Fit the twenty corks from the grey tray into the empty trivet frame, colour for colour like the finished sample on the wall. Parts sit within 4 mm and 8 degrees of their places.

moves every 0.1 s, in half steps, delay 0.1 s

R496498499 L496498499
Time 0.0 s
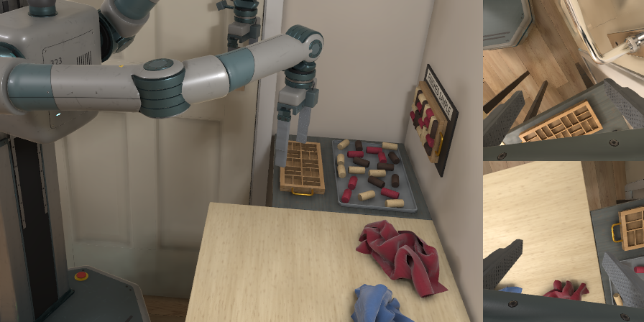C528 R543661568500600500543500590128e470605525 L514659682500600500543500590128e482544619

R496494499 L498494500
R496484499e501488504 L498484500e503490497
R496468499e501474504 L498468500e503474497
R496450499e501456504 L498450500e503458497
R496436499e501446506 L496436499e499448494
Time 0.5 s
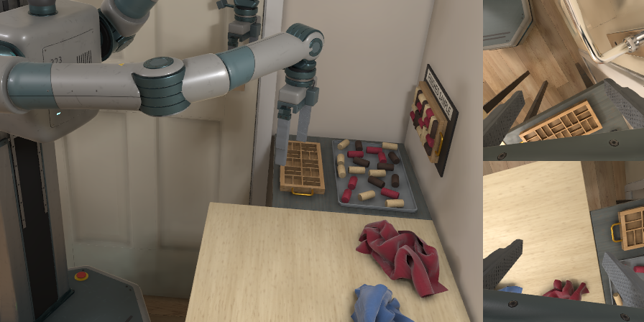C528 R543660568499600500543500590128e470603525 L514657682500600500543500590128e482542619

R496430499e503440507 L496430499e497446493
R498434500e503442507 L496434499e499446494
R498436500e503442507 L496436499e501446496
R498440500e503444505 L496440499e503448497
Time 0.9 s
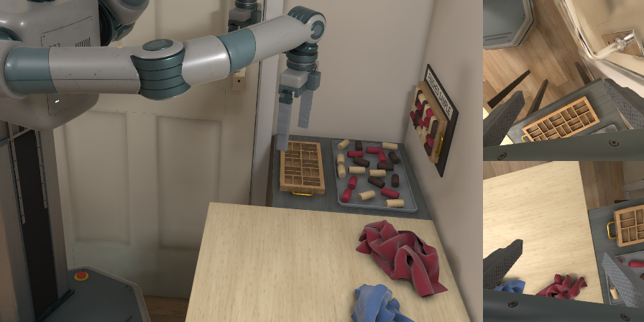C528 R543650568500600500544500590128e470594525 L514648682500600500543500590128e481534619

R496444499e501446504 L498442500e505448497
R496442499e501446504 L498440500e505448497
R496442499e501448502 L496442499e505448497
R496440499e501446504 L496442499e505448497
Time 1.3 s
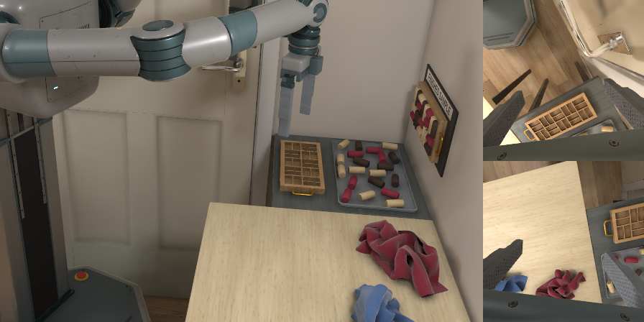C528 R543641568500600500543500590128e470585525 L514639682500600500543500590128e481525619

R496442499e501448504 L496444499e505448497
R496442499e501448504 L496444499e505448497
R496446499e501448502 L496446499e507448497
R496454499e501454502 L496454499e510450500
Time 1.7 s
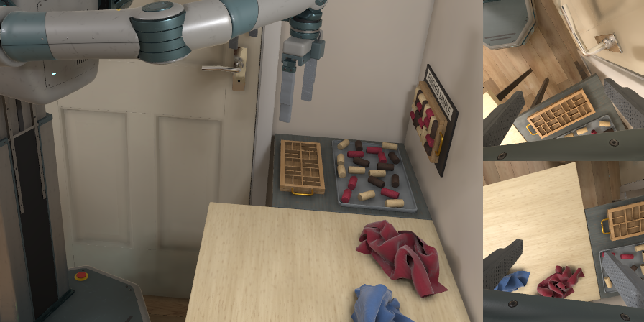C528 R543632568500600500544500590128e470577525 L514630682500600500543500590128e481516619

R497468497e501468502 L498468500e510466500
L498482500
hold
hold
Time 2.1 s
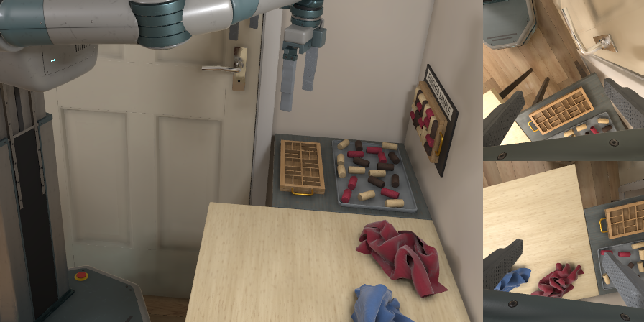C528 R543627568500600500543500590128e470570525 L514624682500600500543500590128e482509619

hold
hold
R494498499500500500460 L499496498
R484504490500502500460 L512496493500498500500
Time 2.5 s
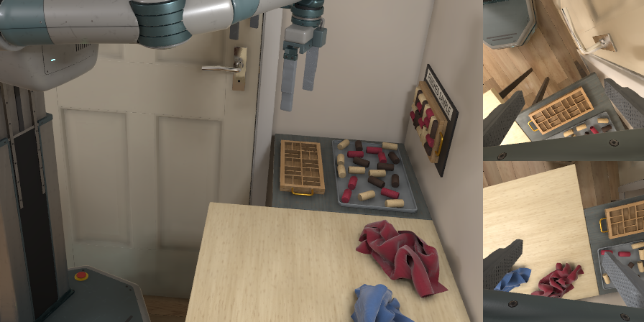C528 R543626568499600500543500590128e470570525 L514624682500600500543500590128e482509619

R472514481500506500460 L530496485500496502500
R451528462500512500460 L560498471497492503500
R431540445500516500460 L589500455497488505500e538548478
R409554425500522500484 L617514439495484505500e552562479
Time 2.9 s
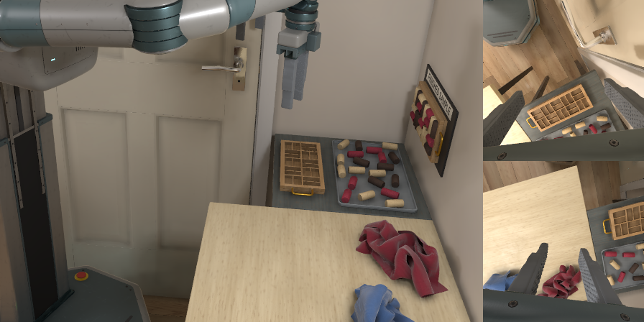C528 R539629565500600500547501588040e469571520 L520624680499600499541501591128e483511617

R391564413502524500500 L630532428494482507500e564576482
R380570406502526500500 L622568420492480506500e572592482
R376574405502528500500 L600600416492480506500e573602484
R374574405501528502500 L559634421490480506500e568604483
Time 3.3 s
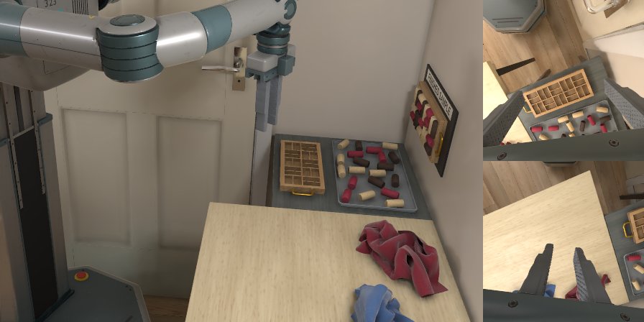C528 R523639552501600500558500582033e460577499 L539630669494600496532505595128e492522614

R372574404501530502500 L520654433492480506500e559602485
R372574404501530502500 L480664446492480506500e552598488
R373574402500530502500 L450668458492478506500e547592493
R375574403500528502500 L430664467492478506500e544588498
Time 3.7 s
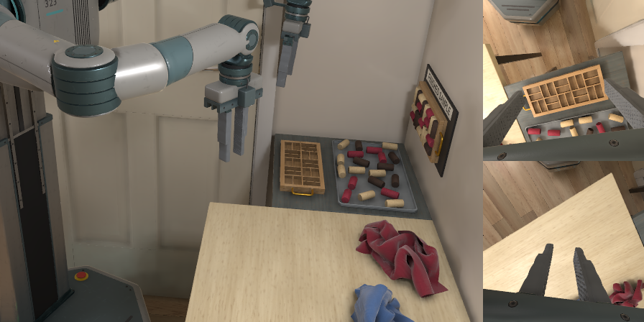C528 R505651537501600500570499572033e445584479 L543653658490599491521510597128e501537612

R375574403500528502500 L418662475492478506500e542594497
R376574405501528502500 L408658479492480508500e538616488
R376574405500528502500 L403656484492480508500e533632481
R376574405500528502500 L398652487494480509500e523648471
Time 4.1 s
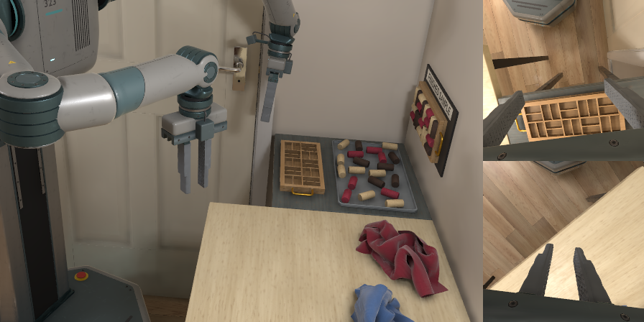C528 R485663522501600500580500560033e427591464 L531679654487598486509515598128e508551611

R376574405500528502500 L394650488494478507500e517652473
R378574406500530500500 L389648491494478507500e506666473
R380572408500528500500 L387646492492478506500
R390564417500526500500 L386644496492480508500e490672481
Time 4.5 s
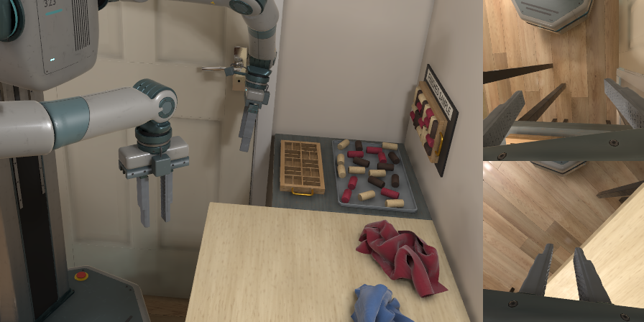C528 R467675507500600500588500547033e405597454 L515703651485597481497519598128e511574607

R408554429500522502500 L386642496492480508500e484668490
R432540449500516502500 L384642497494480509500e472674496
R454526467500510502500 L384642497494480509500e461672499
R473514483 L381640501494480509500e457666508
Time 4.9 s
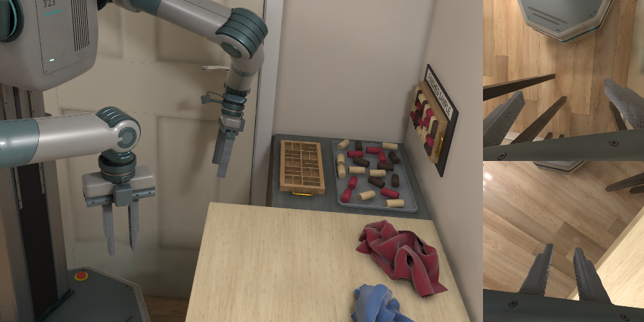C528 R453683496500600500593500537033e385600449 L497725650482595475485522596128e510601605

L379640500492480508500e439672506
R494500499500502500500 L376638502492478506500e433664515
L376636502492478506500e413664511
L376636502492478506500e413652521
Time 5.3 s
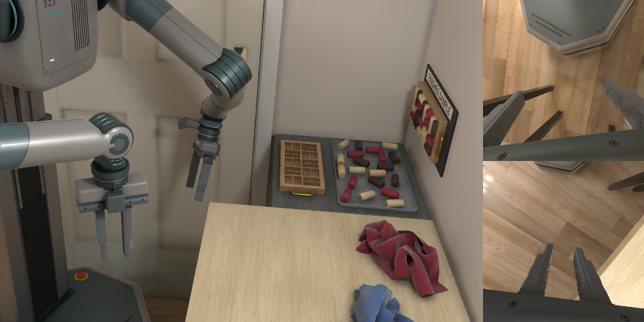C528 R450685494500600500594500535033e381600449 L479747650481593469474525593128e502627606

L376634502494480509500e413642531
L376634502494480509500e402636534
L376634504494480509500e402626543
L372632503492478506500e394622547
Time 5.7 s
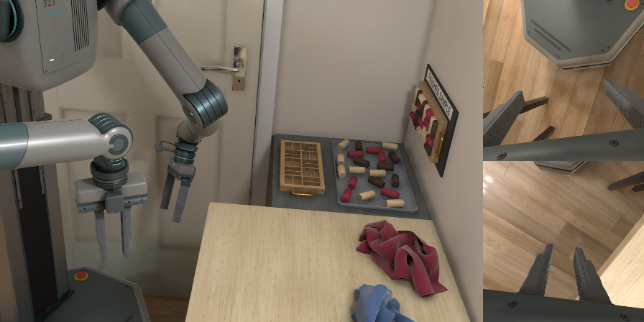C528 R450685494500600500594500535033e381600449 L460769650480591464462527589128e488650611

L374632503492478506500e387616554
L373630505494478507500e385608561
L373630505494480507500e370602562
L372630505494480509500e372594575
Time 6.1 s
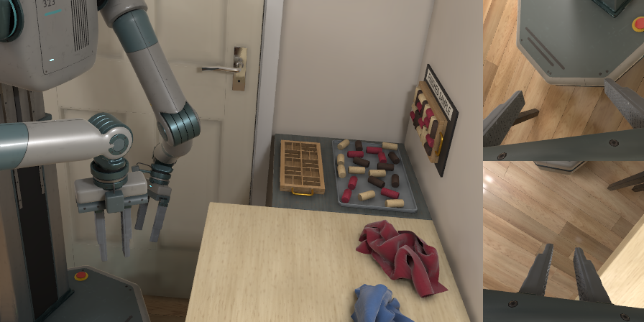C528 R450685494500600500594500535033e381600449 L440790650480589458451528583128e471669619

L372630505494480509500e361588585
L372630505494478509500e360580599
L373626505494478507500e358570615
L386612506495480505500e362556618
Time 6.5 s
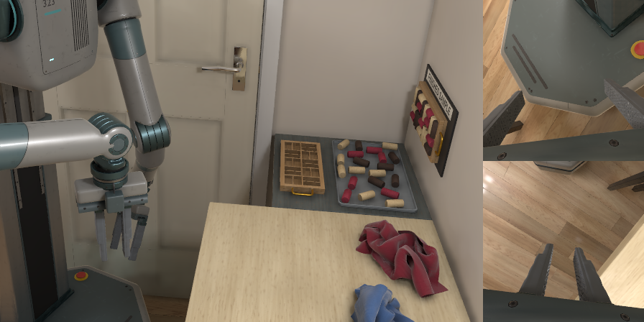C528 R450685494500600500594500535033e381600449 L420810651480586452441529576128e450684632

L404594506495484505500e374542618
L430568502497488503500e403526598
L451546501e433514577
L473524500e463506545
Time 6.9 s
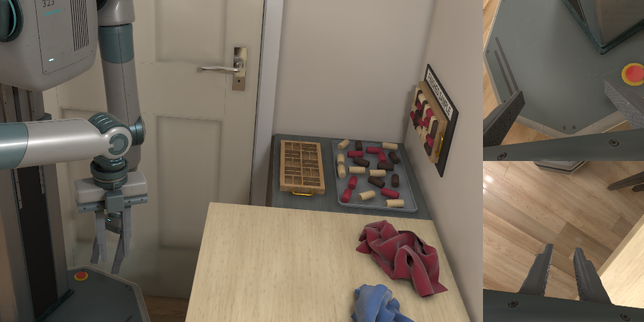C528 R450685494500600500594500535033e381600449 L406825651482584448434528569128e430692651

L487512501500498500500e482502523
hold
hold
hold
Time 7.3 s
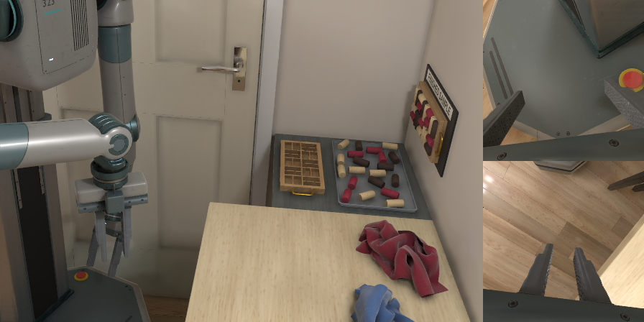C528 R450685494500600500594500535033e381600449 L403827652482584448433528569128e425692657

hold
hold
hold
R499496504
R499496506
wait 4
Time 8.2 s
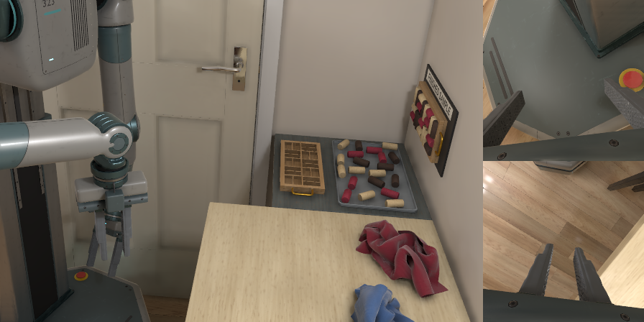C528 R450684494500600500594500535033e381600449 L403827651483584448433528569128e425692657

B501500502
B502500508
B505501517
B508502526
B511502535
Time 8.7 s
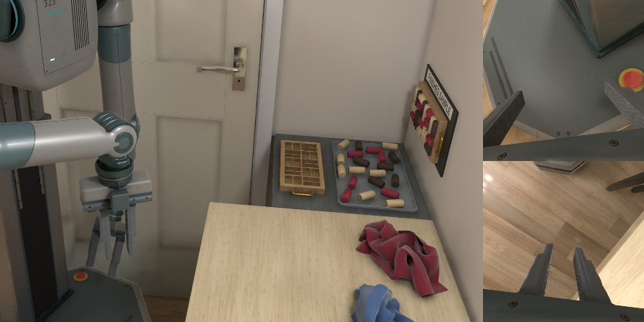C528 R454684496500600500593500537033e386600448 L403827652484584448432528567128e425692657

B513503544
B516503552
B518504559
B520504566
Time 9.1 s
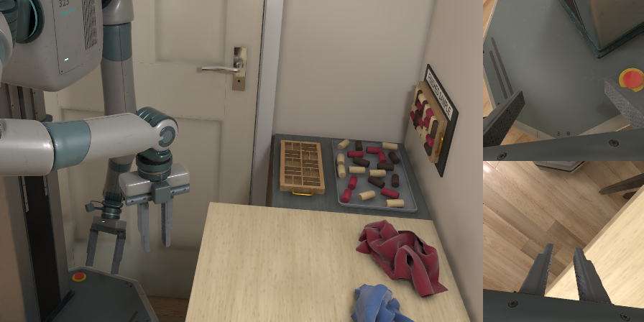C528 R473685504500600500588500548033e411600449 L404827653490584447424528559128e425693662

B521505572
B523505577
B524506581
B526506585
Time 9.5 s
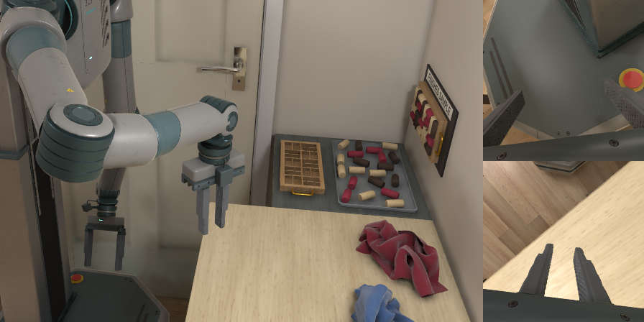C528 R502685523500600500577500564033e452600457 L405827656501584446414528542128e424693668

B526507587
B526507588
B526507587
B526506586
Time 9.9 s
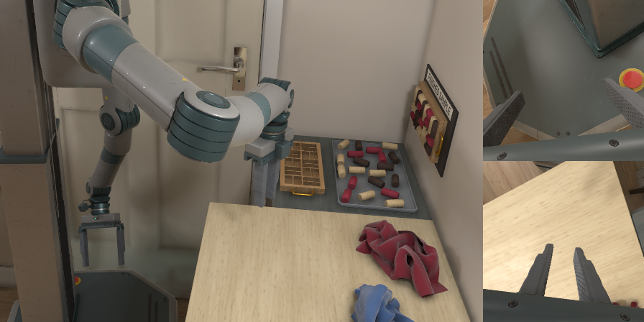C528 R531685555499600500559500581033e499600478 L405827660514584447406528520128e420693676

B525506584
B524506582
B523505578
B522505573
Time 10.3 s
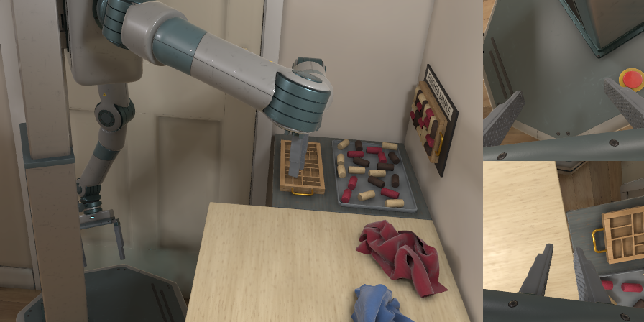C528 R552685591499600500538500593033e538600509 L404827663526584452404528497128e415693683

B520504566
B518504560
B516503553
B513503545
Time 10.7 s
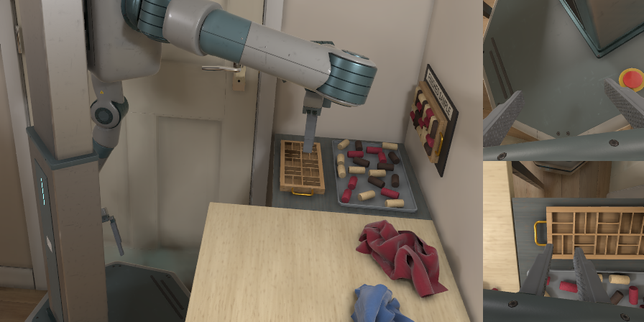C528 R562685623499600500519500598033e564600540 L403827665535584458406528479128e410693687

B511502536
B508502527
B506501518
hold
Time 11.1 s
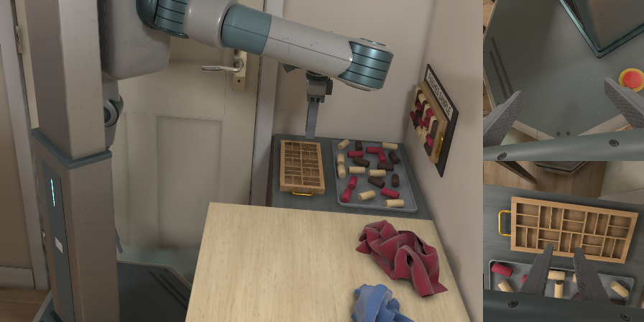C528 R564684642499600500509500600033e576600560 L402827667539584462409528469128e407693689

hold
hold
hold
hold
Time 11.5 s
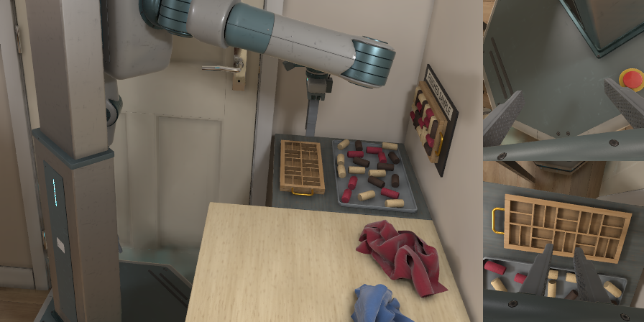C528 R565684645500600500507500600033e578600563 L402827667540584463410528467128e406693689

R498498502
hold
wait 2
E489501
E466503
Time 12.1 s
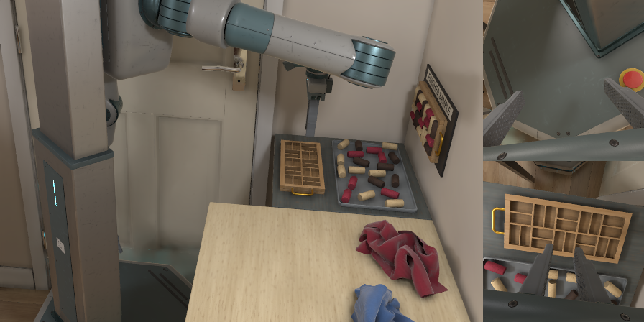C528 R565684645499600500507500600033e578600563 L402827667540584463410528467128e406692689

E434506
E400509
E372512
E351514
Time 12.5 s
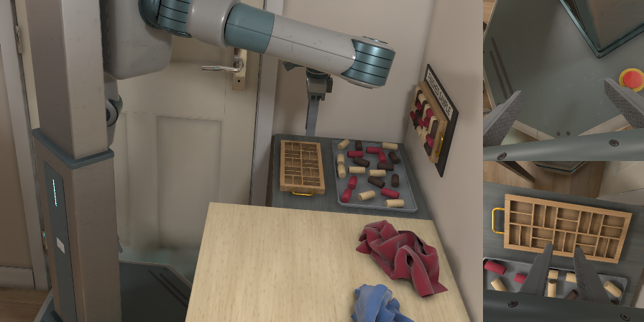C528 R565684645500600500507500600033e578600563 L402827667540584463410528467128e406692689

E340515
E340514
E351513
E373511
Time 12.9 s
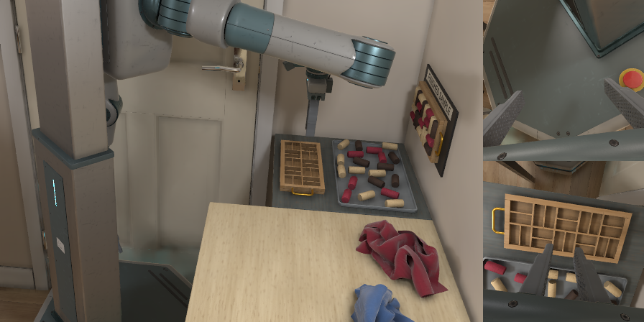C528 R565684645500600500507500600033e578600563 L402827667540584463410528467128e406692689

E402509
E438506
hold
hold
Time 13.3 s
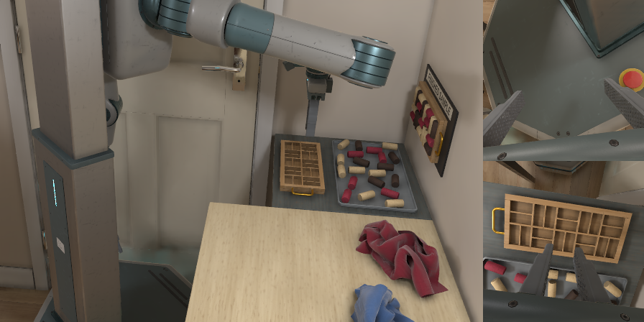C528 R565684645500600500507500600033e578600563 L402827667540584463410528467128e406692689

hold
hold
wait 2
R508504494500506500500
R524510489500512500500
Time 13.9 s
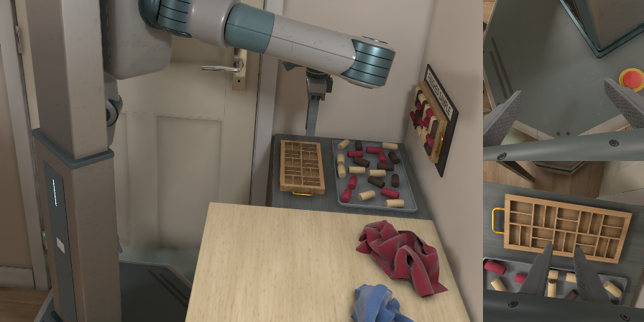C528 R565684645500600500507500600033e578600563 L402827667540584463410528467128e406692689

R549520477500522500500
R571530468500532500500
R595540456500544498500
R613548450500552498500
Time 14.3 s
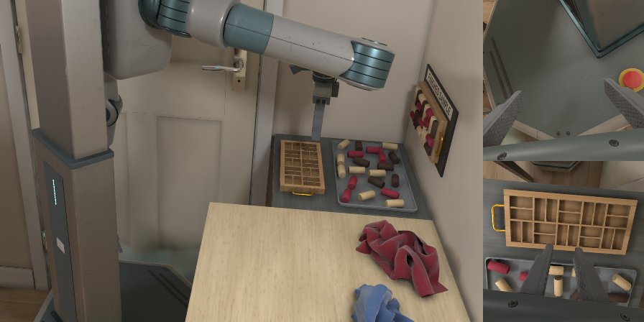C528 R571687642499600500516500599033e576601560 L402827667540584463410528467128e406692689

R625552445500556498500
R629556443500558498500
R631554441500558498500
R627554443500558498500e498512500
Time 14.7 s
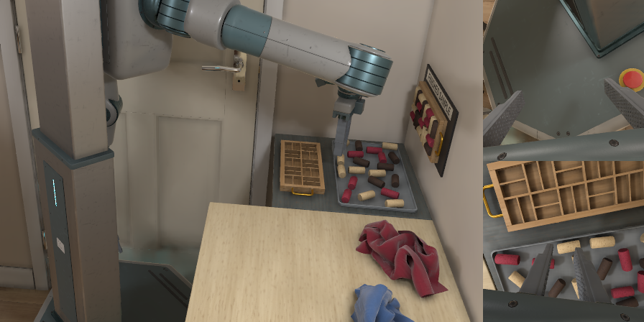C528 R589695634499600500544501590033e574602555 L402827667540584463410528467128e406692689

R615548449500552498500e500512506
R597542456500544498500e502510510
R571528468500532496500
R548518479500522496500
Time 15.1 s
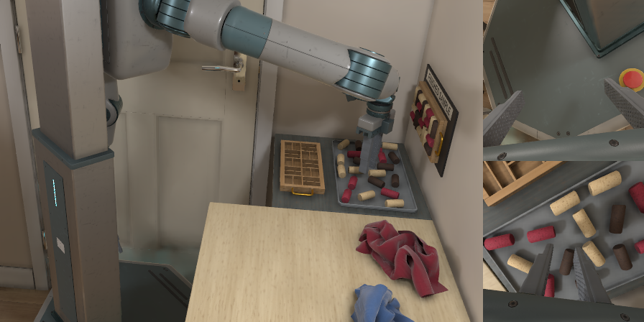C528 R608704626499600500568501574033e574604555 L402827667540584463410528467128e406692689

R526508489
R512502494500506498500
hold
hold
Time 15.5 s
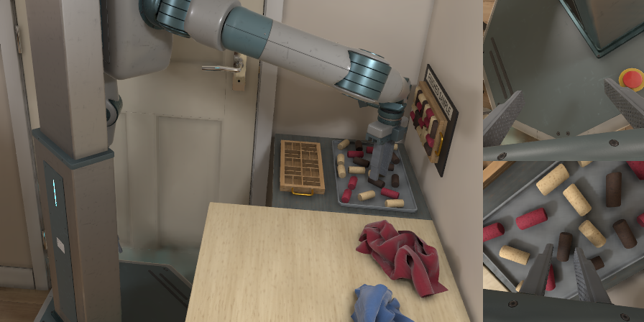C528 R614706623500600500574500567033e574605556 L402827667540584463410528467128e406692689

hold
R496512504
R494526506500498500500
R492532506
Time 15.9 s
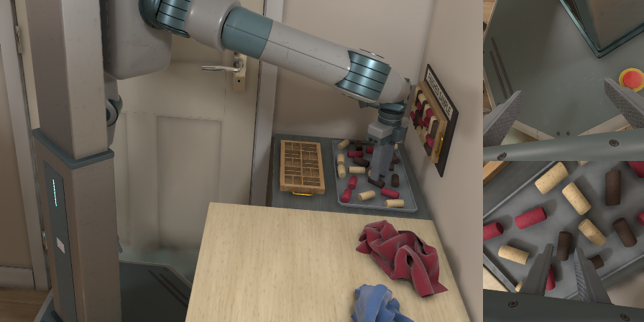C528 R614707623500600500575500567033e574605556 L402827667540584463410528467128e406692689

R494526504498498500495
hold
R498504502500500498500
hold
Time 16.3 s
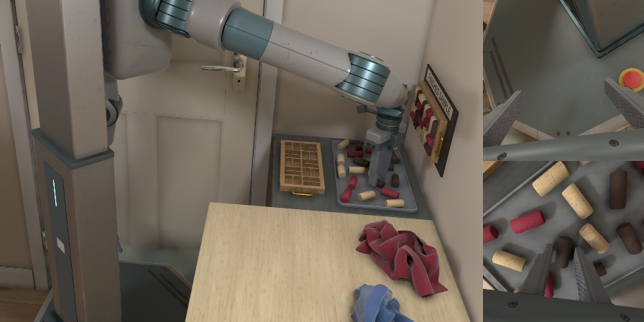C528 R614711624500600499574501567033e575608558 L402827667540584463410528467128e406692689

hold
R498498500500500500495
hold
R496498500500500500495
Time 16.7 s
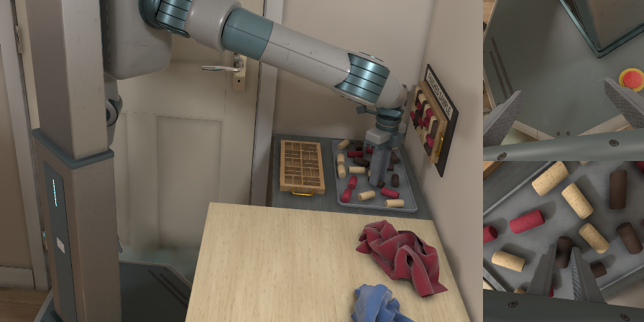C528 R614712624500600500574500567023e574608558 L402827667540584463410528467128e406692689

hold
R498496500500500500495
R498492500
R498474500
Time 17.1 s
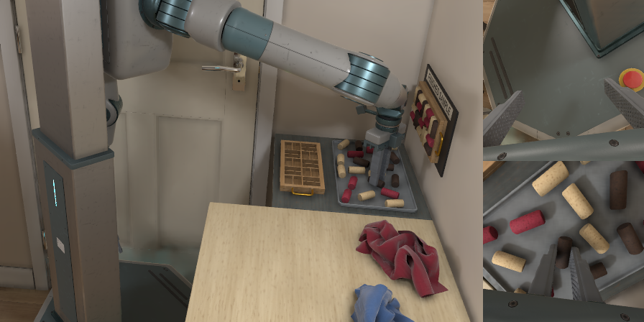C528 R614712624500600500574500567021e574608558 L402827667540584463410528467128e406692689

R496454500
R484446498500494500500
R464450495500486500500
R436464491500472500500
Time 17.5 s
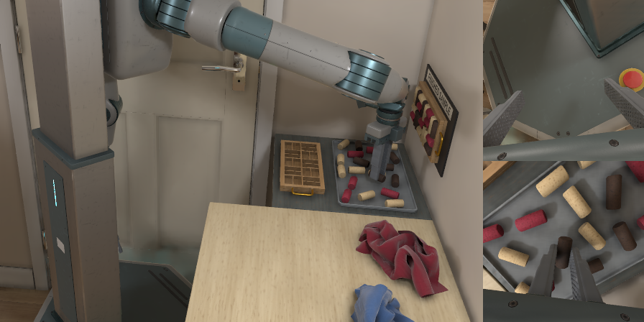C528 R613706624500600500573500568021e574606556 L402827667540584463410528467128e406692689

R408476486500460500500
R380486481500446500500
R358494477500436500500
R345498475500430502500
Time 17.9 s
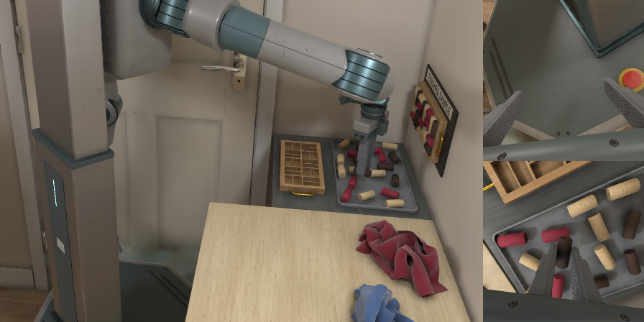C528 R600702621501600500557499582021e572603549 L402827667540584463410528467128e406693689

R341500472500430502500
R354504477500436502500e481492464
R374508479500446502500
R406510486500460502500
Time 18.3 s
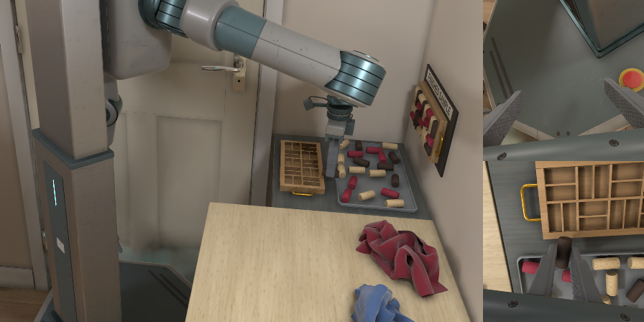C528 R576703617501600500523499597021e567602541 L402827667540584463410528467128e406693689

R436510491498472502500
R462506495
hold
hold
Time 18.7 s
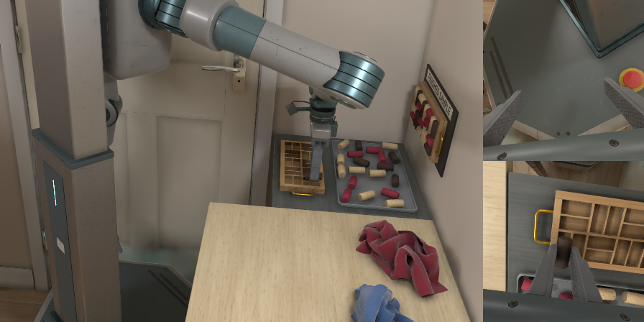C528 R566704616500600500508500600021e566602539 L402827667540584463410528467128e406693689

R496498500
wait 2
R500508500
R500516500502498500500
R500524500
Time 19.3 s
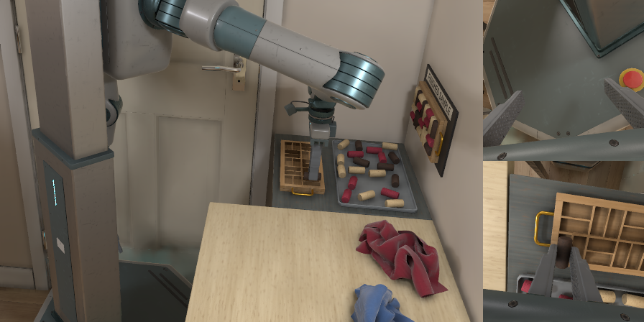C528 R566705616500600500508500600021e566602539 L402827667540584463410528467128e406693689

R498524500
R498522500
R498516500
hold
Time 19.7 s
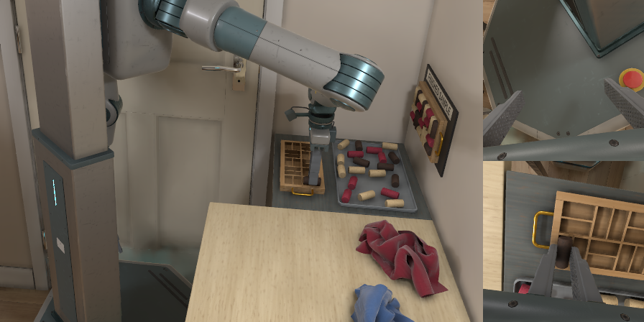C528 R566709616500600500507500600021e567603540 L402827667540584463410528467128e406693689

R498502500500502500510
R498500500500502500505
hold
hold
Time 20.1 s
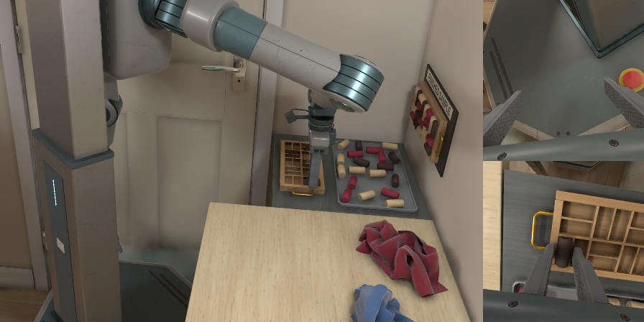C528 R566710616500600500508500600025e567604540 L402827667540584463410528467128e406693689

R498494500
R498480500
R500464500500498498500
R512460496500492498500
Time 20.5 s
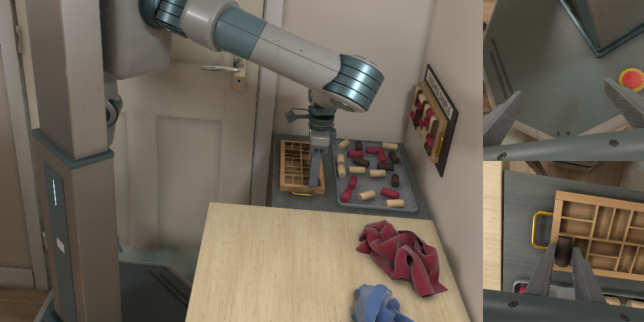C528 R566709616500600500508500600026e567604540 L402827667540584463410528467128e406693689

R530468491500484500507
R560480481500470500500
R591490472500458500500
R621494463500444500500
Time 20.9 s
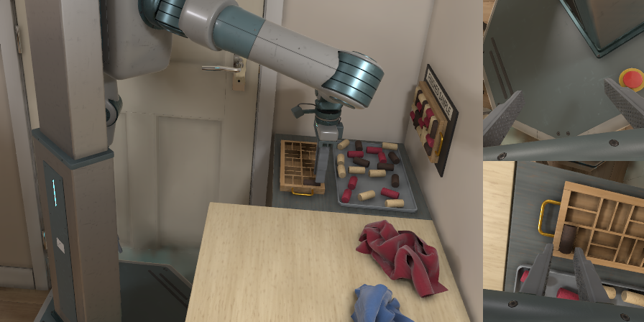C528 R572705614500600501498499600033e566601538 L402827667540584463410528467128e406693689

R641498455500436498500
R637502457500436498500
R621506463500444498500e510496514
R591508472500456498500e510496514
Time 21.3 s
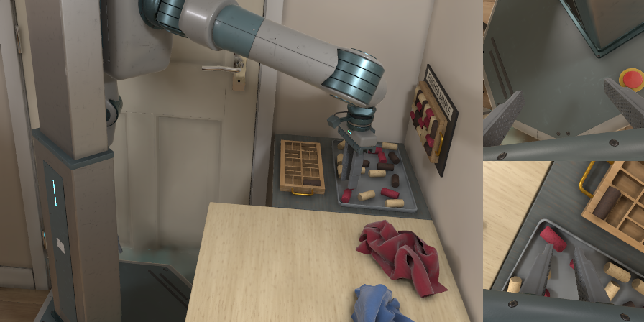C528 R593705608499600501466499594033e565599536 L402827667540584463410528467128e406693689

R560508481500470498500
R532504489
R514502494498492498500
hold
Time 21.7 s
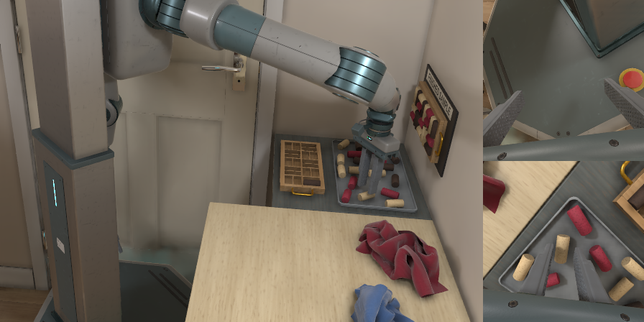C528 R603706605499600501451499587033e567599538 L402827667540584463410528467128e406693689

hold
hold
hold
R496512500
R496524502
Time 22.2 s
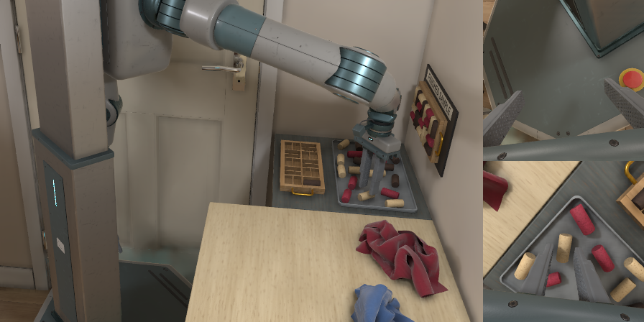C528 R603707604500600500451500587033e567599539 L402827667540584463410528467128e406693689

R496530502
R498524502500500500495
hold
R496506500500500500495
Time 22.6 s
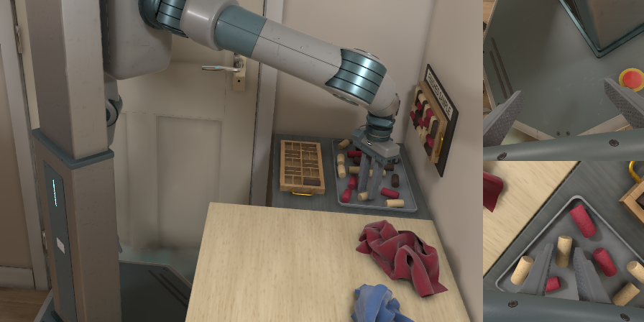C528 R603711605500600500451500587027e567601540 L402827667540584463410528467128e406693689

R496500500
R496498500500500498495
hold
R498494500
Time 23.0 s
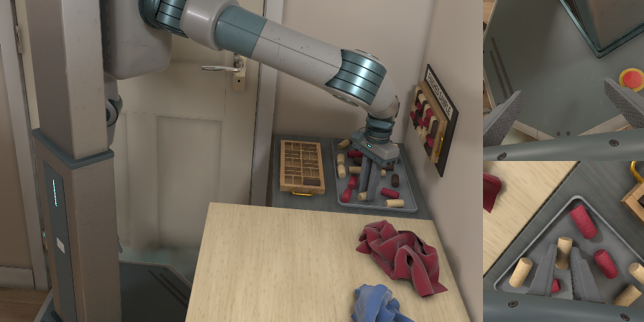C528 R603712605500600500451500587021e568601541 L402827667540584463410528467128e406693689

R498476500
R496456502500502500495
R484446508498508500500
R466452515494516502500
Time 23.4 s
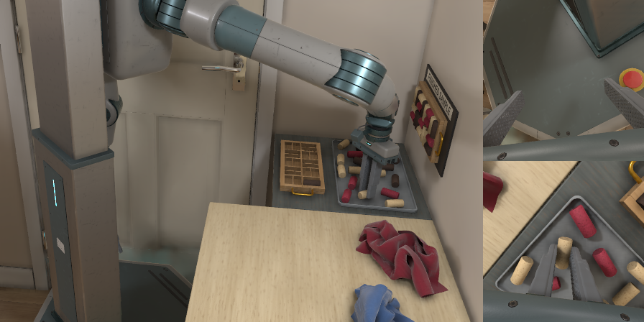C528 R603709605501600500451500587021e567600540 L402827667540584463410528467128e406693689

R435464531490528502500
R407478544484542500500
R375488559480556498500
R356494569476564495500e536526577
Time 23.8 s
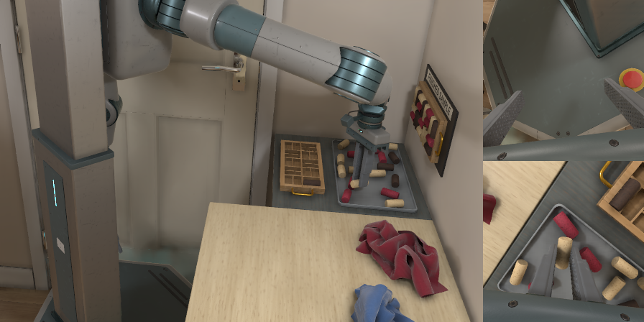C528 R595703608500600496462504592021e567599540 L402827667540584463410528467128e406693689

R358500567476564495500
R375506557480556496500
R407508540484542496500
R435510527490530496500
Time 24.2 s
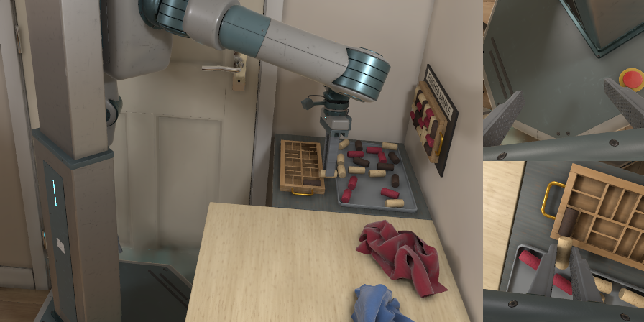C528 R575703619499599484494516598021e573603552 L402827667540584463410528467128e406693689

R462506515
hold
hold
hold
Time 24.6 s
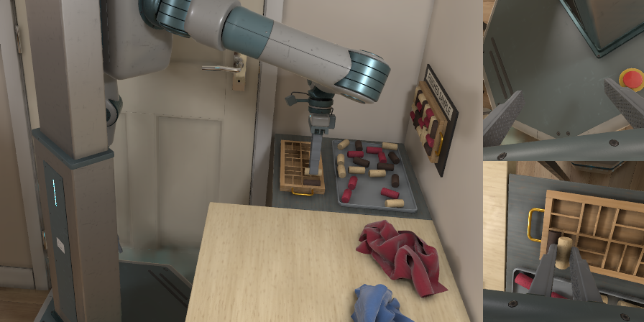C528 R567705622499598479507521598021e575607557 L402827667540584463410528467128e406693689

hold
R498506502
R498516504498500500500
R498520504
R498520502
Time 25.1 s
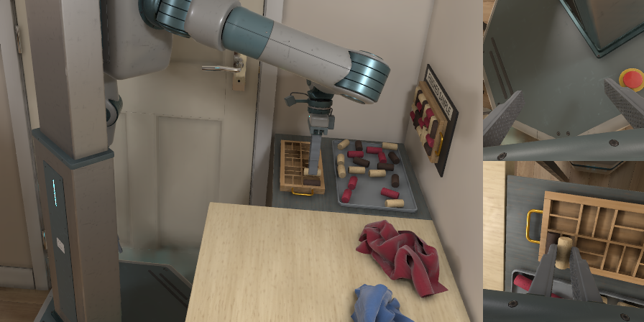C528 R566705622499598479507521598021e575607558 L402827667540584463410528467128e406693689

R498514500500500500500
R498508500500500500510
R498502500500500500505
hold
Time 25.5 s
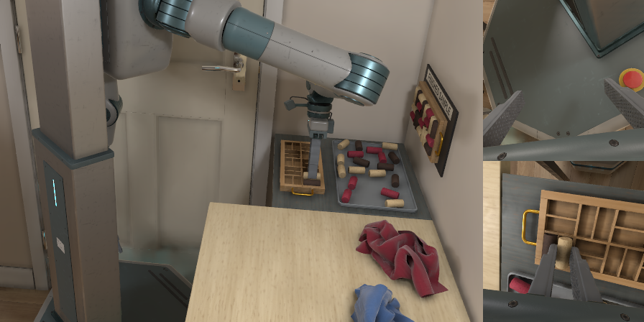C528 R566709622498598479507521597025e575609559 L402827667540584463410528467128e406693689

hold
R496494500
R496480500
R500464500
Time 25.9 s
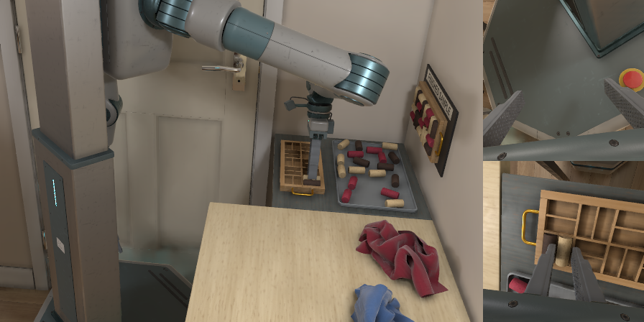C528 R566709622498598479507521597026e575609560 L402827667540584463410528467128e406693689

R512462496502504500500
R528470493504508498507
R552482485506514496500
R576490480508520496500
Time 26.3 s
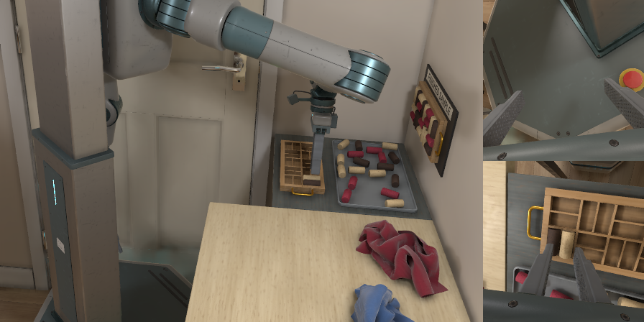C528 R569704622498598480509520597033e575607557 L402827667540584463410528467128e406693689

R605494472512528494500
R625496469514532494500
R637498465514536492500
R641498463516538492500e491482474
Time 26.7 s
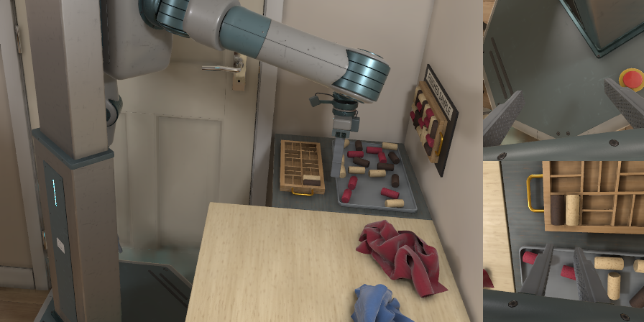C528 R585703618498599486524514596033e572604551 L402827667540584463410528467128e406693689

R643498463516538492500
R641500463516538494500
R629504467514534494500
R609510470512528496500
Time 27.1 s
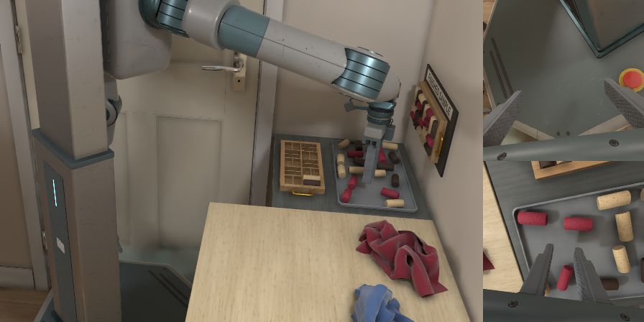C528 R607703612498600494543506590033e571602548 L402827667540584463410528467128e406692689

R578514480508520496500
R552514485506514496500
R528510493
hold
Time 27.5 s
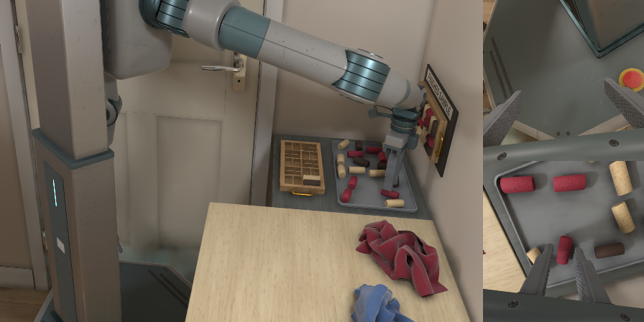C528 R620706609499600499553501585033e572603549 L402827667540584463410528467128e406692689

hold
hold
hold
R494512502
R492524502
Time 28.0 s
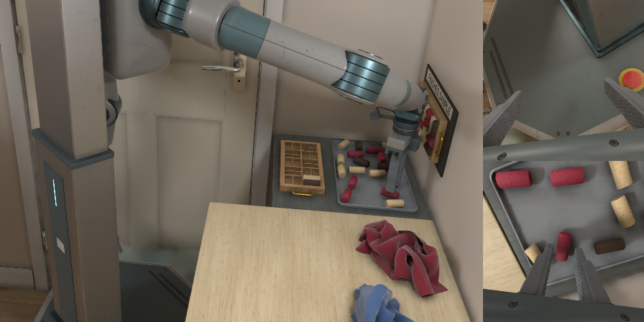C528 R621707608500600500554500584033e572603549 L402827667540584463410528467128e406692689

R492530502
R496524502500500500495
hold
R498504500500500498495
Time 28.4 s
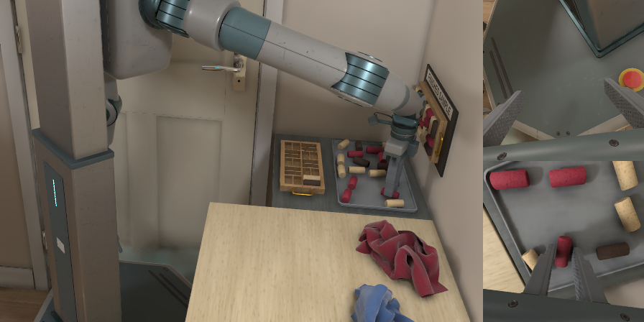C528 R621711609500600500554500584028e572605550 L402827667540584463410528467128e406692689

hold
R496498500500500498495
hold
R498494500
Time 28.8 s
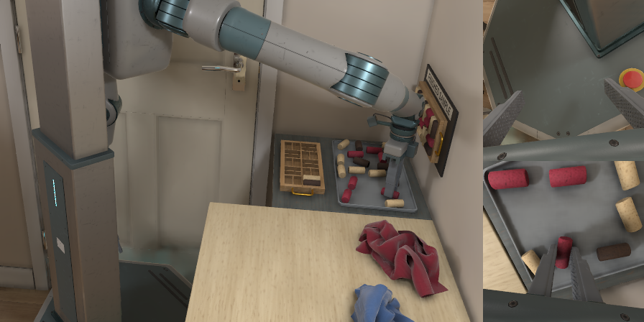C528 R620711609500600500554500584021e572605550 L402827667540584463410528467128e406692689

R498476500
R496454502500502500495
R482446504500508498500
R462452505500516496500
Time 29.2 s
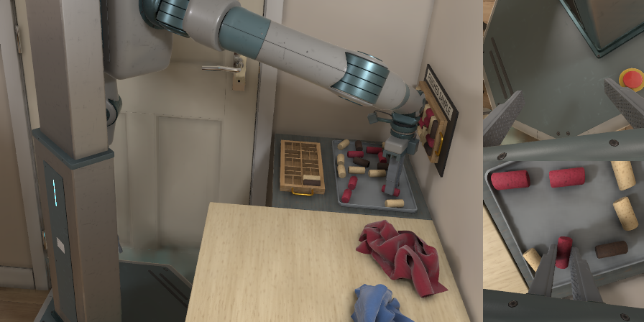C528 R620708609501600500555500584021e572604550 L402827667540584463410528467128e406692689

R432466512500530492500
R404478516500544488500
R375488521502558484500
R357494525504566482500e473514457
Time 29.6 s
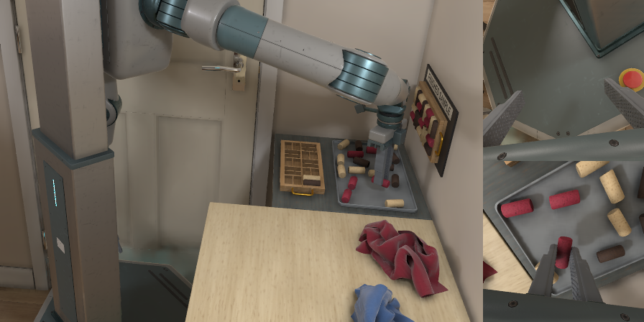C528 R610703611505600499567497574021e569601544 L402827667540584463410528467128e406692689

R345496529506572480500e473534465
R339496528510576478500e475546475
R337496528512576478500e482550492
R337496528515578476500e494552510
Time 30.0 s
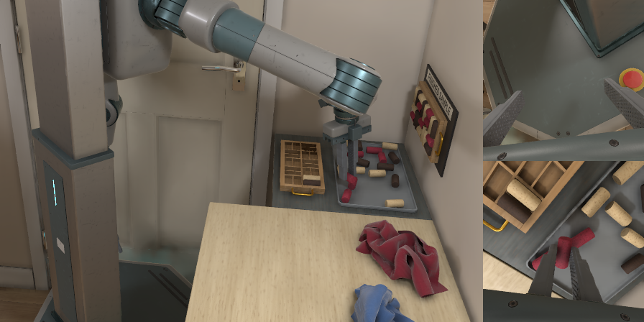C528 R587703615517599498589486543021e565605538 L402827667540584463410528467128e406693689

R347500529516572478500
R363504525516564480500
R392508520514550486500
R422510512510536490500
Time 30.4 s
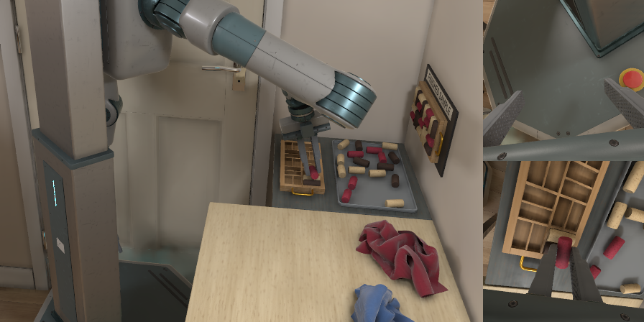C528 R564703619528596498596473507021e564613540 L402827667540584463410528467128e407693689

R452506507506524494500
R474504505
hold
hold
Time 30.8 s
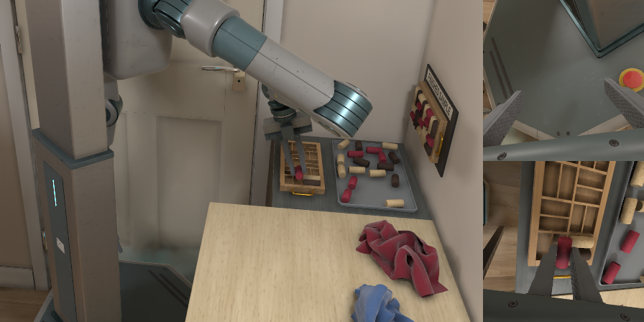C528 R557704620531595498595469493021e564620544 L402827667540584463410528467128e407693689

hold
R498500500
R498508498
R498516496500498498500
R498522496
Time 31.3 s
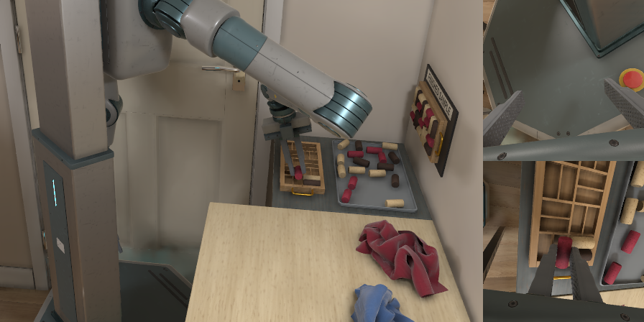C528 R556705620531595498595469493021e564621545 L402827667540584463410528467128e407693689

R498522496
R498516498
R498508500500500500510
R496502500500500500505
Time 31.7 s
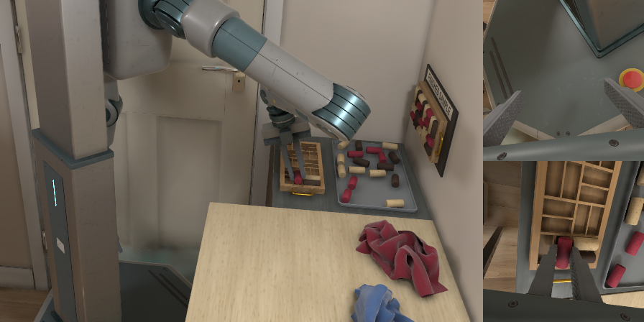C528 R557708619531595498595469493021e563622544 L402827667540584463410528467128e407693689

hold
hold
R498494500
R498478500
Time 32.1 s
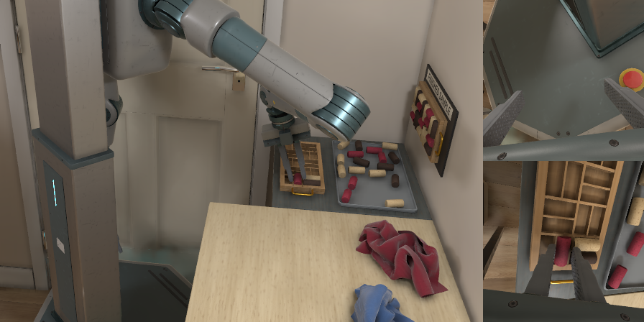C528 R556709620531595498595469493026e563623544 L402827667540584463410528467128e407693689

R502460500
R512456502
R530464505500502500507
R556478507500504500500
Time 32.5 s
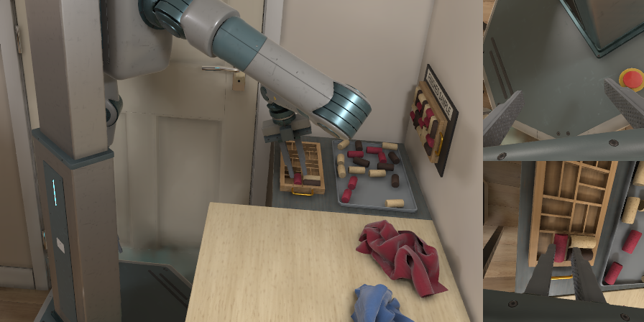C528 R557705619531595498595469493026e564621544 L402827667540584463410528467128e407693689

R584488510498506500500
R612492512500508500500
R630496515500508500500e514470506
R644496515500508500500
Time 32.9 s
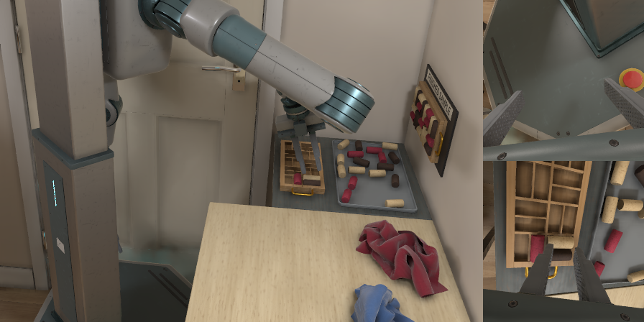C528 R568702621531595497595469491033e565617543 L402827667540584463410528467128e407693689

R650496517500508500500
R652496517500510498500
R652496517500510498500
R652496515500510498500
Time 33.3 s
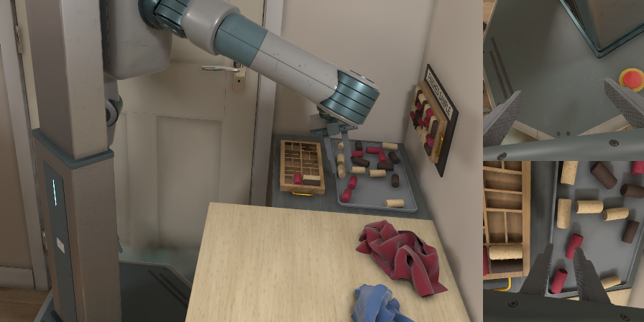C528 R591702623530595495594470487033e567614546 L402827667540584463410528467128e407693689

R650498515502508498500
R634502515502508498500
R614506513
R582506510500506498500
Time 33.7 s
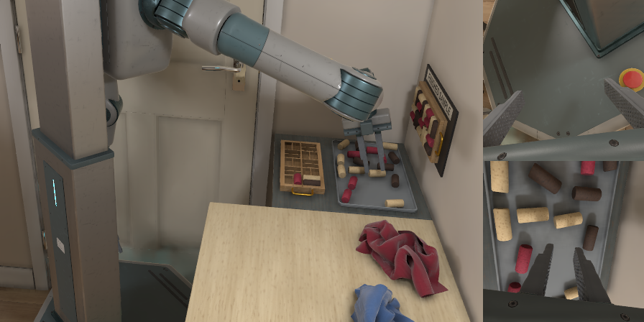C528 R614703626529595494594470482033e570614552 L402827667540584463410528467128e407693689

R554506505
R528504503
hold
hold
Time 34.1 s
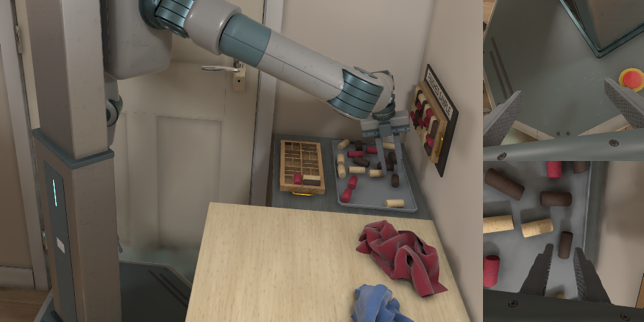C528 R626704627529595493593470479033e572616557 L402827667540584463410528467128e406693689

R500498502
hold
hold
R504522500500500498500
R510542498
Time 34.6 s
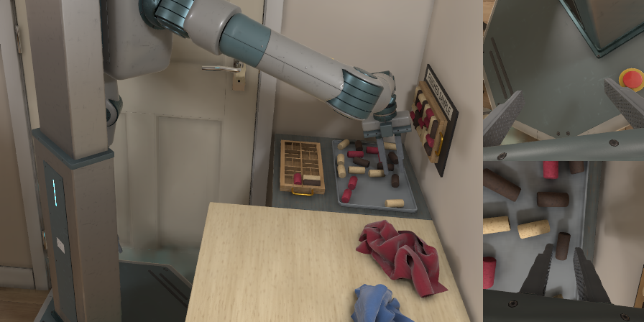C528 R626704627530595493593469479033e572616558 L402827667540584463410528467128e406693689

R510548498
R508536496500500498495
hold
hold
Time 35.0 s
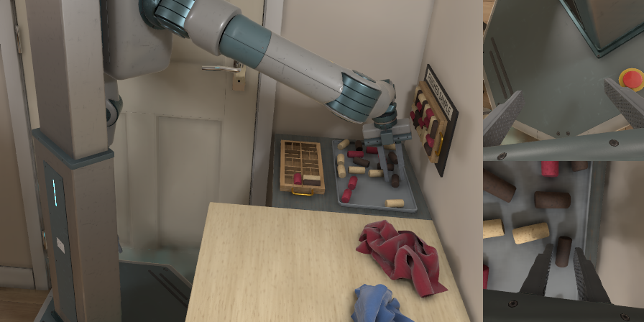C528 R628711627530595493593469479031e572619560 L402827667540584463410528467128e407693689

R498500500500500500495
hold
R498498502500500500495
hold
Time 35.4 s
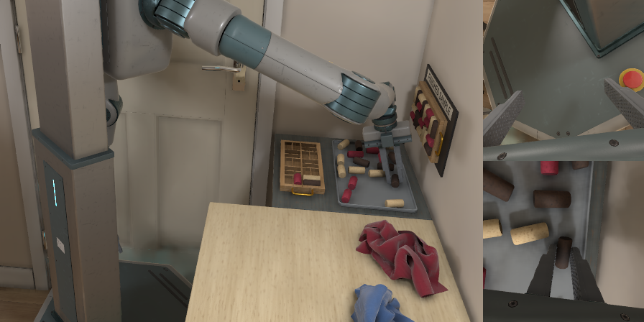C528 R628712627531595493593469479023e572620560 L402827667540584463410528467128e406693689

hold
R496494500
R496474500500500500495
R494454500
R482444498e502472482
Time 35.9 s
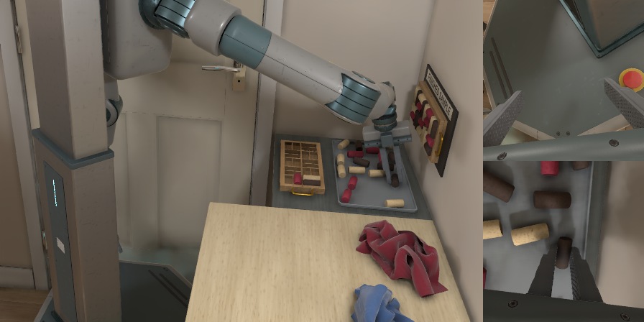C528 R628711627531595493593468479021e572619560 L402827667540584463410528467128e406693689

R464450495500498502500e501470476
R432462494
R402476492500494504500
R370486489502494506500
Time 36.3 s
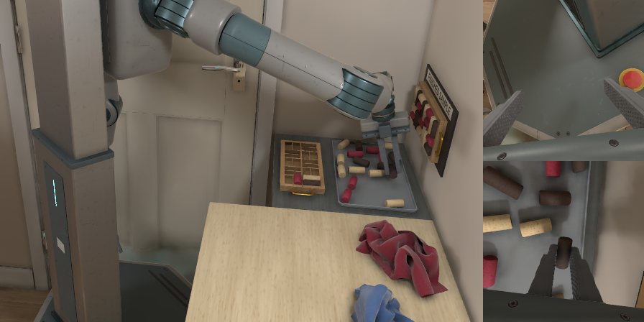C528 R624704626531595493593469480021e572615556 L402827667540584463410528467128e406693689

R348494487502492508500
R332498486500492508500
R326498486500490508500
R322500486500490508500
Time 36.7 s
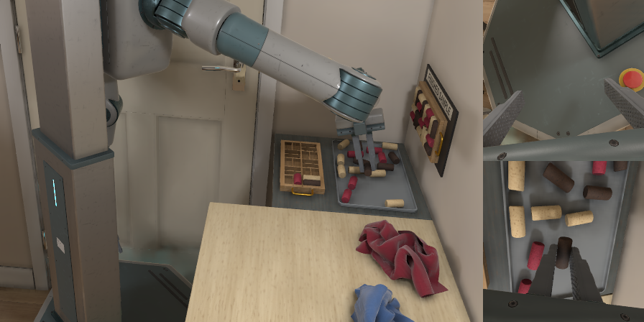C528 R603702625529596495594471483021e569613548 L402827667540584463410528467128e407693689

R324500484500490508500
R322500484502492508500
R326502484500492508500e490518494
R342504486502492508500
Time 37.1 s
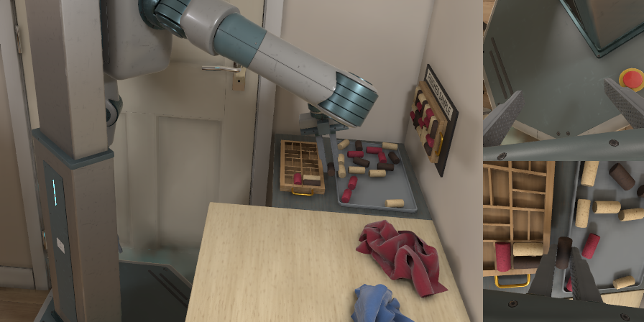C528 R577702622525597497596474488021e566615543 L402827667540584463410528467128e407693689

R366508489500492506500
R400510492500494506500
R432510496
R462506497
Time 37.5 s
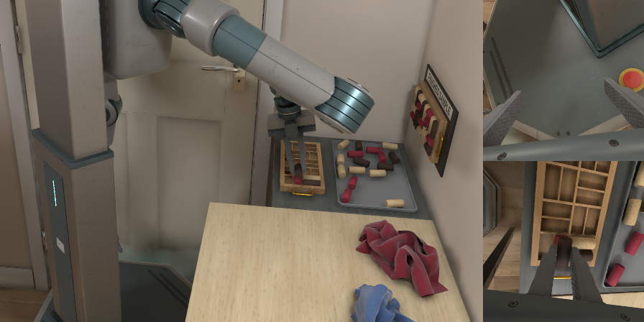C528 R555704621523597498597477492021e564618543 L402827667540584463410528467128e406692689

hold
R492500500
hold
hold
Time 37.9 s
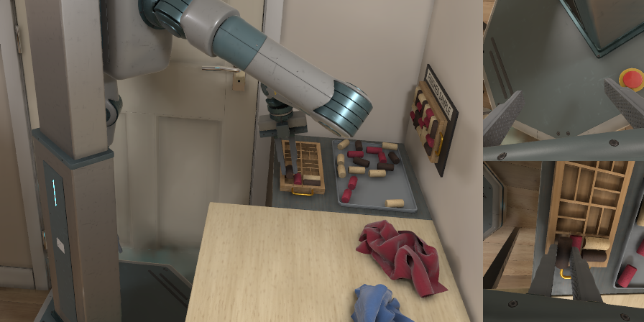C528 R550705620521598498597479493021e564620544 L402827667540584463410528467128e406692689

hold
R498508500
R498516500
R496522498
R496520500
R496514500
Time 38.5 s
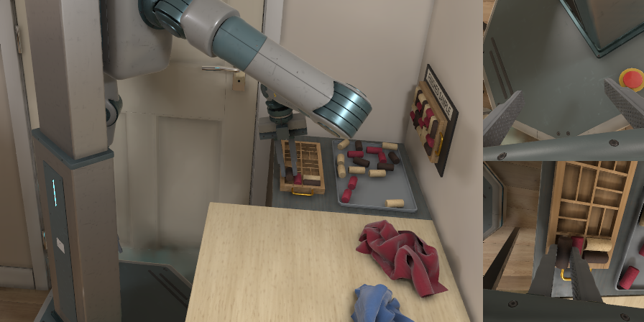C528 R550707620521598498597479493021e564621544 L402827667540584463410528467128e406692689

R498506500502500500510
R498502500500500500505
hold
R498498502500500500500
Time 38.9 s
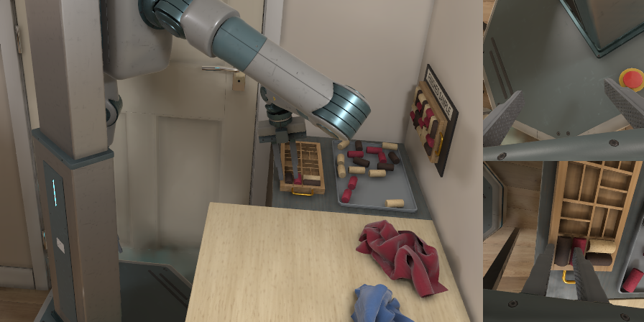C528 R550709620521598499597479493025e563622544 L402827667540584463410528467128e406692689

R498494502
R498480500
R500466498
R510462494500502502500
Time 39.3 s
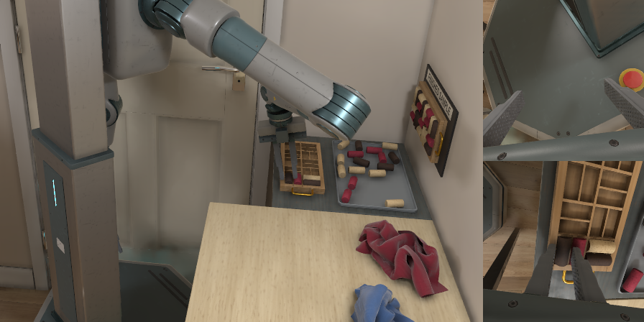C528 R550708620521598499598479493026e564622544 L402827667540584463410528467128e406692689

R524470489502506504507
R546482479502510508500
R571490470504514510500
R595494460504518514500
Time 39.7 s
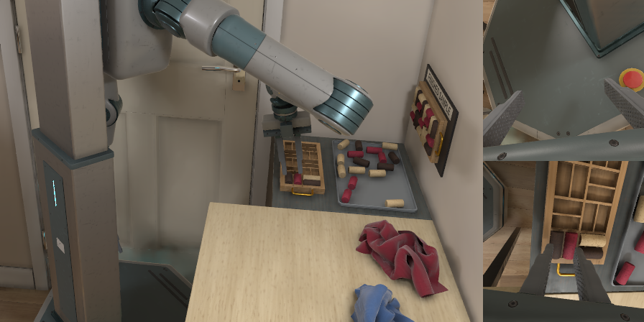C528 R553704619519598499598481490033e563617541 L402827667540584463410528467128e406692689

R611496452506522516500
R621498447506524518500
R625500447506524518500
R615504451504522516500
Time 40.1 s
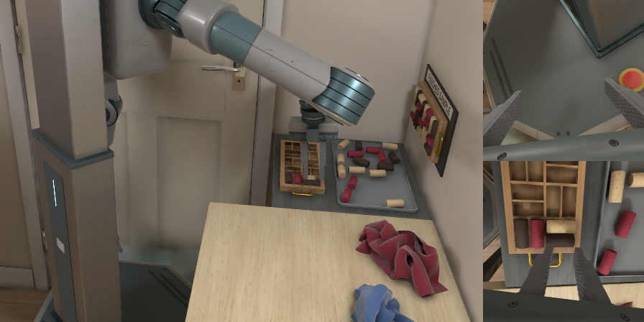C528 R569703612511599499597489480033e561608533 L402827667540584463410528467128e406692689

R599508458504520514500
R571514470502514510500
R546514479500510506500
R524510489
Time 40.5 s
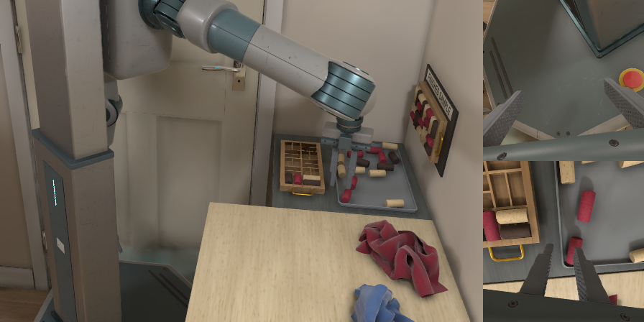C528 R586705605501600500595499469033e560604531 L402827667540584463410528467128e406692689

hold
hold
hold
hold
R498512498
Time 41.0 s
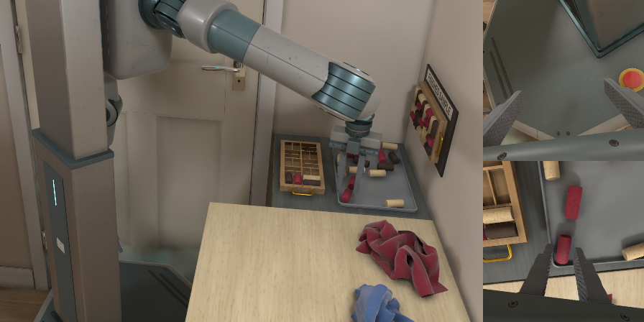C528 R589707603500600500594500467033e560605531 L402827667540584463410528467128e406692689

R498526498e504504506
R498530496502502500500
R498524498
hold
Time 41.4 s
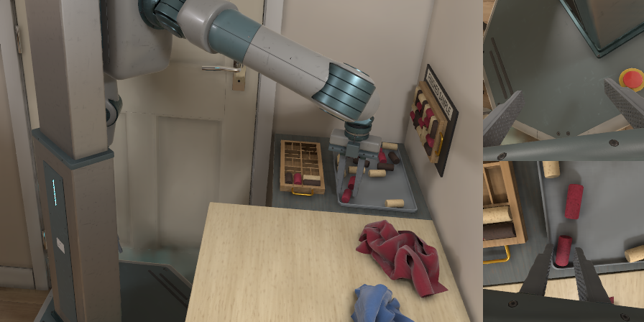C528 R589710603500600500594500467033e561605532 L402827667540584463410528467128e406692689

R496504500500500500500
hold
R498498502500500500495
hold
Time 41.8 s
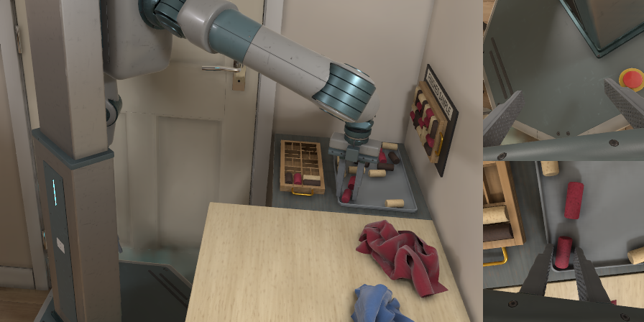C528 R589711603500600500594500466033e561606532 L402827667540584463410528467128e406692689

R498498500500500500495
R498498500
R498498500500500500495
hold
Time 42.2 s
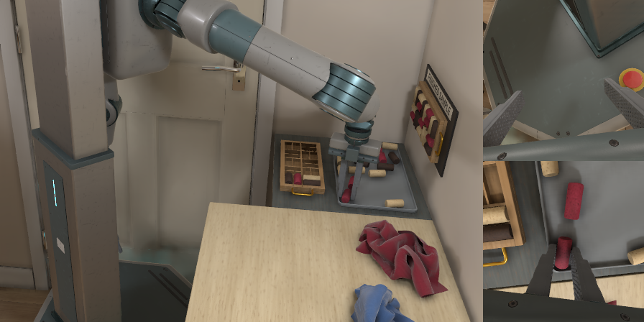C528 R589712603500600500594500466024e561606532 L402827667540584463410528467128e406692689

R498498500500500498495
hold
R498494500
R496476500
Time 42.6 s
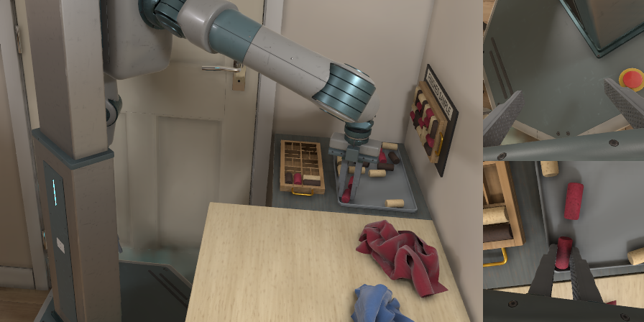C528 R589712603500600501594500466021e561606532 L402827667540584463410528467128e406692689

R496454502
R490446512500496500500
R481450526500492502500
R465464549500486502500
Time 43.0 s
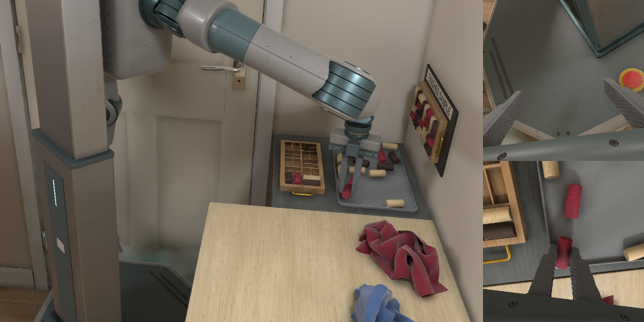C528 R589707603501600501594499466021e561604531 L402827667540584463410528467128e406692689

R452476573500482500500
R436488599500474500500
R427496612498470500500
R428502610500470500500
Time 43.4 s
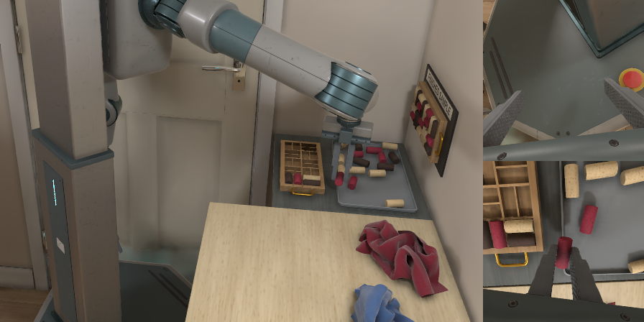C528 R583702613500600501597500475021e563606535 L402827667540584463410528467128e406692689

R436506597500474500500e530544575
R450510571500482500500
R465510547500488500500
R479506528
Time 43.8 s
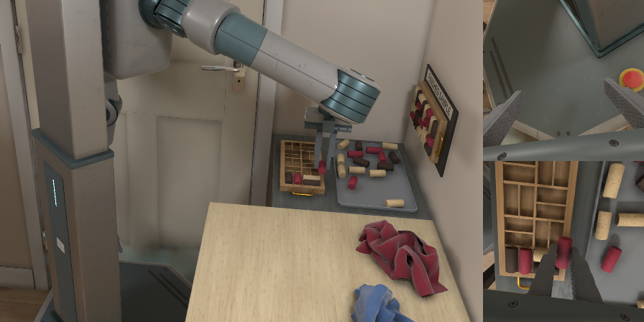C528 R573704628500600500599500489021e568614547 L402827667540584463410528467128e406692689

hold
hold
hold
hold
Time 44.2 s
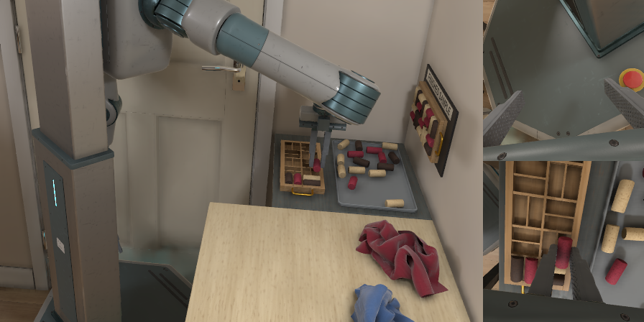C528 R571705632500600500600500492021e569616550 L402827667540584463410528467128e406692689

R496508500500498500500
R496516500
R494524500
R496524500
R498520500
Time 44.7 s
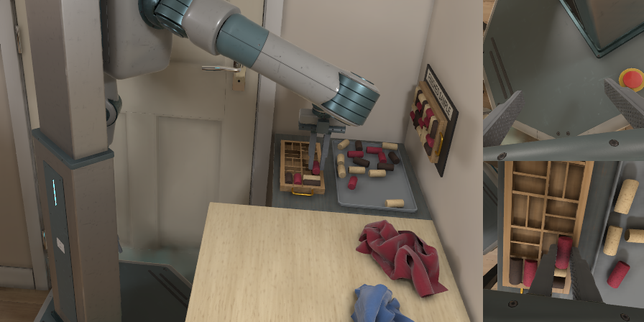C528 R570707632500600500600500493021e569617550 L402827667540584463410528467128e406692689

R498514500
R498508500
R498504500500500498510
R498500500500500498505
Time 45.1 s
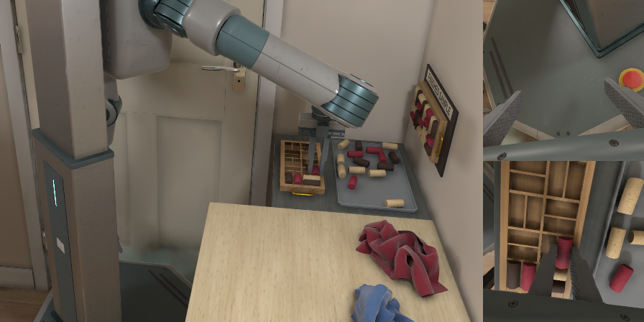C528 R570710632500600500600500493021e568618551 L402827667540584463410528467128e406692689

R498496500
R496480500500500500500
R498464500
R508460496500504500500
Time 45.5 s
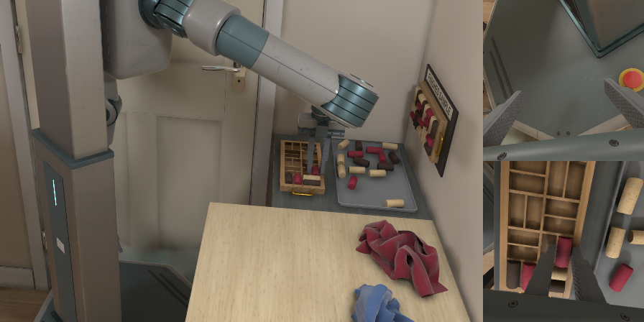C528 R570709632500600500600500493026e568618551 L402827667540584463410528467128e406692689

R522468490500506500507
R542482481500512500500
R563490473500518500500
R585494464500524500500
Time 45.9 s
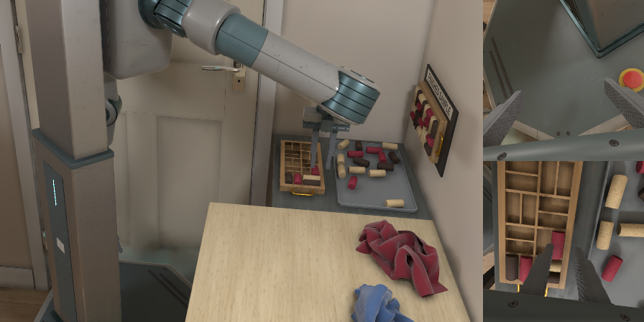C528 R574705630500600500599500489033e568615549 L402827667540584463410528467128e406692689

R599498458500528500500
R597502460500526500500
R585506464500524498500
R563508473500518498500
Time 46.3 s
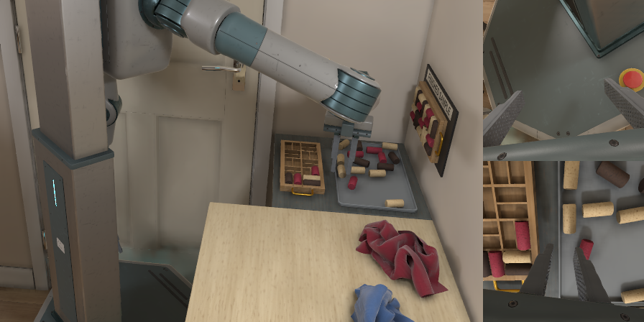C528 R589705624499600500597501475033e568613546 L402827667540584463410528467128e406692689

R542508481500512498500
R522506488
hold
hold
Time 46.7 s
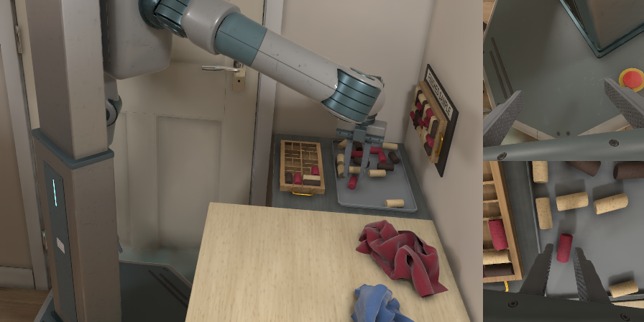C528 R596706621500600500595500469033e568612545 L402827667540584463410528467128e406692689

hold
hold
R498514502500502500500
R498528502
R498532502
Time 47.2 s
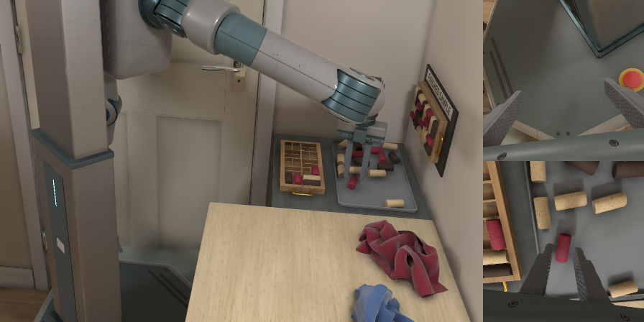C528 R596707621500600500595500469033e567613545 L402827667540584463410528467128e406692689

R498524502500502498495
R498512500
R496506500500500498495
hold
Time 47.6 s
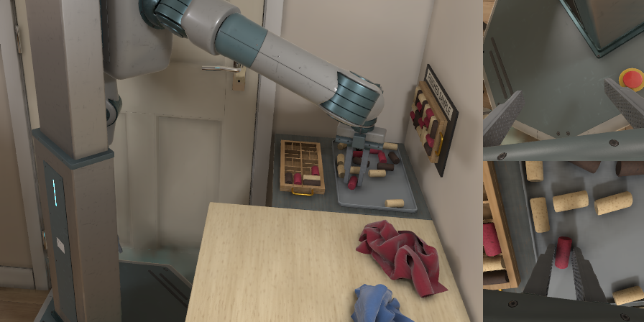C528 R596711621500600500595500468024e567615547 L402827667540584463410528467128e406692689

R498498500500500500495
hold
R498496500500500500495
hold
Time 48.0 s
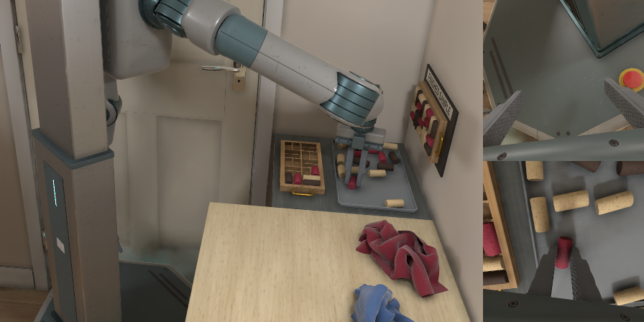C528 R596712621500600500595500468021e567615547 L402827667540584463410528467128e406692689

R498494500
R498476500
R496456502
R484446506500498498500e504474492
R468452509498494494500
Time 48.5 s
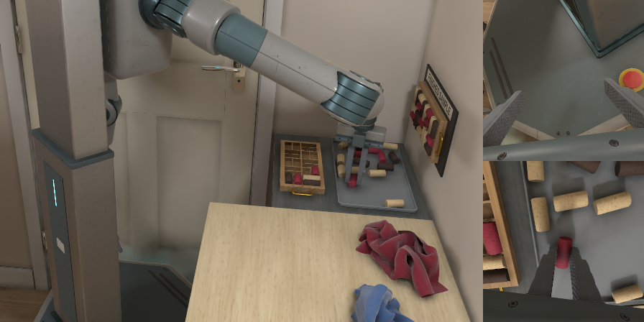C528 R596709621501600500595500468021e567614546 L402827667540584463410528467128e406692689

R442466519498488490500
R417478528496482486500
R389488538496476482500
R373494543494472478500
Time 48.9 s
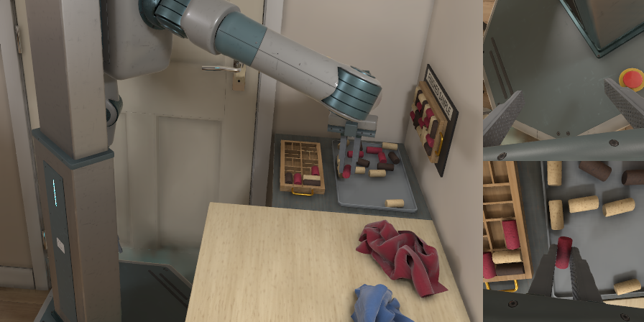C528 R590703623505600500596495473021e568611545 L402827667540584463410528467128e407693689

R375500543496474478500
R389506540496476480500
R417508530496482486500
R444508521
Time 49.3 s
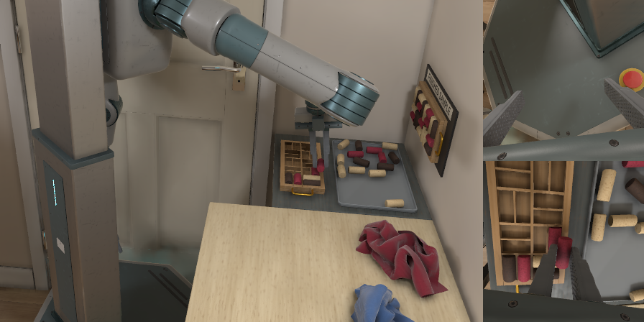C528 R571703630517599499598483487021e568617549 L402827667540584463410528467128e407693689

R466506511498494496500
hold
hold
hold
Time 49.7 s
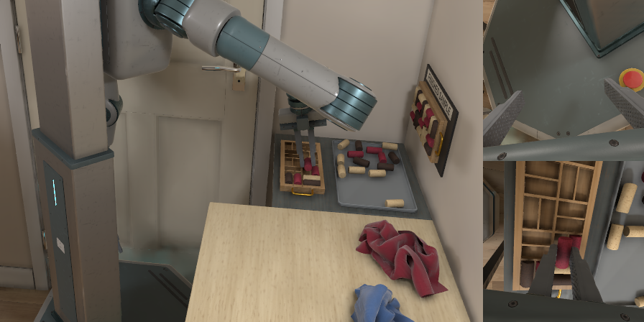C528 R564705632521598498597479492021e568621553 L402827667540584463410528467128e407693689

hold
R498508500
R498516498
R498522498
R498520498
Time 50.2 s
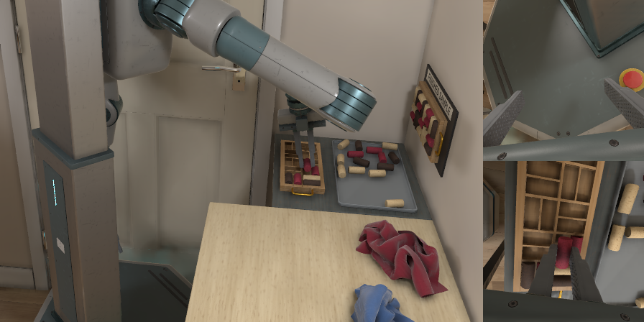C528 R564706632521598498597479492021e568622553 L402827667540584463410528467128e407693689

R498514500
R498508500500498500510
R498502500500498500505
hold
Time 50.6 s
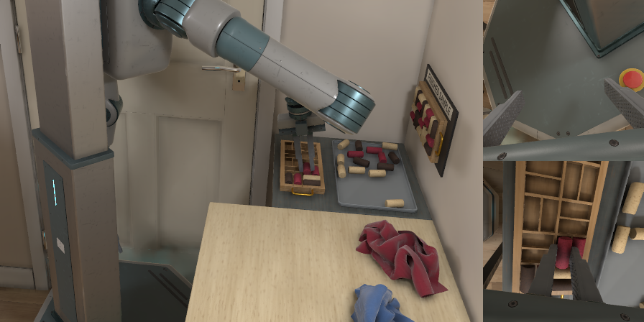C528 R564709632521598498598479492031e568623553 L402827667540584463410528467128e407693689

hold
R498494500
R498480500
R500466500
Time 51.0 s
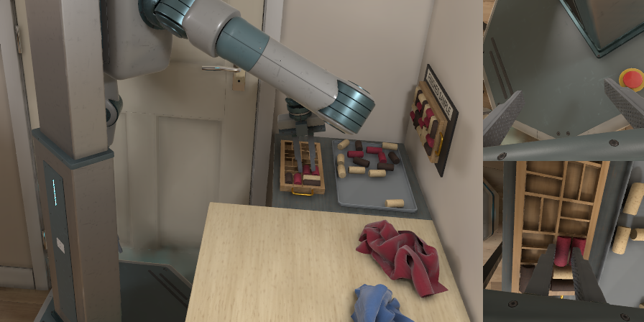C528 R564709632521598499598479493026e568623553 L402827667540584463410528467128e407693689

R508462494498490500500
R522470484496478502507
R545482471492458504500
R567490457488440508500e499440456
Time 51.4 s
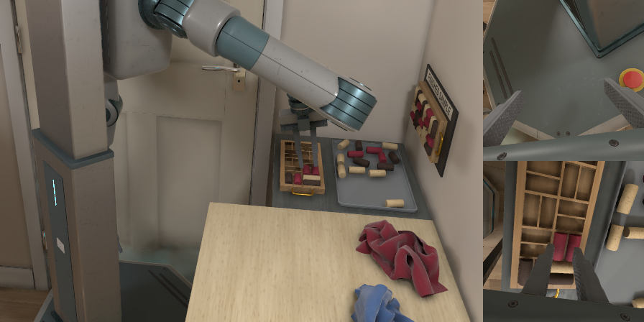C528 R565704631520598499598480497033e568620551 L402827667540584463410528467128e407693689

R585494444486422510500e497428452
R595496436486412512500
R602496432488406512500
R606496430488404512500
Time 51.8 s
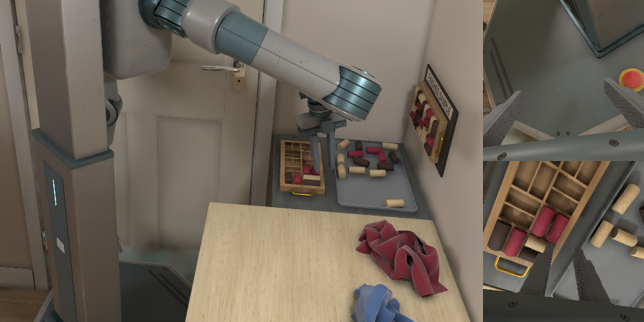C528 R577703624516599499593485533033e568610545 L402827667540584463410528467128e406692689

R606496430490402512500
R606496430492402510500
R604496432494402510500
R604498432494404510500
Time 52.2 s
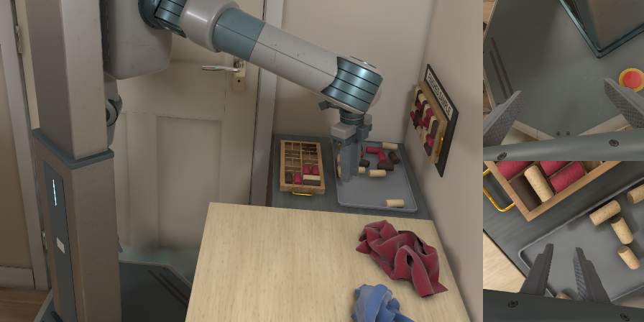C528 R594703613510600499565494576033e566604538 L402827667540584463410528467128e406692689

R602498432496404510500
R597502436496408508500
R589508442498416508500
R571514454498432506500
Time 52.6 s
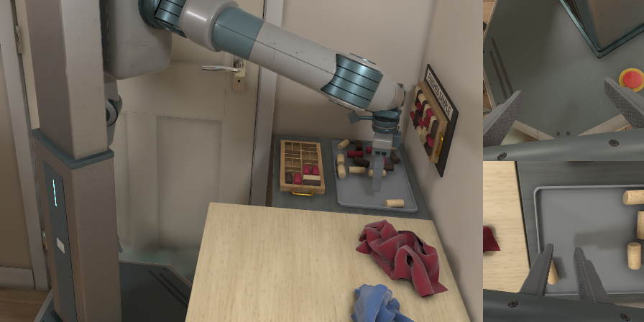C528 R610704603503600500519499598033e565602537 L402827667540584463410528467128e406692689

R551514465500450504500
R530512479500468502500
hold
hold
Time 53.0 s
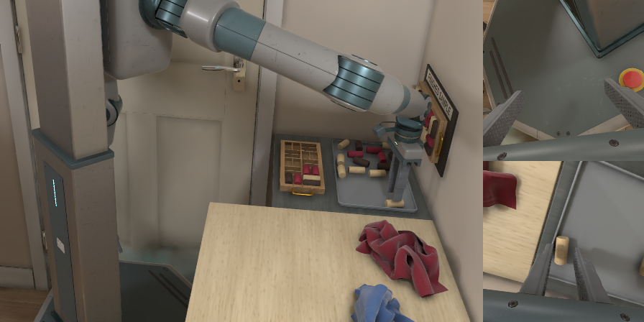C528 R620706596499600501488499599033e567603540 L402827667540584463410528467128e406692689

R500498498
hold
hold
R498500500
R498512502498502498500
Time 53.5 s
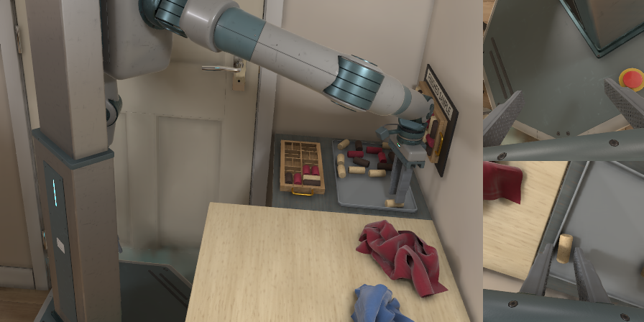C528 R621707596500600501485499599033e567604540 L402827667540584463410528467128e406692689

R498524504
R498528504
R498522502498500498495
R498512502
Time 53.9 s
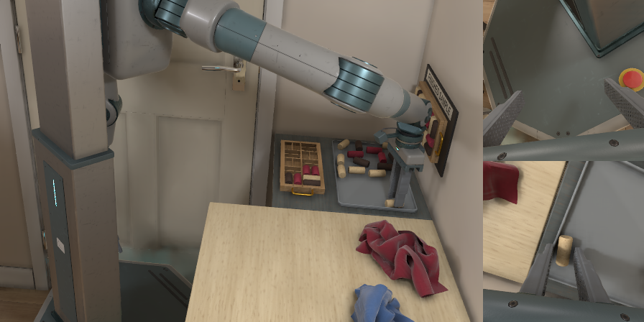C528 R621710596500600500486500599031e567605541 L402827667540584463410528467128e406692689

R496504502500500500495
hold
R498498500500500500495
R498498500
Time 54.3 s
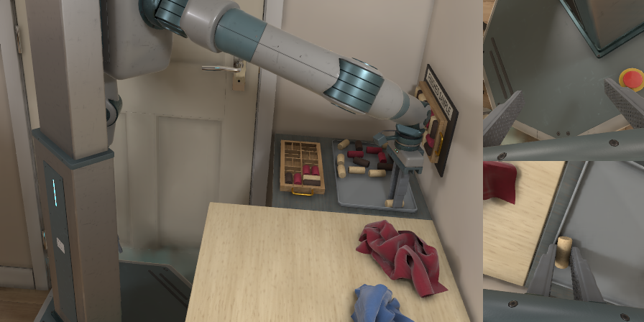C528 R621711596500600500486500599021e567606542 L402827667540584463410528467128e406692689

R498494500
R498476500
R496456502500502500495e500478492
R484446506498502500500
R468452515496504500500
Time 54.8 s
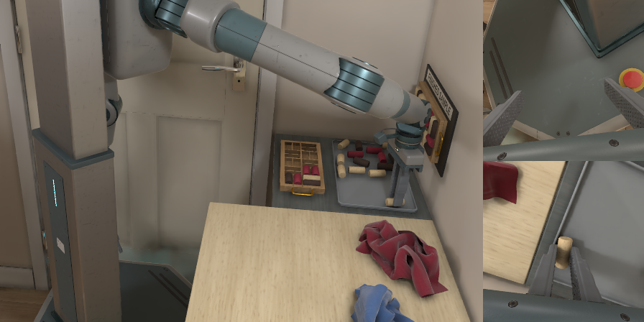C528 R621709596501600499486501599021e567605541 L402827667540584463410528467128e406692689

R441466527492504502500
R415478540490508502500
R389488556486510502500
R369492565484512502500
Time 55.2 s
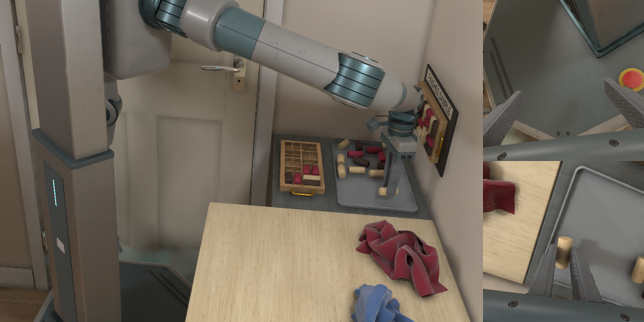C528 R614703599500600496488504599021e567602540 L402827667540584463410528467128e406692689

R356496571480512502500
R352496571480514502500
R350496573480514500500e529528567
R350496573480514500500
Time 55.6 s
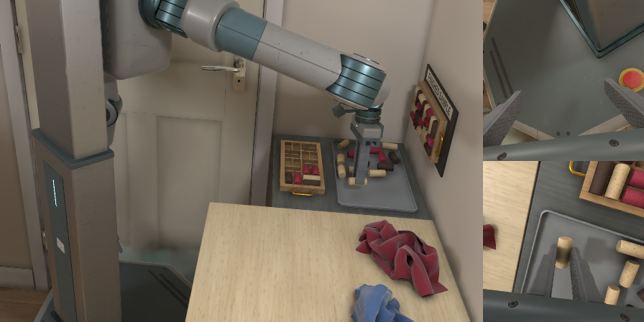C528 R593703610500599487495513599021e569604544 L402827667540584463410528467128e406692689

R348496573480514500500
R352498571480512500500
R367502563482512500500
R387506555484510500500
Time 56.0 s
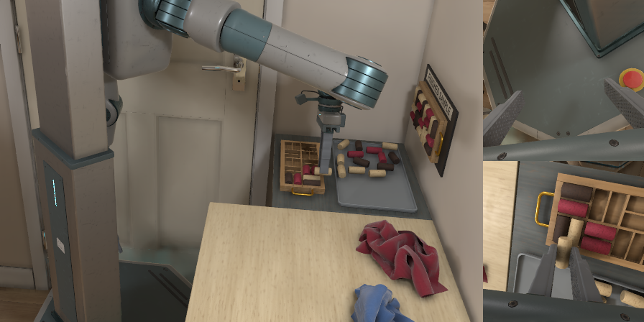C528 R571702621499597476502524597021e574610557 L402827667540584463410528467128e407693689

R415510540488508500500
R441510527
R466506513
hold
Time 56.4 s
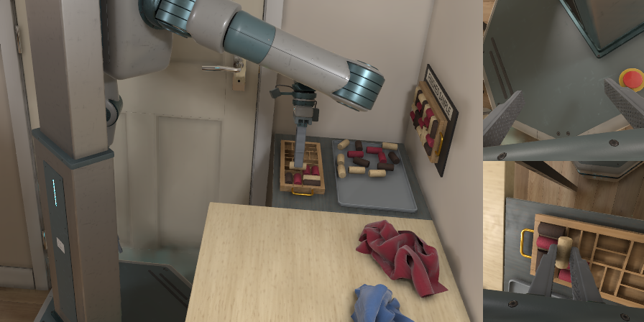C528 R556704629498595469507531595021e576617570 L402827667540584463410528467128e407693689

hold
R496498502
hold
hold
hold
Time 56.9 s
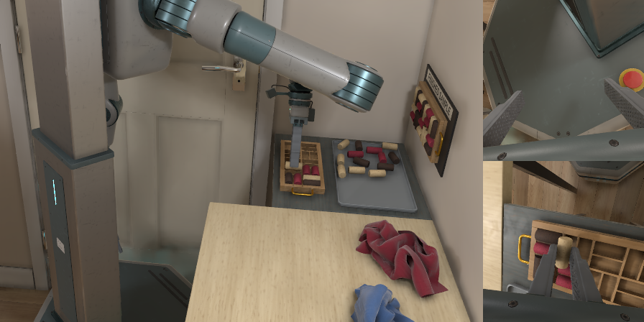C528 R554704629498595469507531595021e576618571 L402827667540584463410528467128e407693689

R498508502
R498518502
R498524502
R500522502
R500514502500502500500
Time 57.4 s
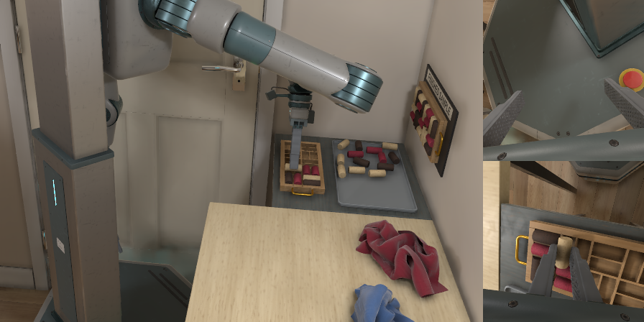C528 R554707630498595469507531595021e575619572 L402827667540584463410528467128e407693689

R498508500500502500510
R498502500500500500505
R498500500500500500500
hold
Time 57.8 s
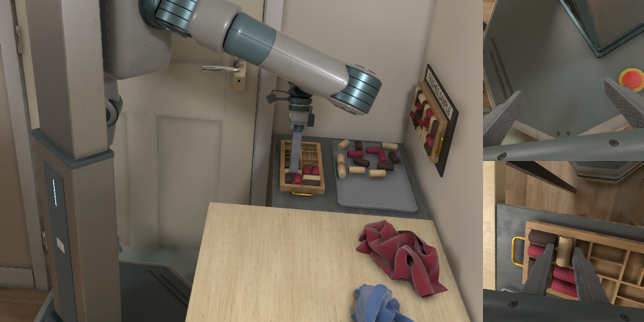C528 R554709630497595469507531595031e575620572 L402827667540584463410528467128e407693689

R498494500
R496478500
R500460500
R512458502502498500500
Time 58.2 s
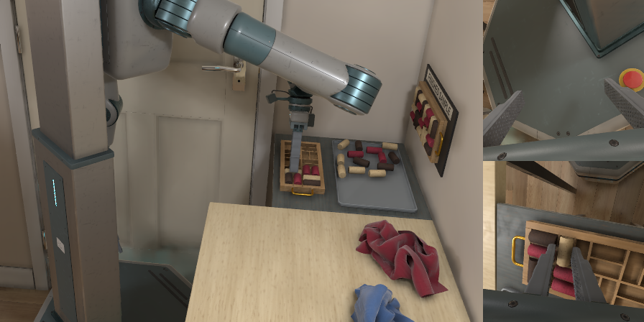C528 R554708630497595469507531595026e575620572 L402827667540584463410528467128e407693689

R532468503504498500507
R562482507508496500500
R592490510514494500500
R622494513518490500500e501464466
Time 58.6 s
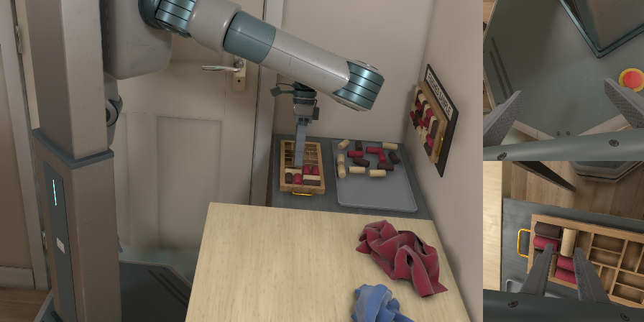C528 R558703630498596471506529595033e576616570 L402827667540584463410528467128e407693689

R644496515522488500500
R660498518524488499500
R666498518524488499500
R668500518524488499500
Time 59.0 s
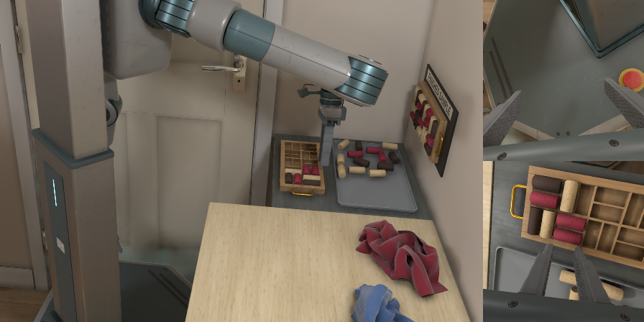C528 R578703633498598480501520598033e576611565 L402827667540584463410528467128e406692689

R666500518524488497500
R648506515522488496500
R626512515520490496500
R592516510514492496500
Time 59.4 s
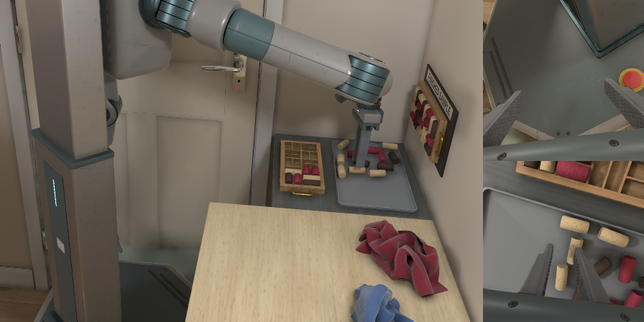C528 R604703635498600493495507600033e576610565 L402827667540584463410528467128e406692689

R562516507510494496500
R534510505
hold
hold
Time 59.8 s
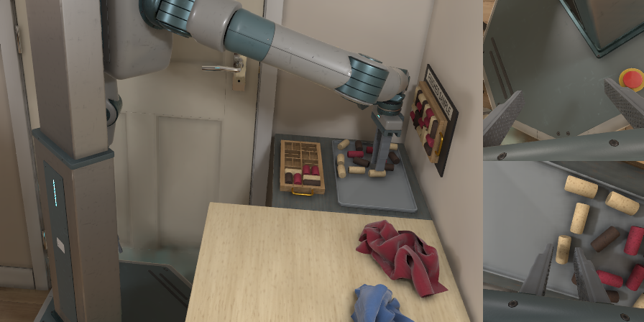C528 R617706636499600499491501600033e577611567 L402827667540584463410528467128e406692689

hold
hold
R496514500
R494528500502502500500
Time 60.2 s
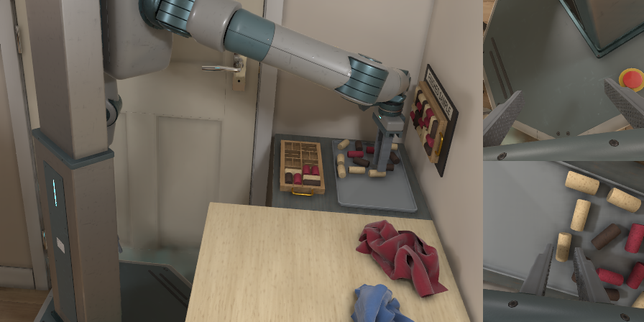C528 R617706637500600500491500600033e577612567 L402827667540584463410528467128e406692689

R494534500
R496526500500502500495
R498514500
R498504500500500498495
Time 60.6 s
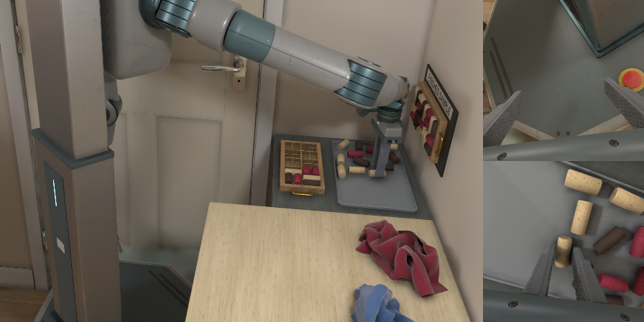C528 R617711637500600500491500600028e576614568 L402827667540584463410528467128e406692689

hold
R496498500500500498495
R496498500500500500500
R498494500
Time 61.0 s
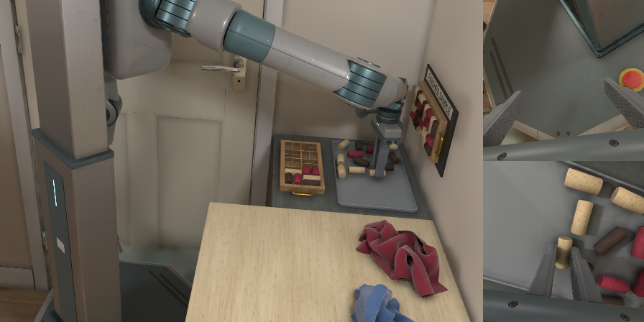C528 R617712637501600500491500600021e576614568 L402827667540584463410528467128e406692689

R498474500
R496454500500500500495
R482446500
R464450499496502500500
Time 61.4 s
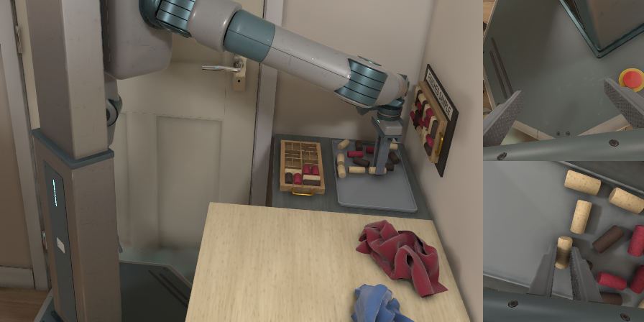C528 R617708637500600500491500600021e576613568 L402827667540584463410528467128e406692689

R434466501494504500500
R406478502490508502500
R376488499488510502500e498492486
R352492499486512502500
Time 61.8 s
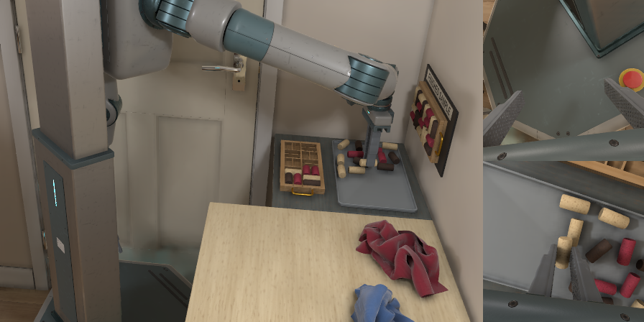C528 R607703637501600497494503600021e576610564 L402827667540584463410528467128e406692689

R338496498484512502500
R332496498484512502500
R330498500484512502500
R334500500484512502500
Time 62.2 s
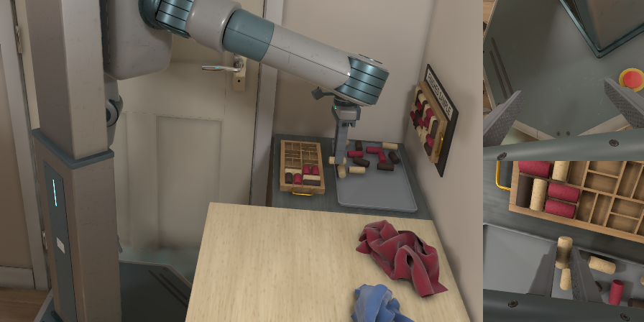C528 R583703636500599489500511599021e576610563 L402827667540584463410528467128e407693689

R350504501486510502500
R372508499488510502500
R404508500490506500500
R434510499
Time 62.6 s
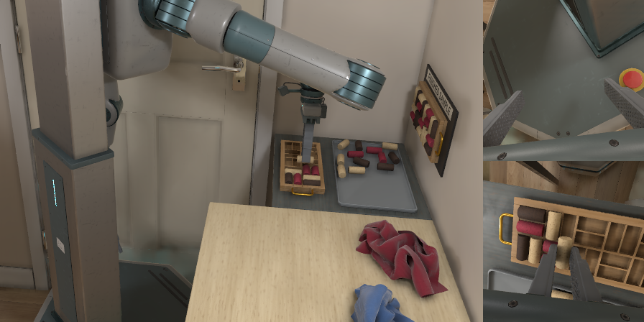C528 R561703637499598482506518598021e576615568 L402827667540584463410528467128e407693689

R460506499496502500500
hold
hold
hold
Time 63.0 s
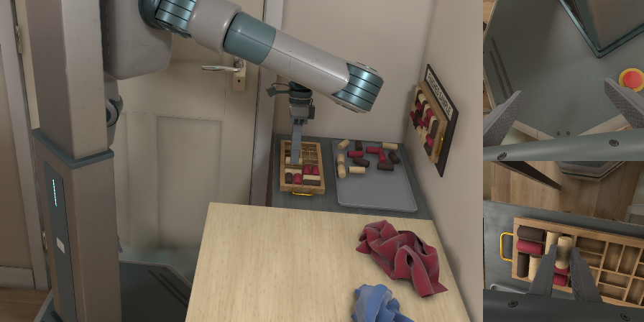C528 R554705636499598480507521598021e576618571 L402827667540584463410528467128e407693689

hold
R498506500
R500516500500500502500
R498520500
R498520500
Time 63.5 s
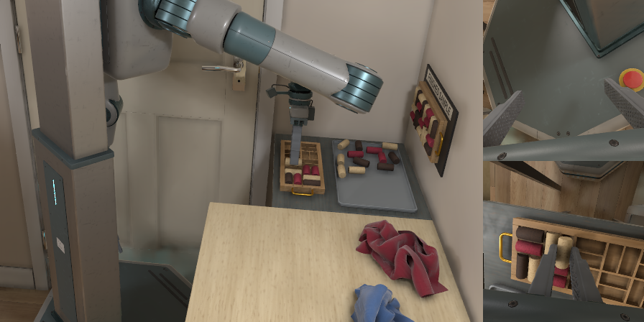C528 R554706636499598479507521598021e575618571 L402827667540584463410528467128e407693689

R498514500
R498508500500500498510
R498502500500500498505
hold
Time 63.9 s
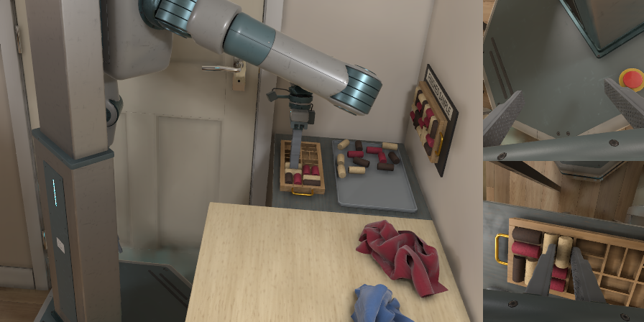C528 R555709636498598479507521598031e575620571 L402827667540584463410528467128e407693689

hold
R498494500
R498480500
R500466500
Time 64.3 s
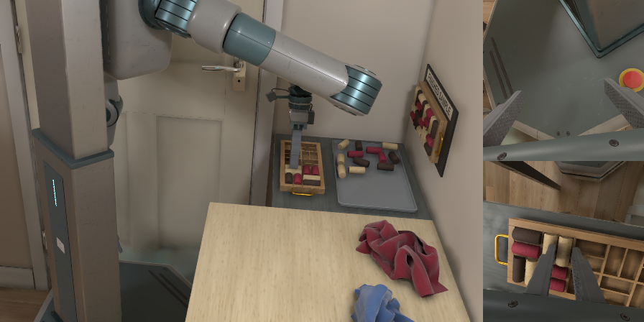C528 R554709636499598479507521598026e575620571 L402827667540584463410528467128e407693689

R512462502
R530470503504500500507
R558482505508498500500
R586490506512496500500
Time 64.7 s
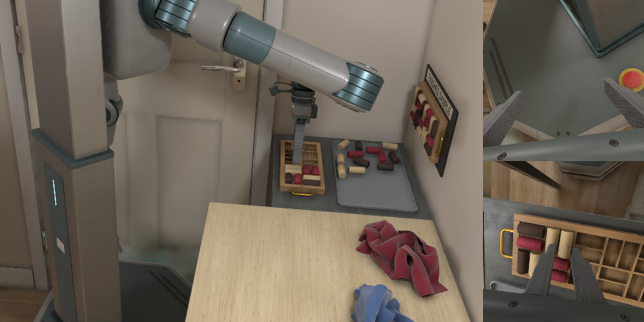C528 R557704637499598480507520598033e576617570 L402827667540584463410528467128e407693689

R616494509514494500500e501468470
R638496511516494498500e501468472
R652498511518492498500
R654500511520492498500
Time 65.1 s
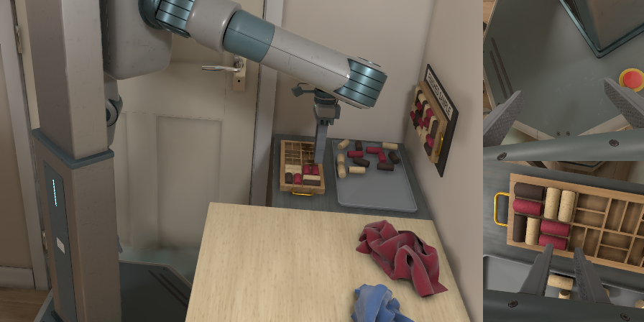C528 R575703638498599487504513599033e576613566 L402827667540584463410528467128e407693689

R642506509518492498500
R620512509516494496500
R588514508512496496500
R558514505508498496500
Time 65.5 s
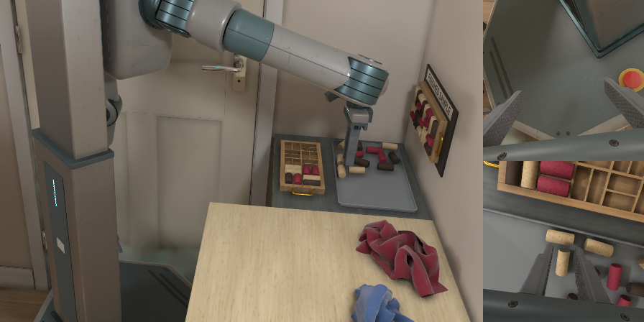C528 R597705639499600497500503600033e576611564 L402827667540584463410528467128e406692689

R530510503
hold
hold
R500498500
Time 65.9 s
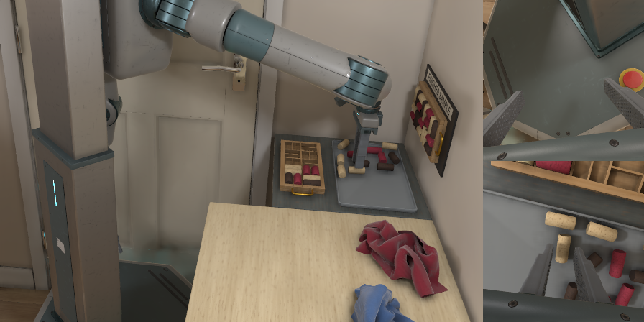C528 R602706640500600499500501600033e576612565 L402827667540584463410528467128e406692689

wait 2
R498512500502500500500
R498526498
R496530498
R498524500
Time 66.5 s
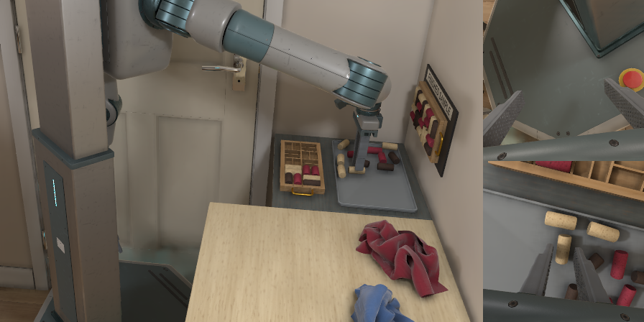C528 R602709640500600500500500600033e575613564 L402827667540584463410528467128e406692689

R496514500
hold
hold
R498498500500500498495
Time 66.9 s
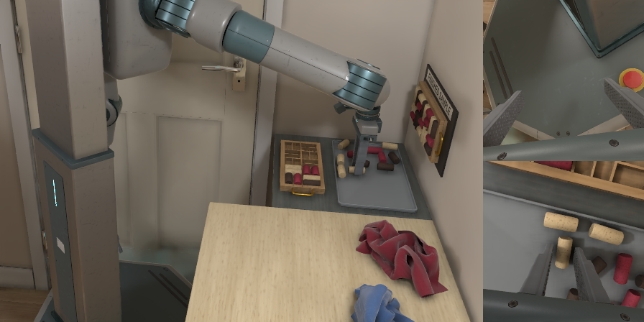C528 R602712640500600500500500600033e575614565 L402827667540584463410528467128e406692689

hold
R498498500500500500495
hold
R498498500500500500495
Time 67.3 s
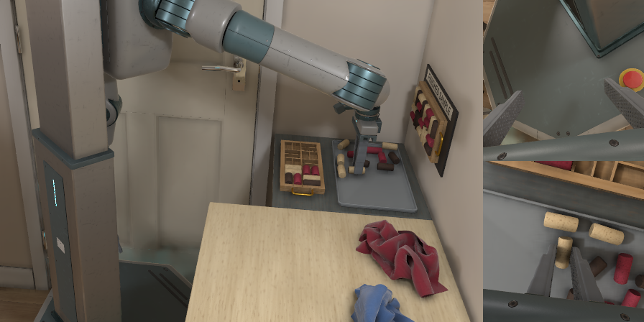C528 R602712640500600500500500600023e575614565 L402827667540584463410528467128e406692689

hold
R498492500
R498474500
R494454502500500500495
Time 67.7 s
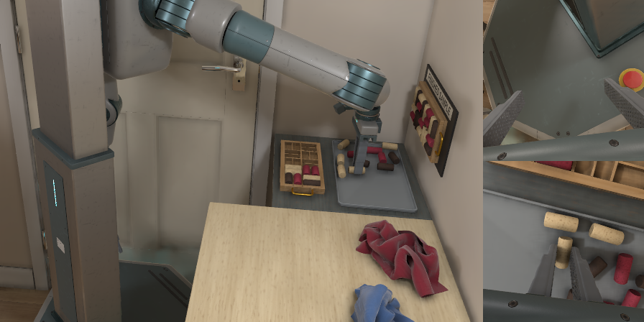C528 R602711640500600500500500600021e575614565 L402827667540584463410528467128e406692689

R484448502496500500500
R466452501492502500500
R438466505484504502500
R412478506478506502500
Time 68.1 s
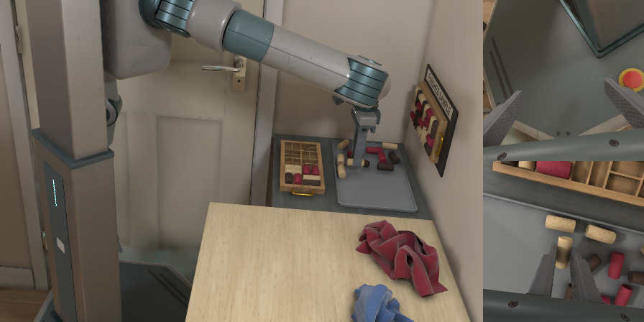C528 R600704640500600498500502600021e576611564 L402827667540584463410528467128e406692689

R384488507470506503500
R366494507464508501500e514514572
R368500507464508501500
R384504507468508501500
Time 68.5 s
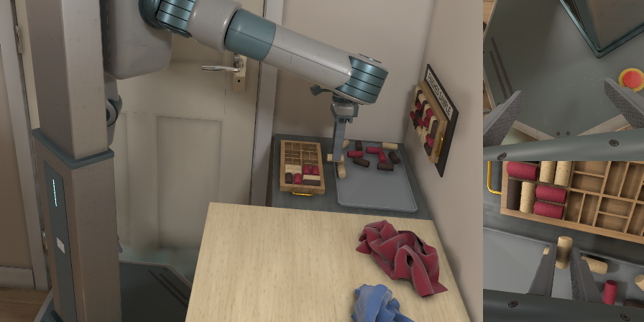C528 R583703641499599483504517598021e577612570 L402827667540584463410528467128e406692689

R412508504476506501500
R438508503484504502500
R464506501
hold
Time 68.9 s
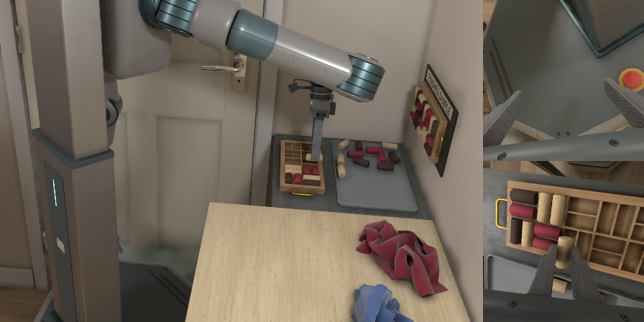C528 R569704642498596471507529595021e578616580 L402827667540584463410528467128e406693689

hold
hold
hold
R498508500
R498516500498500500500
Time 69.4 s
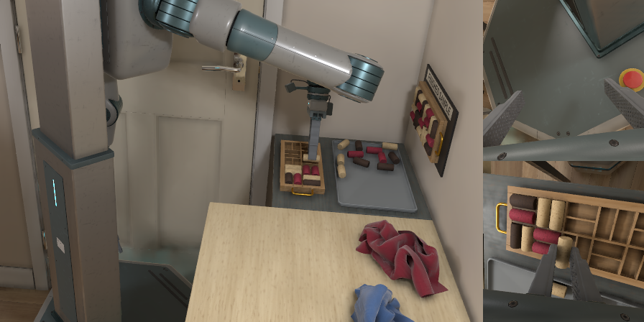C528 R568705642498595470507530595021e578616581 L402827667540584463410528467128e406693689

R498522500
R498520500
R498514500
R496508500500500498510
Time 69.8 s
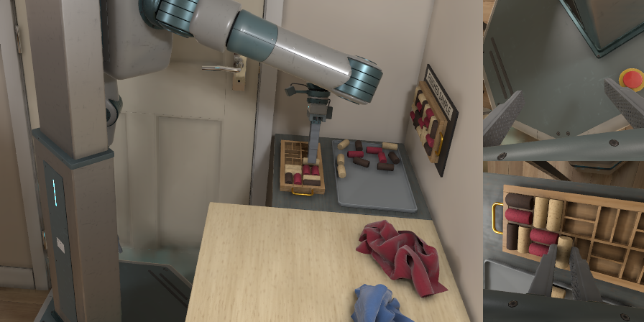C528 R568708642497595469507531595021e578618582 L402827667540584463410528467128e406693689

R496502500500500498505
R496496500
R498478500500500500500
R500462500
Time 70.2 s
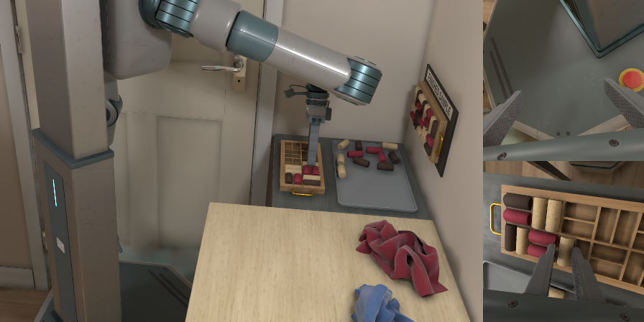C528 R568709642498595469507531595026e577619583 L402827667540584463410528467128e406693689

R512458502502500500500
R528468503504500500500
R558480505510500498500
R584490506514502498503
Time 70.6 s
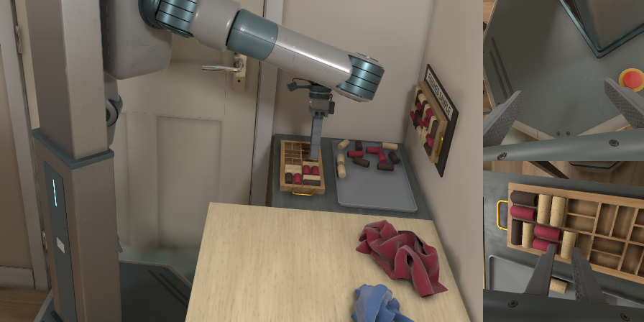C528 R570703642498595470507530595026e578616581 L402827667540584463410528467128e406692689

R612494508518502498500
R632496511520502498500
R644498513522502496500
R650498513524502497500
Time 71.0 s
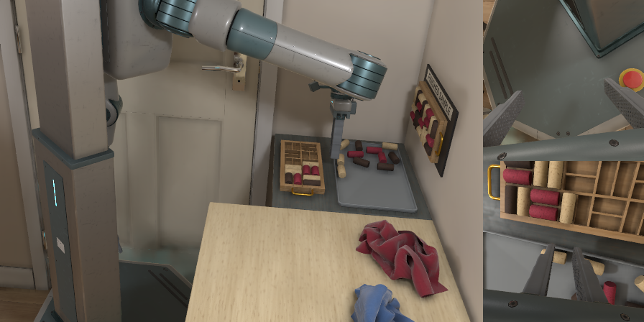C528 R587703644498598479508521597029e578613578 L402827667540584463410528467128e406693689

R652500513524502495500
R650500513524500495500
R636506511522500494500
R616512511520500496500
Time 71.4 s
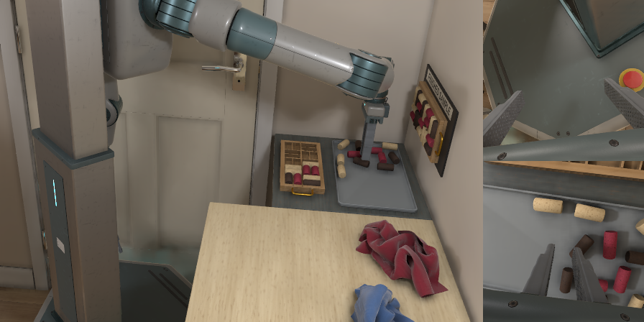C528 R611703646498600491509509599029e578612577 L402827667540584463410528467128e406693689

R584516508514500496500
R556516505510500496500
R530510505
hold
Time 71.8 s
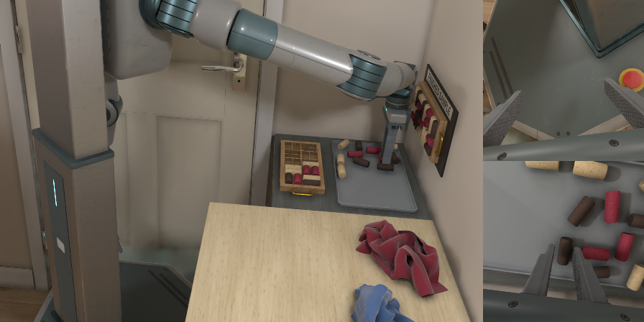C528 R625706647499600499509501600029e579614580 L402827667540584463410528467128e406693689

hold
hold
hold
R496514500500502500500
R496526500
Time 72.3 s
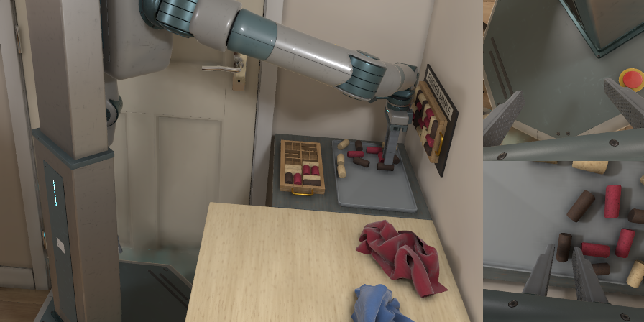C528 R626706647500600500509500600029e579614581 L402827667540584463410528467128e406693689

R496532502
R496524500
R496514502
hold
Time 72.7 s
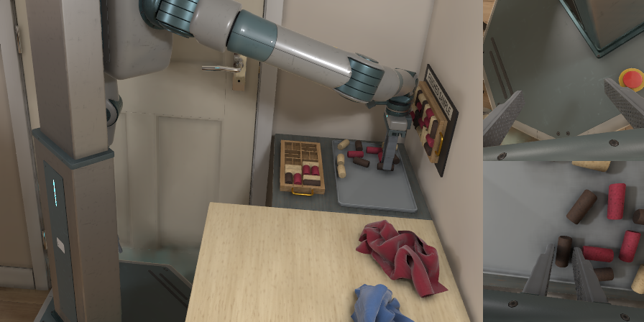C528 R626711647500600500510500599029e578616582 L402827667540584463410528467128e406693689

hold
R498498500
R498498500502500498495
hold
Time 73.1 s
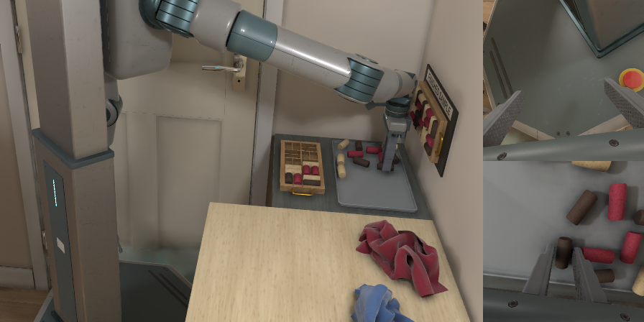C528 R626712647500600500510500599029e578617582 L402827667540584463410528467128e406693689

R498498500500500500495
R498496500500500500500
R498496500500500500495
hold
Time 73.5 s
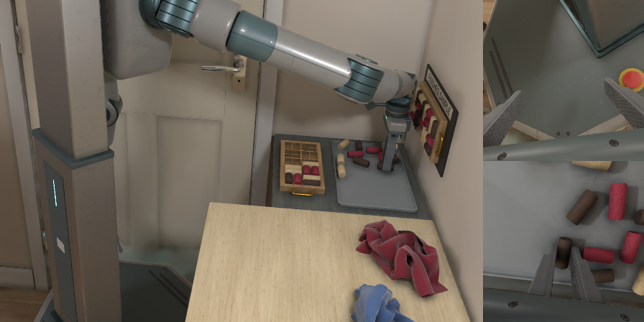C528 R626712647500600500510500599021e578617582 L402827667540584463410528467128e406693689

R498494500
R496476500
R494456500
R484446500498500500500
R468450499496500500500
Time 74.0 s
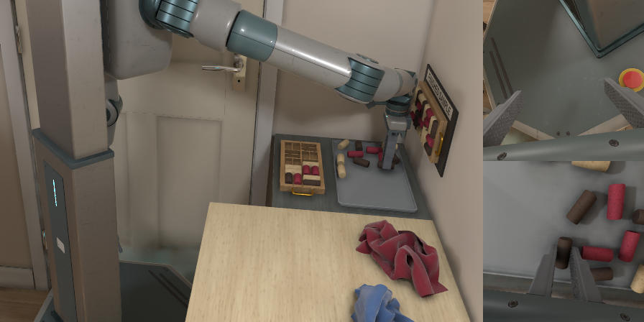C528 R626710647500600500510500599021e578616581 L402827667540584463410528467128e406693689

R440464501494500502500
R414478502490500502500
R386488503488498502500
R366492505486498502500e500494490
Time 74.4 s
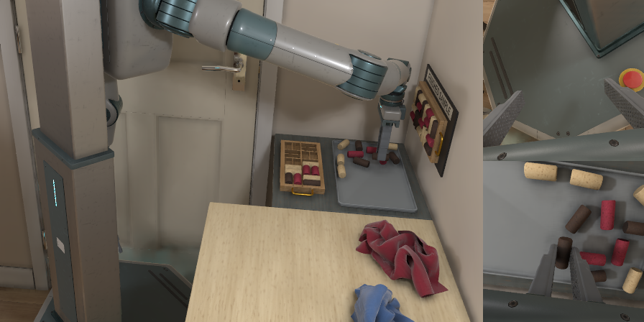C528 R619703647500600498510502599021e578613577 L402827667540584463410528467128e406693689

R352496505484498502500
R346496503484498504500
R344498503484498504500
R348498503484498504500
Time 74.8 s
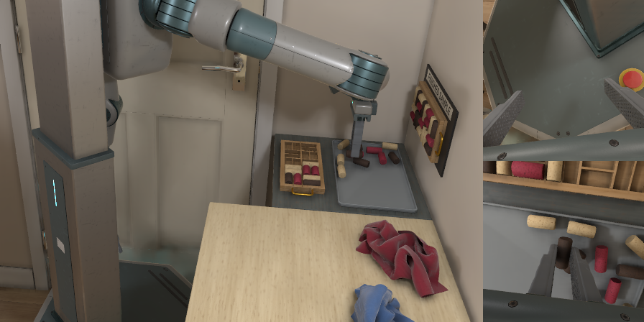C528 R598703648501599490509510599021e578612575 L402827667540584463410528467128e407693689

R362504503486498504500
R382508501488498504500
R412510502490500504500
R440508501
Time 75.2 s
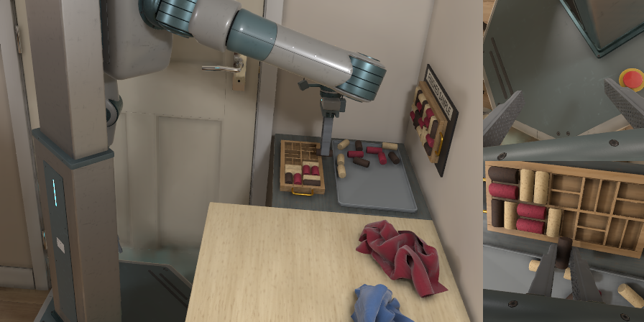C528 R576703648500598482508518598021e578615578 L402827667540584463410528467128e407693689

R466506501
R482502500498500500500
hold
hold
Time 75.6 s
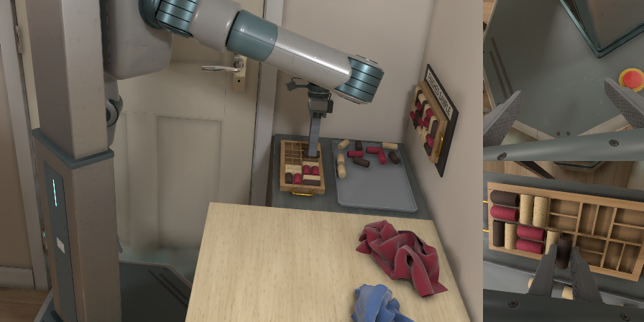C528 R569705648498598480508520598021e578617581 L402827667540584463410528467128e407693689

hold
hold
R498508500
R496516500
R496522500500498500500
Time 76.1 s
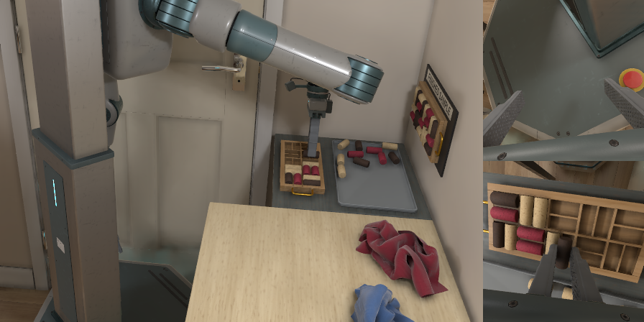C528 R568705648499598479508521598021e578617581 L402827667540584463410528467128e407693689

R496520500
R498512500
R498506500500500500510
R498500500500500500505
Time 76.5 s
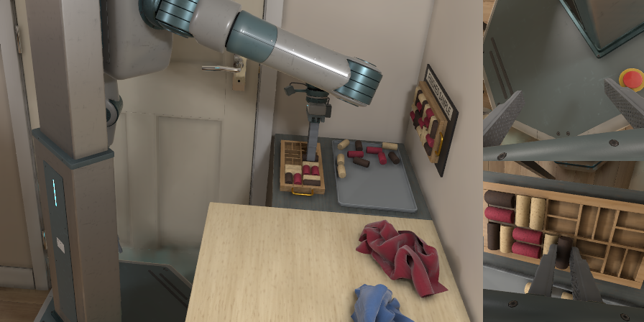C528 R568708648499598479507521598021e577619581 L402827667540584463410528467128e407693689

hold
R498498500
R498496500
R498480500
R500466502
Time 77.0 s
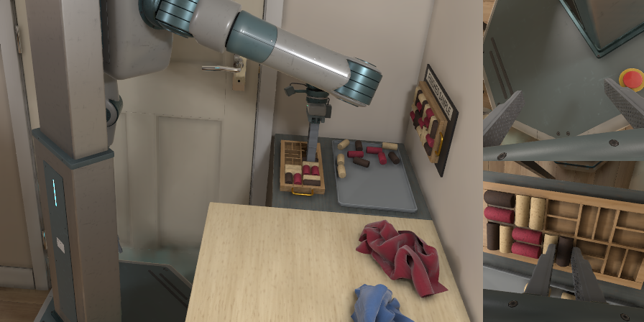C528 R568709648498598479507521598026e577619581 L402827667540584463410528467128e407693689

R514462508502498500500
R532470515506496500503
R561482529510494500500
R591490542514490500500
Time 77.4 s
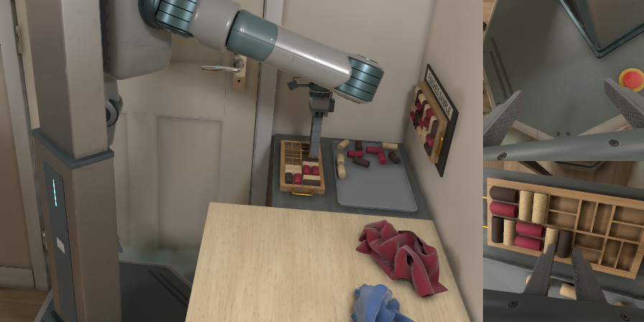C528 R571704650499598481506519598029e578617581 L402827667540584463410528467128e407693689

R623494557520488500500
R643500567524484499500
R641506565524484499500
R625510557522486496500
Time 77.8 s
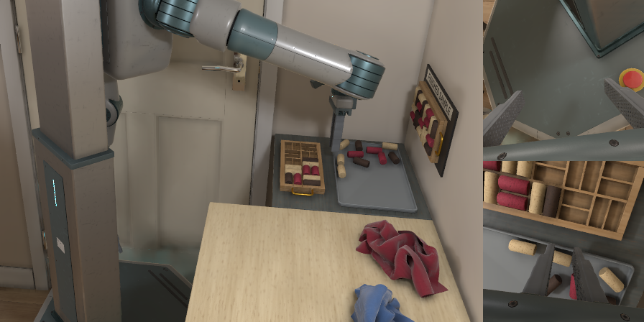C528 R590703658499600491499509600029e579615583 L402827667540584463410528467128e407693689

R593514542516490496500
R563514529512492496500
R534510517
hold
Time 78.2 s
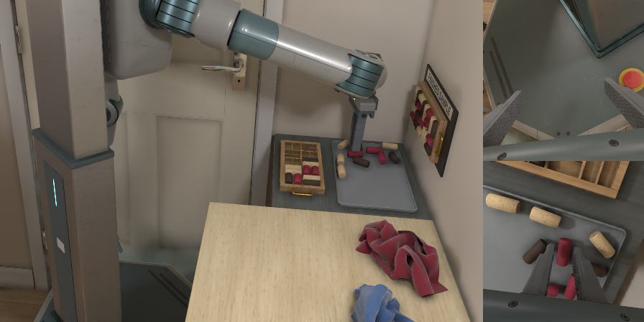C528 R605706665499600499493501600029e579616587 L402827667540584463410528467128e407693689

hold
hold
hold
R496512500
R496526500
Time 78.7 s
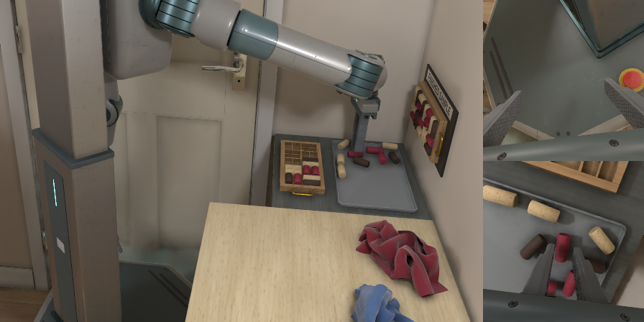C528 R606706665500600500493500600029e579616588 L402827667540584463410528467128e407693689

R496532500
R498526500
hold
R498506502500500498495
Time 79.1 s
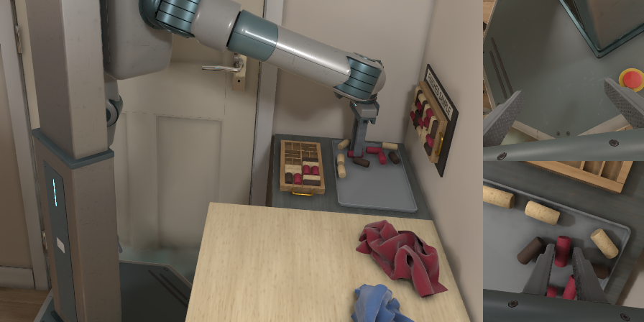C528 R606711665500600500493500600029e578618589 L402827667540584463410528467128e407693689

hold
R496498502500500498495
hold
R498498500500500500495
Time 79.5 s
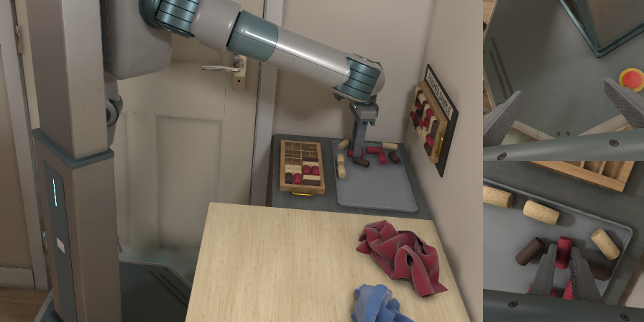C528 R606712665501600500493500600021e578619589 L402827667540584463410528467128e407693689

hold
R498494500
R498476500
R496454500500502500500
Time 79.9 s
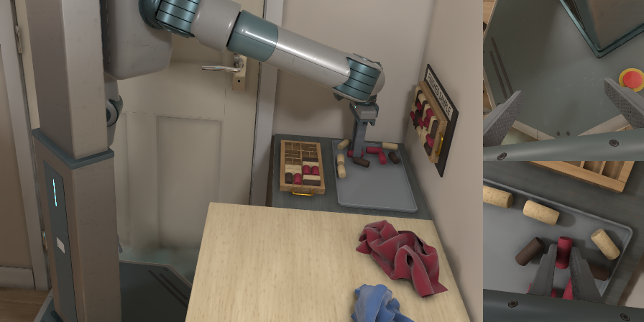C528 R606712665500600500493500600021e578619589 L402827667540584463410528467128e407693689

R488446496500510498500
R476452491500522496500e506474480
R458468483500542492500
R441480477500560490500
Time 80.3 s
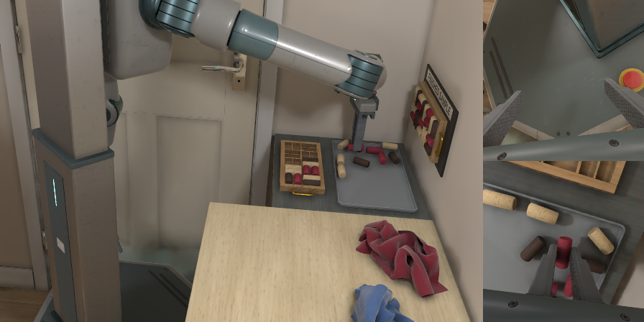C528 R605705665501600500497500600021e579616587 L402827667540584463410528467128e407693689

R423488470502578486500
R409492464504590484500
R399496460508600482500
R395496458510604482500
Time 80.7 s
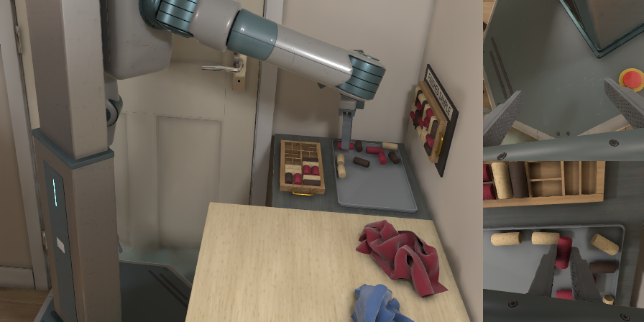C528 R595703661508600499533498595021e578615580 L402827667540584463410528467128e406693689

R393498458514608482500
R393498458516608480500
R393498458520608480500
R395498458522606480500
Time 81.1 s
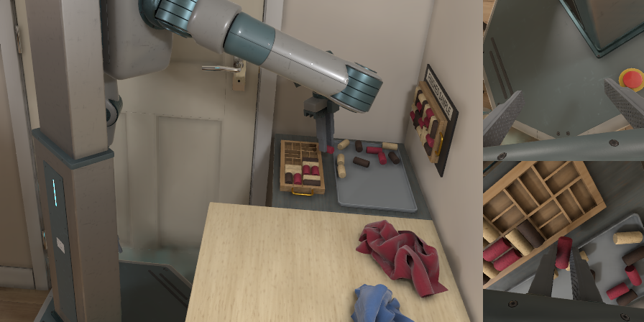C528 R579703654518598498577487562021e575620573 L402827667540584463410528467128e406693689

R405502462522596482500
R419506468520582484500
R439508477516562488500
R456510483510542490500
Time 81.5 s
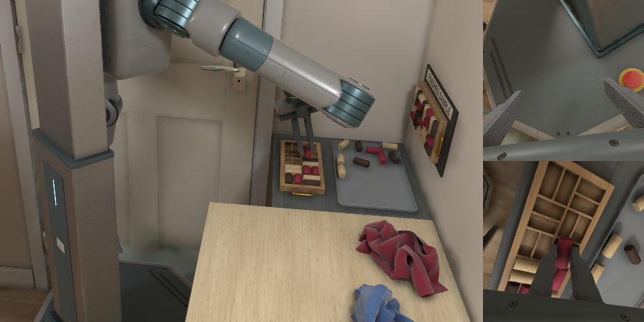C528 R564703648527596498596473513021e571628570 L402827667540584463410528467128e407693689

R474506491506524494500
hold
hold
R496498500500502500500
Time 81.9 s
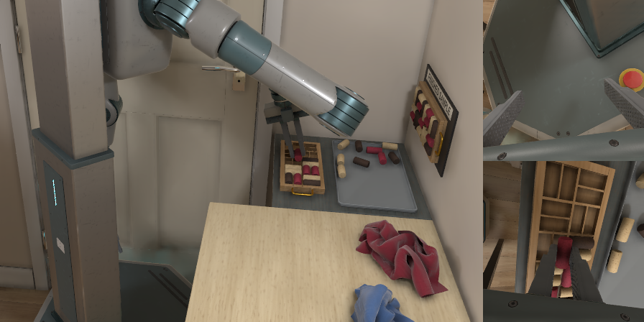C528 R558705646531595497595469494021e569633570 L402827667540584463410528467128e407693689

hold
hold
R498508498
R498516496502500498500
R498522496
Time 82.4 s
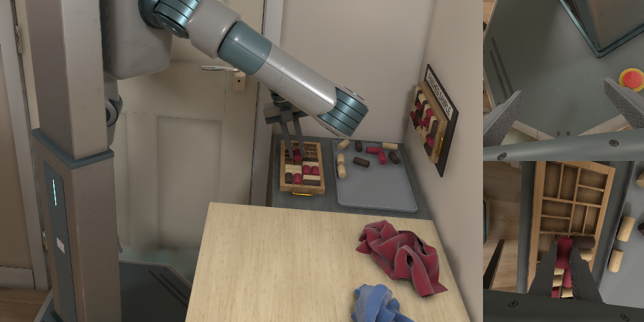C528 R558705646530595497595469493021e569633570 L402827667540584463410528467128e407693689

R498520498
R498514500
R498508500500500500510
R498504500500500500505
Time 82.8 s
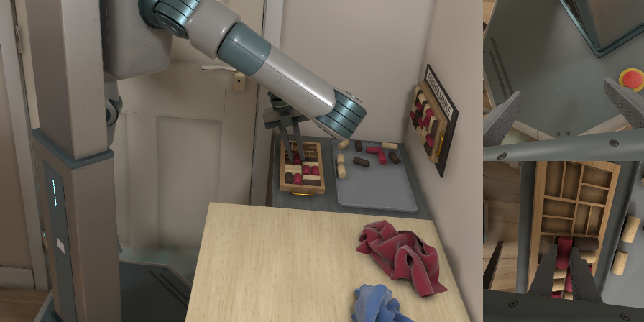C528 R558708646531595498595469492021e568635569 L402827667540584463410528467128e407693689

hold
hold
R498494500
R498478500
R500460500
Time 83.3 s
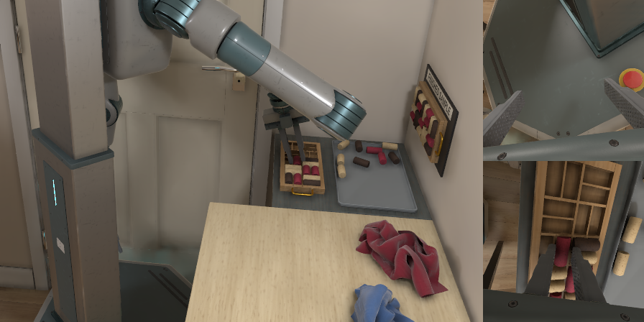C528 R558709646531595498595469492026e568635569 L402827667540584463410528467128e407693689

R512458496500500504500
R528466493500500508507
R554480485500500516500e513448460
R579490478502498522500e511438448
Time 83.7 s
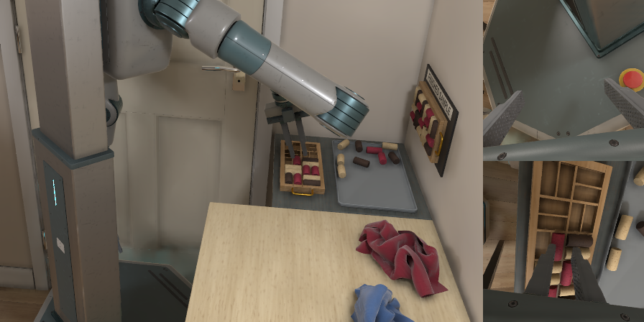C528 R560704645530596498595470492032e569632568 L402827667540584463410528467128e407693689

R607496470501498530500
R623500467503498534500
R621506467503500534500
R607510472505500528500
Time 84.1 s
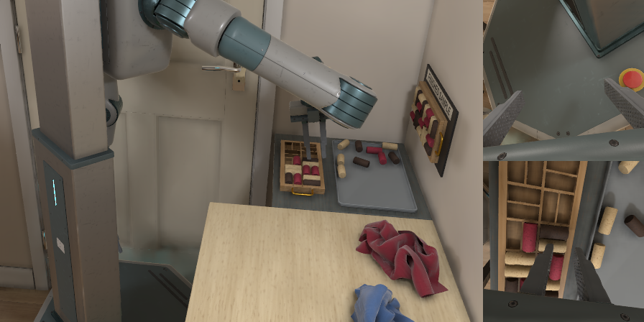C528 R574703641516599498599484494033e571622560 L402827667540584463410528467128e407693689

R578516480504500522500
R554514487504500514500
R530510493
hold
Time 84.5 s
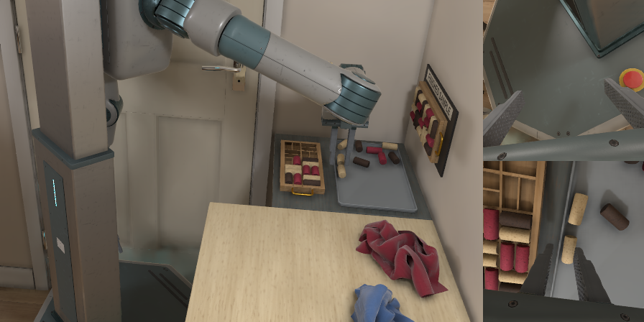C528 R589706638501600500600499493033e571619557 L402827667540584463410528467128e407693689

hold
hold
hold
R496514500
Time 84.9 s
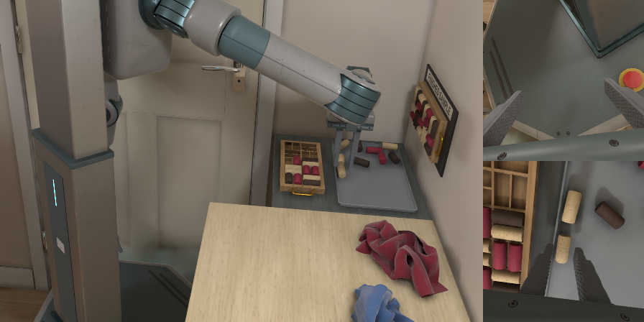C528 R591706637500600500600500493033e571619557 L402827667540584463410528467128e407693689

R496528498
R496532498
R498526498
hold
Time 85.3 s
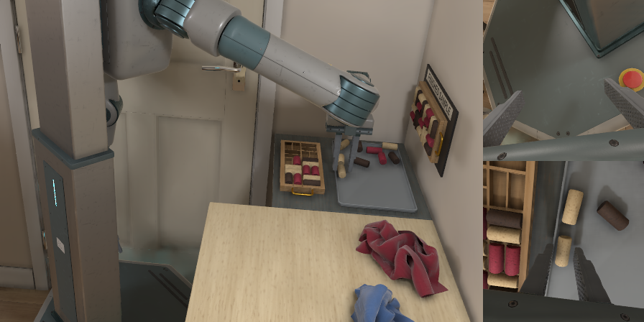C528 R591710637500600500600500493033e571620557 L402827667540584463410528467128e407693689

R498506500
hold
R498498500500500498495
hold
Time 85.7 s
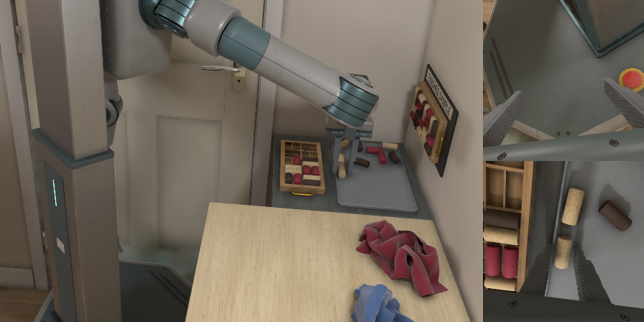C528 R591712637500600500600500493031e570621558 L402827667540584463410528467128e407693689

R498496500500500500495
hold
R498498500500500500495
hold
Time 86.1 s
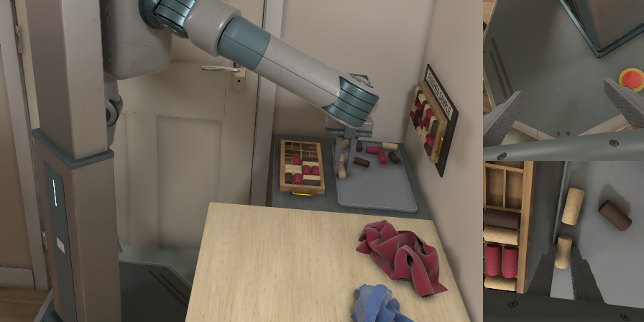C528 R591712637500600500600500493021e570621558 L402827667540584463410528467128e407693689

R496494500
R496474500
R496454500498500500495
R486446504498500498500
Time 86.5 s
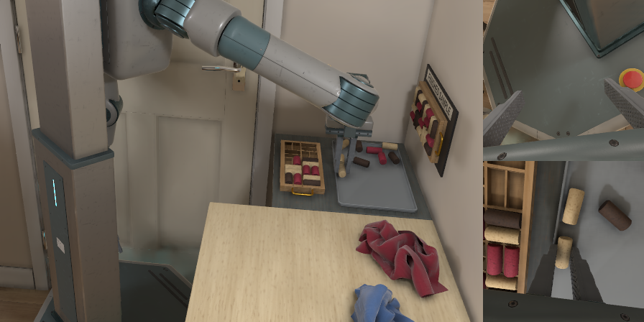C528 R591710637501600500600500493021e570621557 L402827667540584463410528467128e407693689

R472452507498500496500
R448466513500500492500
R426478518500500490500
R401488524498500486500
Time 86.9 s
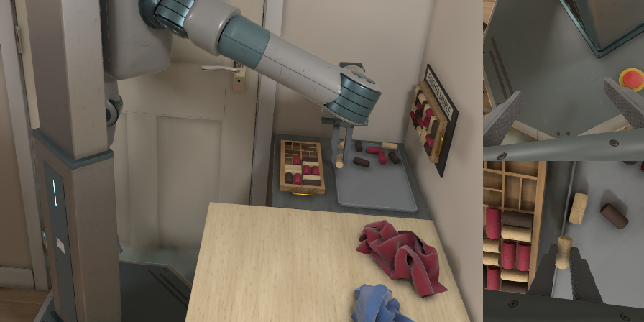C528 R586703638503600500600497493021e571618556 L402827667540584463410528467128e407693689

R383494527498500484500
R371498531498502482500
R371500531498502480500e499548552
R383502529498502482500e499550558
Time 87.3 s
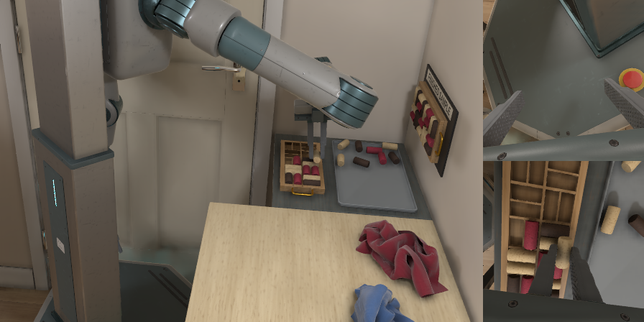C528 R569703642512599499599488493021e570622559 L402827667540584463410528467128e407693689

R399506524498500486500e497548558
R426508516498500490500e495540546
R448508511500500494500
R470506507500500496500
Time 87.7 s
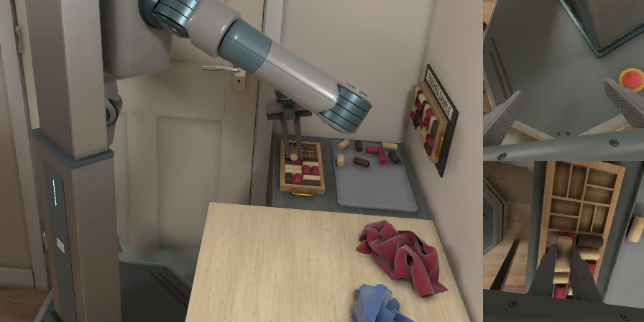C528 R554704646520598498598480493021e570630567 L402827667540584463410528467128e406692689

hold
hold
hold
hold
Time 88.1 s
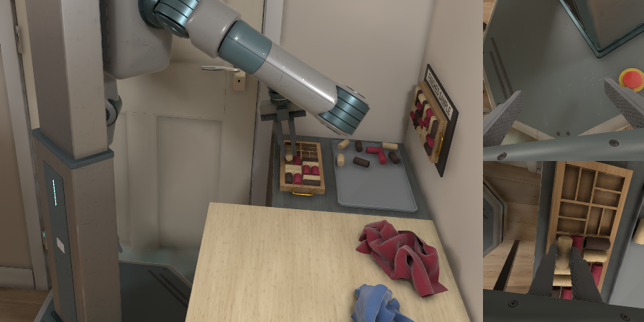C528 R552705646521598498597479493021e569632570 L402827667540584463410528467128e406692689

R498506498
R500516496
R500522496
R500520498
R498512500
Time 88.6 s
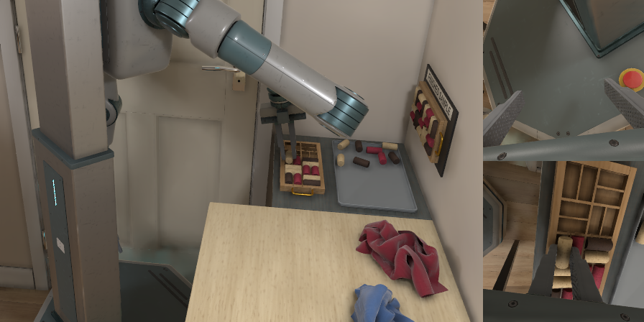C528 R552707646521598498597479493021e569633569 L402827667540584463410528467128e406692689

R498506502500500500510
R498502500500500500505
hold
hold
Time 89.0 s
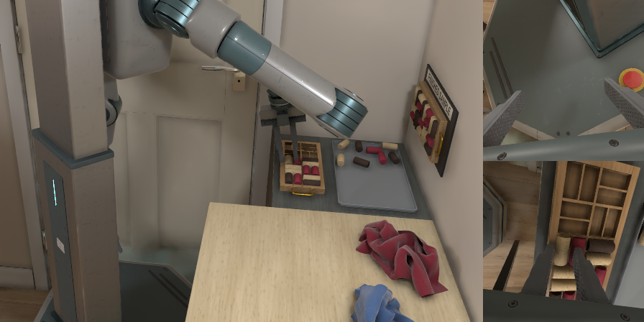C528 R552709646521598498598479493031e569633569 L402827667540584463410528467128e406692689

R498498500
hold
hold
hold
R498494500
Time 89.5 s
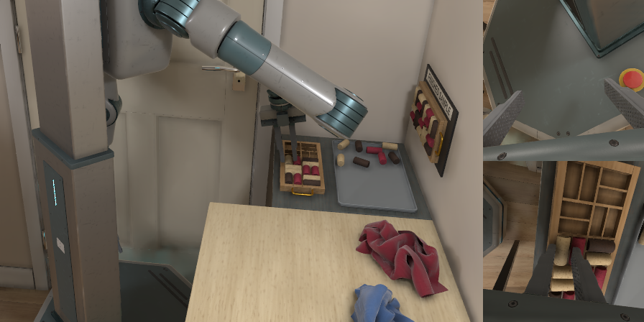C528 R552709646521598498598479493026e569633569 L402827667540584463410528467128e406692689

R498480500
R500466500
R510462502502502502500
R524470507502502504507
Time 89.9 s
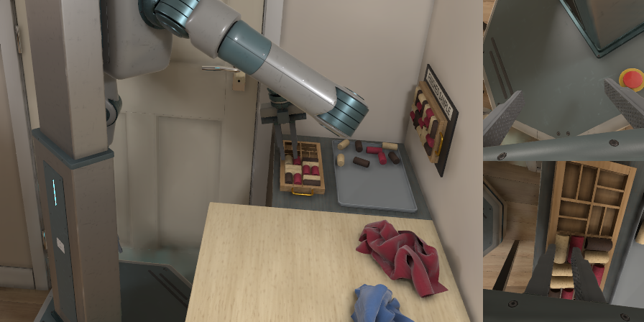C528 R552706646521598498598479493026e569633569 L402827667540584463410528467128e406692689

R550482511502504508500
R574490516502504510500
R600494520502506514500
R618496523502508516500
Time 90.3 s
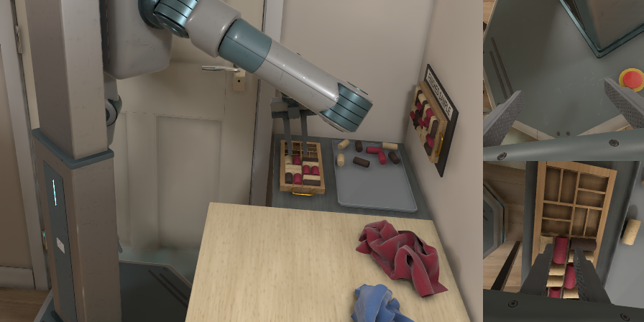C528 R560703648517599499598483491033e570629568 L402827667540584463410528467128e406692689

R627498527504510518500
R631500527504510518500
R619504525504508516500
R602510520502506514500
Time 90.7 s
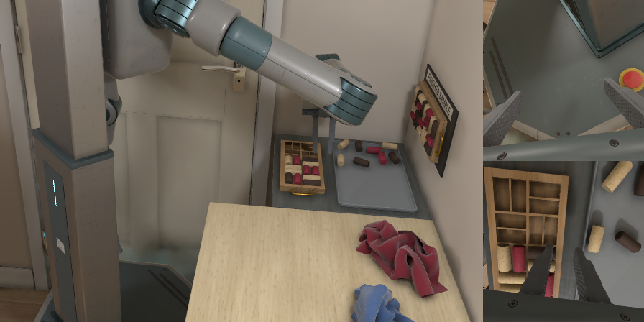C528 R580704651506600499599493486033e572625568 L402827667540584463410528467128e406692689

R574514516502504510500
R548514509502504506500
R526508505
hold
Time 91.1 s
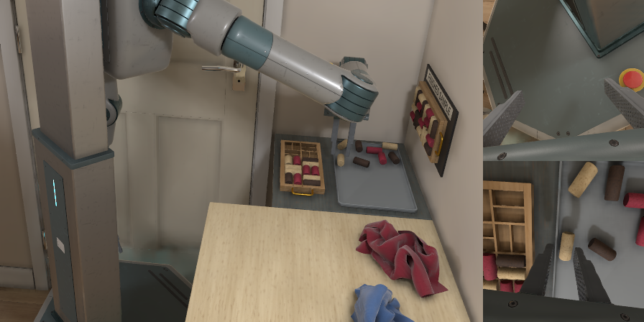C528 R592706654500600500599500483033e574624572 L402827667540584463410528467128e406692689

R502500502
hold
hold
R498498500
R498500500
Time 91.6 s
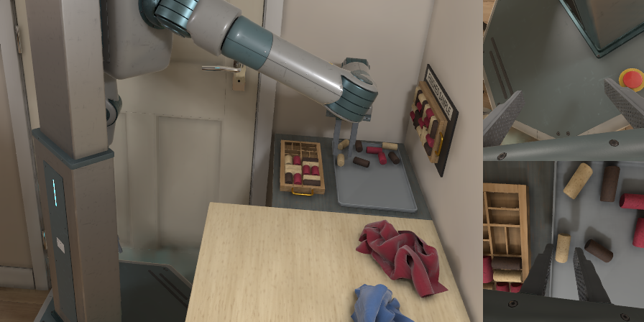C528 R593706654500600500598500483033e574625573 L402827667540584463410528467128e406692689

R498512500500498500500
R496526500
R496530502
R496526502
hold
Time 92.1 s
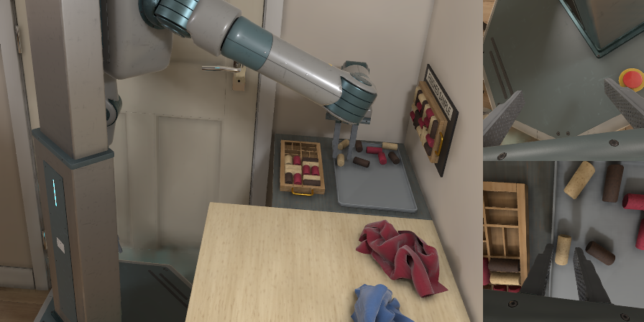C528 R593710654500600500599500484033e573626573 L402827667540584463410528467128e406692689

hold
hold
R498498500500500500495
hold
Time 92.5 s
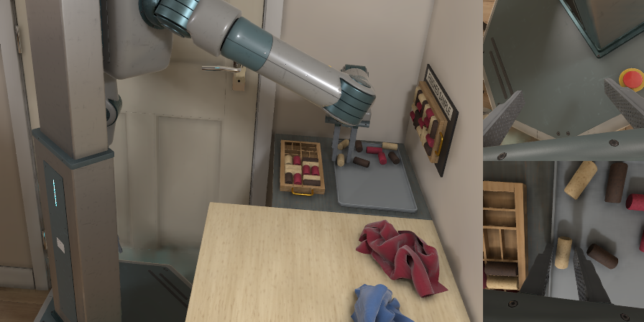C528 R593712654500600500599500484033e573627574 L402827667540584463410528467128e406692689

R498498500500500500495
hold
R498496500500500498495
hold
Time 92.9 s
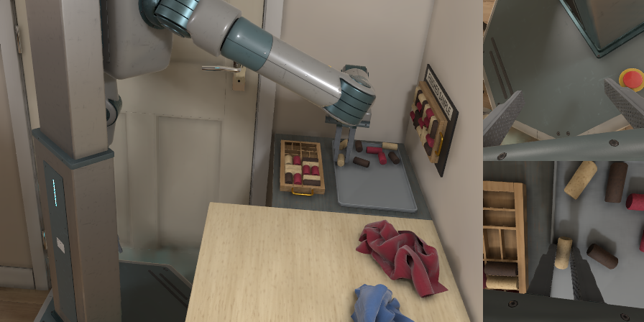C528 R593712654500600500599500484023e573627574 L402827667540584463410528467128e406692689

R496494500
R496476500
R496456500500500500495e510476498
R486446502500498500500
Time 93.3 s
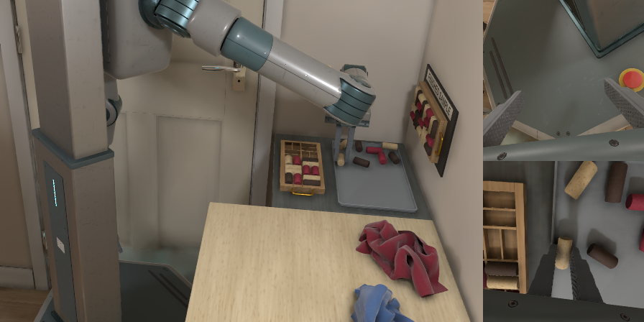C528 R593711654501600500599499484021e573627573 L402827667540584463410528467128e406692689

R470450503498496500500
R444466509498492500500
R422480514498490502500
R408494516500488502500
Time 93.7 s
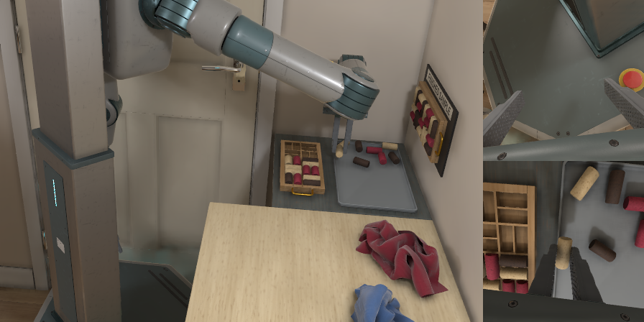C528 R589704655501600500599499485021e574623573 L402827667540584463410528467128e406692689

R408502516500490502500
R424508512500492500500
R446508509500494500500
R468506505
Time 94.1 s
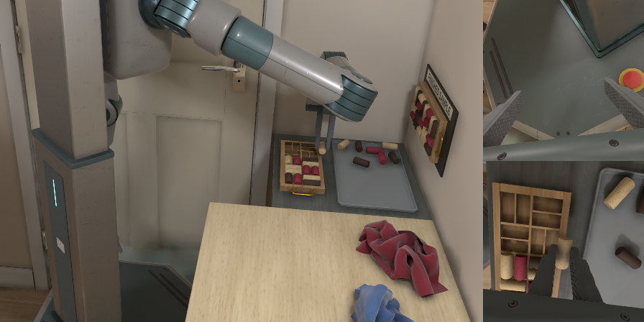C528 R576704657500600500600500491021e574625573 L402827667540584463410528467128e406692689

hold
hold
hold
hold
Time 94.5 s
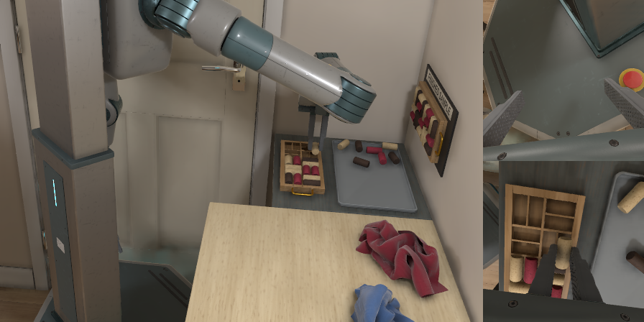C528 R572705658500600500600500492021e573626574 L402827667540584463410528467128e406692689

R498508502
R496516502
R496524502
R496524502502500500500
R498520502
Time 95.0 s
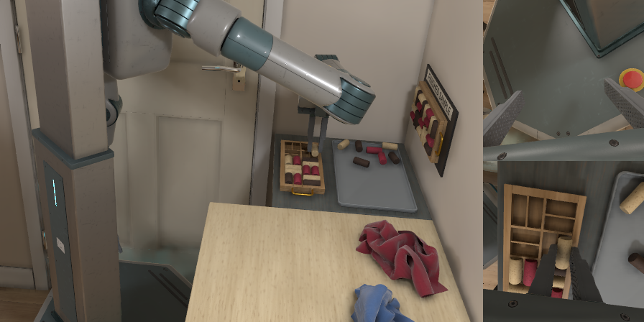C528 R572707658500600500600500492021e573627575 L402827667540584463410528467128e406692689

R498514500
hold
R498504500500500500510
R498500500500500500505
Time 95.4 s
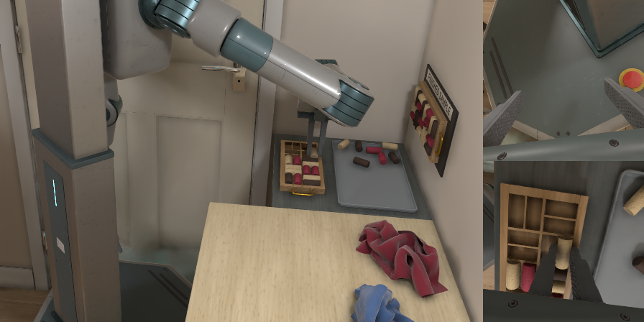C528 R572710658500600500600500492021e572629574 L402827667540584463410528467128e406692689

hold
hold
R498494500
R498480500
R500464500
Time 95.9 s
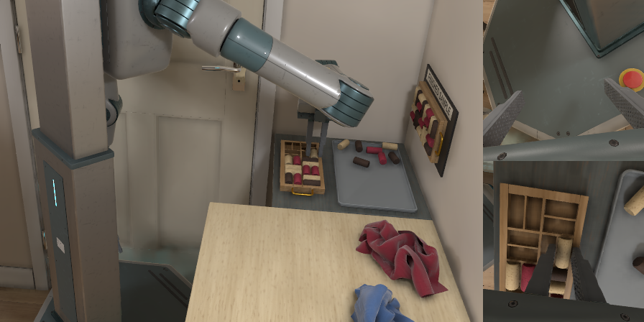C528 R572710658500600500600500492026e572629574 L402827667540584463410528467128e406692689

R514458502
R534462503500500496507
R564474501498500494500
R596484502498498492500
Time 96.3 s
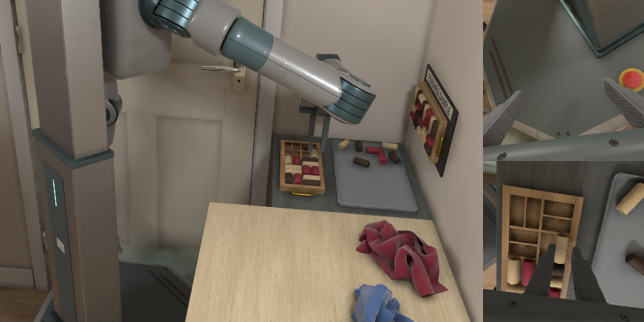C528 R574705658500600501600500492032e573626574 L402827667540584463410528467128e406692689

R628490505498500488500
R652494507498500486500
R666498508498500484500
R670498508500498484500
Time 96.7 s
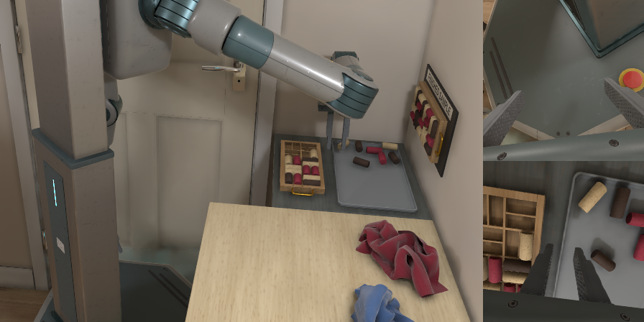C528 R591703659505600500600495493033e575624576 L402827667540584463410528467128e406692689

R656502505500498484500
R634504503500498486500
R598508502
R566508501500500492500
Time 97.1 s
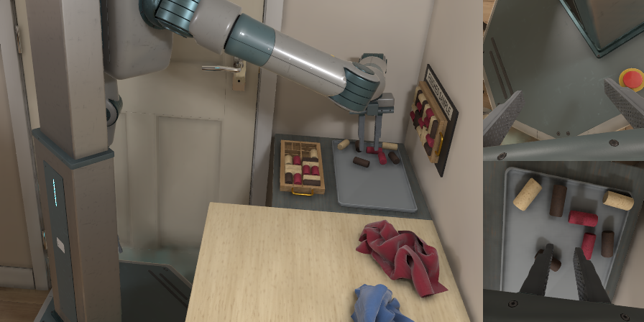C528 R616704660512599499599488494033e576622583 L402827667540584463410528467128e406692689

R536504503500500494500
hold
hold
hold
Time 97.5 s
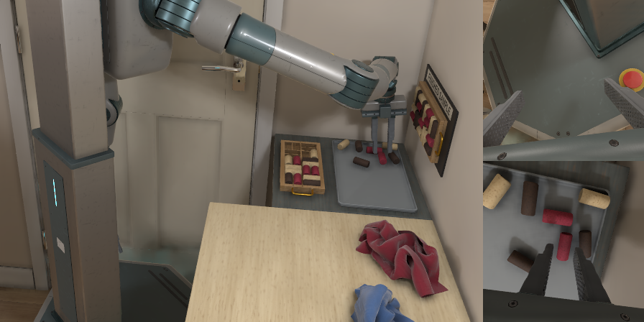C528 R625705660515599499599485494033e577622587 L402827667540584463410528467128e406692689

hold
R500518502500502498500
R502536502500504498500
R502540502
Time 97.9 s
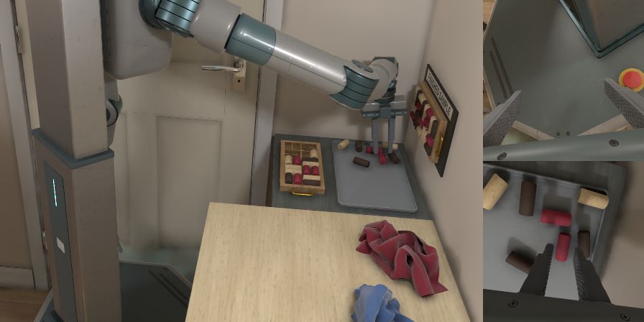C528 R625706660516599499599484493033e577622587 L402827667540584463410528467128e406692689

R502530502500504498495
hold
R500506500500502498495
R498500500500500500500
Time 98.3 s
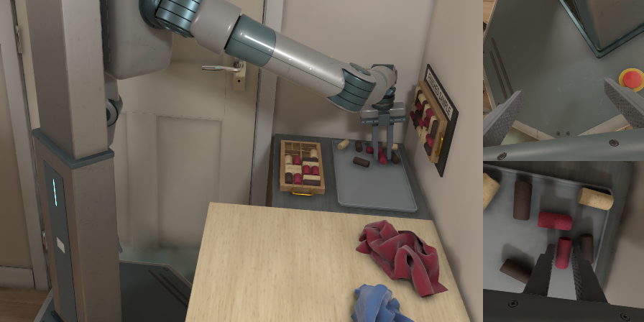C528 R626712661516599499598484491022e576625589 L402827667540584463410528467128e406692689

R498498500500500500495
hold
R498494500
R496474500
R494454500500500500495
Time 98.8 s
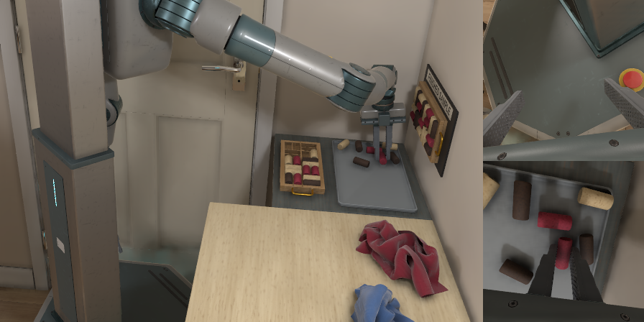C528 R626712661516599499598484491021e576625589 L402827667540584463410528467128e406692689

R482446500
R466450499
R438464499498500498500
R410476498
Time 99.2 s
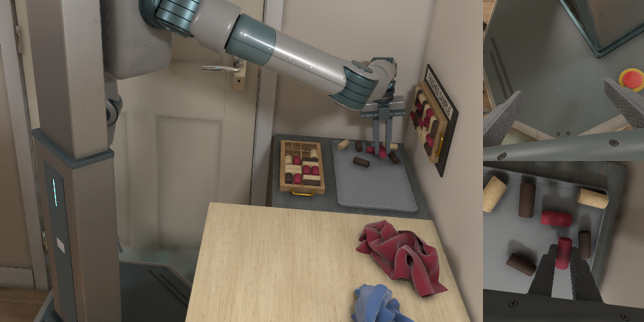C528 R624705660516599499598484491021e576622586 L402827667540584463410528467128e406692689

R380488495498498498500
R358494495500498498500
R344496495500498498500
R336498494500500498500e491514476
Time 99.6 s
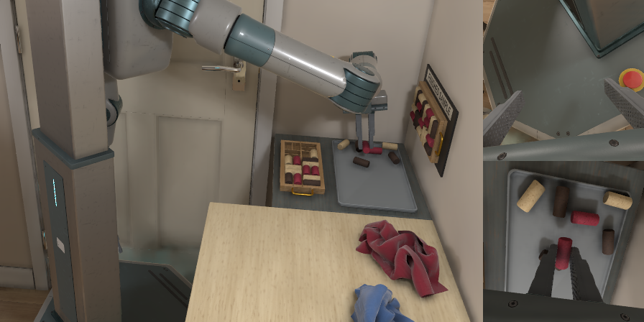C528 R609702660518598499598482492021e576623580 L402827667540584463410528467128e406692689

R336498494498500498500
R338502494498500498500
R354506495
R376510495500500498500
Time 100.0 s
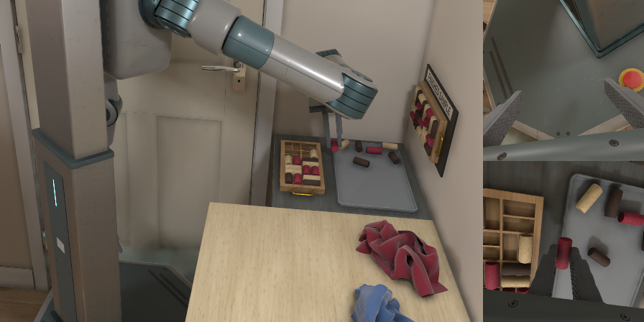C528 R584702659520598499598480492021e574625576 L402827667540584463410528467128e406692689

R408510496
R436510499
R462506499
hold
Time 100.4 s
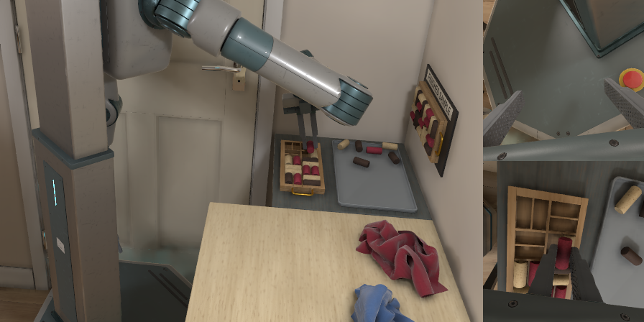C528 R568704659521598499597478492021e572630578 L402827667540584463410528467128e406692689

hold
hold
hold
R498508500
R498516500498498500500
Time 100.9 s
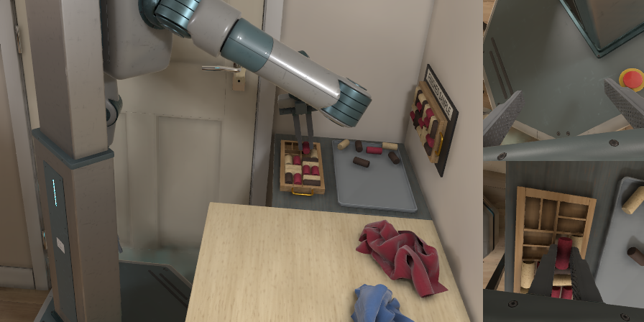C528 R566705659521598499597479492021e572631578 L402827667540584463410528467128e406692689

R498522500
R498520500
R498514500500500500500
R498508500500500500510
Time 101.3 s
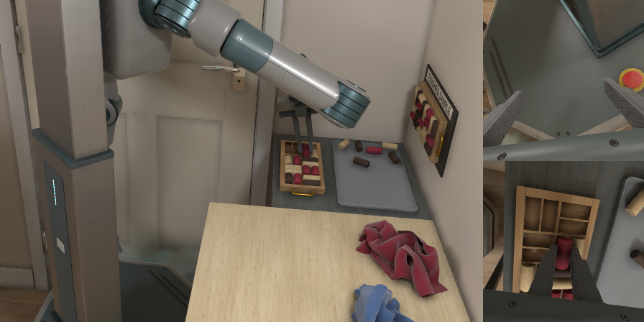C528 R566707659521598498597479493021e572632579 L402827667540584463410528467128e406692689

R498502500500500500505
R498498500
R498482500
R500466500
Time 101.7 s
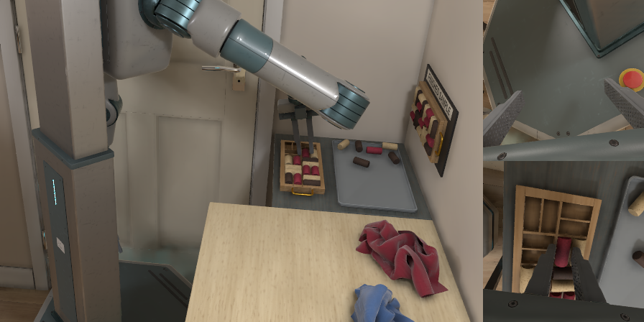C528 R566709659521598498598479493026e571632579 L402827667540584463410528467128e406692689

R512462506502500502500
R530470515502502504500
R557482527502502508500
R583490540500502510503
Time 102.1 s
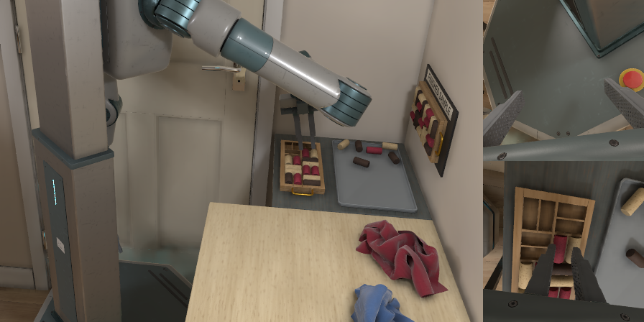C528 R567704659520598498598480493026e572630578 L402827667540584463410528467128e406692689

R611494554502502514500
R631496565502502516500
R642496569504504518500
R644498571504504518500
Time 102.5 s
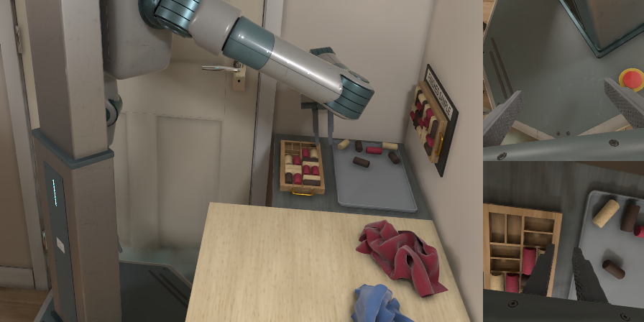C528 R583704667513599498599487492029e574627584 L402827667540584463410528467128e406692689

R633504565504504516500
R613510555502502514500
R581514540
R553514527502500504500
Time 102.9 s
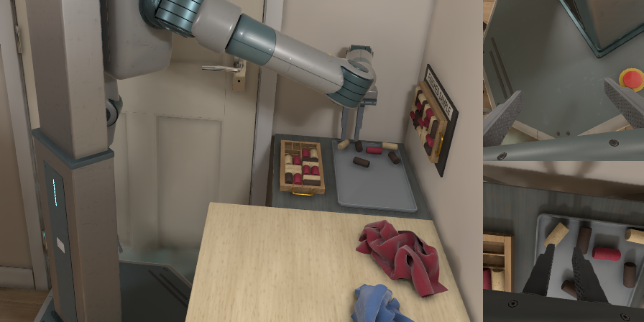C528 R604704677502600499599498489029e576625598 L402827667540584463410528467128e406692689

R528510515
hold
R504500502
hold
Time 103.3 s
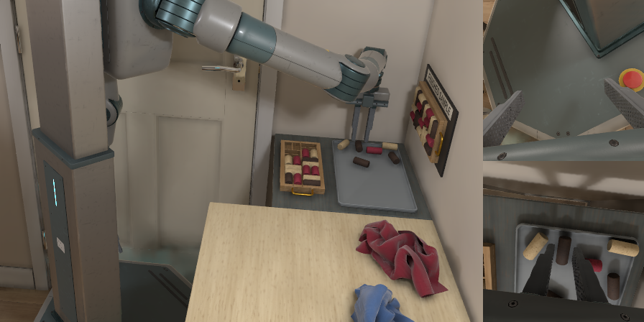C528 R611707680500600500599500489029e575625604 L402827667540584463410528467128e406692689

hold
hold
R496510498
R496522498
R496528498
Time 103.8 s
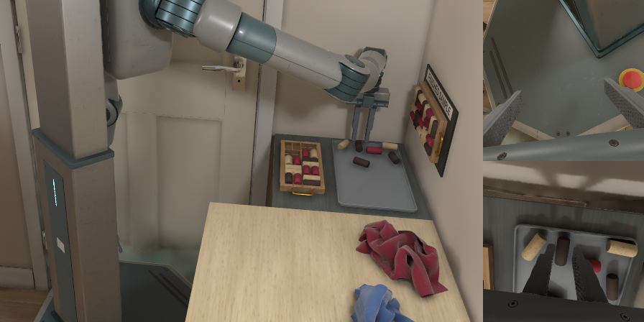C528 R611707680500600500599500489029e575625604 L402827667540584463410528467128e406692689

R496524498
R496516498
R496508498500500500495
R498502500
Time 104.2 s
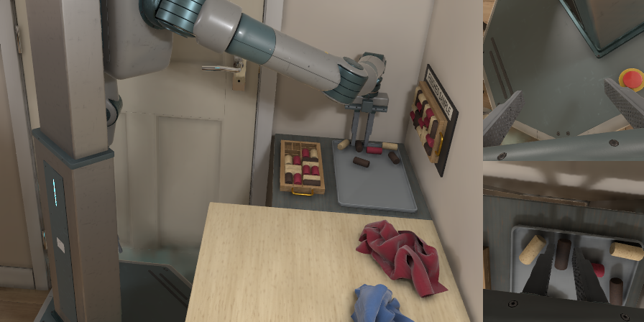C528 R611711680500600500599500489029e574627605 L402827667540584463410528467128e406692689

R498498500500500500495
hold
R498498500500500500495
hold
R498494500
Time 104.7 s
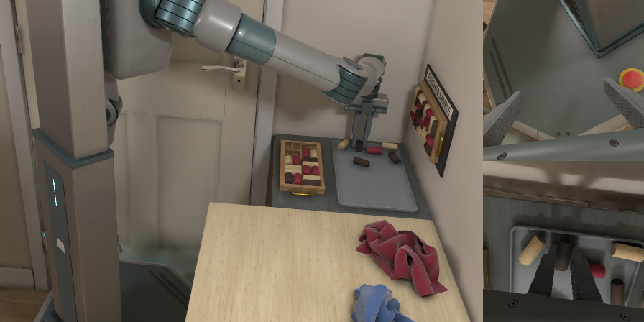C528 R611712680500600500599500489021e574628605 L402827667540584463410528467128e406692689

R498474500
R496454498
R486446494498492500500
R472452489496480502500
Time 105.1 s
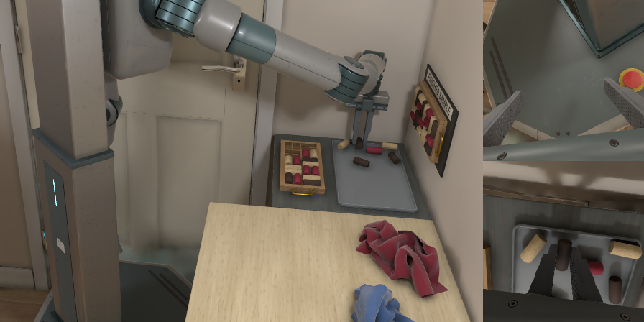C528 R611708680500600500599500489021e575626605 L402827667540584463410528467128e406692689

R450466481492462502500
R429478470488444504500
R407488460486426506500
R389494454484412508500
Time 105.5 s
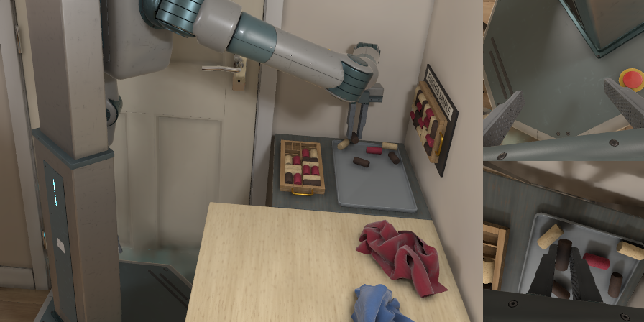C528 R604703677500600496599500510021e576624601 L402827667540584463410528467128e406692689

R379498447482404512500
R373498447480400516500
R373498445480400518500
R373498445480400520500
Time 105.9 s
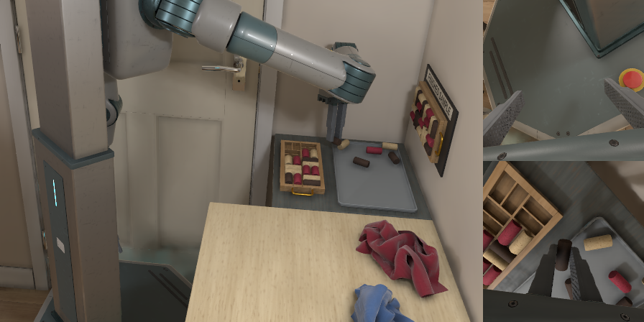C528 R586703669500599487582508557021e577623595 L402827667540584463410528467128e406692689

R371498445479400524500
R373500447481404526500
R385502451483412526500
R403506458486426522500
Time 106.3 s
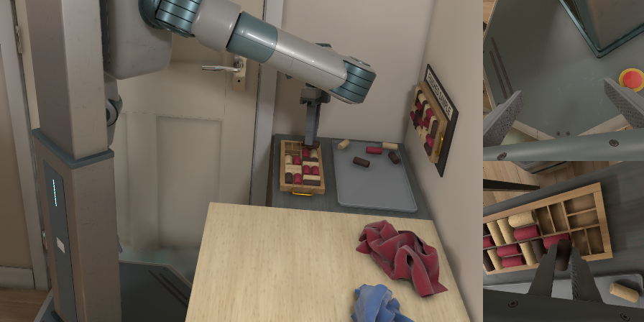C528 R567703661499597476541522589021e577623594 L402827667540584463410528467128e406692689

R427508470488446518500
R450510479492464512500
R470508489496480508500
R486504494498490504500
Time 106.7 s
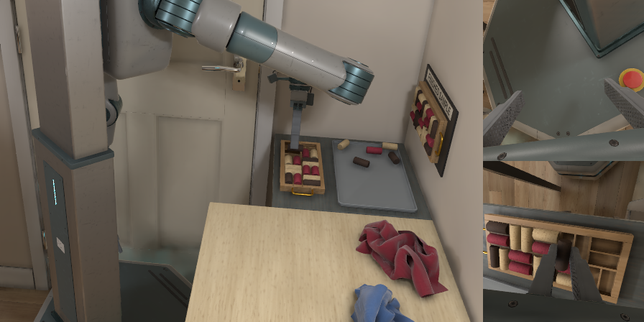C528 R556704656498595470511530595021e576624596 L402827667540584463410528467128e406692689

hold
hold
R498498500
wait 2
R498506500
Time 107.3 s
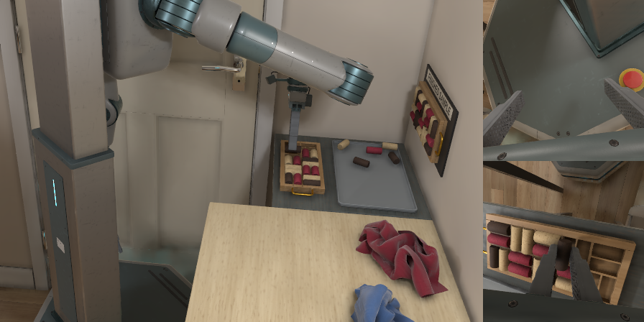C528 R555705656498595469508531595021e576625596 L402827667540584463410528467128e406692689

R498516500500498500500
R498522500
R498522502
hold
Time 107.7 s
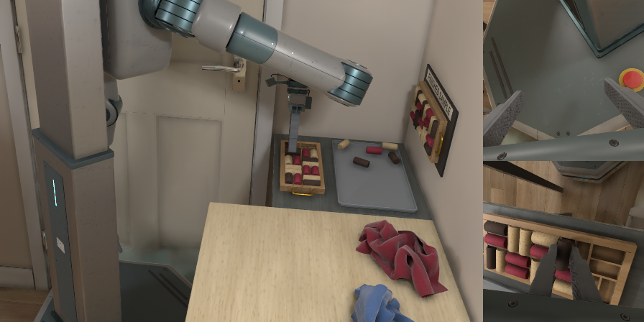C528 R555707656498595469507531595021e576625596 L402827667540584463410528467128e406692689

R498508500500500498510
R498502500500500498505
R498496500
R498478500
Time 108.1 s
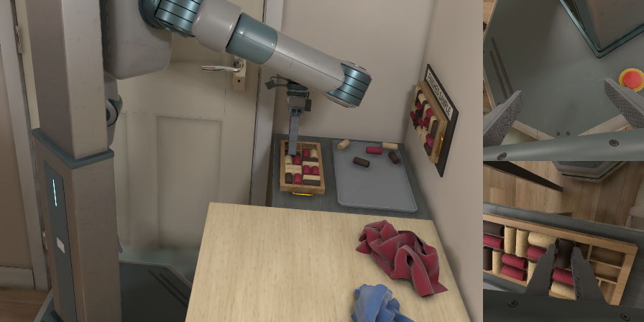C528 R555709656498595469507531595026e575626597 L402827667540584463410528467128e406692689

R502462500
R516458498504504498500
R534468497506510498507
R564480493510520494500
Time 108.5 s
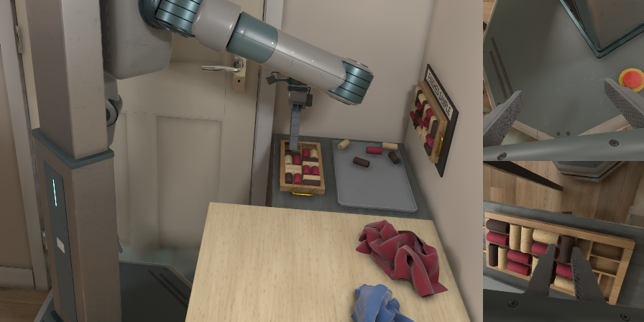C528 R556704656499595470508530595026e576624596 L402827667540584463410528467128e406692689

R596490492516528492500
R630496491522536490500
R654498487526542489500
R668500488528546489500
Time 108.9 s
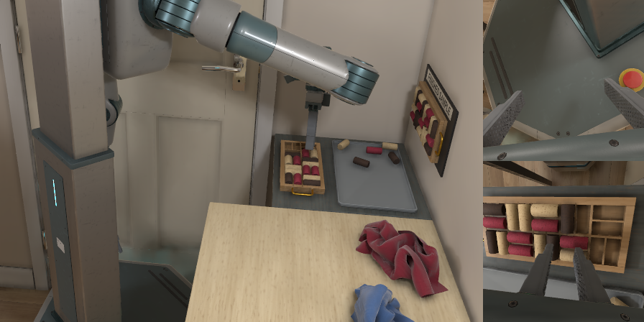C528 R571703655498598478523522595033e577621588 L402827667540584463410528467128e406692689

R672502488528548489500
R656508487526544491500
R634512489522538492500
R598516492518528494500
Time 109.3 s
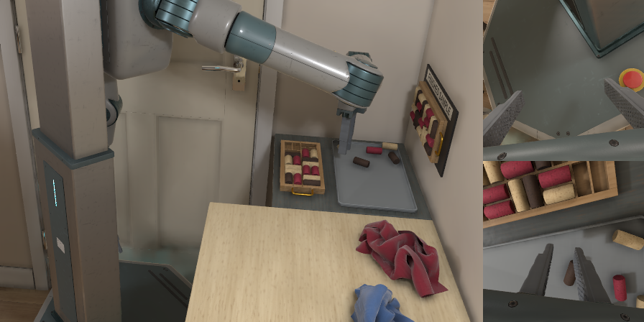C528 R597704653499600493547507588033e577618579 L402827667540584463410528467128e406692689

R566516495512520496500
R536510499
R516506500
R504502500502502498500
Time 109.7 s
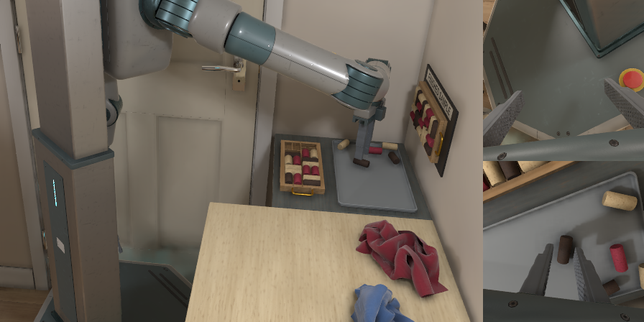C528 R608706652500600499556501583033e577619577 L402827667540584463410528467128e406692689

hold
hold
hold
R498512500
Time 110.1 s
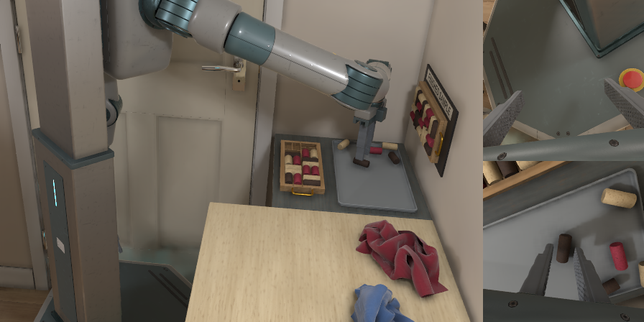C528 R608706652500600500556500583033e576619576 L402827667540584463410528467128e406692689

R498526502500498500500
R498530502
R498524502500498500495
R498512500
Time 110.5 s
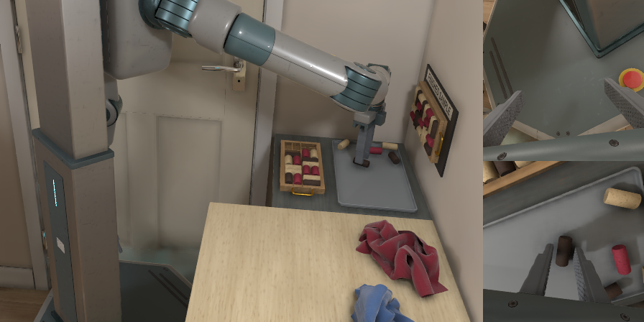C528 R608710653500600500556500583031e576620577 L402827667540584463410528467128e406692689

R498504500500500498495
R498500500
R498498500500500500495
hold
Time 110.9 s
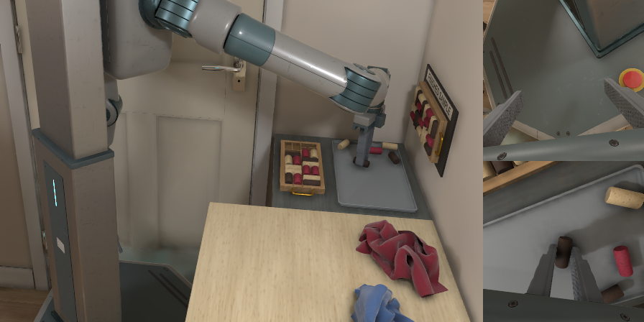C528 R608711653500600500556500583021e576621577 L402827667540584463410528467128e406692689

R498494500
R498476500
R494456502500500500495
R482446504498496500500e508472494
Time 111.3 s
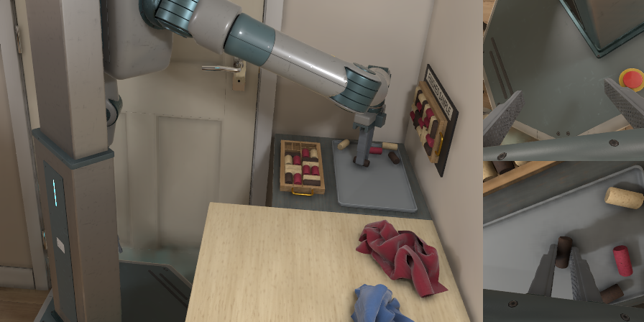C528 R608710653500600500556500583021e576621577 L402827667540584463410528467128e406692689

R462450507496490500500
R432464512492482500500
R402476518488472502500
R369488525484464504500
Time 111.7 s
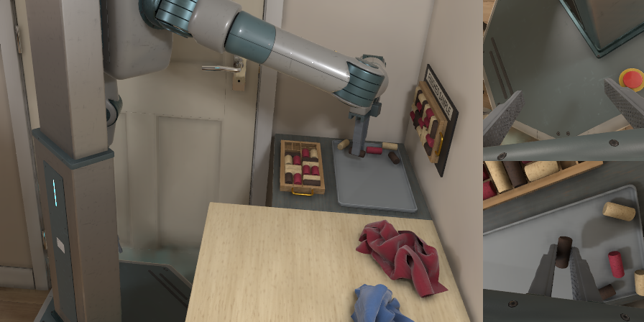C528 R602703654500600498551502586021e577617576 L402827667540584463410528467128e406692689

R345494529482456506500
R331496532482454508500
R329498532480452508500
R343502529482456508500
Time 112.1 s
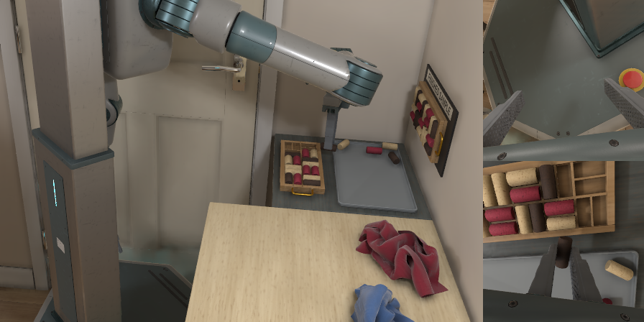C528 R579702658500599489530511595021e577619582 L402827667540584463410528467128e406692689

R365508523484462508500
R400510516488472508500
R432510510492482506500
R460506505496490504500
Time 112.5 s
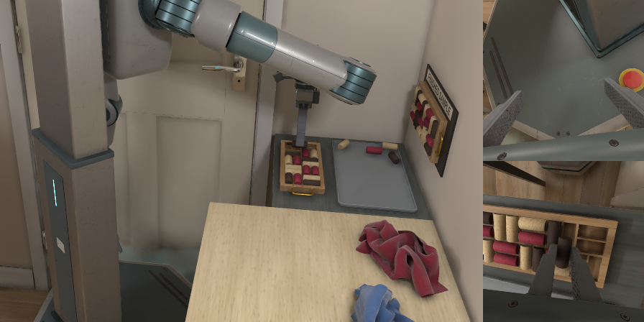C528 R560704662499598481510519598021e577623592 L402827667540584463410528467128e406692689

hold
hold
hold
hold
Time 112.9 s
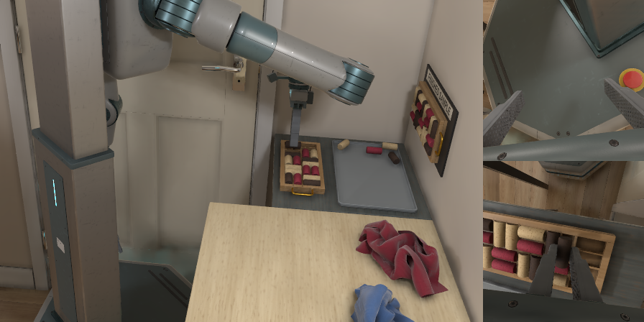C528 R556704662499598479507521598021e576624595 L402827667540584463410528467128e406692689

R498508500
R500516500
R500522500
R500520500
R498514500
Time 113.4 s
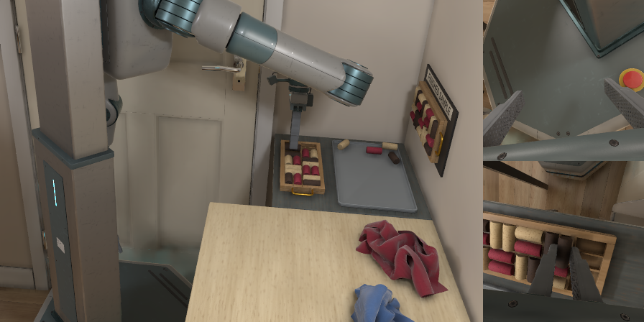C528 R556707662498598479507521598021e576625595 L402827667540584463410528467128e406692689

R498508500500500500510
R498504500500500500505
R498498500
R498482500
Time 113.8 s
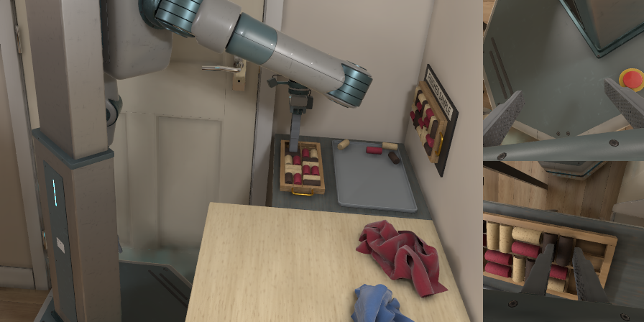C528 R556709662498598479507521598025e575626596 L402827667540584463410528467128e406692689

R500466500500502498500
R514460500502510494500
R532464499502518490500
R562476497506534482500
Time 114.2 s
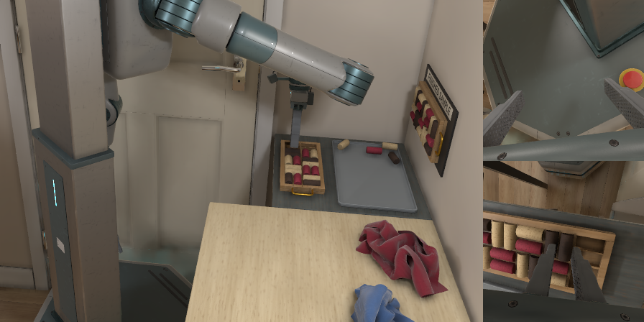C528 R557704663499598480510520597026e576624595 L402827667540584463410528467128e406692689

R592486498509548474500
R624492499515566466500
R648494497519578460500
R660496496523586456500
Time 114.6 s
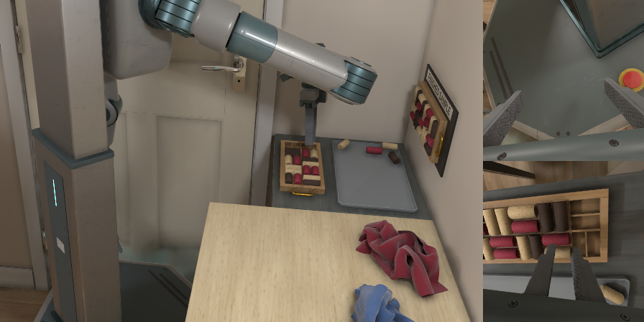C528 R572702663508598484537512592026e577622591 L402827667540584463410528467128e406692689

R666496496527588457500
R668496496533590457500
R670496498537588459500
R670496496541588461500
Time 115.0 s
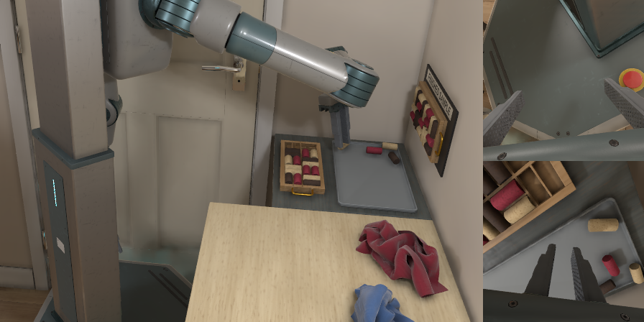C528 R597702662523597490575488565026e577622586 L402827667540584463410528467128e406692689

R668496496543584463500
R650500495541576467500
R628502497537564471500
R592506498528546479500
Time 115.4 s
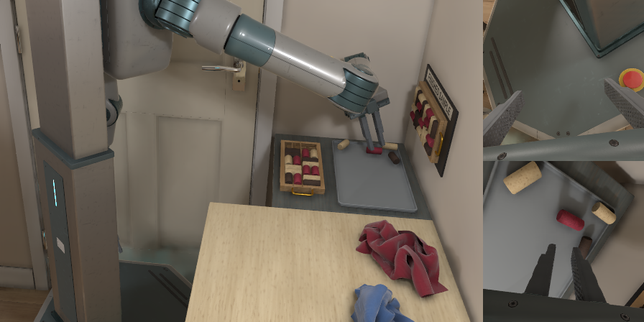C528 R623702661538592497591464521026e576623583 L402827667540584463410528467128e406692689

R562506501522530484500
R532504501514516490500
hold
R504498500
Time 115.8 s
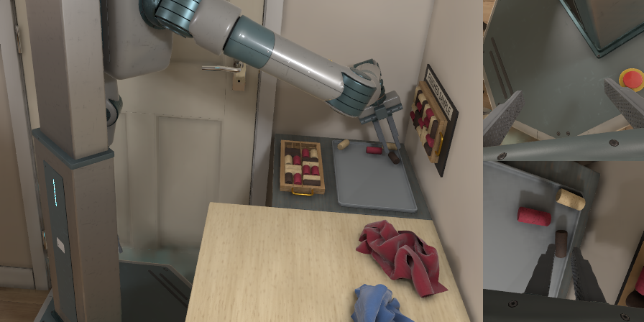C528 R633704661545590500590455501026e575626583 L402827667540584463410528467128e406692689

hold
hold
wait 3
R492502506498486506500
R490508510498474510500
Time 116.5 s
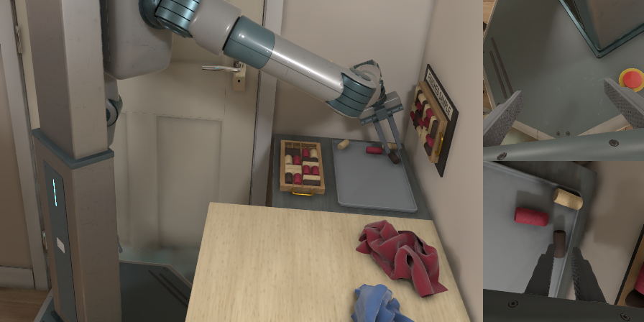C528 R634704661545589500589455500026e575626583 L402827667540584463410528467128e406692689

R498526512498472510500
R510540508
R514542506
R512532504
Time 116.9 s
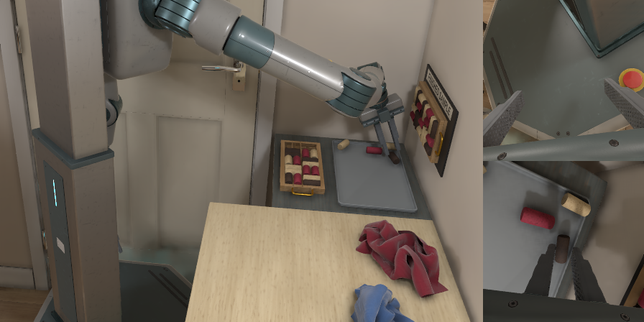C528 R634707663541591504590459512026e575626583 L402827667540584463410528467128e406692689

hold
R502506500500500498495
hold
R498498500
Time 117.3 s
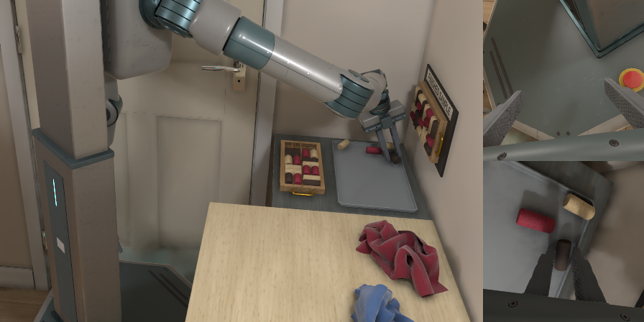C528 R635711663540591505590459513024e574628585 L402827667540584463410528467128e406692689

R498498500500500500495
hold
hold
R498494500
R496476500
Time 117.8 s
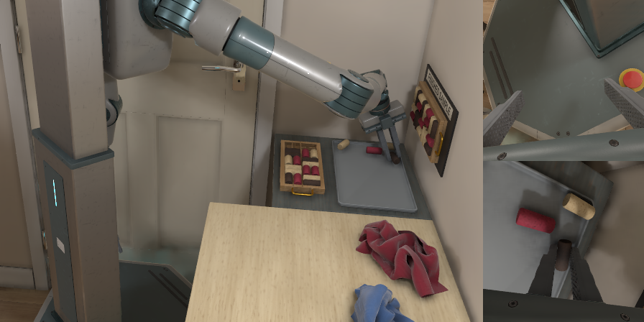C528 R636711663541591505590459513021e574628585 L402827667540584463410528467128e406692689

R494454500
R482444502494492502500
R464448503488482506500
R430464506476466511500
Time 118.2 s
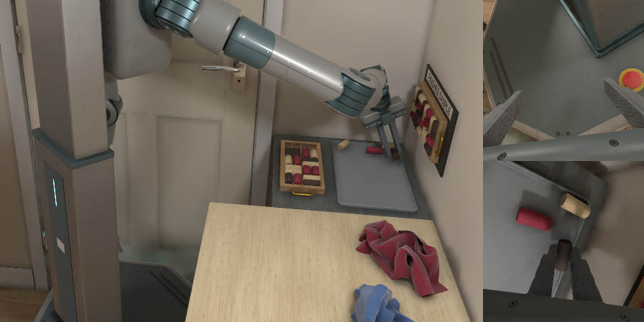C528 R635707663541591505590459513021e575626584 L402827667540584463410528467128e406692689

R400478508464450519500e514470522
R368488511453432525500
R344494513447418533500
R328498514447410539500
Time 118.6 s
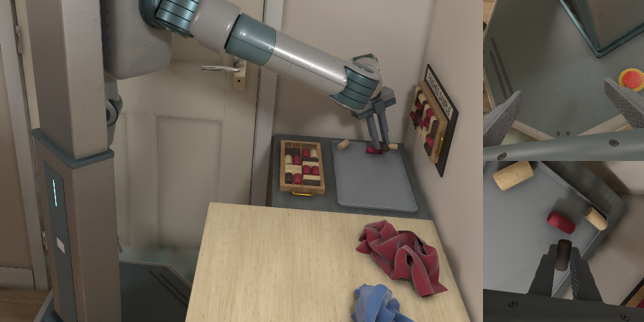C528 R622702664533594499587470539021e577622585 L402827667540584463410528467128e406693689

R322498512449406545500
R318500512453404549500
R322500512457404553500
R338504510465414551500
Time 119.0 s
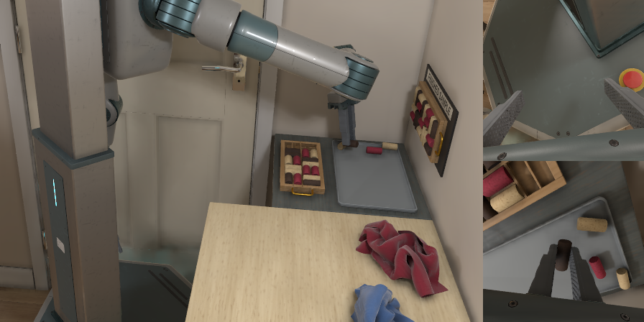C528 R596702666517597485559502580021e578620594 L402827667540584463410528467128e406693689

R362506511473426545500
R398508508481446536500
R428508504487464526500
R460506501
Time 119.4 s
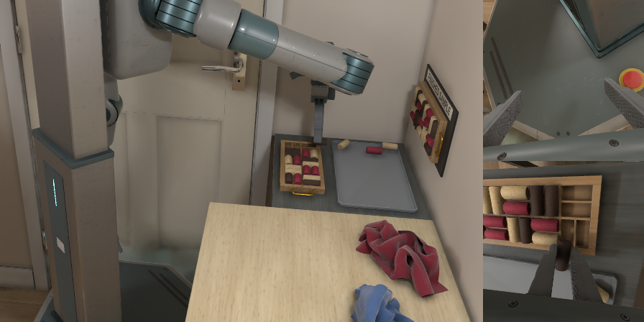C528 R574703668502596472517527595021e577621604 L402827667540584463410528467128e407693689

hold
hold
R496498500500498500500
hold
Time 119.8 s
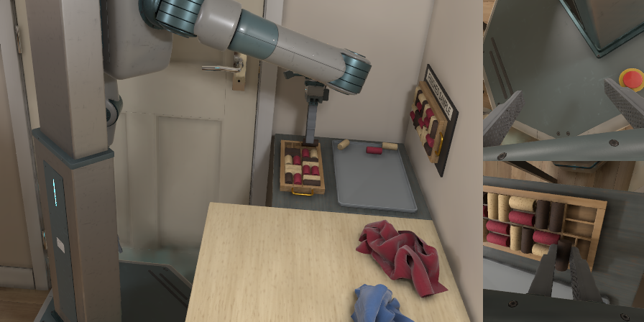C528 R569704668498595470508531595021e576622606 L402827667540584463410528467128e407693689

hold
R496508500
R496516498498498500500
R496522498
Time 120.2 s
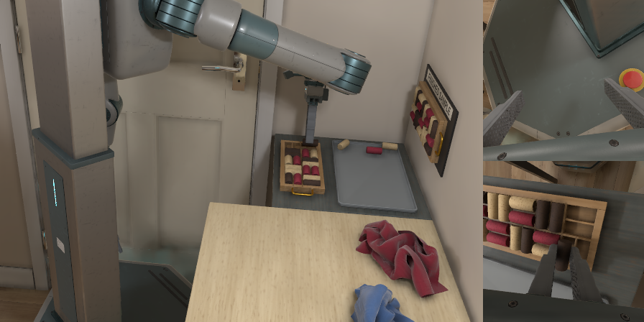C528 R569705669498595470507530595021e576622606 L402827667540584463410528467128e407693689

R496520498
R498514500500500500500
R498508500500500500510
R498504500502500500505
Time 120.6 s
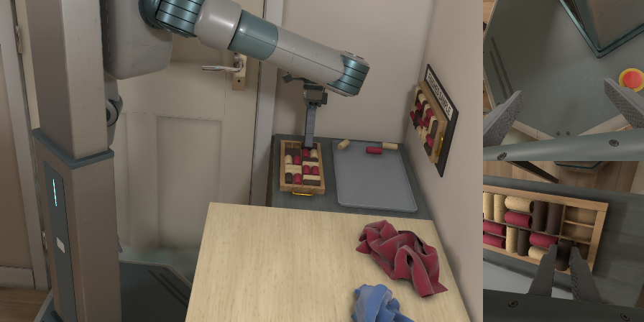C528 R568708668498595469506531595021e576624607 L402827667540584463410528467128e407693689

hold
hold
R498494500500500500500
R498478500
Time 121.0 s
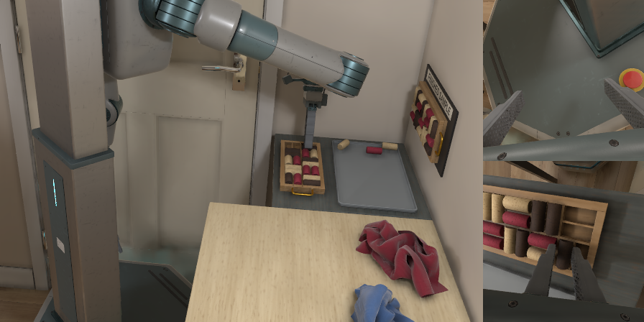C528 R568709668498595469506531595026e575624607 L402827667540584463410528467128e407693689

R500460500
R508458502502492502500
R520466506506482504507
R538480515512464510500
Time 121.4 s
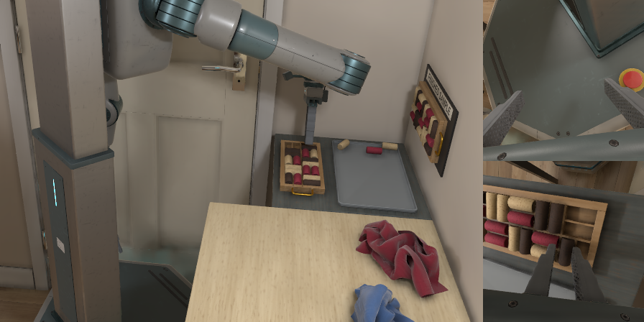C528 R569705669498595469506531595026e576622607 L402827667540584463410528467128e407693689

R555490523518450512500
R573494530524432515500
R587498534528418515500
R597498538530410513500
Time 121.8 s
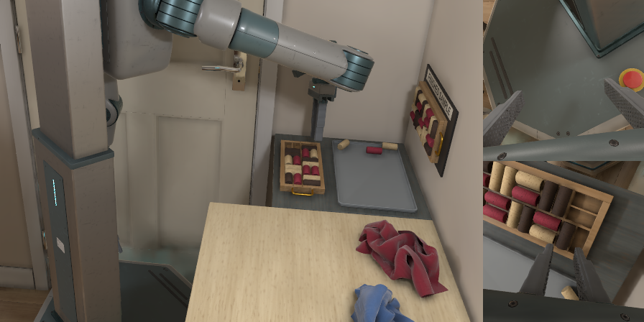C528 R576703671498597476482523596033e578619604 L402827667540584463410528467128e406693689

R597502538530408509500
R589508536528414505500
R575514530524426503500
R557516523518444500500
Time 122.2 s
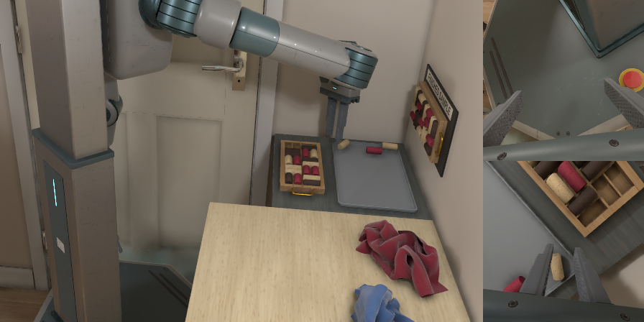C528 R591703677499600491438506578033e579616601 L402827667540584463410528467128e406693689

R538516515512462498500
R520510508
hold
hold
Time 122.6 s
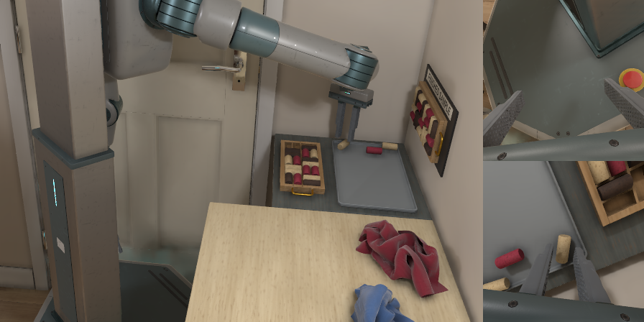C528 R599706680500600499420500561033e578617601 L402827667540584463410528467128e407693689

hold
hold
R496516500
R496530502
R494534502
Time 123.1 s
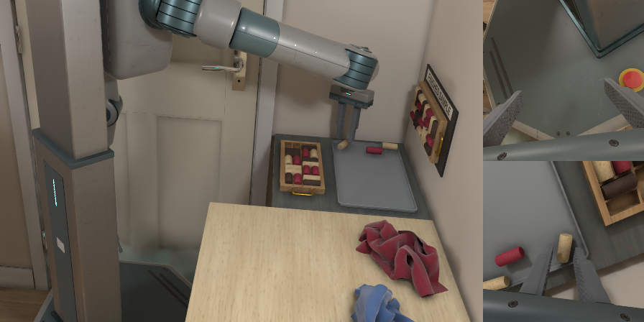C528 R599706680500600500420500560033e578617601 L402827667540584463410528467128e407693689

R498526502502500500495
hold
R498506500502500500495
hold
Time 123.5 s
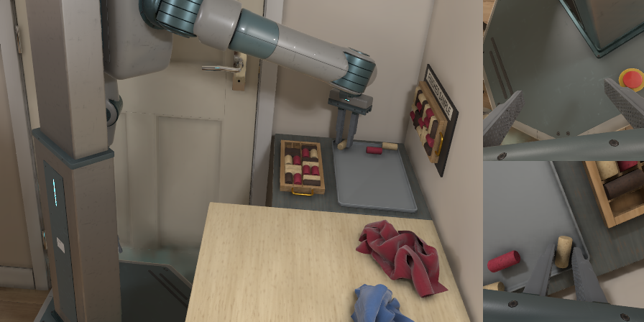C528 R599711681500600500420500560028e578620602 L402827667540584463410528467128e407693689

R496498500500500500495
R498498500
R498498500500500500495
R498498500
R498494500
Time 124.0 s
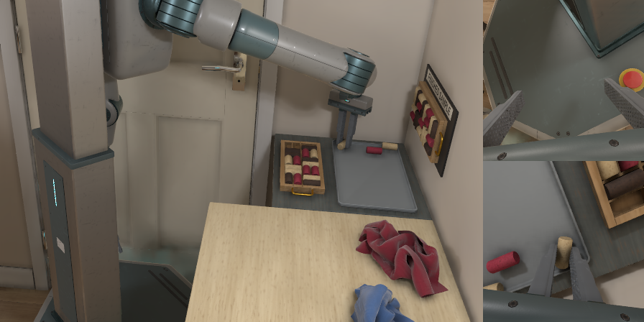C528 R599712681500600501420500560021e577620602 L402827667540584463410528467128e407693689

R498476500
R496454500500502500500
R488446498498510500500
R478450494494520500500
R462466491492536500500
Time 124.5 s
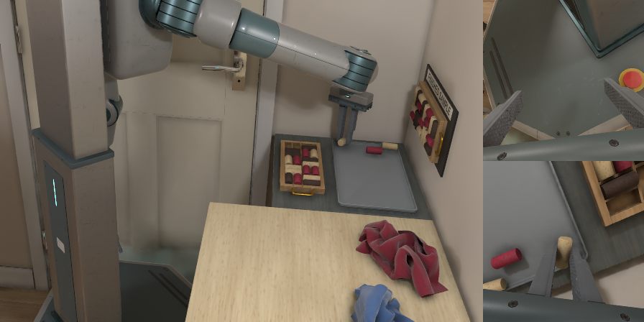C528 R599707681500600501420500561021e578618601 L402827667540584463410528467128e407693689

R446478489488552500500
R428488486484570498500
R414494484482582496500
R404498480480590494500
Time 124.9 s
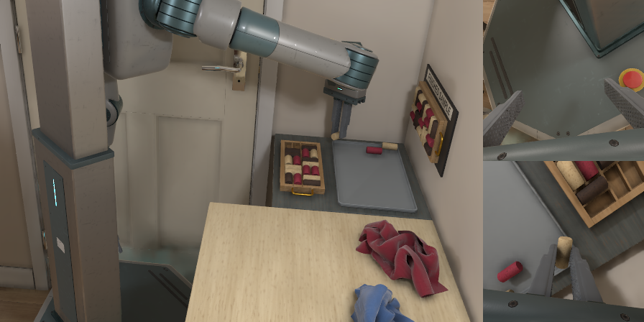C528 R592703679500600495437504578021e579617601 L402827667540584463410528467128e406693689

R404500480480592492500
R412502480482584492500
R426506484484572492500
R444508489488554492500
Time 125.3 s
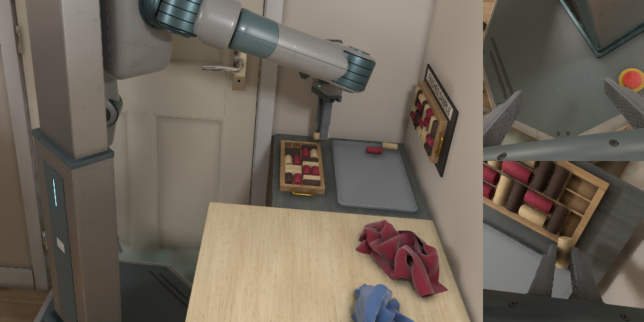C528 R578703676500599485480514597021e578619603 L402827667540584463410528467128e407693689

R462510491490538494500
R478506496
R488502498
hold
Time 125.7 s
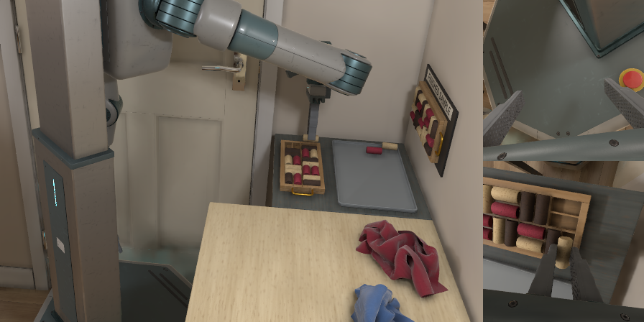C528 R571705675499598479505521598021e576622605 L402827667540584463410528467128e407693689

hold
hold
R498506498
R498516498500502500500
R498520498
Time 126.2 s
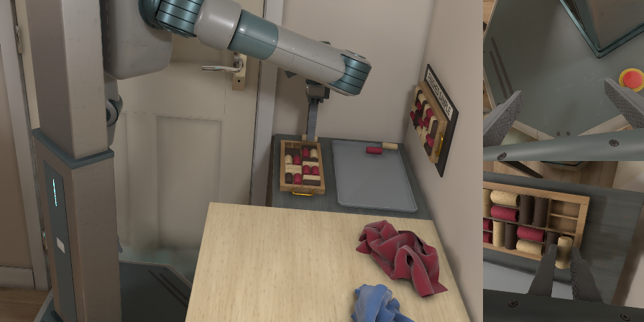C528 R570705675499598479507521598021e576622606 L402827667540584463410528467128e407693689

R498520500
R498514500
R498508500500500500510
R498502498500500500505
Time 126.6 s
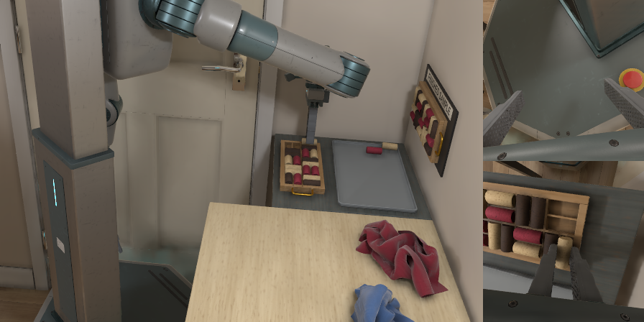C528 R570708675498598479507521597021e576624606 L402827667540584463410528467128e407693689

R498496498
R498480498
R500466500502500500500
R514462502504500500500
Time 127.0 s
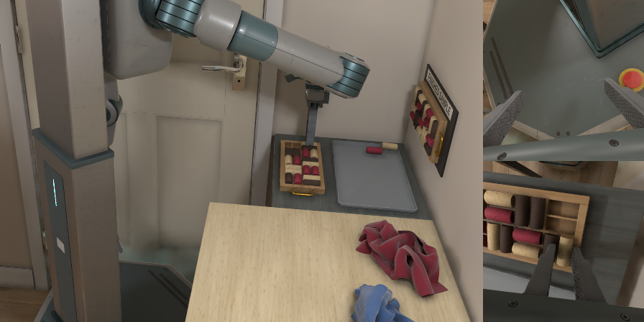C528 R570708674498598479507521597026e576624606 L402827667540584463410528467128e407693689

R530470503506502498507
R560480505512502498500
R588488510518504496500
R620492511524506497500
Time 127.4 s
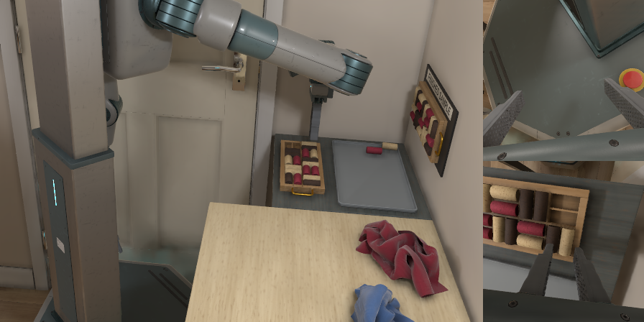C528 R574704675499598482508518598033e577621604 L402827667540584463410528467128e406693689

R642496513528508495500
R656496515530508495500
R662498516532508495500
R664498516532506495500
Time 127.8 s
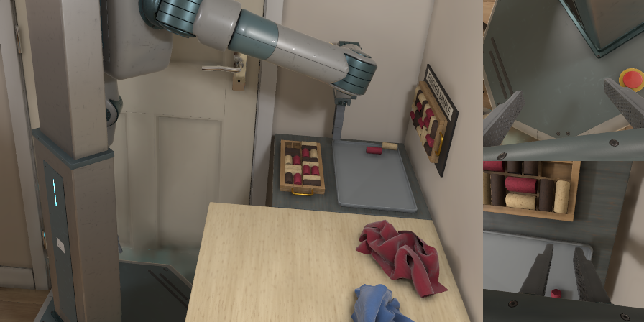C528 R594703677500600495512505599033e578619599 L402827667540584463410528467128e406693689

R662500514532508493500
R646502513530506495500
R624506511526506495500
R590508508518504494500
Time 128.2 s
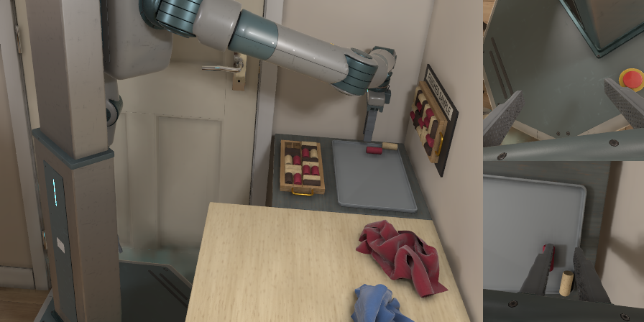C528 R619703679501599512516488598033e578619599 L402827667540584463410528467128e407693689

R560508507512504494500
R532506505
R514502502
R504498502502500498500
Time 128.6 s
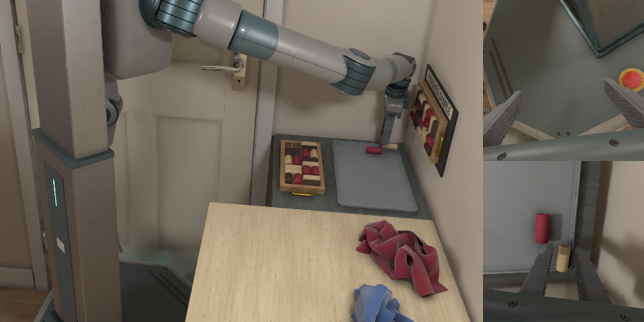C528 R631705680503598520517480596033e577620602 L402827667540584463410528467128e407693689

hold
hold
hold
R498518504
R498536510
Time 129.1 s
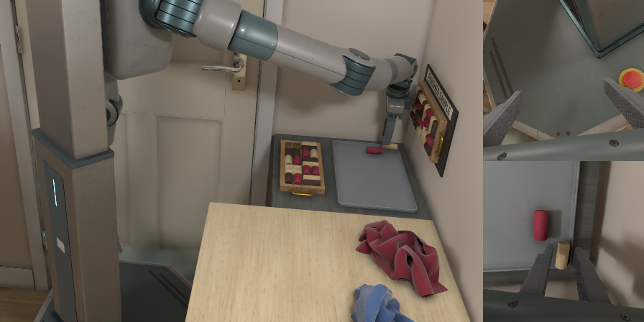C528 R632705681504598521517479596033e577620602 L402827667540584463410528467128e406693689

R498542510
R500532508500500500495
R500516504
R498504502500500500495
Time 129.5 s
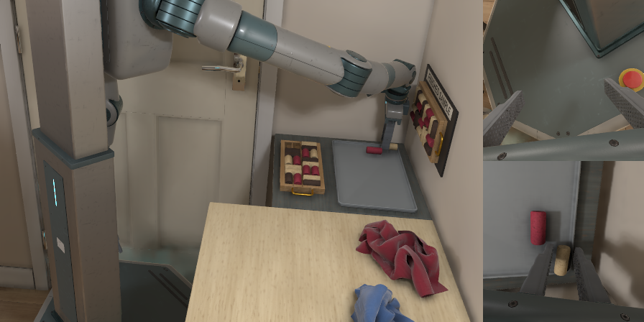C528 R632711682504598521517479596029e576623606 L402827667540584463410528467128e407693689

hold
R498498500500500500495
hold
R498498500500500500495
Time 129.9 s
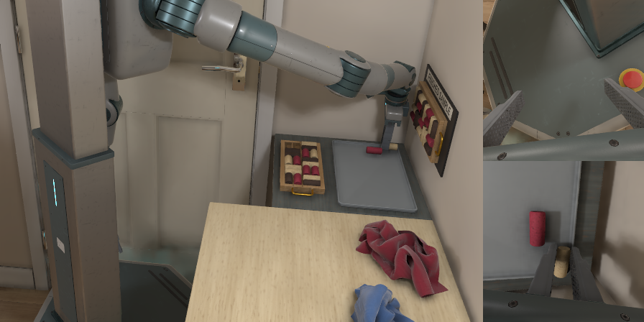C528 R632712682503598521517479596021e576623606 L402827667540584463410528467128e406693689

hold
R496494500
R496474500
R494454500500502500500
R484446498500508500500
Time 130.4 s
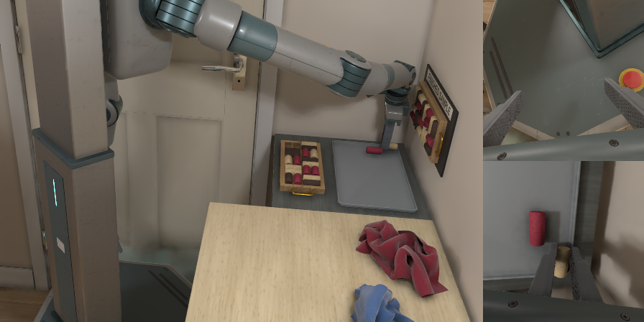C528 R632710682503598521517479596021e576623606 L402827667540584463410528467128e406693689

R466452497498518500500
R436466495496534502500
R410476494496550502500
R384488491494566502500e495514444
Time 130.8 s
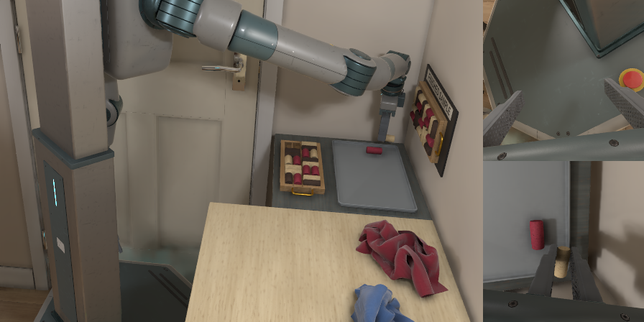C528 R627703682506598519528480594021e578620600 L402827667540584463410528467128e406693689

R366494489496576502500e491524450
R356496489496582502500
R350496487498586500500
R346498489498588498500
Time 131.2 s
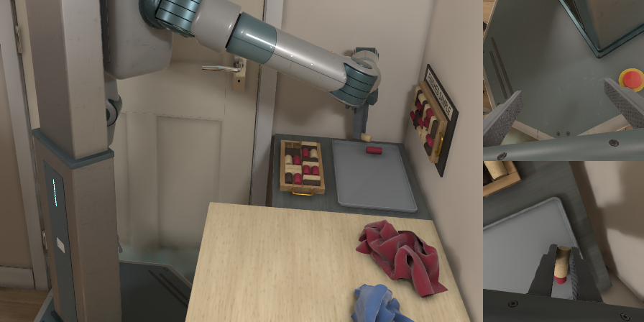C528 R607703680512598513562482576021e577622591 L402827667540584463410528467128e406692689

R342498486500592496500
R340498488502594494500
R338500486504594492500
R352502489504586492500
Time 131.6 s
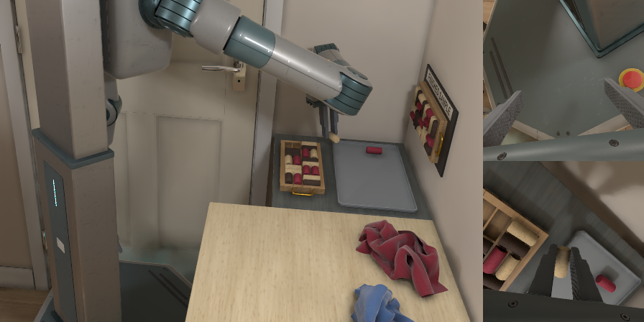C528 R583702678519598506590480538021e574628590 L402827667540584463410528467128e406692689

R370506489504576492500
R400508492504558492500
R430510494502542494500
R458508495502524496500
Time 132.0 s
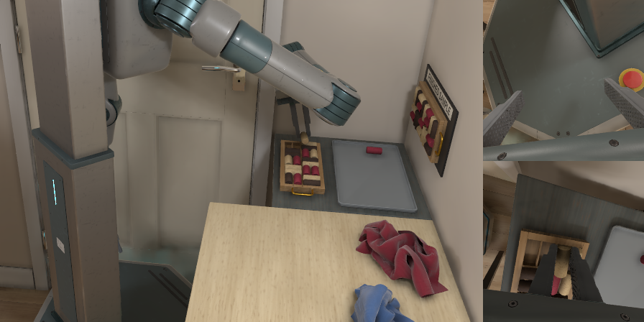C528 R564703677525597500597475500021e570638595 L402827667540584463410528467128e406692689

hold
hold
hold
hold
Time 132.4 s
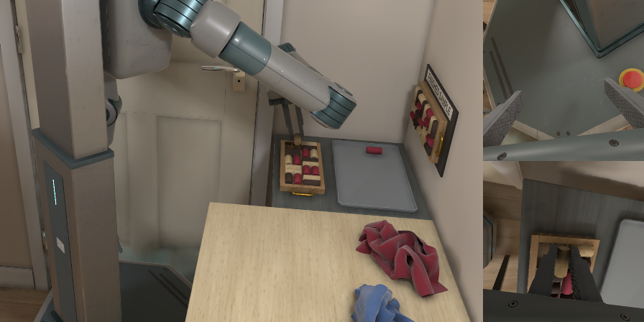C528 R560705676526597499596474493021e568641597 L402827667540584463410528467128e406692689

R498508498
R498516498498502500500
R498522498
R498520500
R498514500
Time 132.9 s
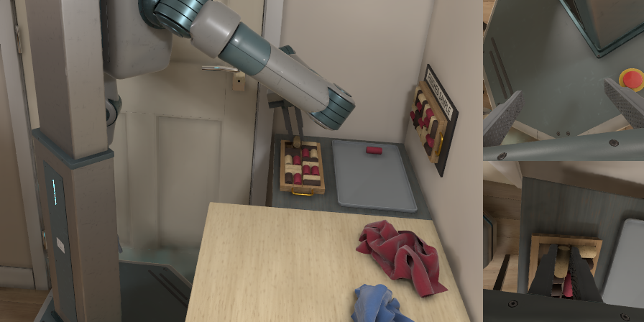C528 R560707676526597497596474492021e567642597 L402827667540584463410528467128e406692689

R498506500500500500510
R498502500500500500505
hold
hold
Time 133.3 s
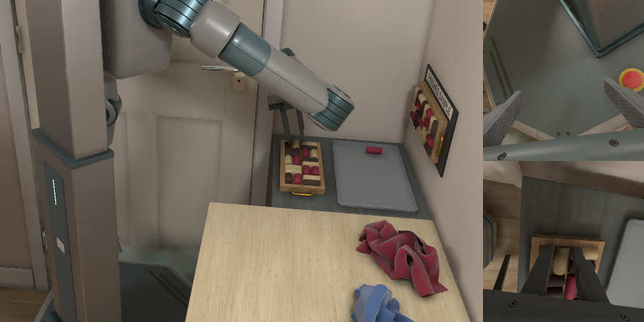C528 R560709676526597497596474492026e567642597 L402827667540584463410528467128e406692689

R498494500
R498480500
R500464498500498500500
R514462498498490500500
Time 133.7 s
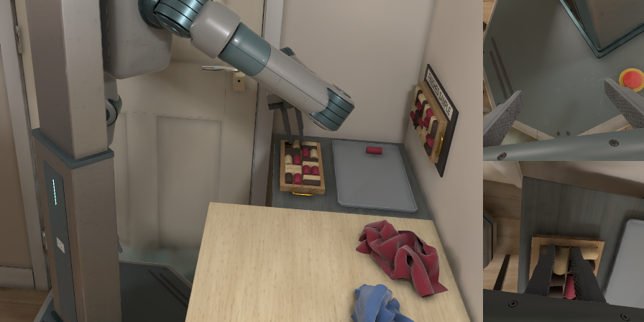C528 R560707676526597497596474492026e567642597 L402827667540584463410528467128e406692689

R532468497496476504507
R560482495490456508500
R588490494486438512500
R612494494484420516500e539424475
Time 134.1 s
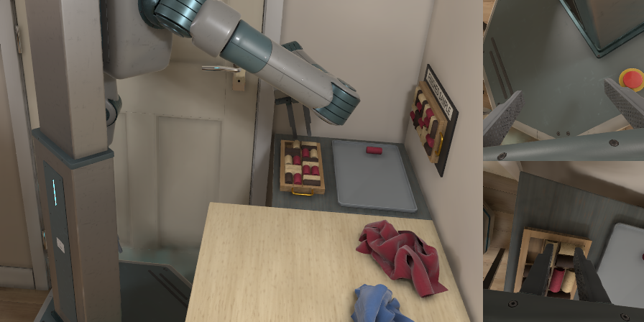C528 R566703676524597498597476507033e570638596 L402827667540584463410528467128e406692689

R628496493484410516500
R636496493486404518500
R638496491488402518500
R636496493490400518500
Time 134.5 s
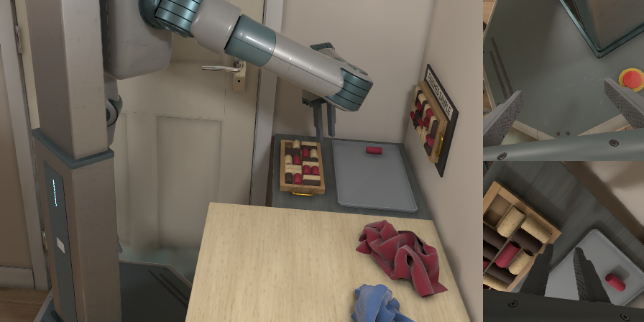C528 R585703675515599498584488552033e575627592 L402827667540584463410528467128e406692689

R634496493494402516500
R632498493496404514500
R624504493496410514500
R612510494498416512500
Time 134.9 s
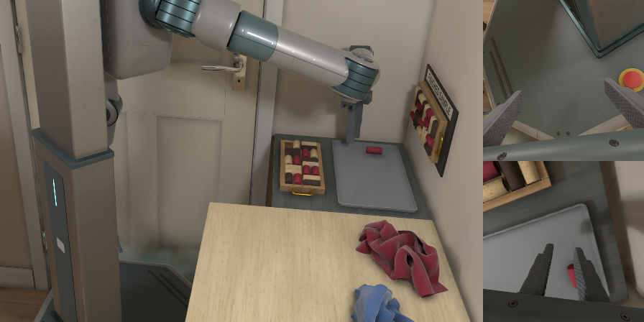C528 R607703674506600500548498588033e578620594 L402827667540584463410528467128e406692689

R588514496500432508500
R562516497500450506500
R536512497500470502500
hold
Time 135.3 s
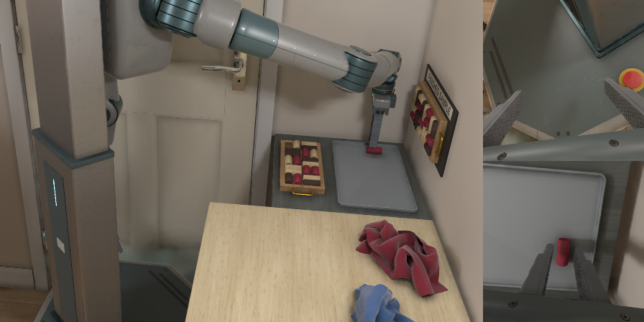C528 R621706673500600500514500599033e578618601 L402827667540584463410528467128e406692689

hold
hold
hold
hold
R496512502
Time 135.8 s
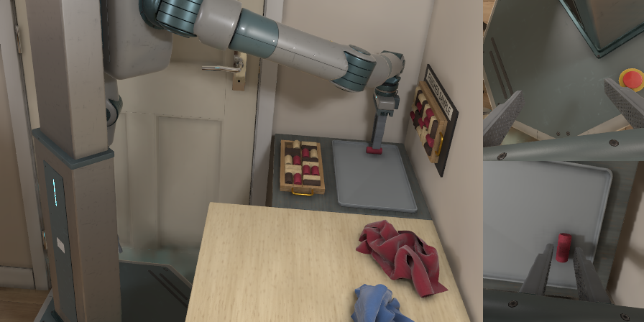C528 R622707673500600500510500600033e578618603 L402827667540584463410528467128e406692689

R496524502
R496530502
R496524500500500500495
R498514500
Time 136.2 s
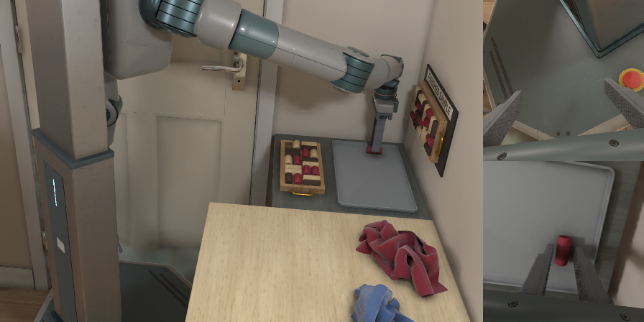C528 R622710673500600500510500600033e577620604 L402827667540584463410528467128e406692689

R498504500500500500495
R498500500
R498498500500500498495
hold
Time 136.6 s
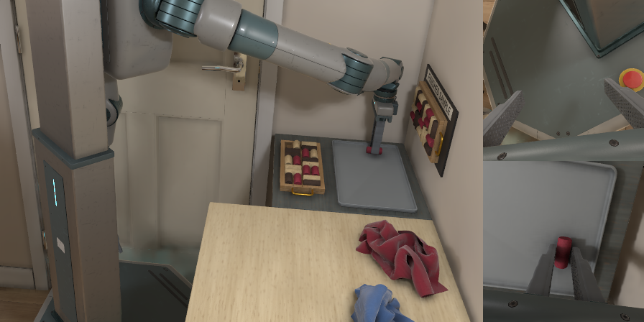C528 R622712673500600500510500600021e577621605 L402827667540584463410528467128e406692689

R498496500500500498495
R496496498500500500500
R496494498
R496474500
R496456500
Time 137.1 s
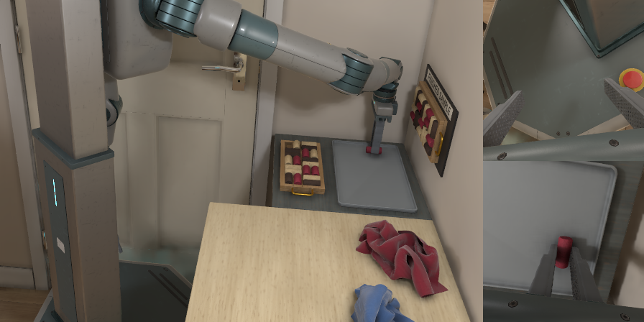C528 R622712673500600500510500600021e577621604 L402827667540584463410528467128e406692689

R484446500500508498500
R468452499500520498500
R440466501500536496500
R414478500500554494500
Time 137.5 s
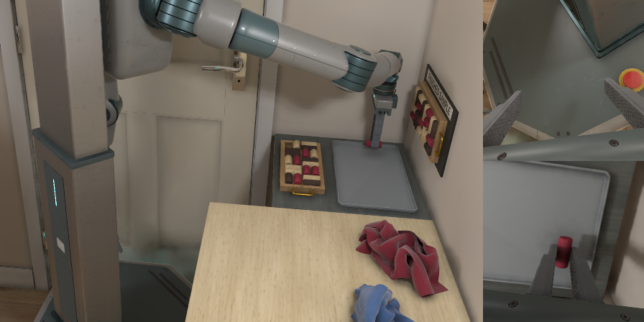C528 R620705673501600500513500599021e578618601 L402827667540584463410528467128e406692689

R388488500502570492500e493524450
R370492497502582490500
R356496499506590488500
R352496499506596488500
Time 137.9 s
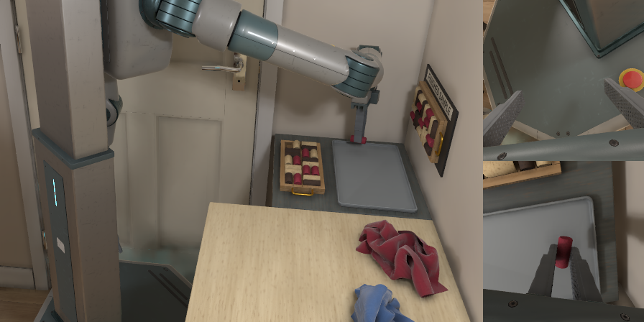C528 R606703673506600500544498590021e578620593 L402827667540584463410528467128e406692689

R348498499508598488500
R346498499510598488500
R346498499512598488500
R348500501514596486500
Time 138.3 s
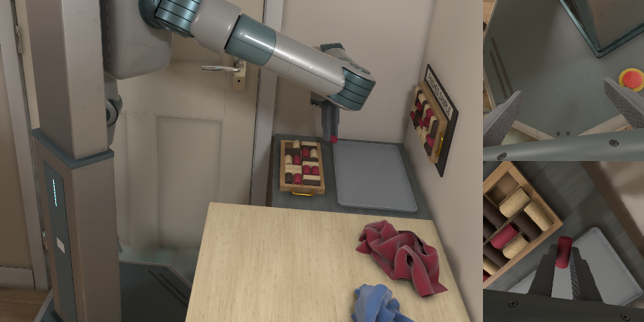C528 R583702673513599499582490556021e575626589 L402827667540584463410528467128e406692689

R362502499514588488500
R382508499512576490500
R412508500510558492500
R440510499506540496500
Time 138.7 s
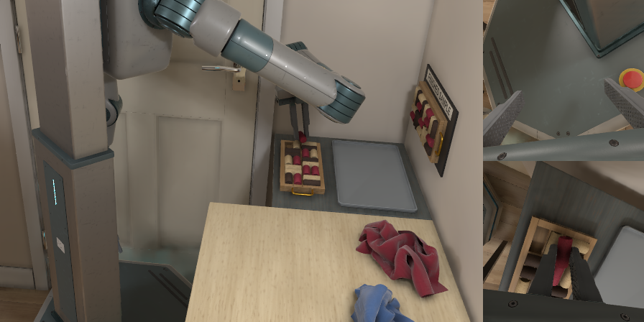C528 R561703673519598499598481511021e571636592 L402827667540584463410528467128e406692689

R464506499504522498500
hold
R492500500500504500500
hold
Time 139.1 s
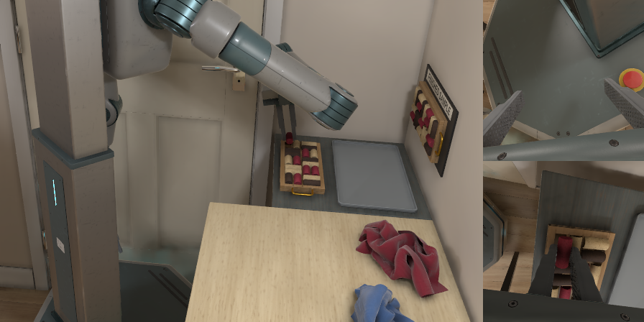C528 R554704673520598498598480493021e568641594 L402827667540584463410528467128e406692689

hold
hold
R498508498500500498500
R498518496502500498500
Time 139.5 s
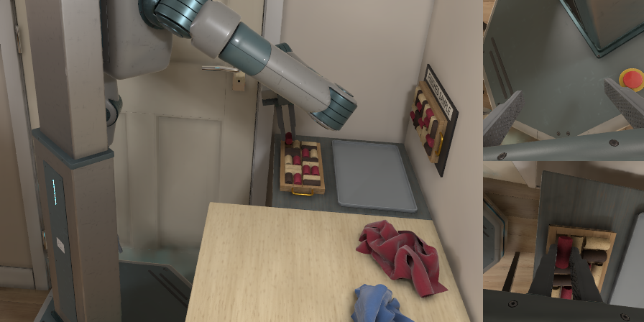C528 R554704673520598498598480493021e568641595 L402827667540584463410528467128e406692689

R498524496
R500522496
R500514498
R498508500500500500510
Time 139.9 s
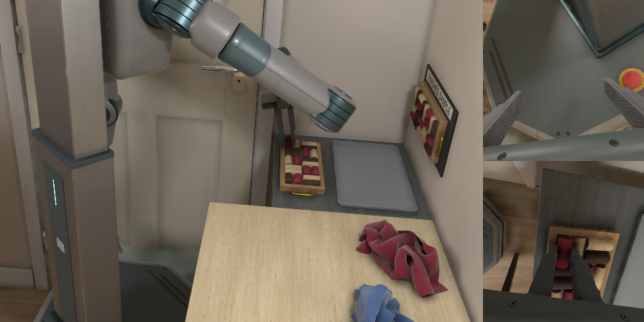C528 R554708672521598498597479492021e567642594 L402827667540584463410528467128e406692689

R498504500500500500505
hold
hold
R498494500
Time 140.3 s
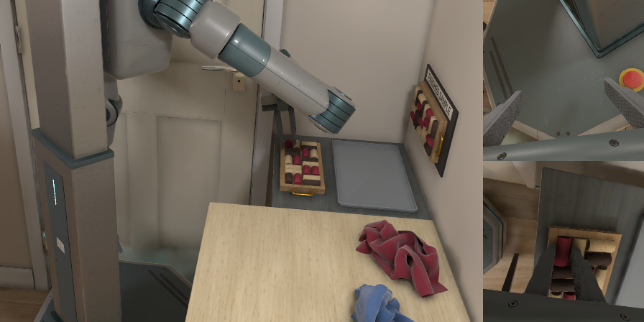C528 R554709672521598498597479492026e567643593 L402827667540584463410528467128e406692689

R498478498
R498458498500498500500
R500452494498488500500
R502454490496476502540
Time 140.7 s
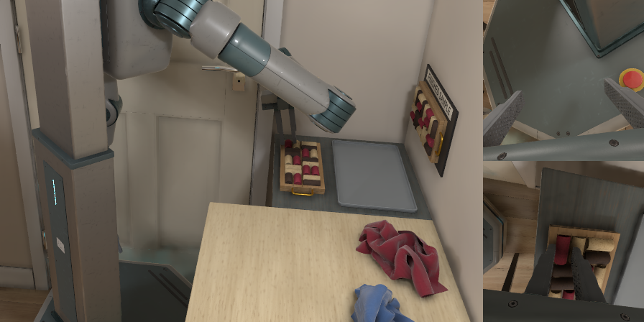C528 R554707672521598498598479493026e567642593 L402827667540584463410528467128e406692689

R508454478492456506540
R513446468488436510540
R519432456486414512540
R521424446484396516540
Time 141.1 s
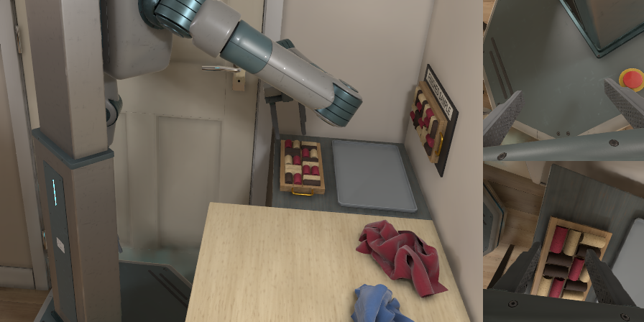C528 R555699670519598499597481512070e571636591 L402827667540584463410528467128e406692689

R525420439486386516528
R527420433488382518500
R530424427490380516500
R532432423492382516500
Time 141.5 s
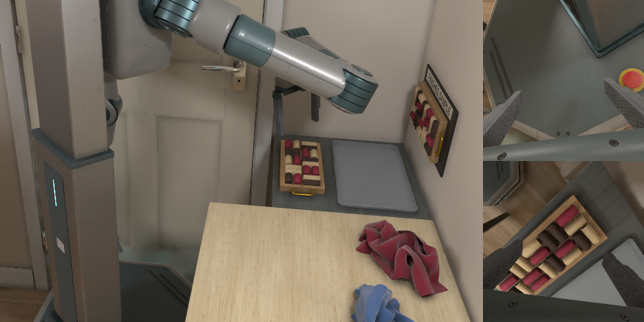C528 R559688661511599500576491565128e576622580 L402827667540584463410528467128e406692689

R530444427494392514500
R527458435496410512500
R519472452498432510500
R513482466500454506500
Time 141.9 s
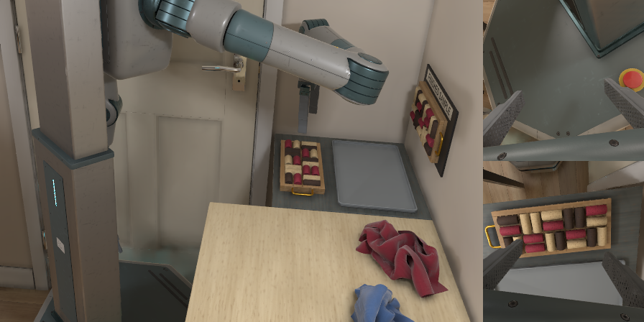C528 R564678650503600501527498596128e576611566 L402827667540584463410528467128e406692689

R506490482500474504500
hold
hold
hold
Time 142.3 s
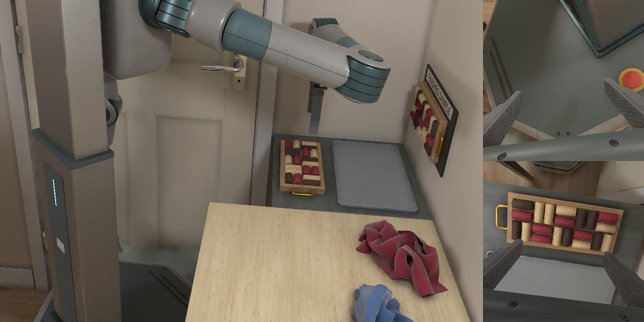C528 R566676645500600501507499600128e575608561 L402827667540584463410528467128e406692689

hold
hold
hold
hold
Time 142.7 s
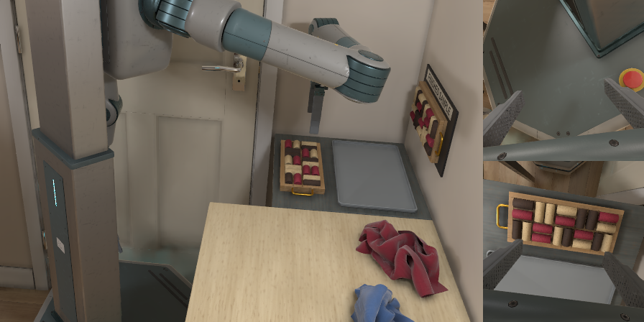C528 R566676645500600501506499600128e575608561 L402827667540584463410528467128e406692689

hold
hold
hold
hold
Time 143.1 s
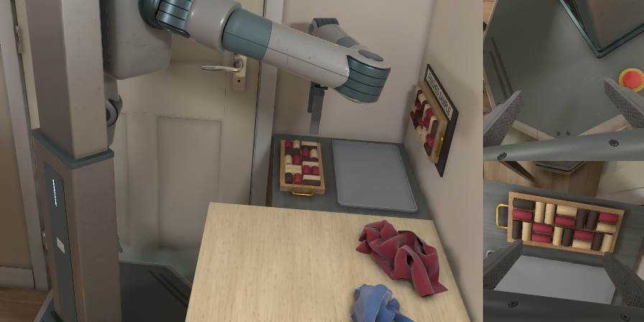C528 R566676645500600501506499600128e575608561 L402827667540584463410528467128e406692689

done
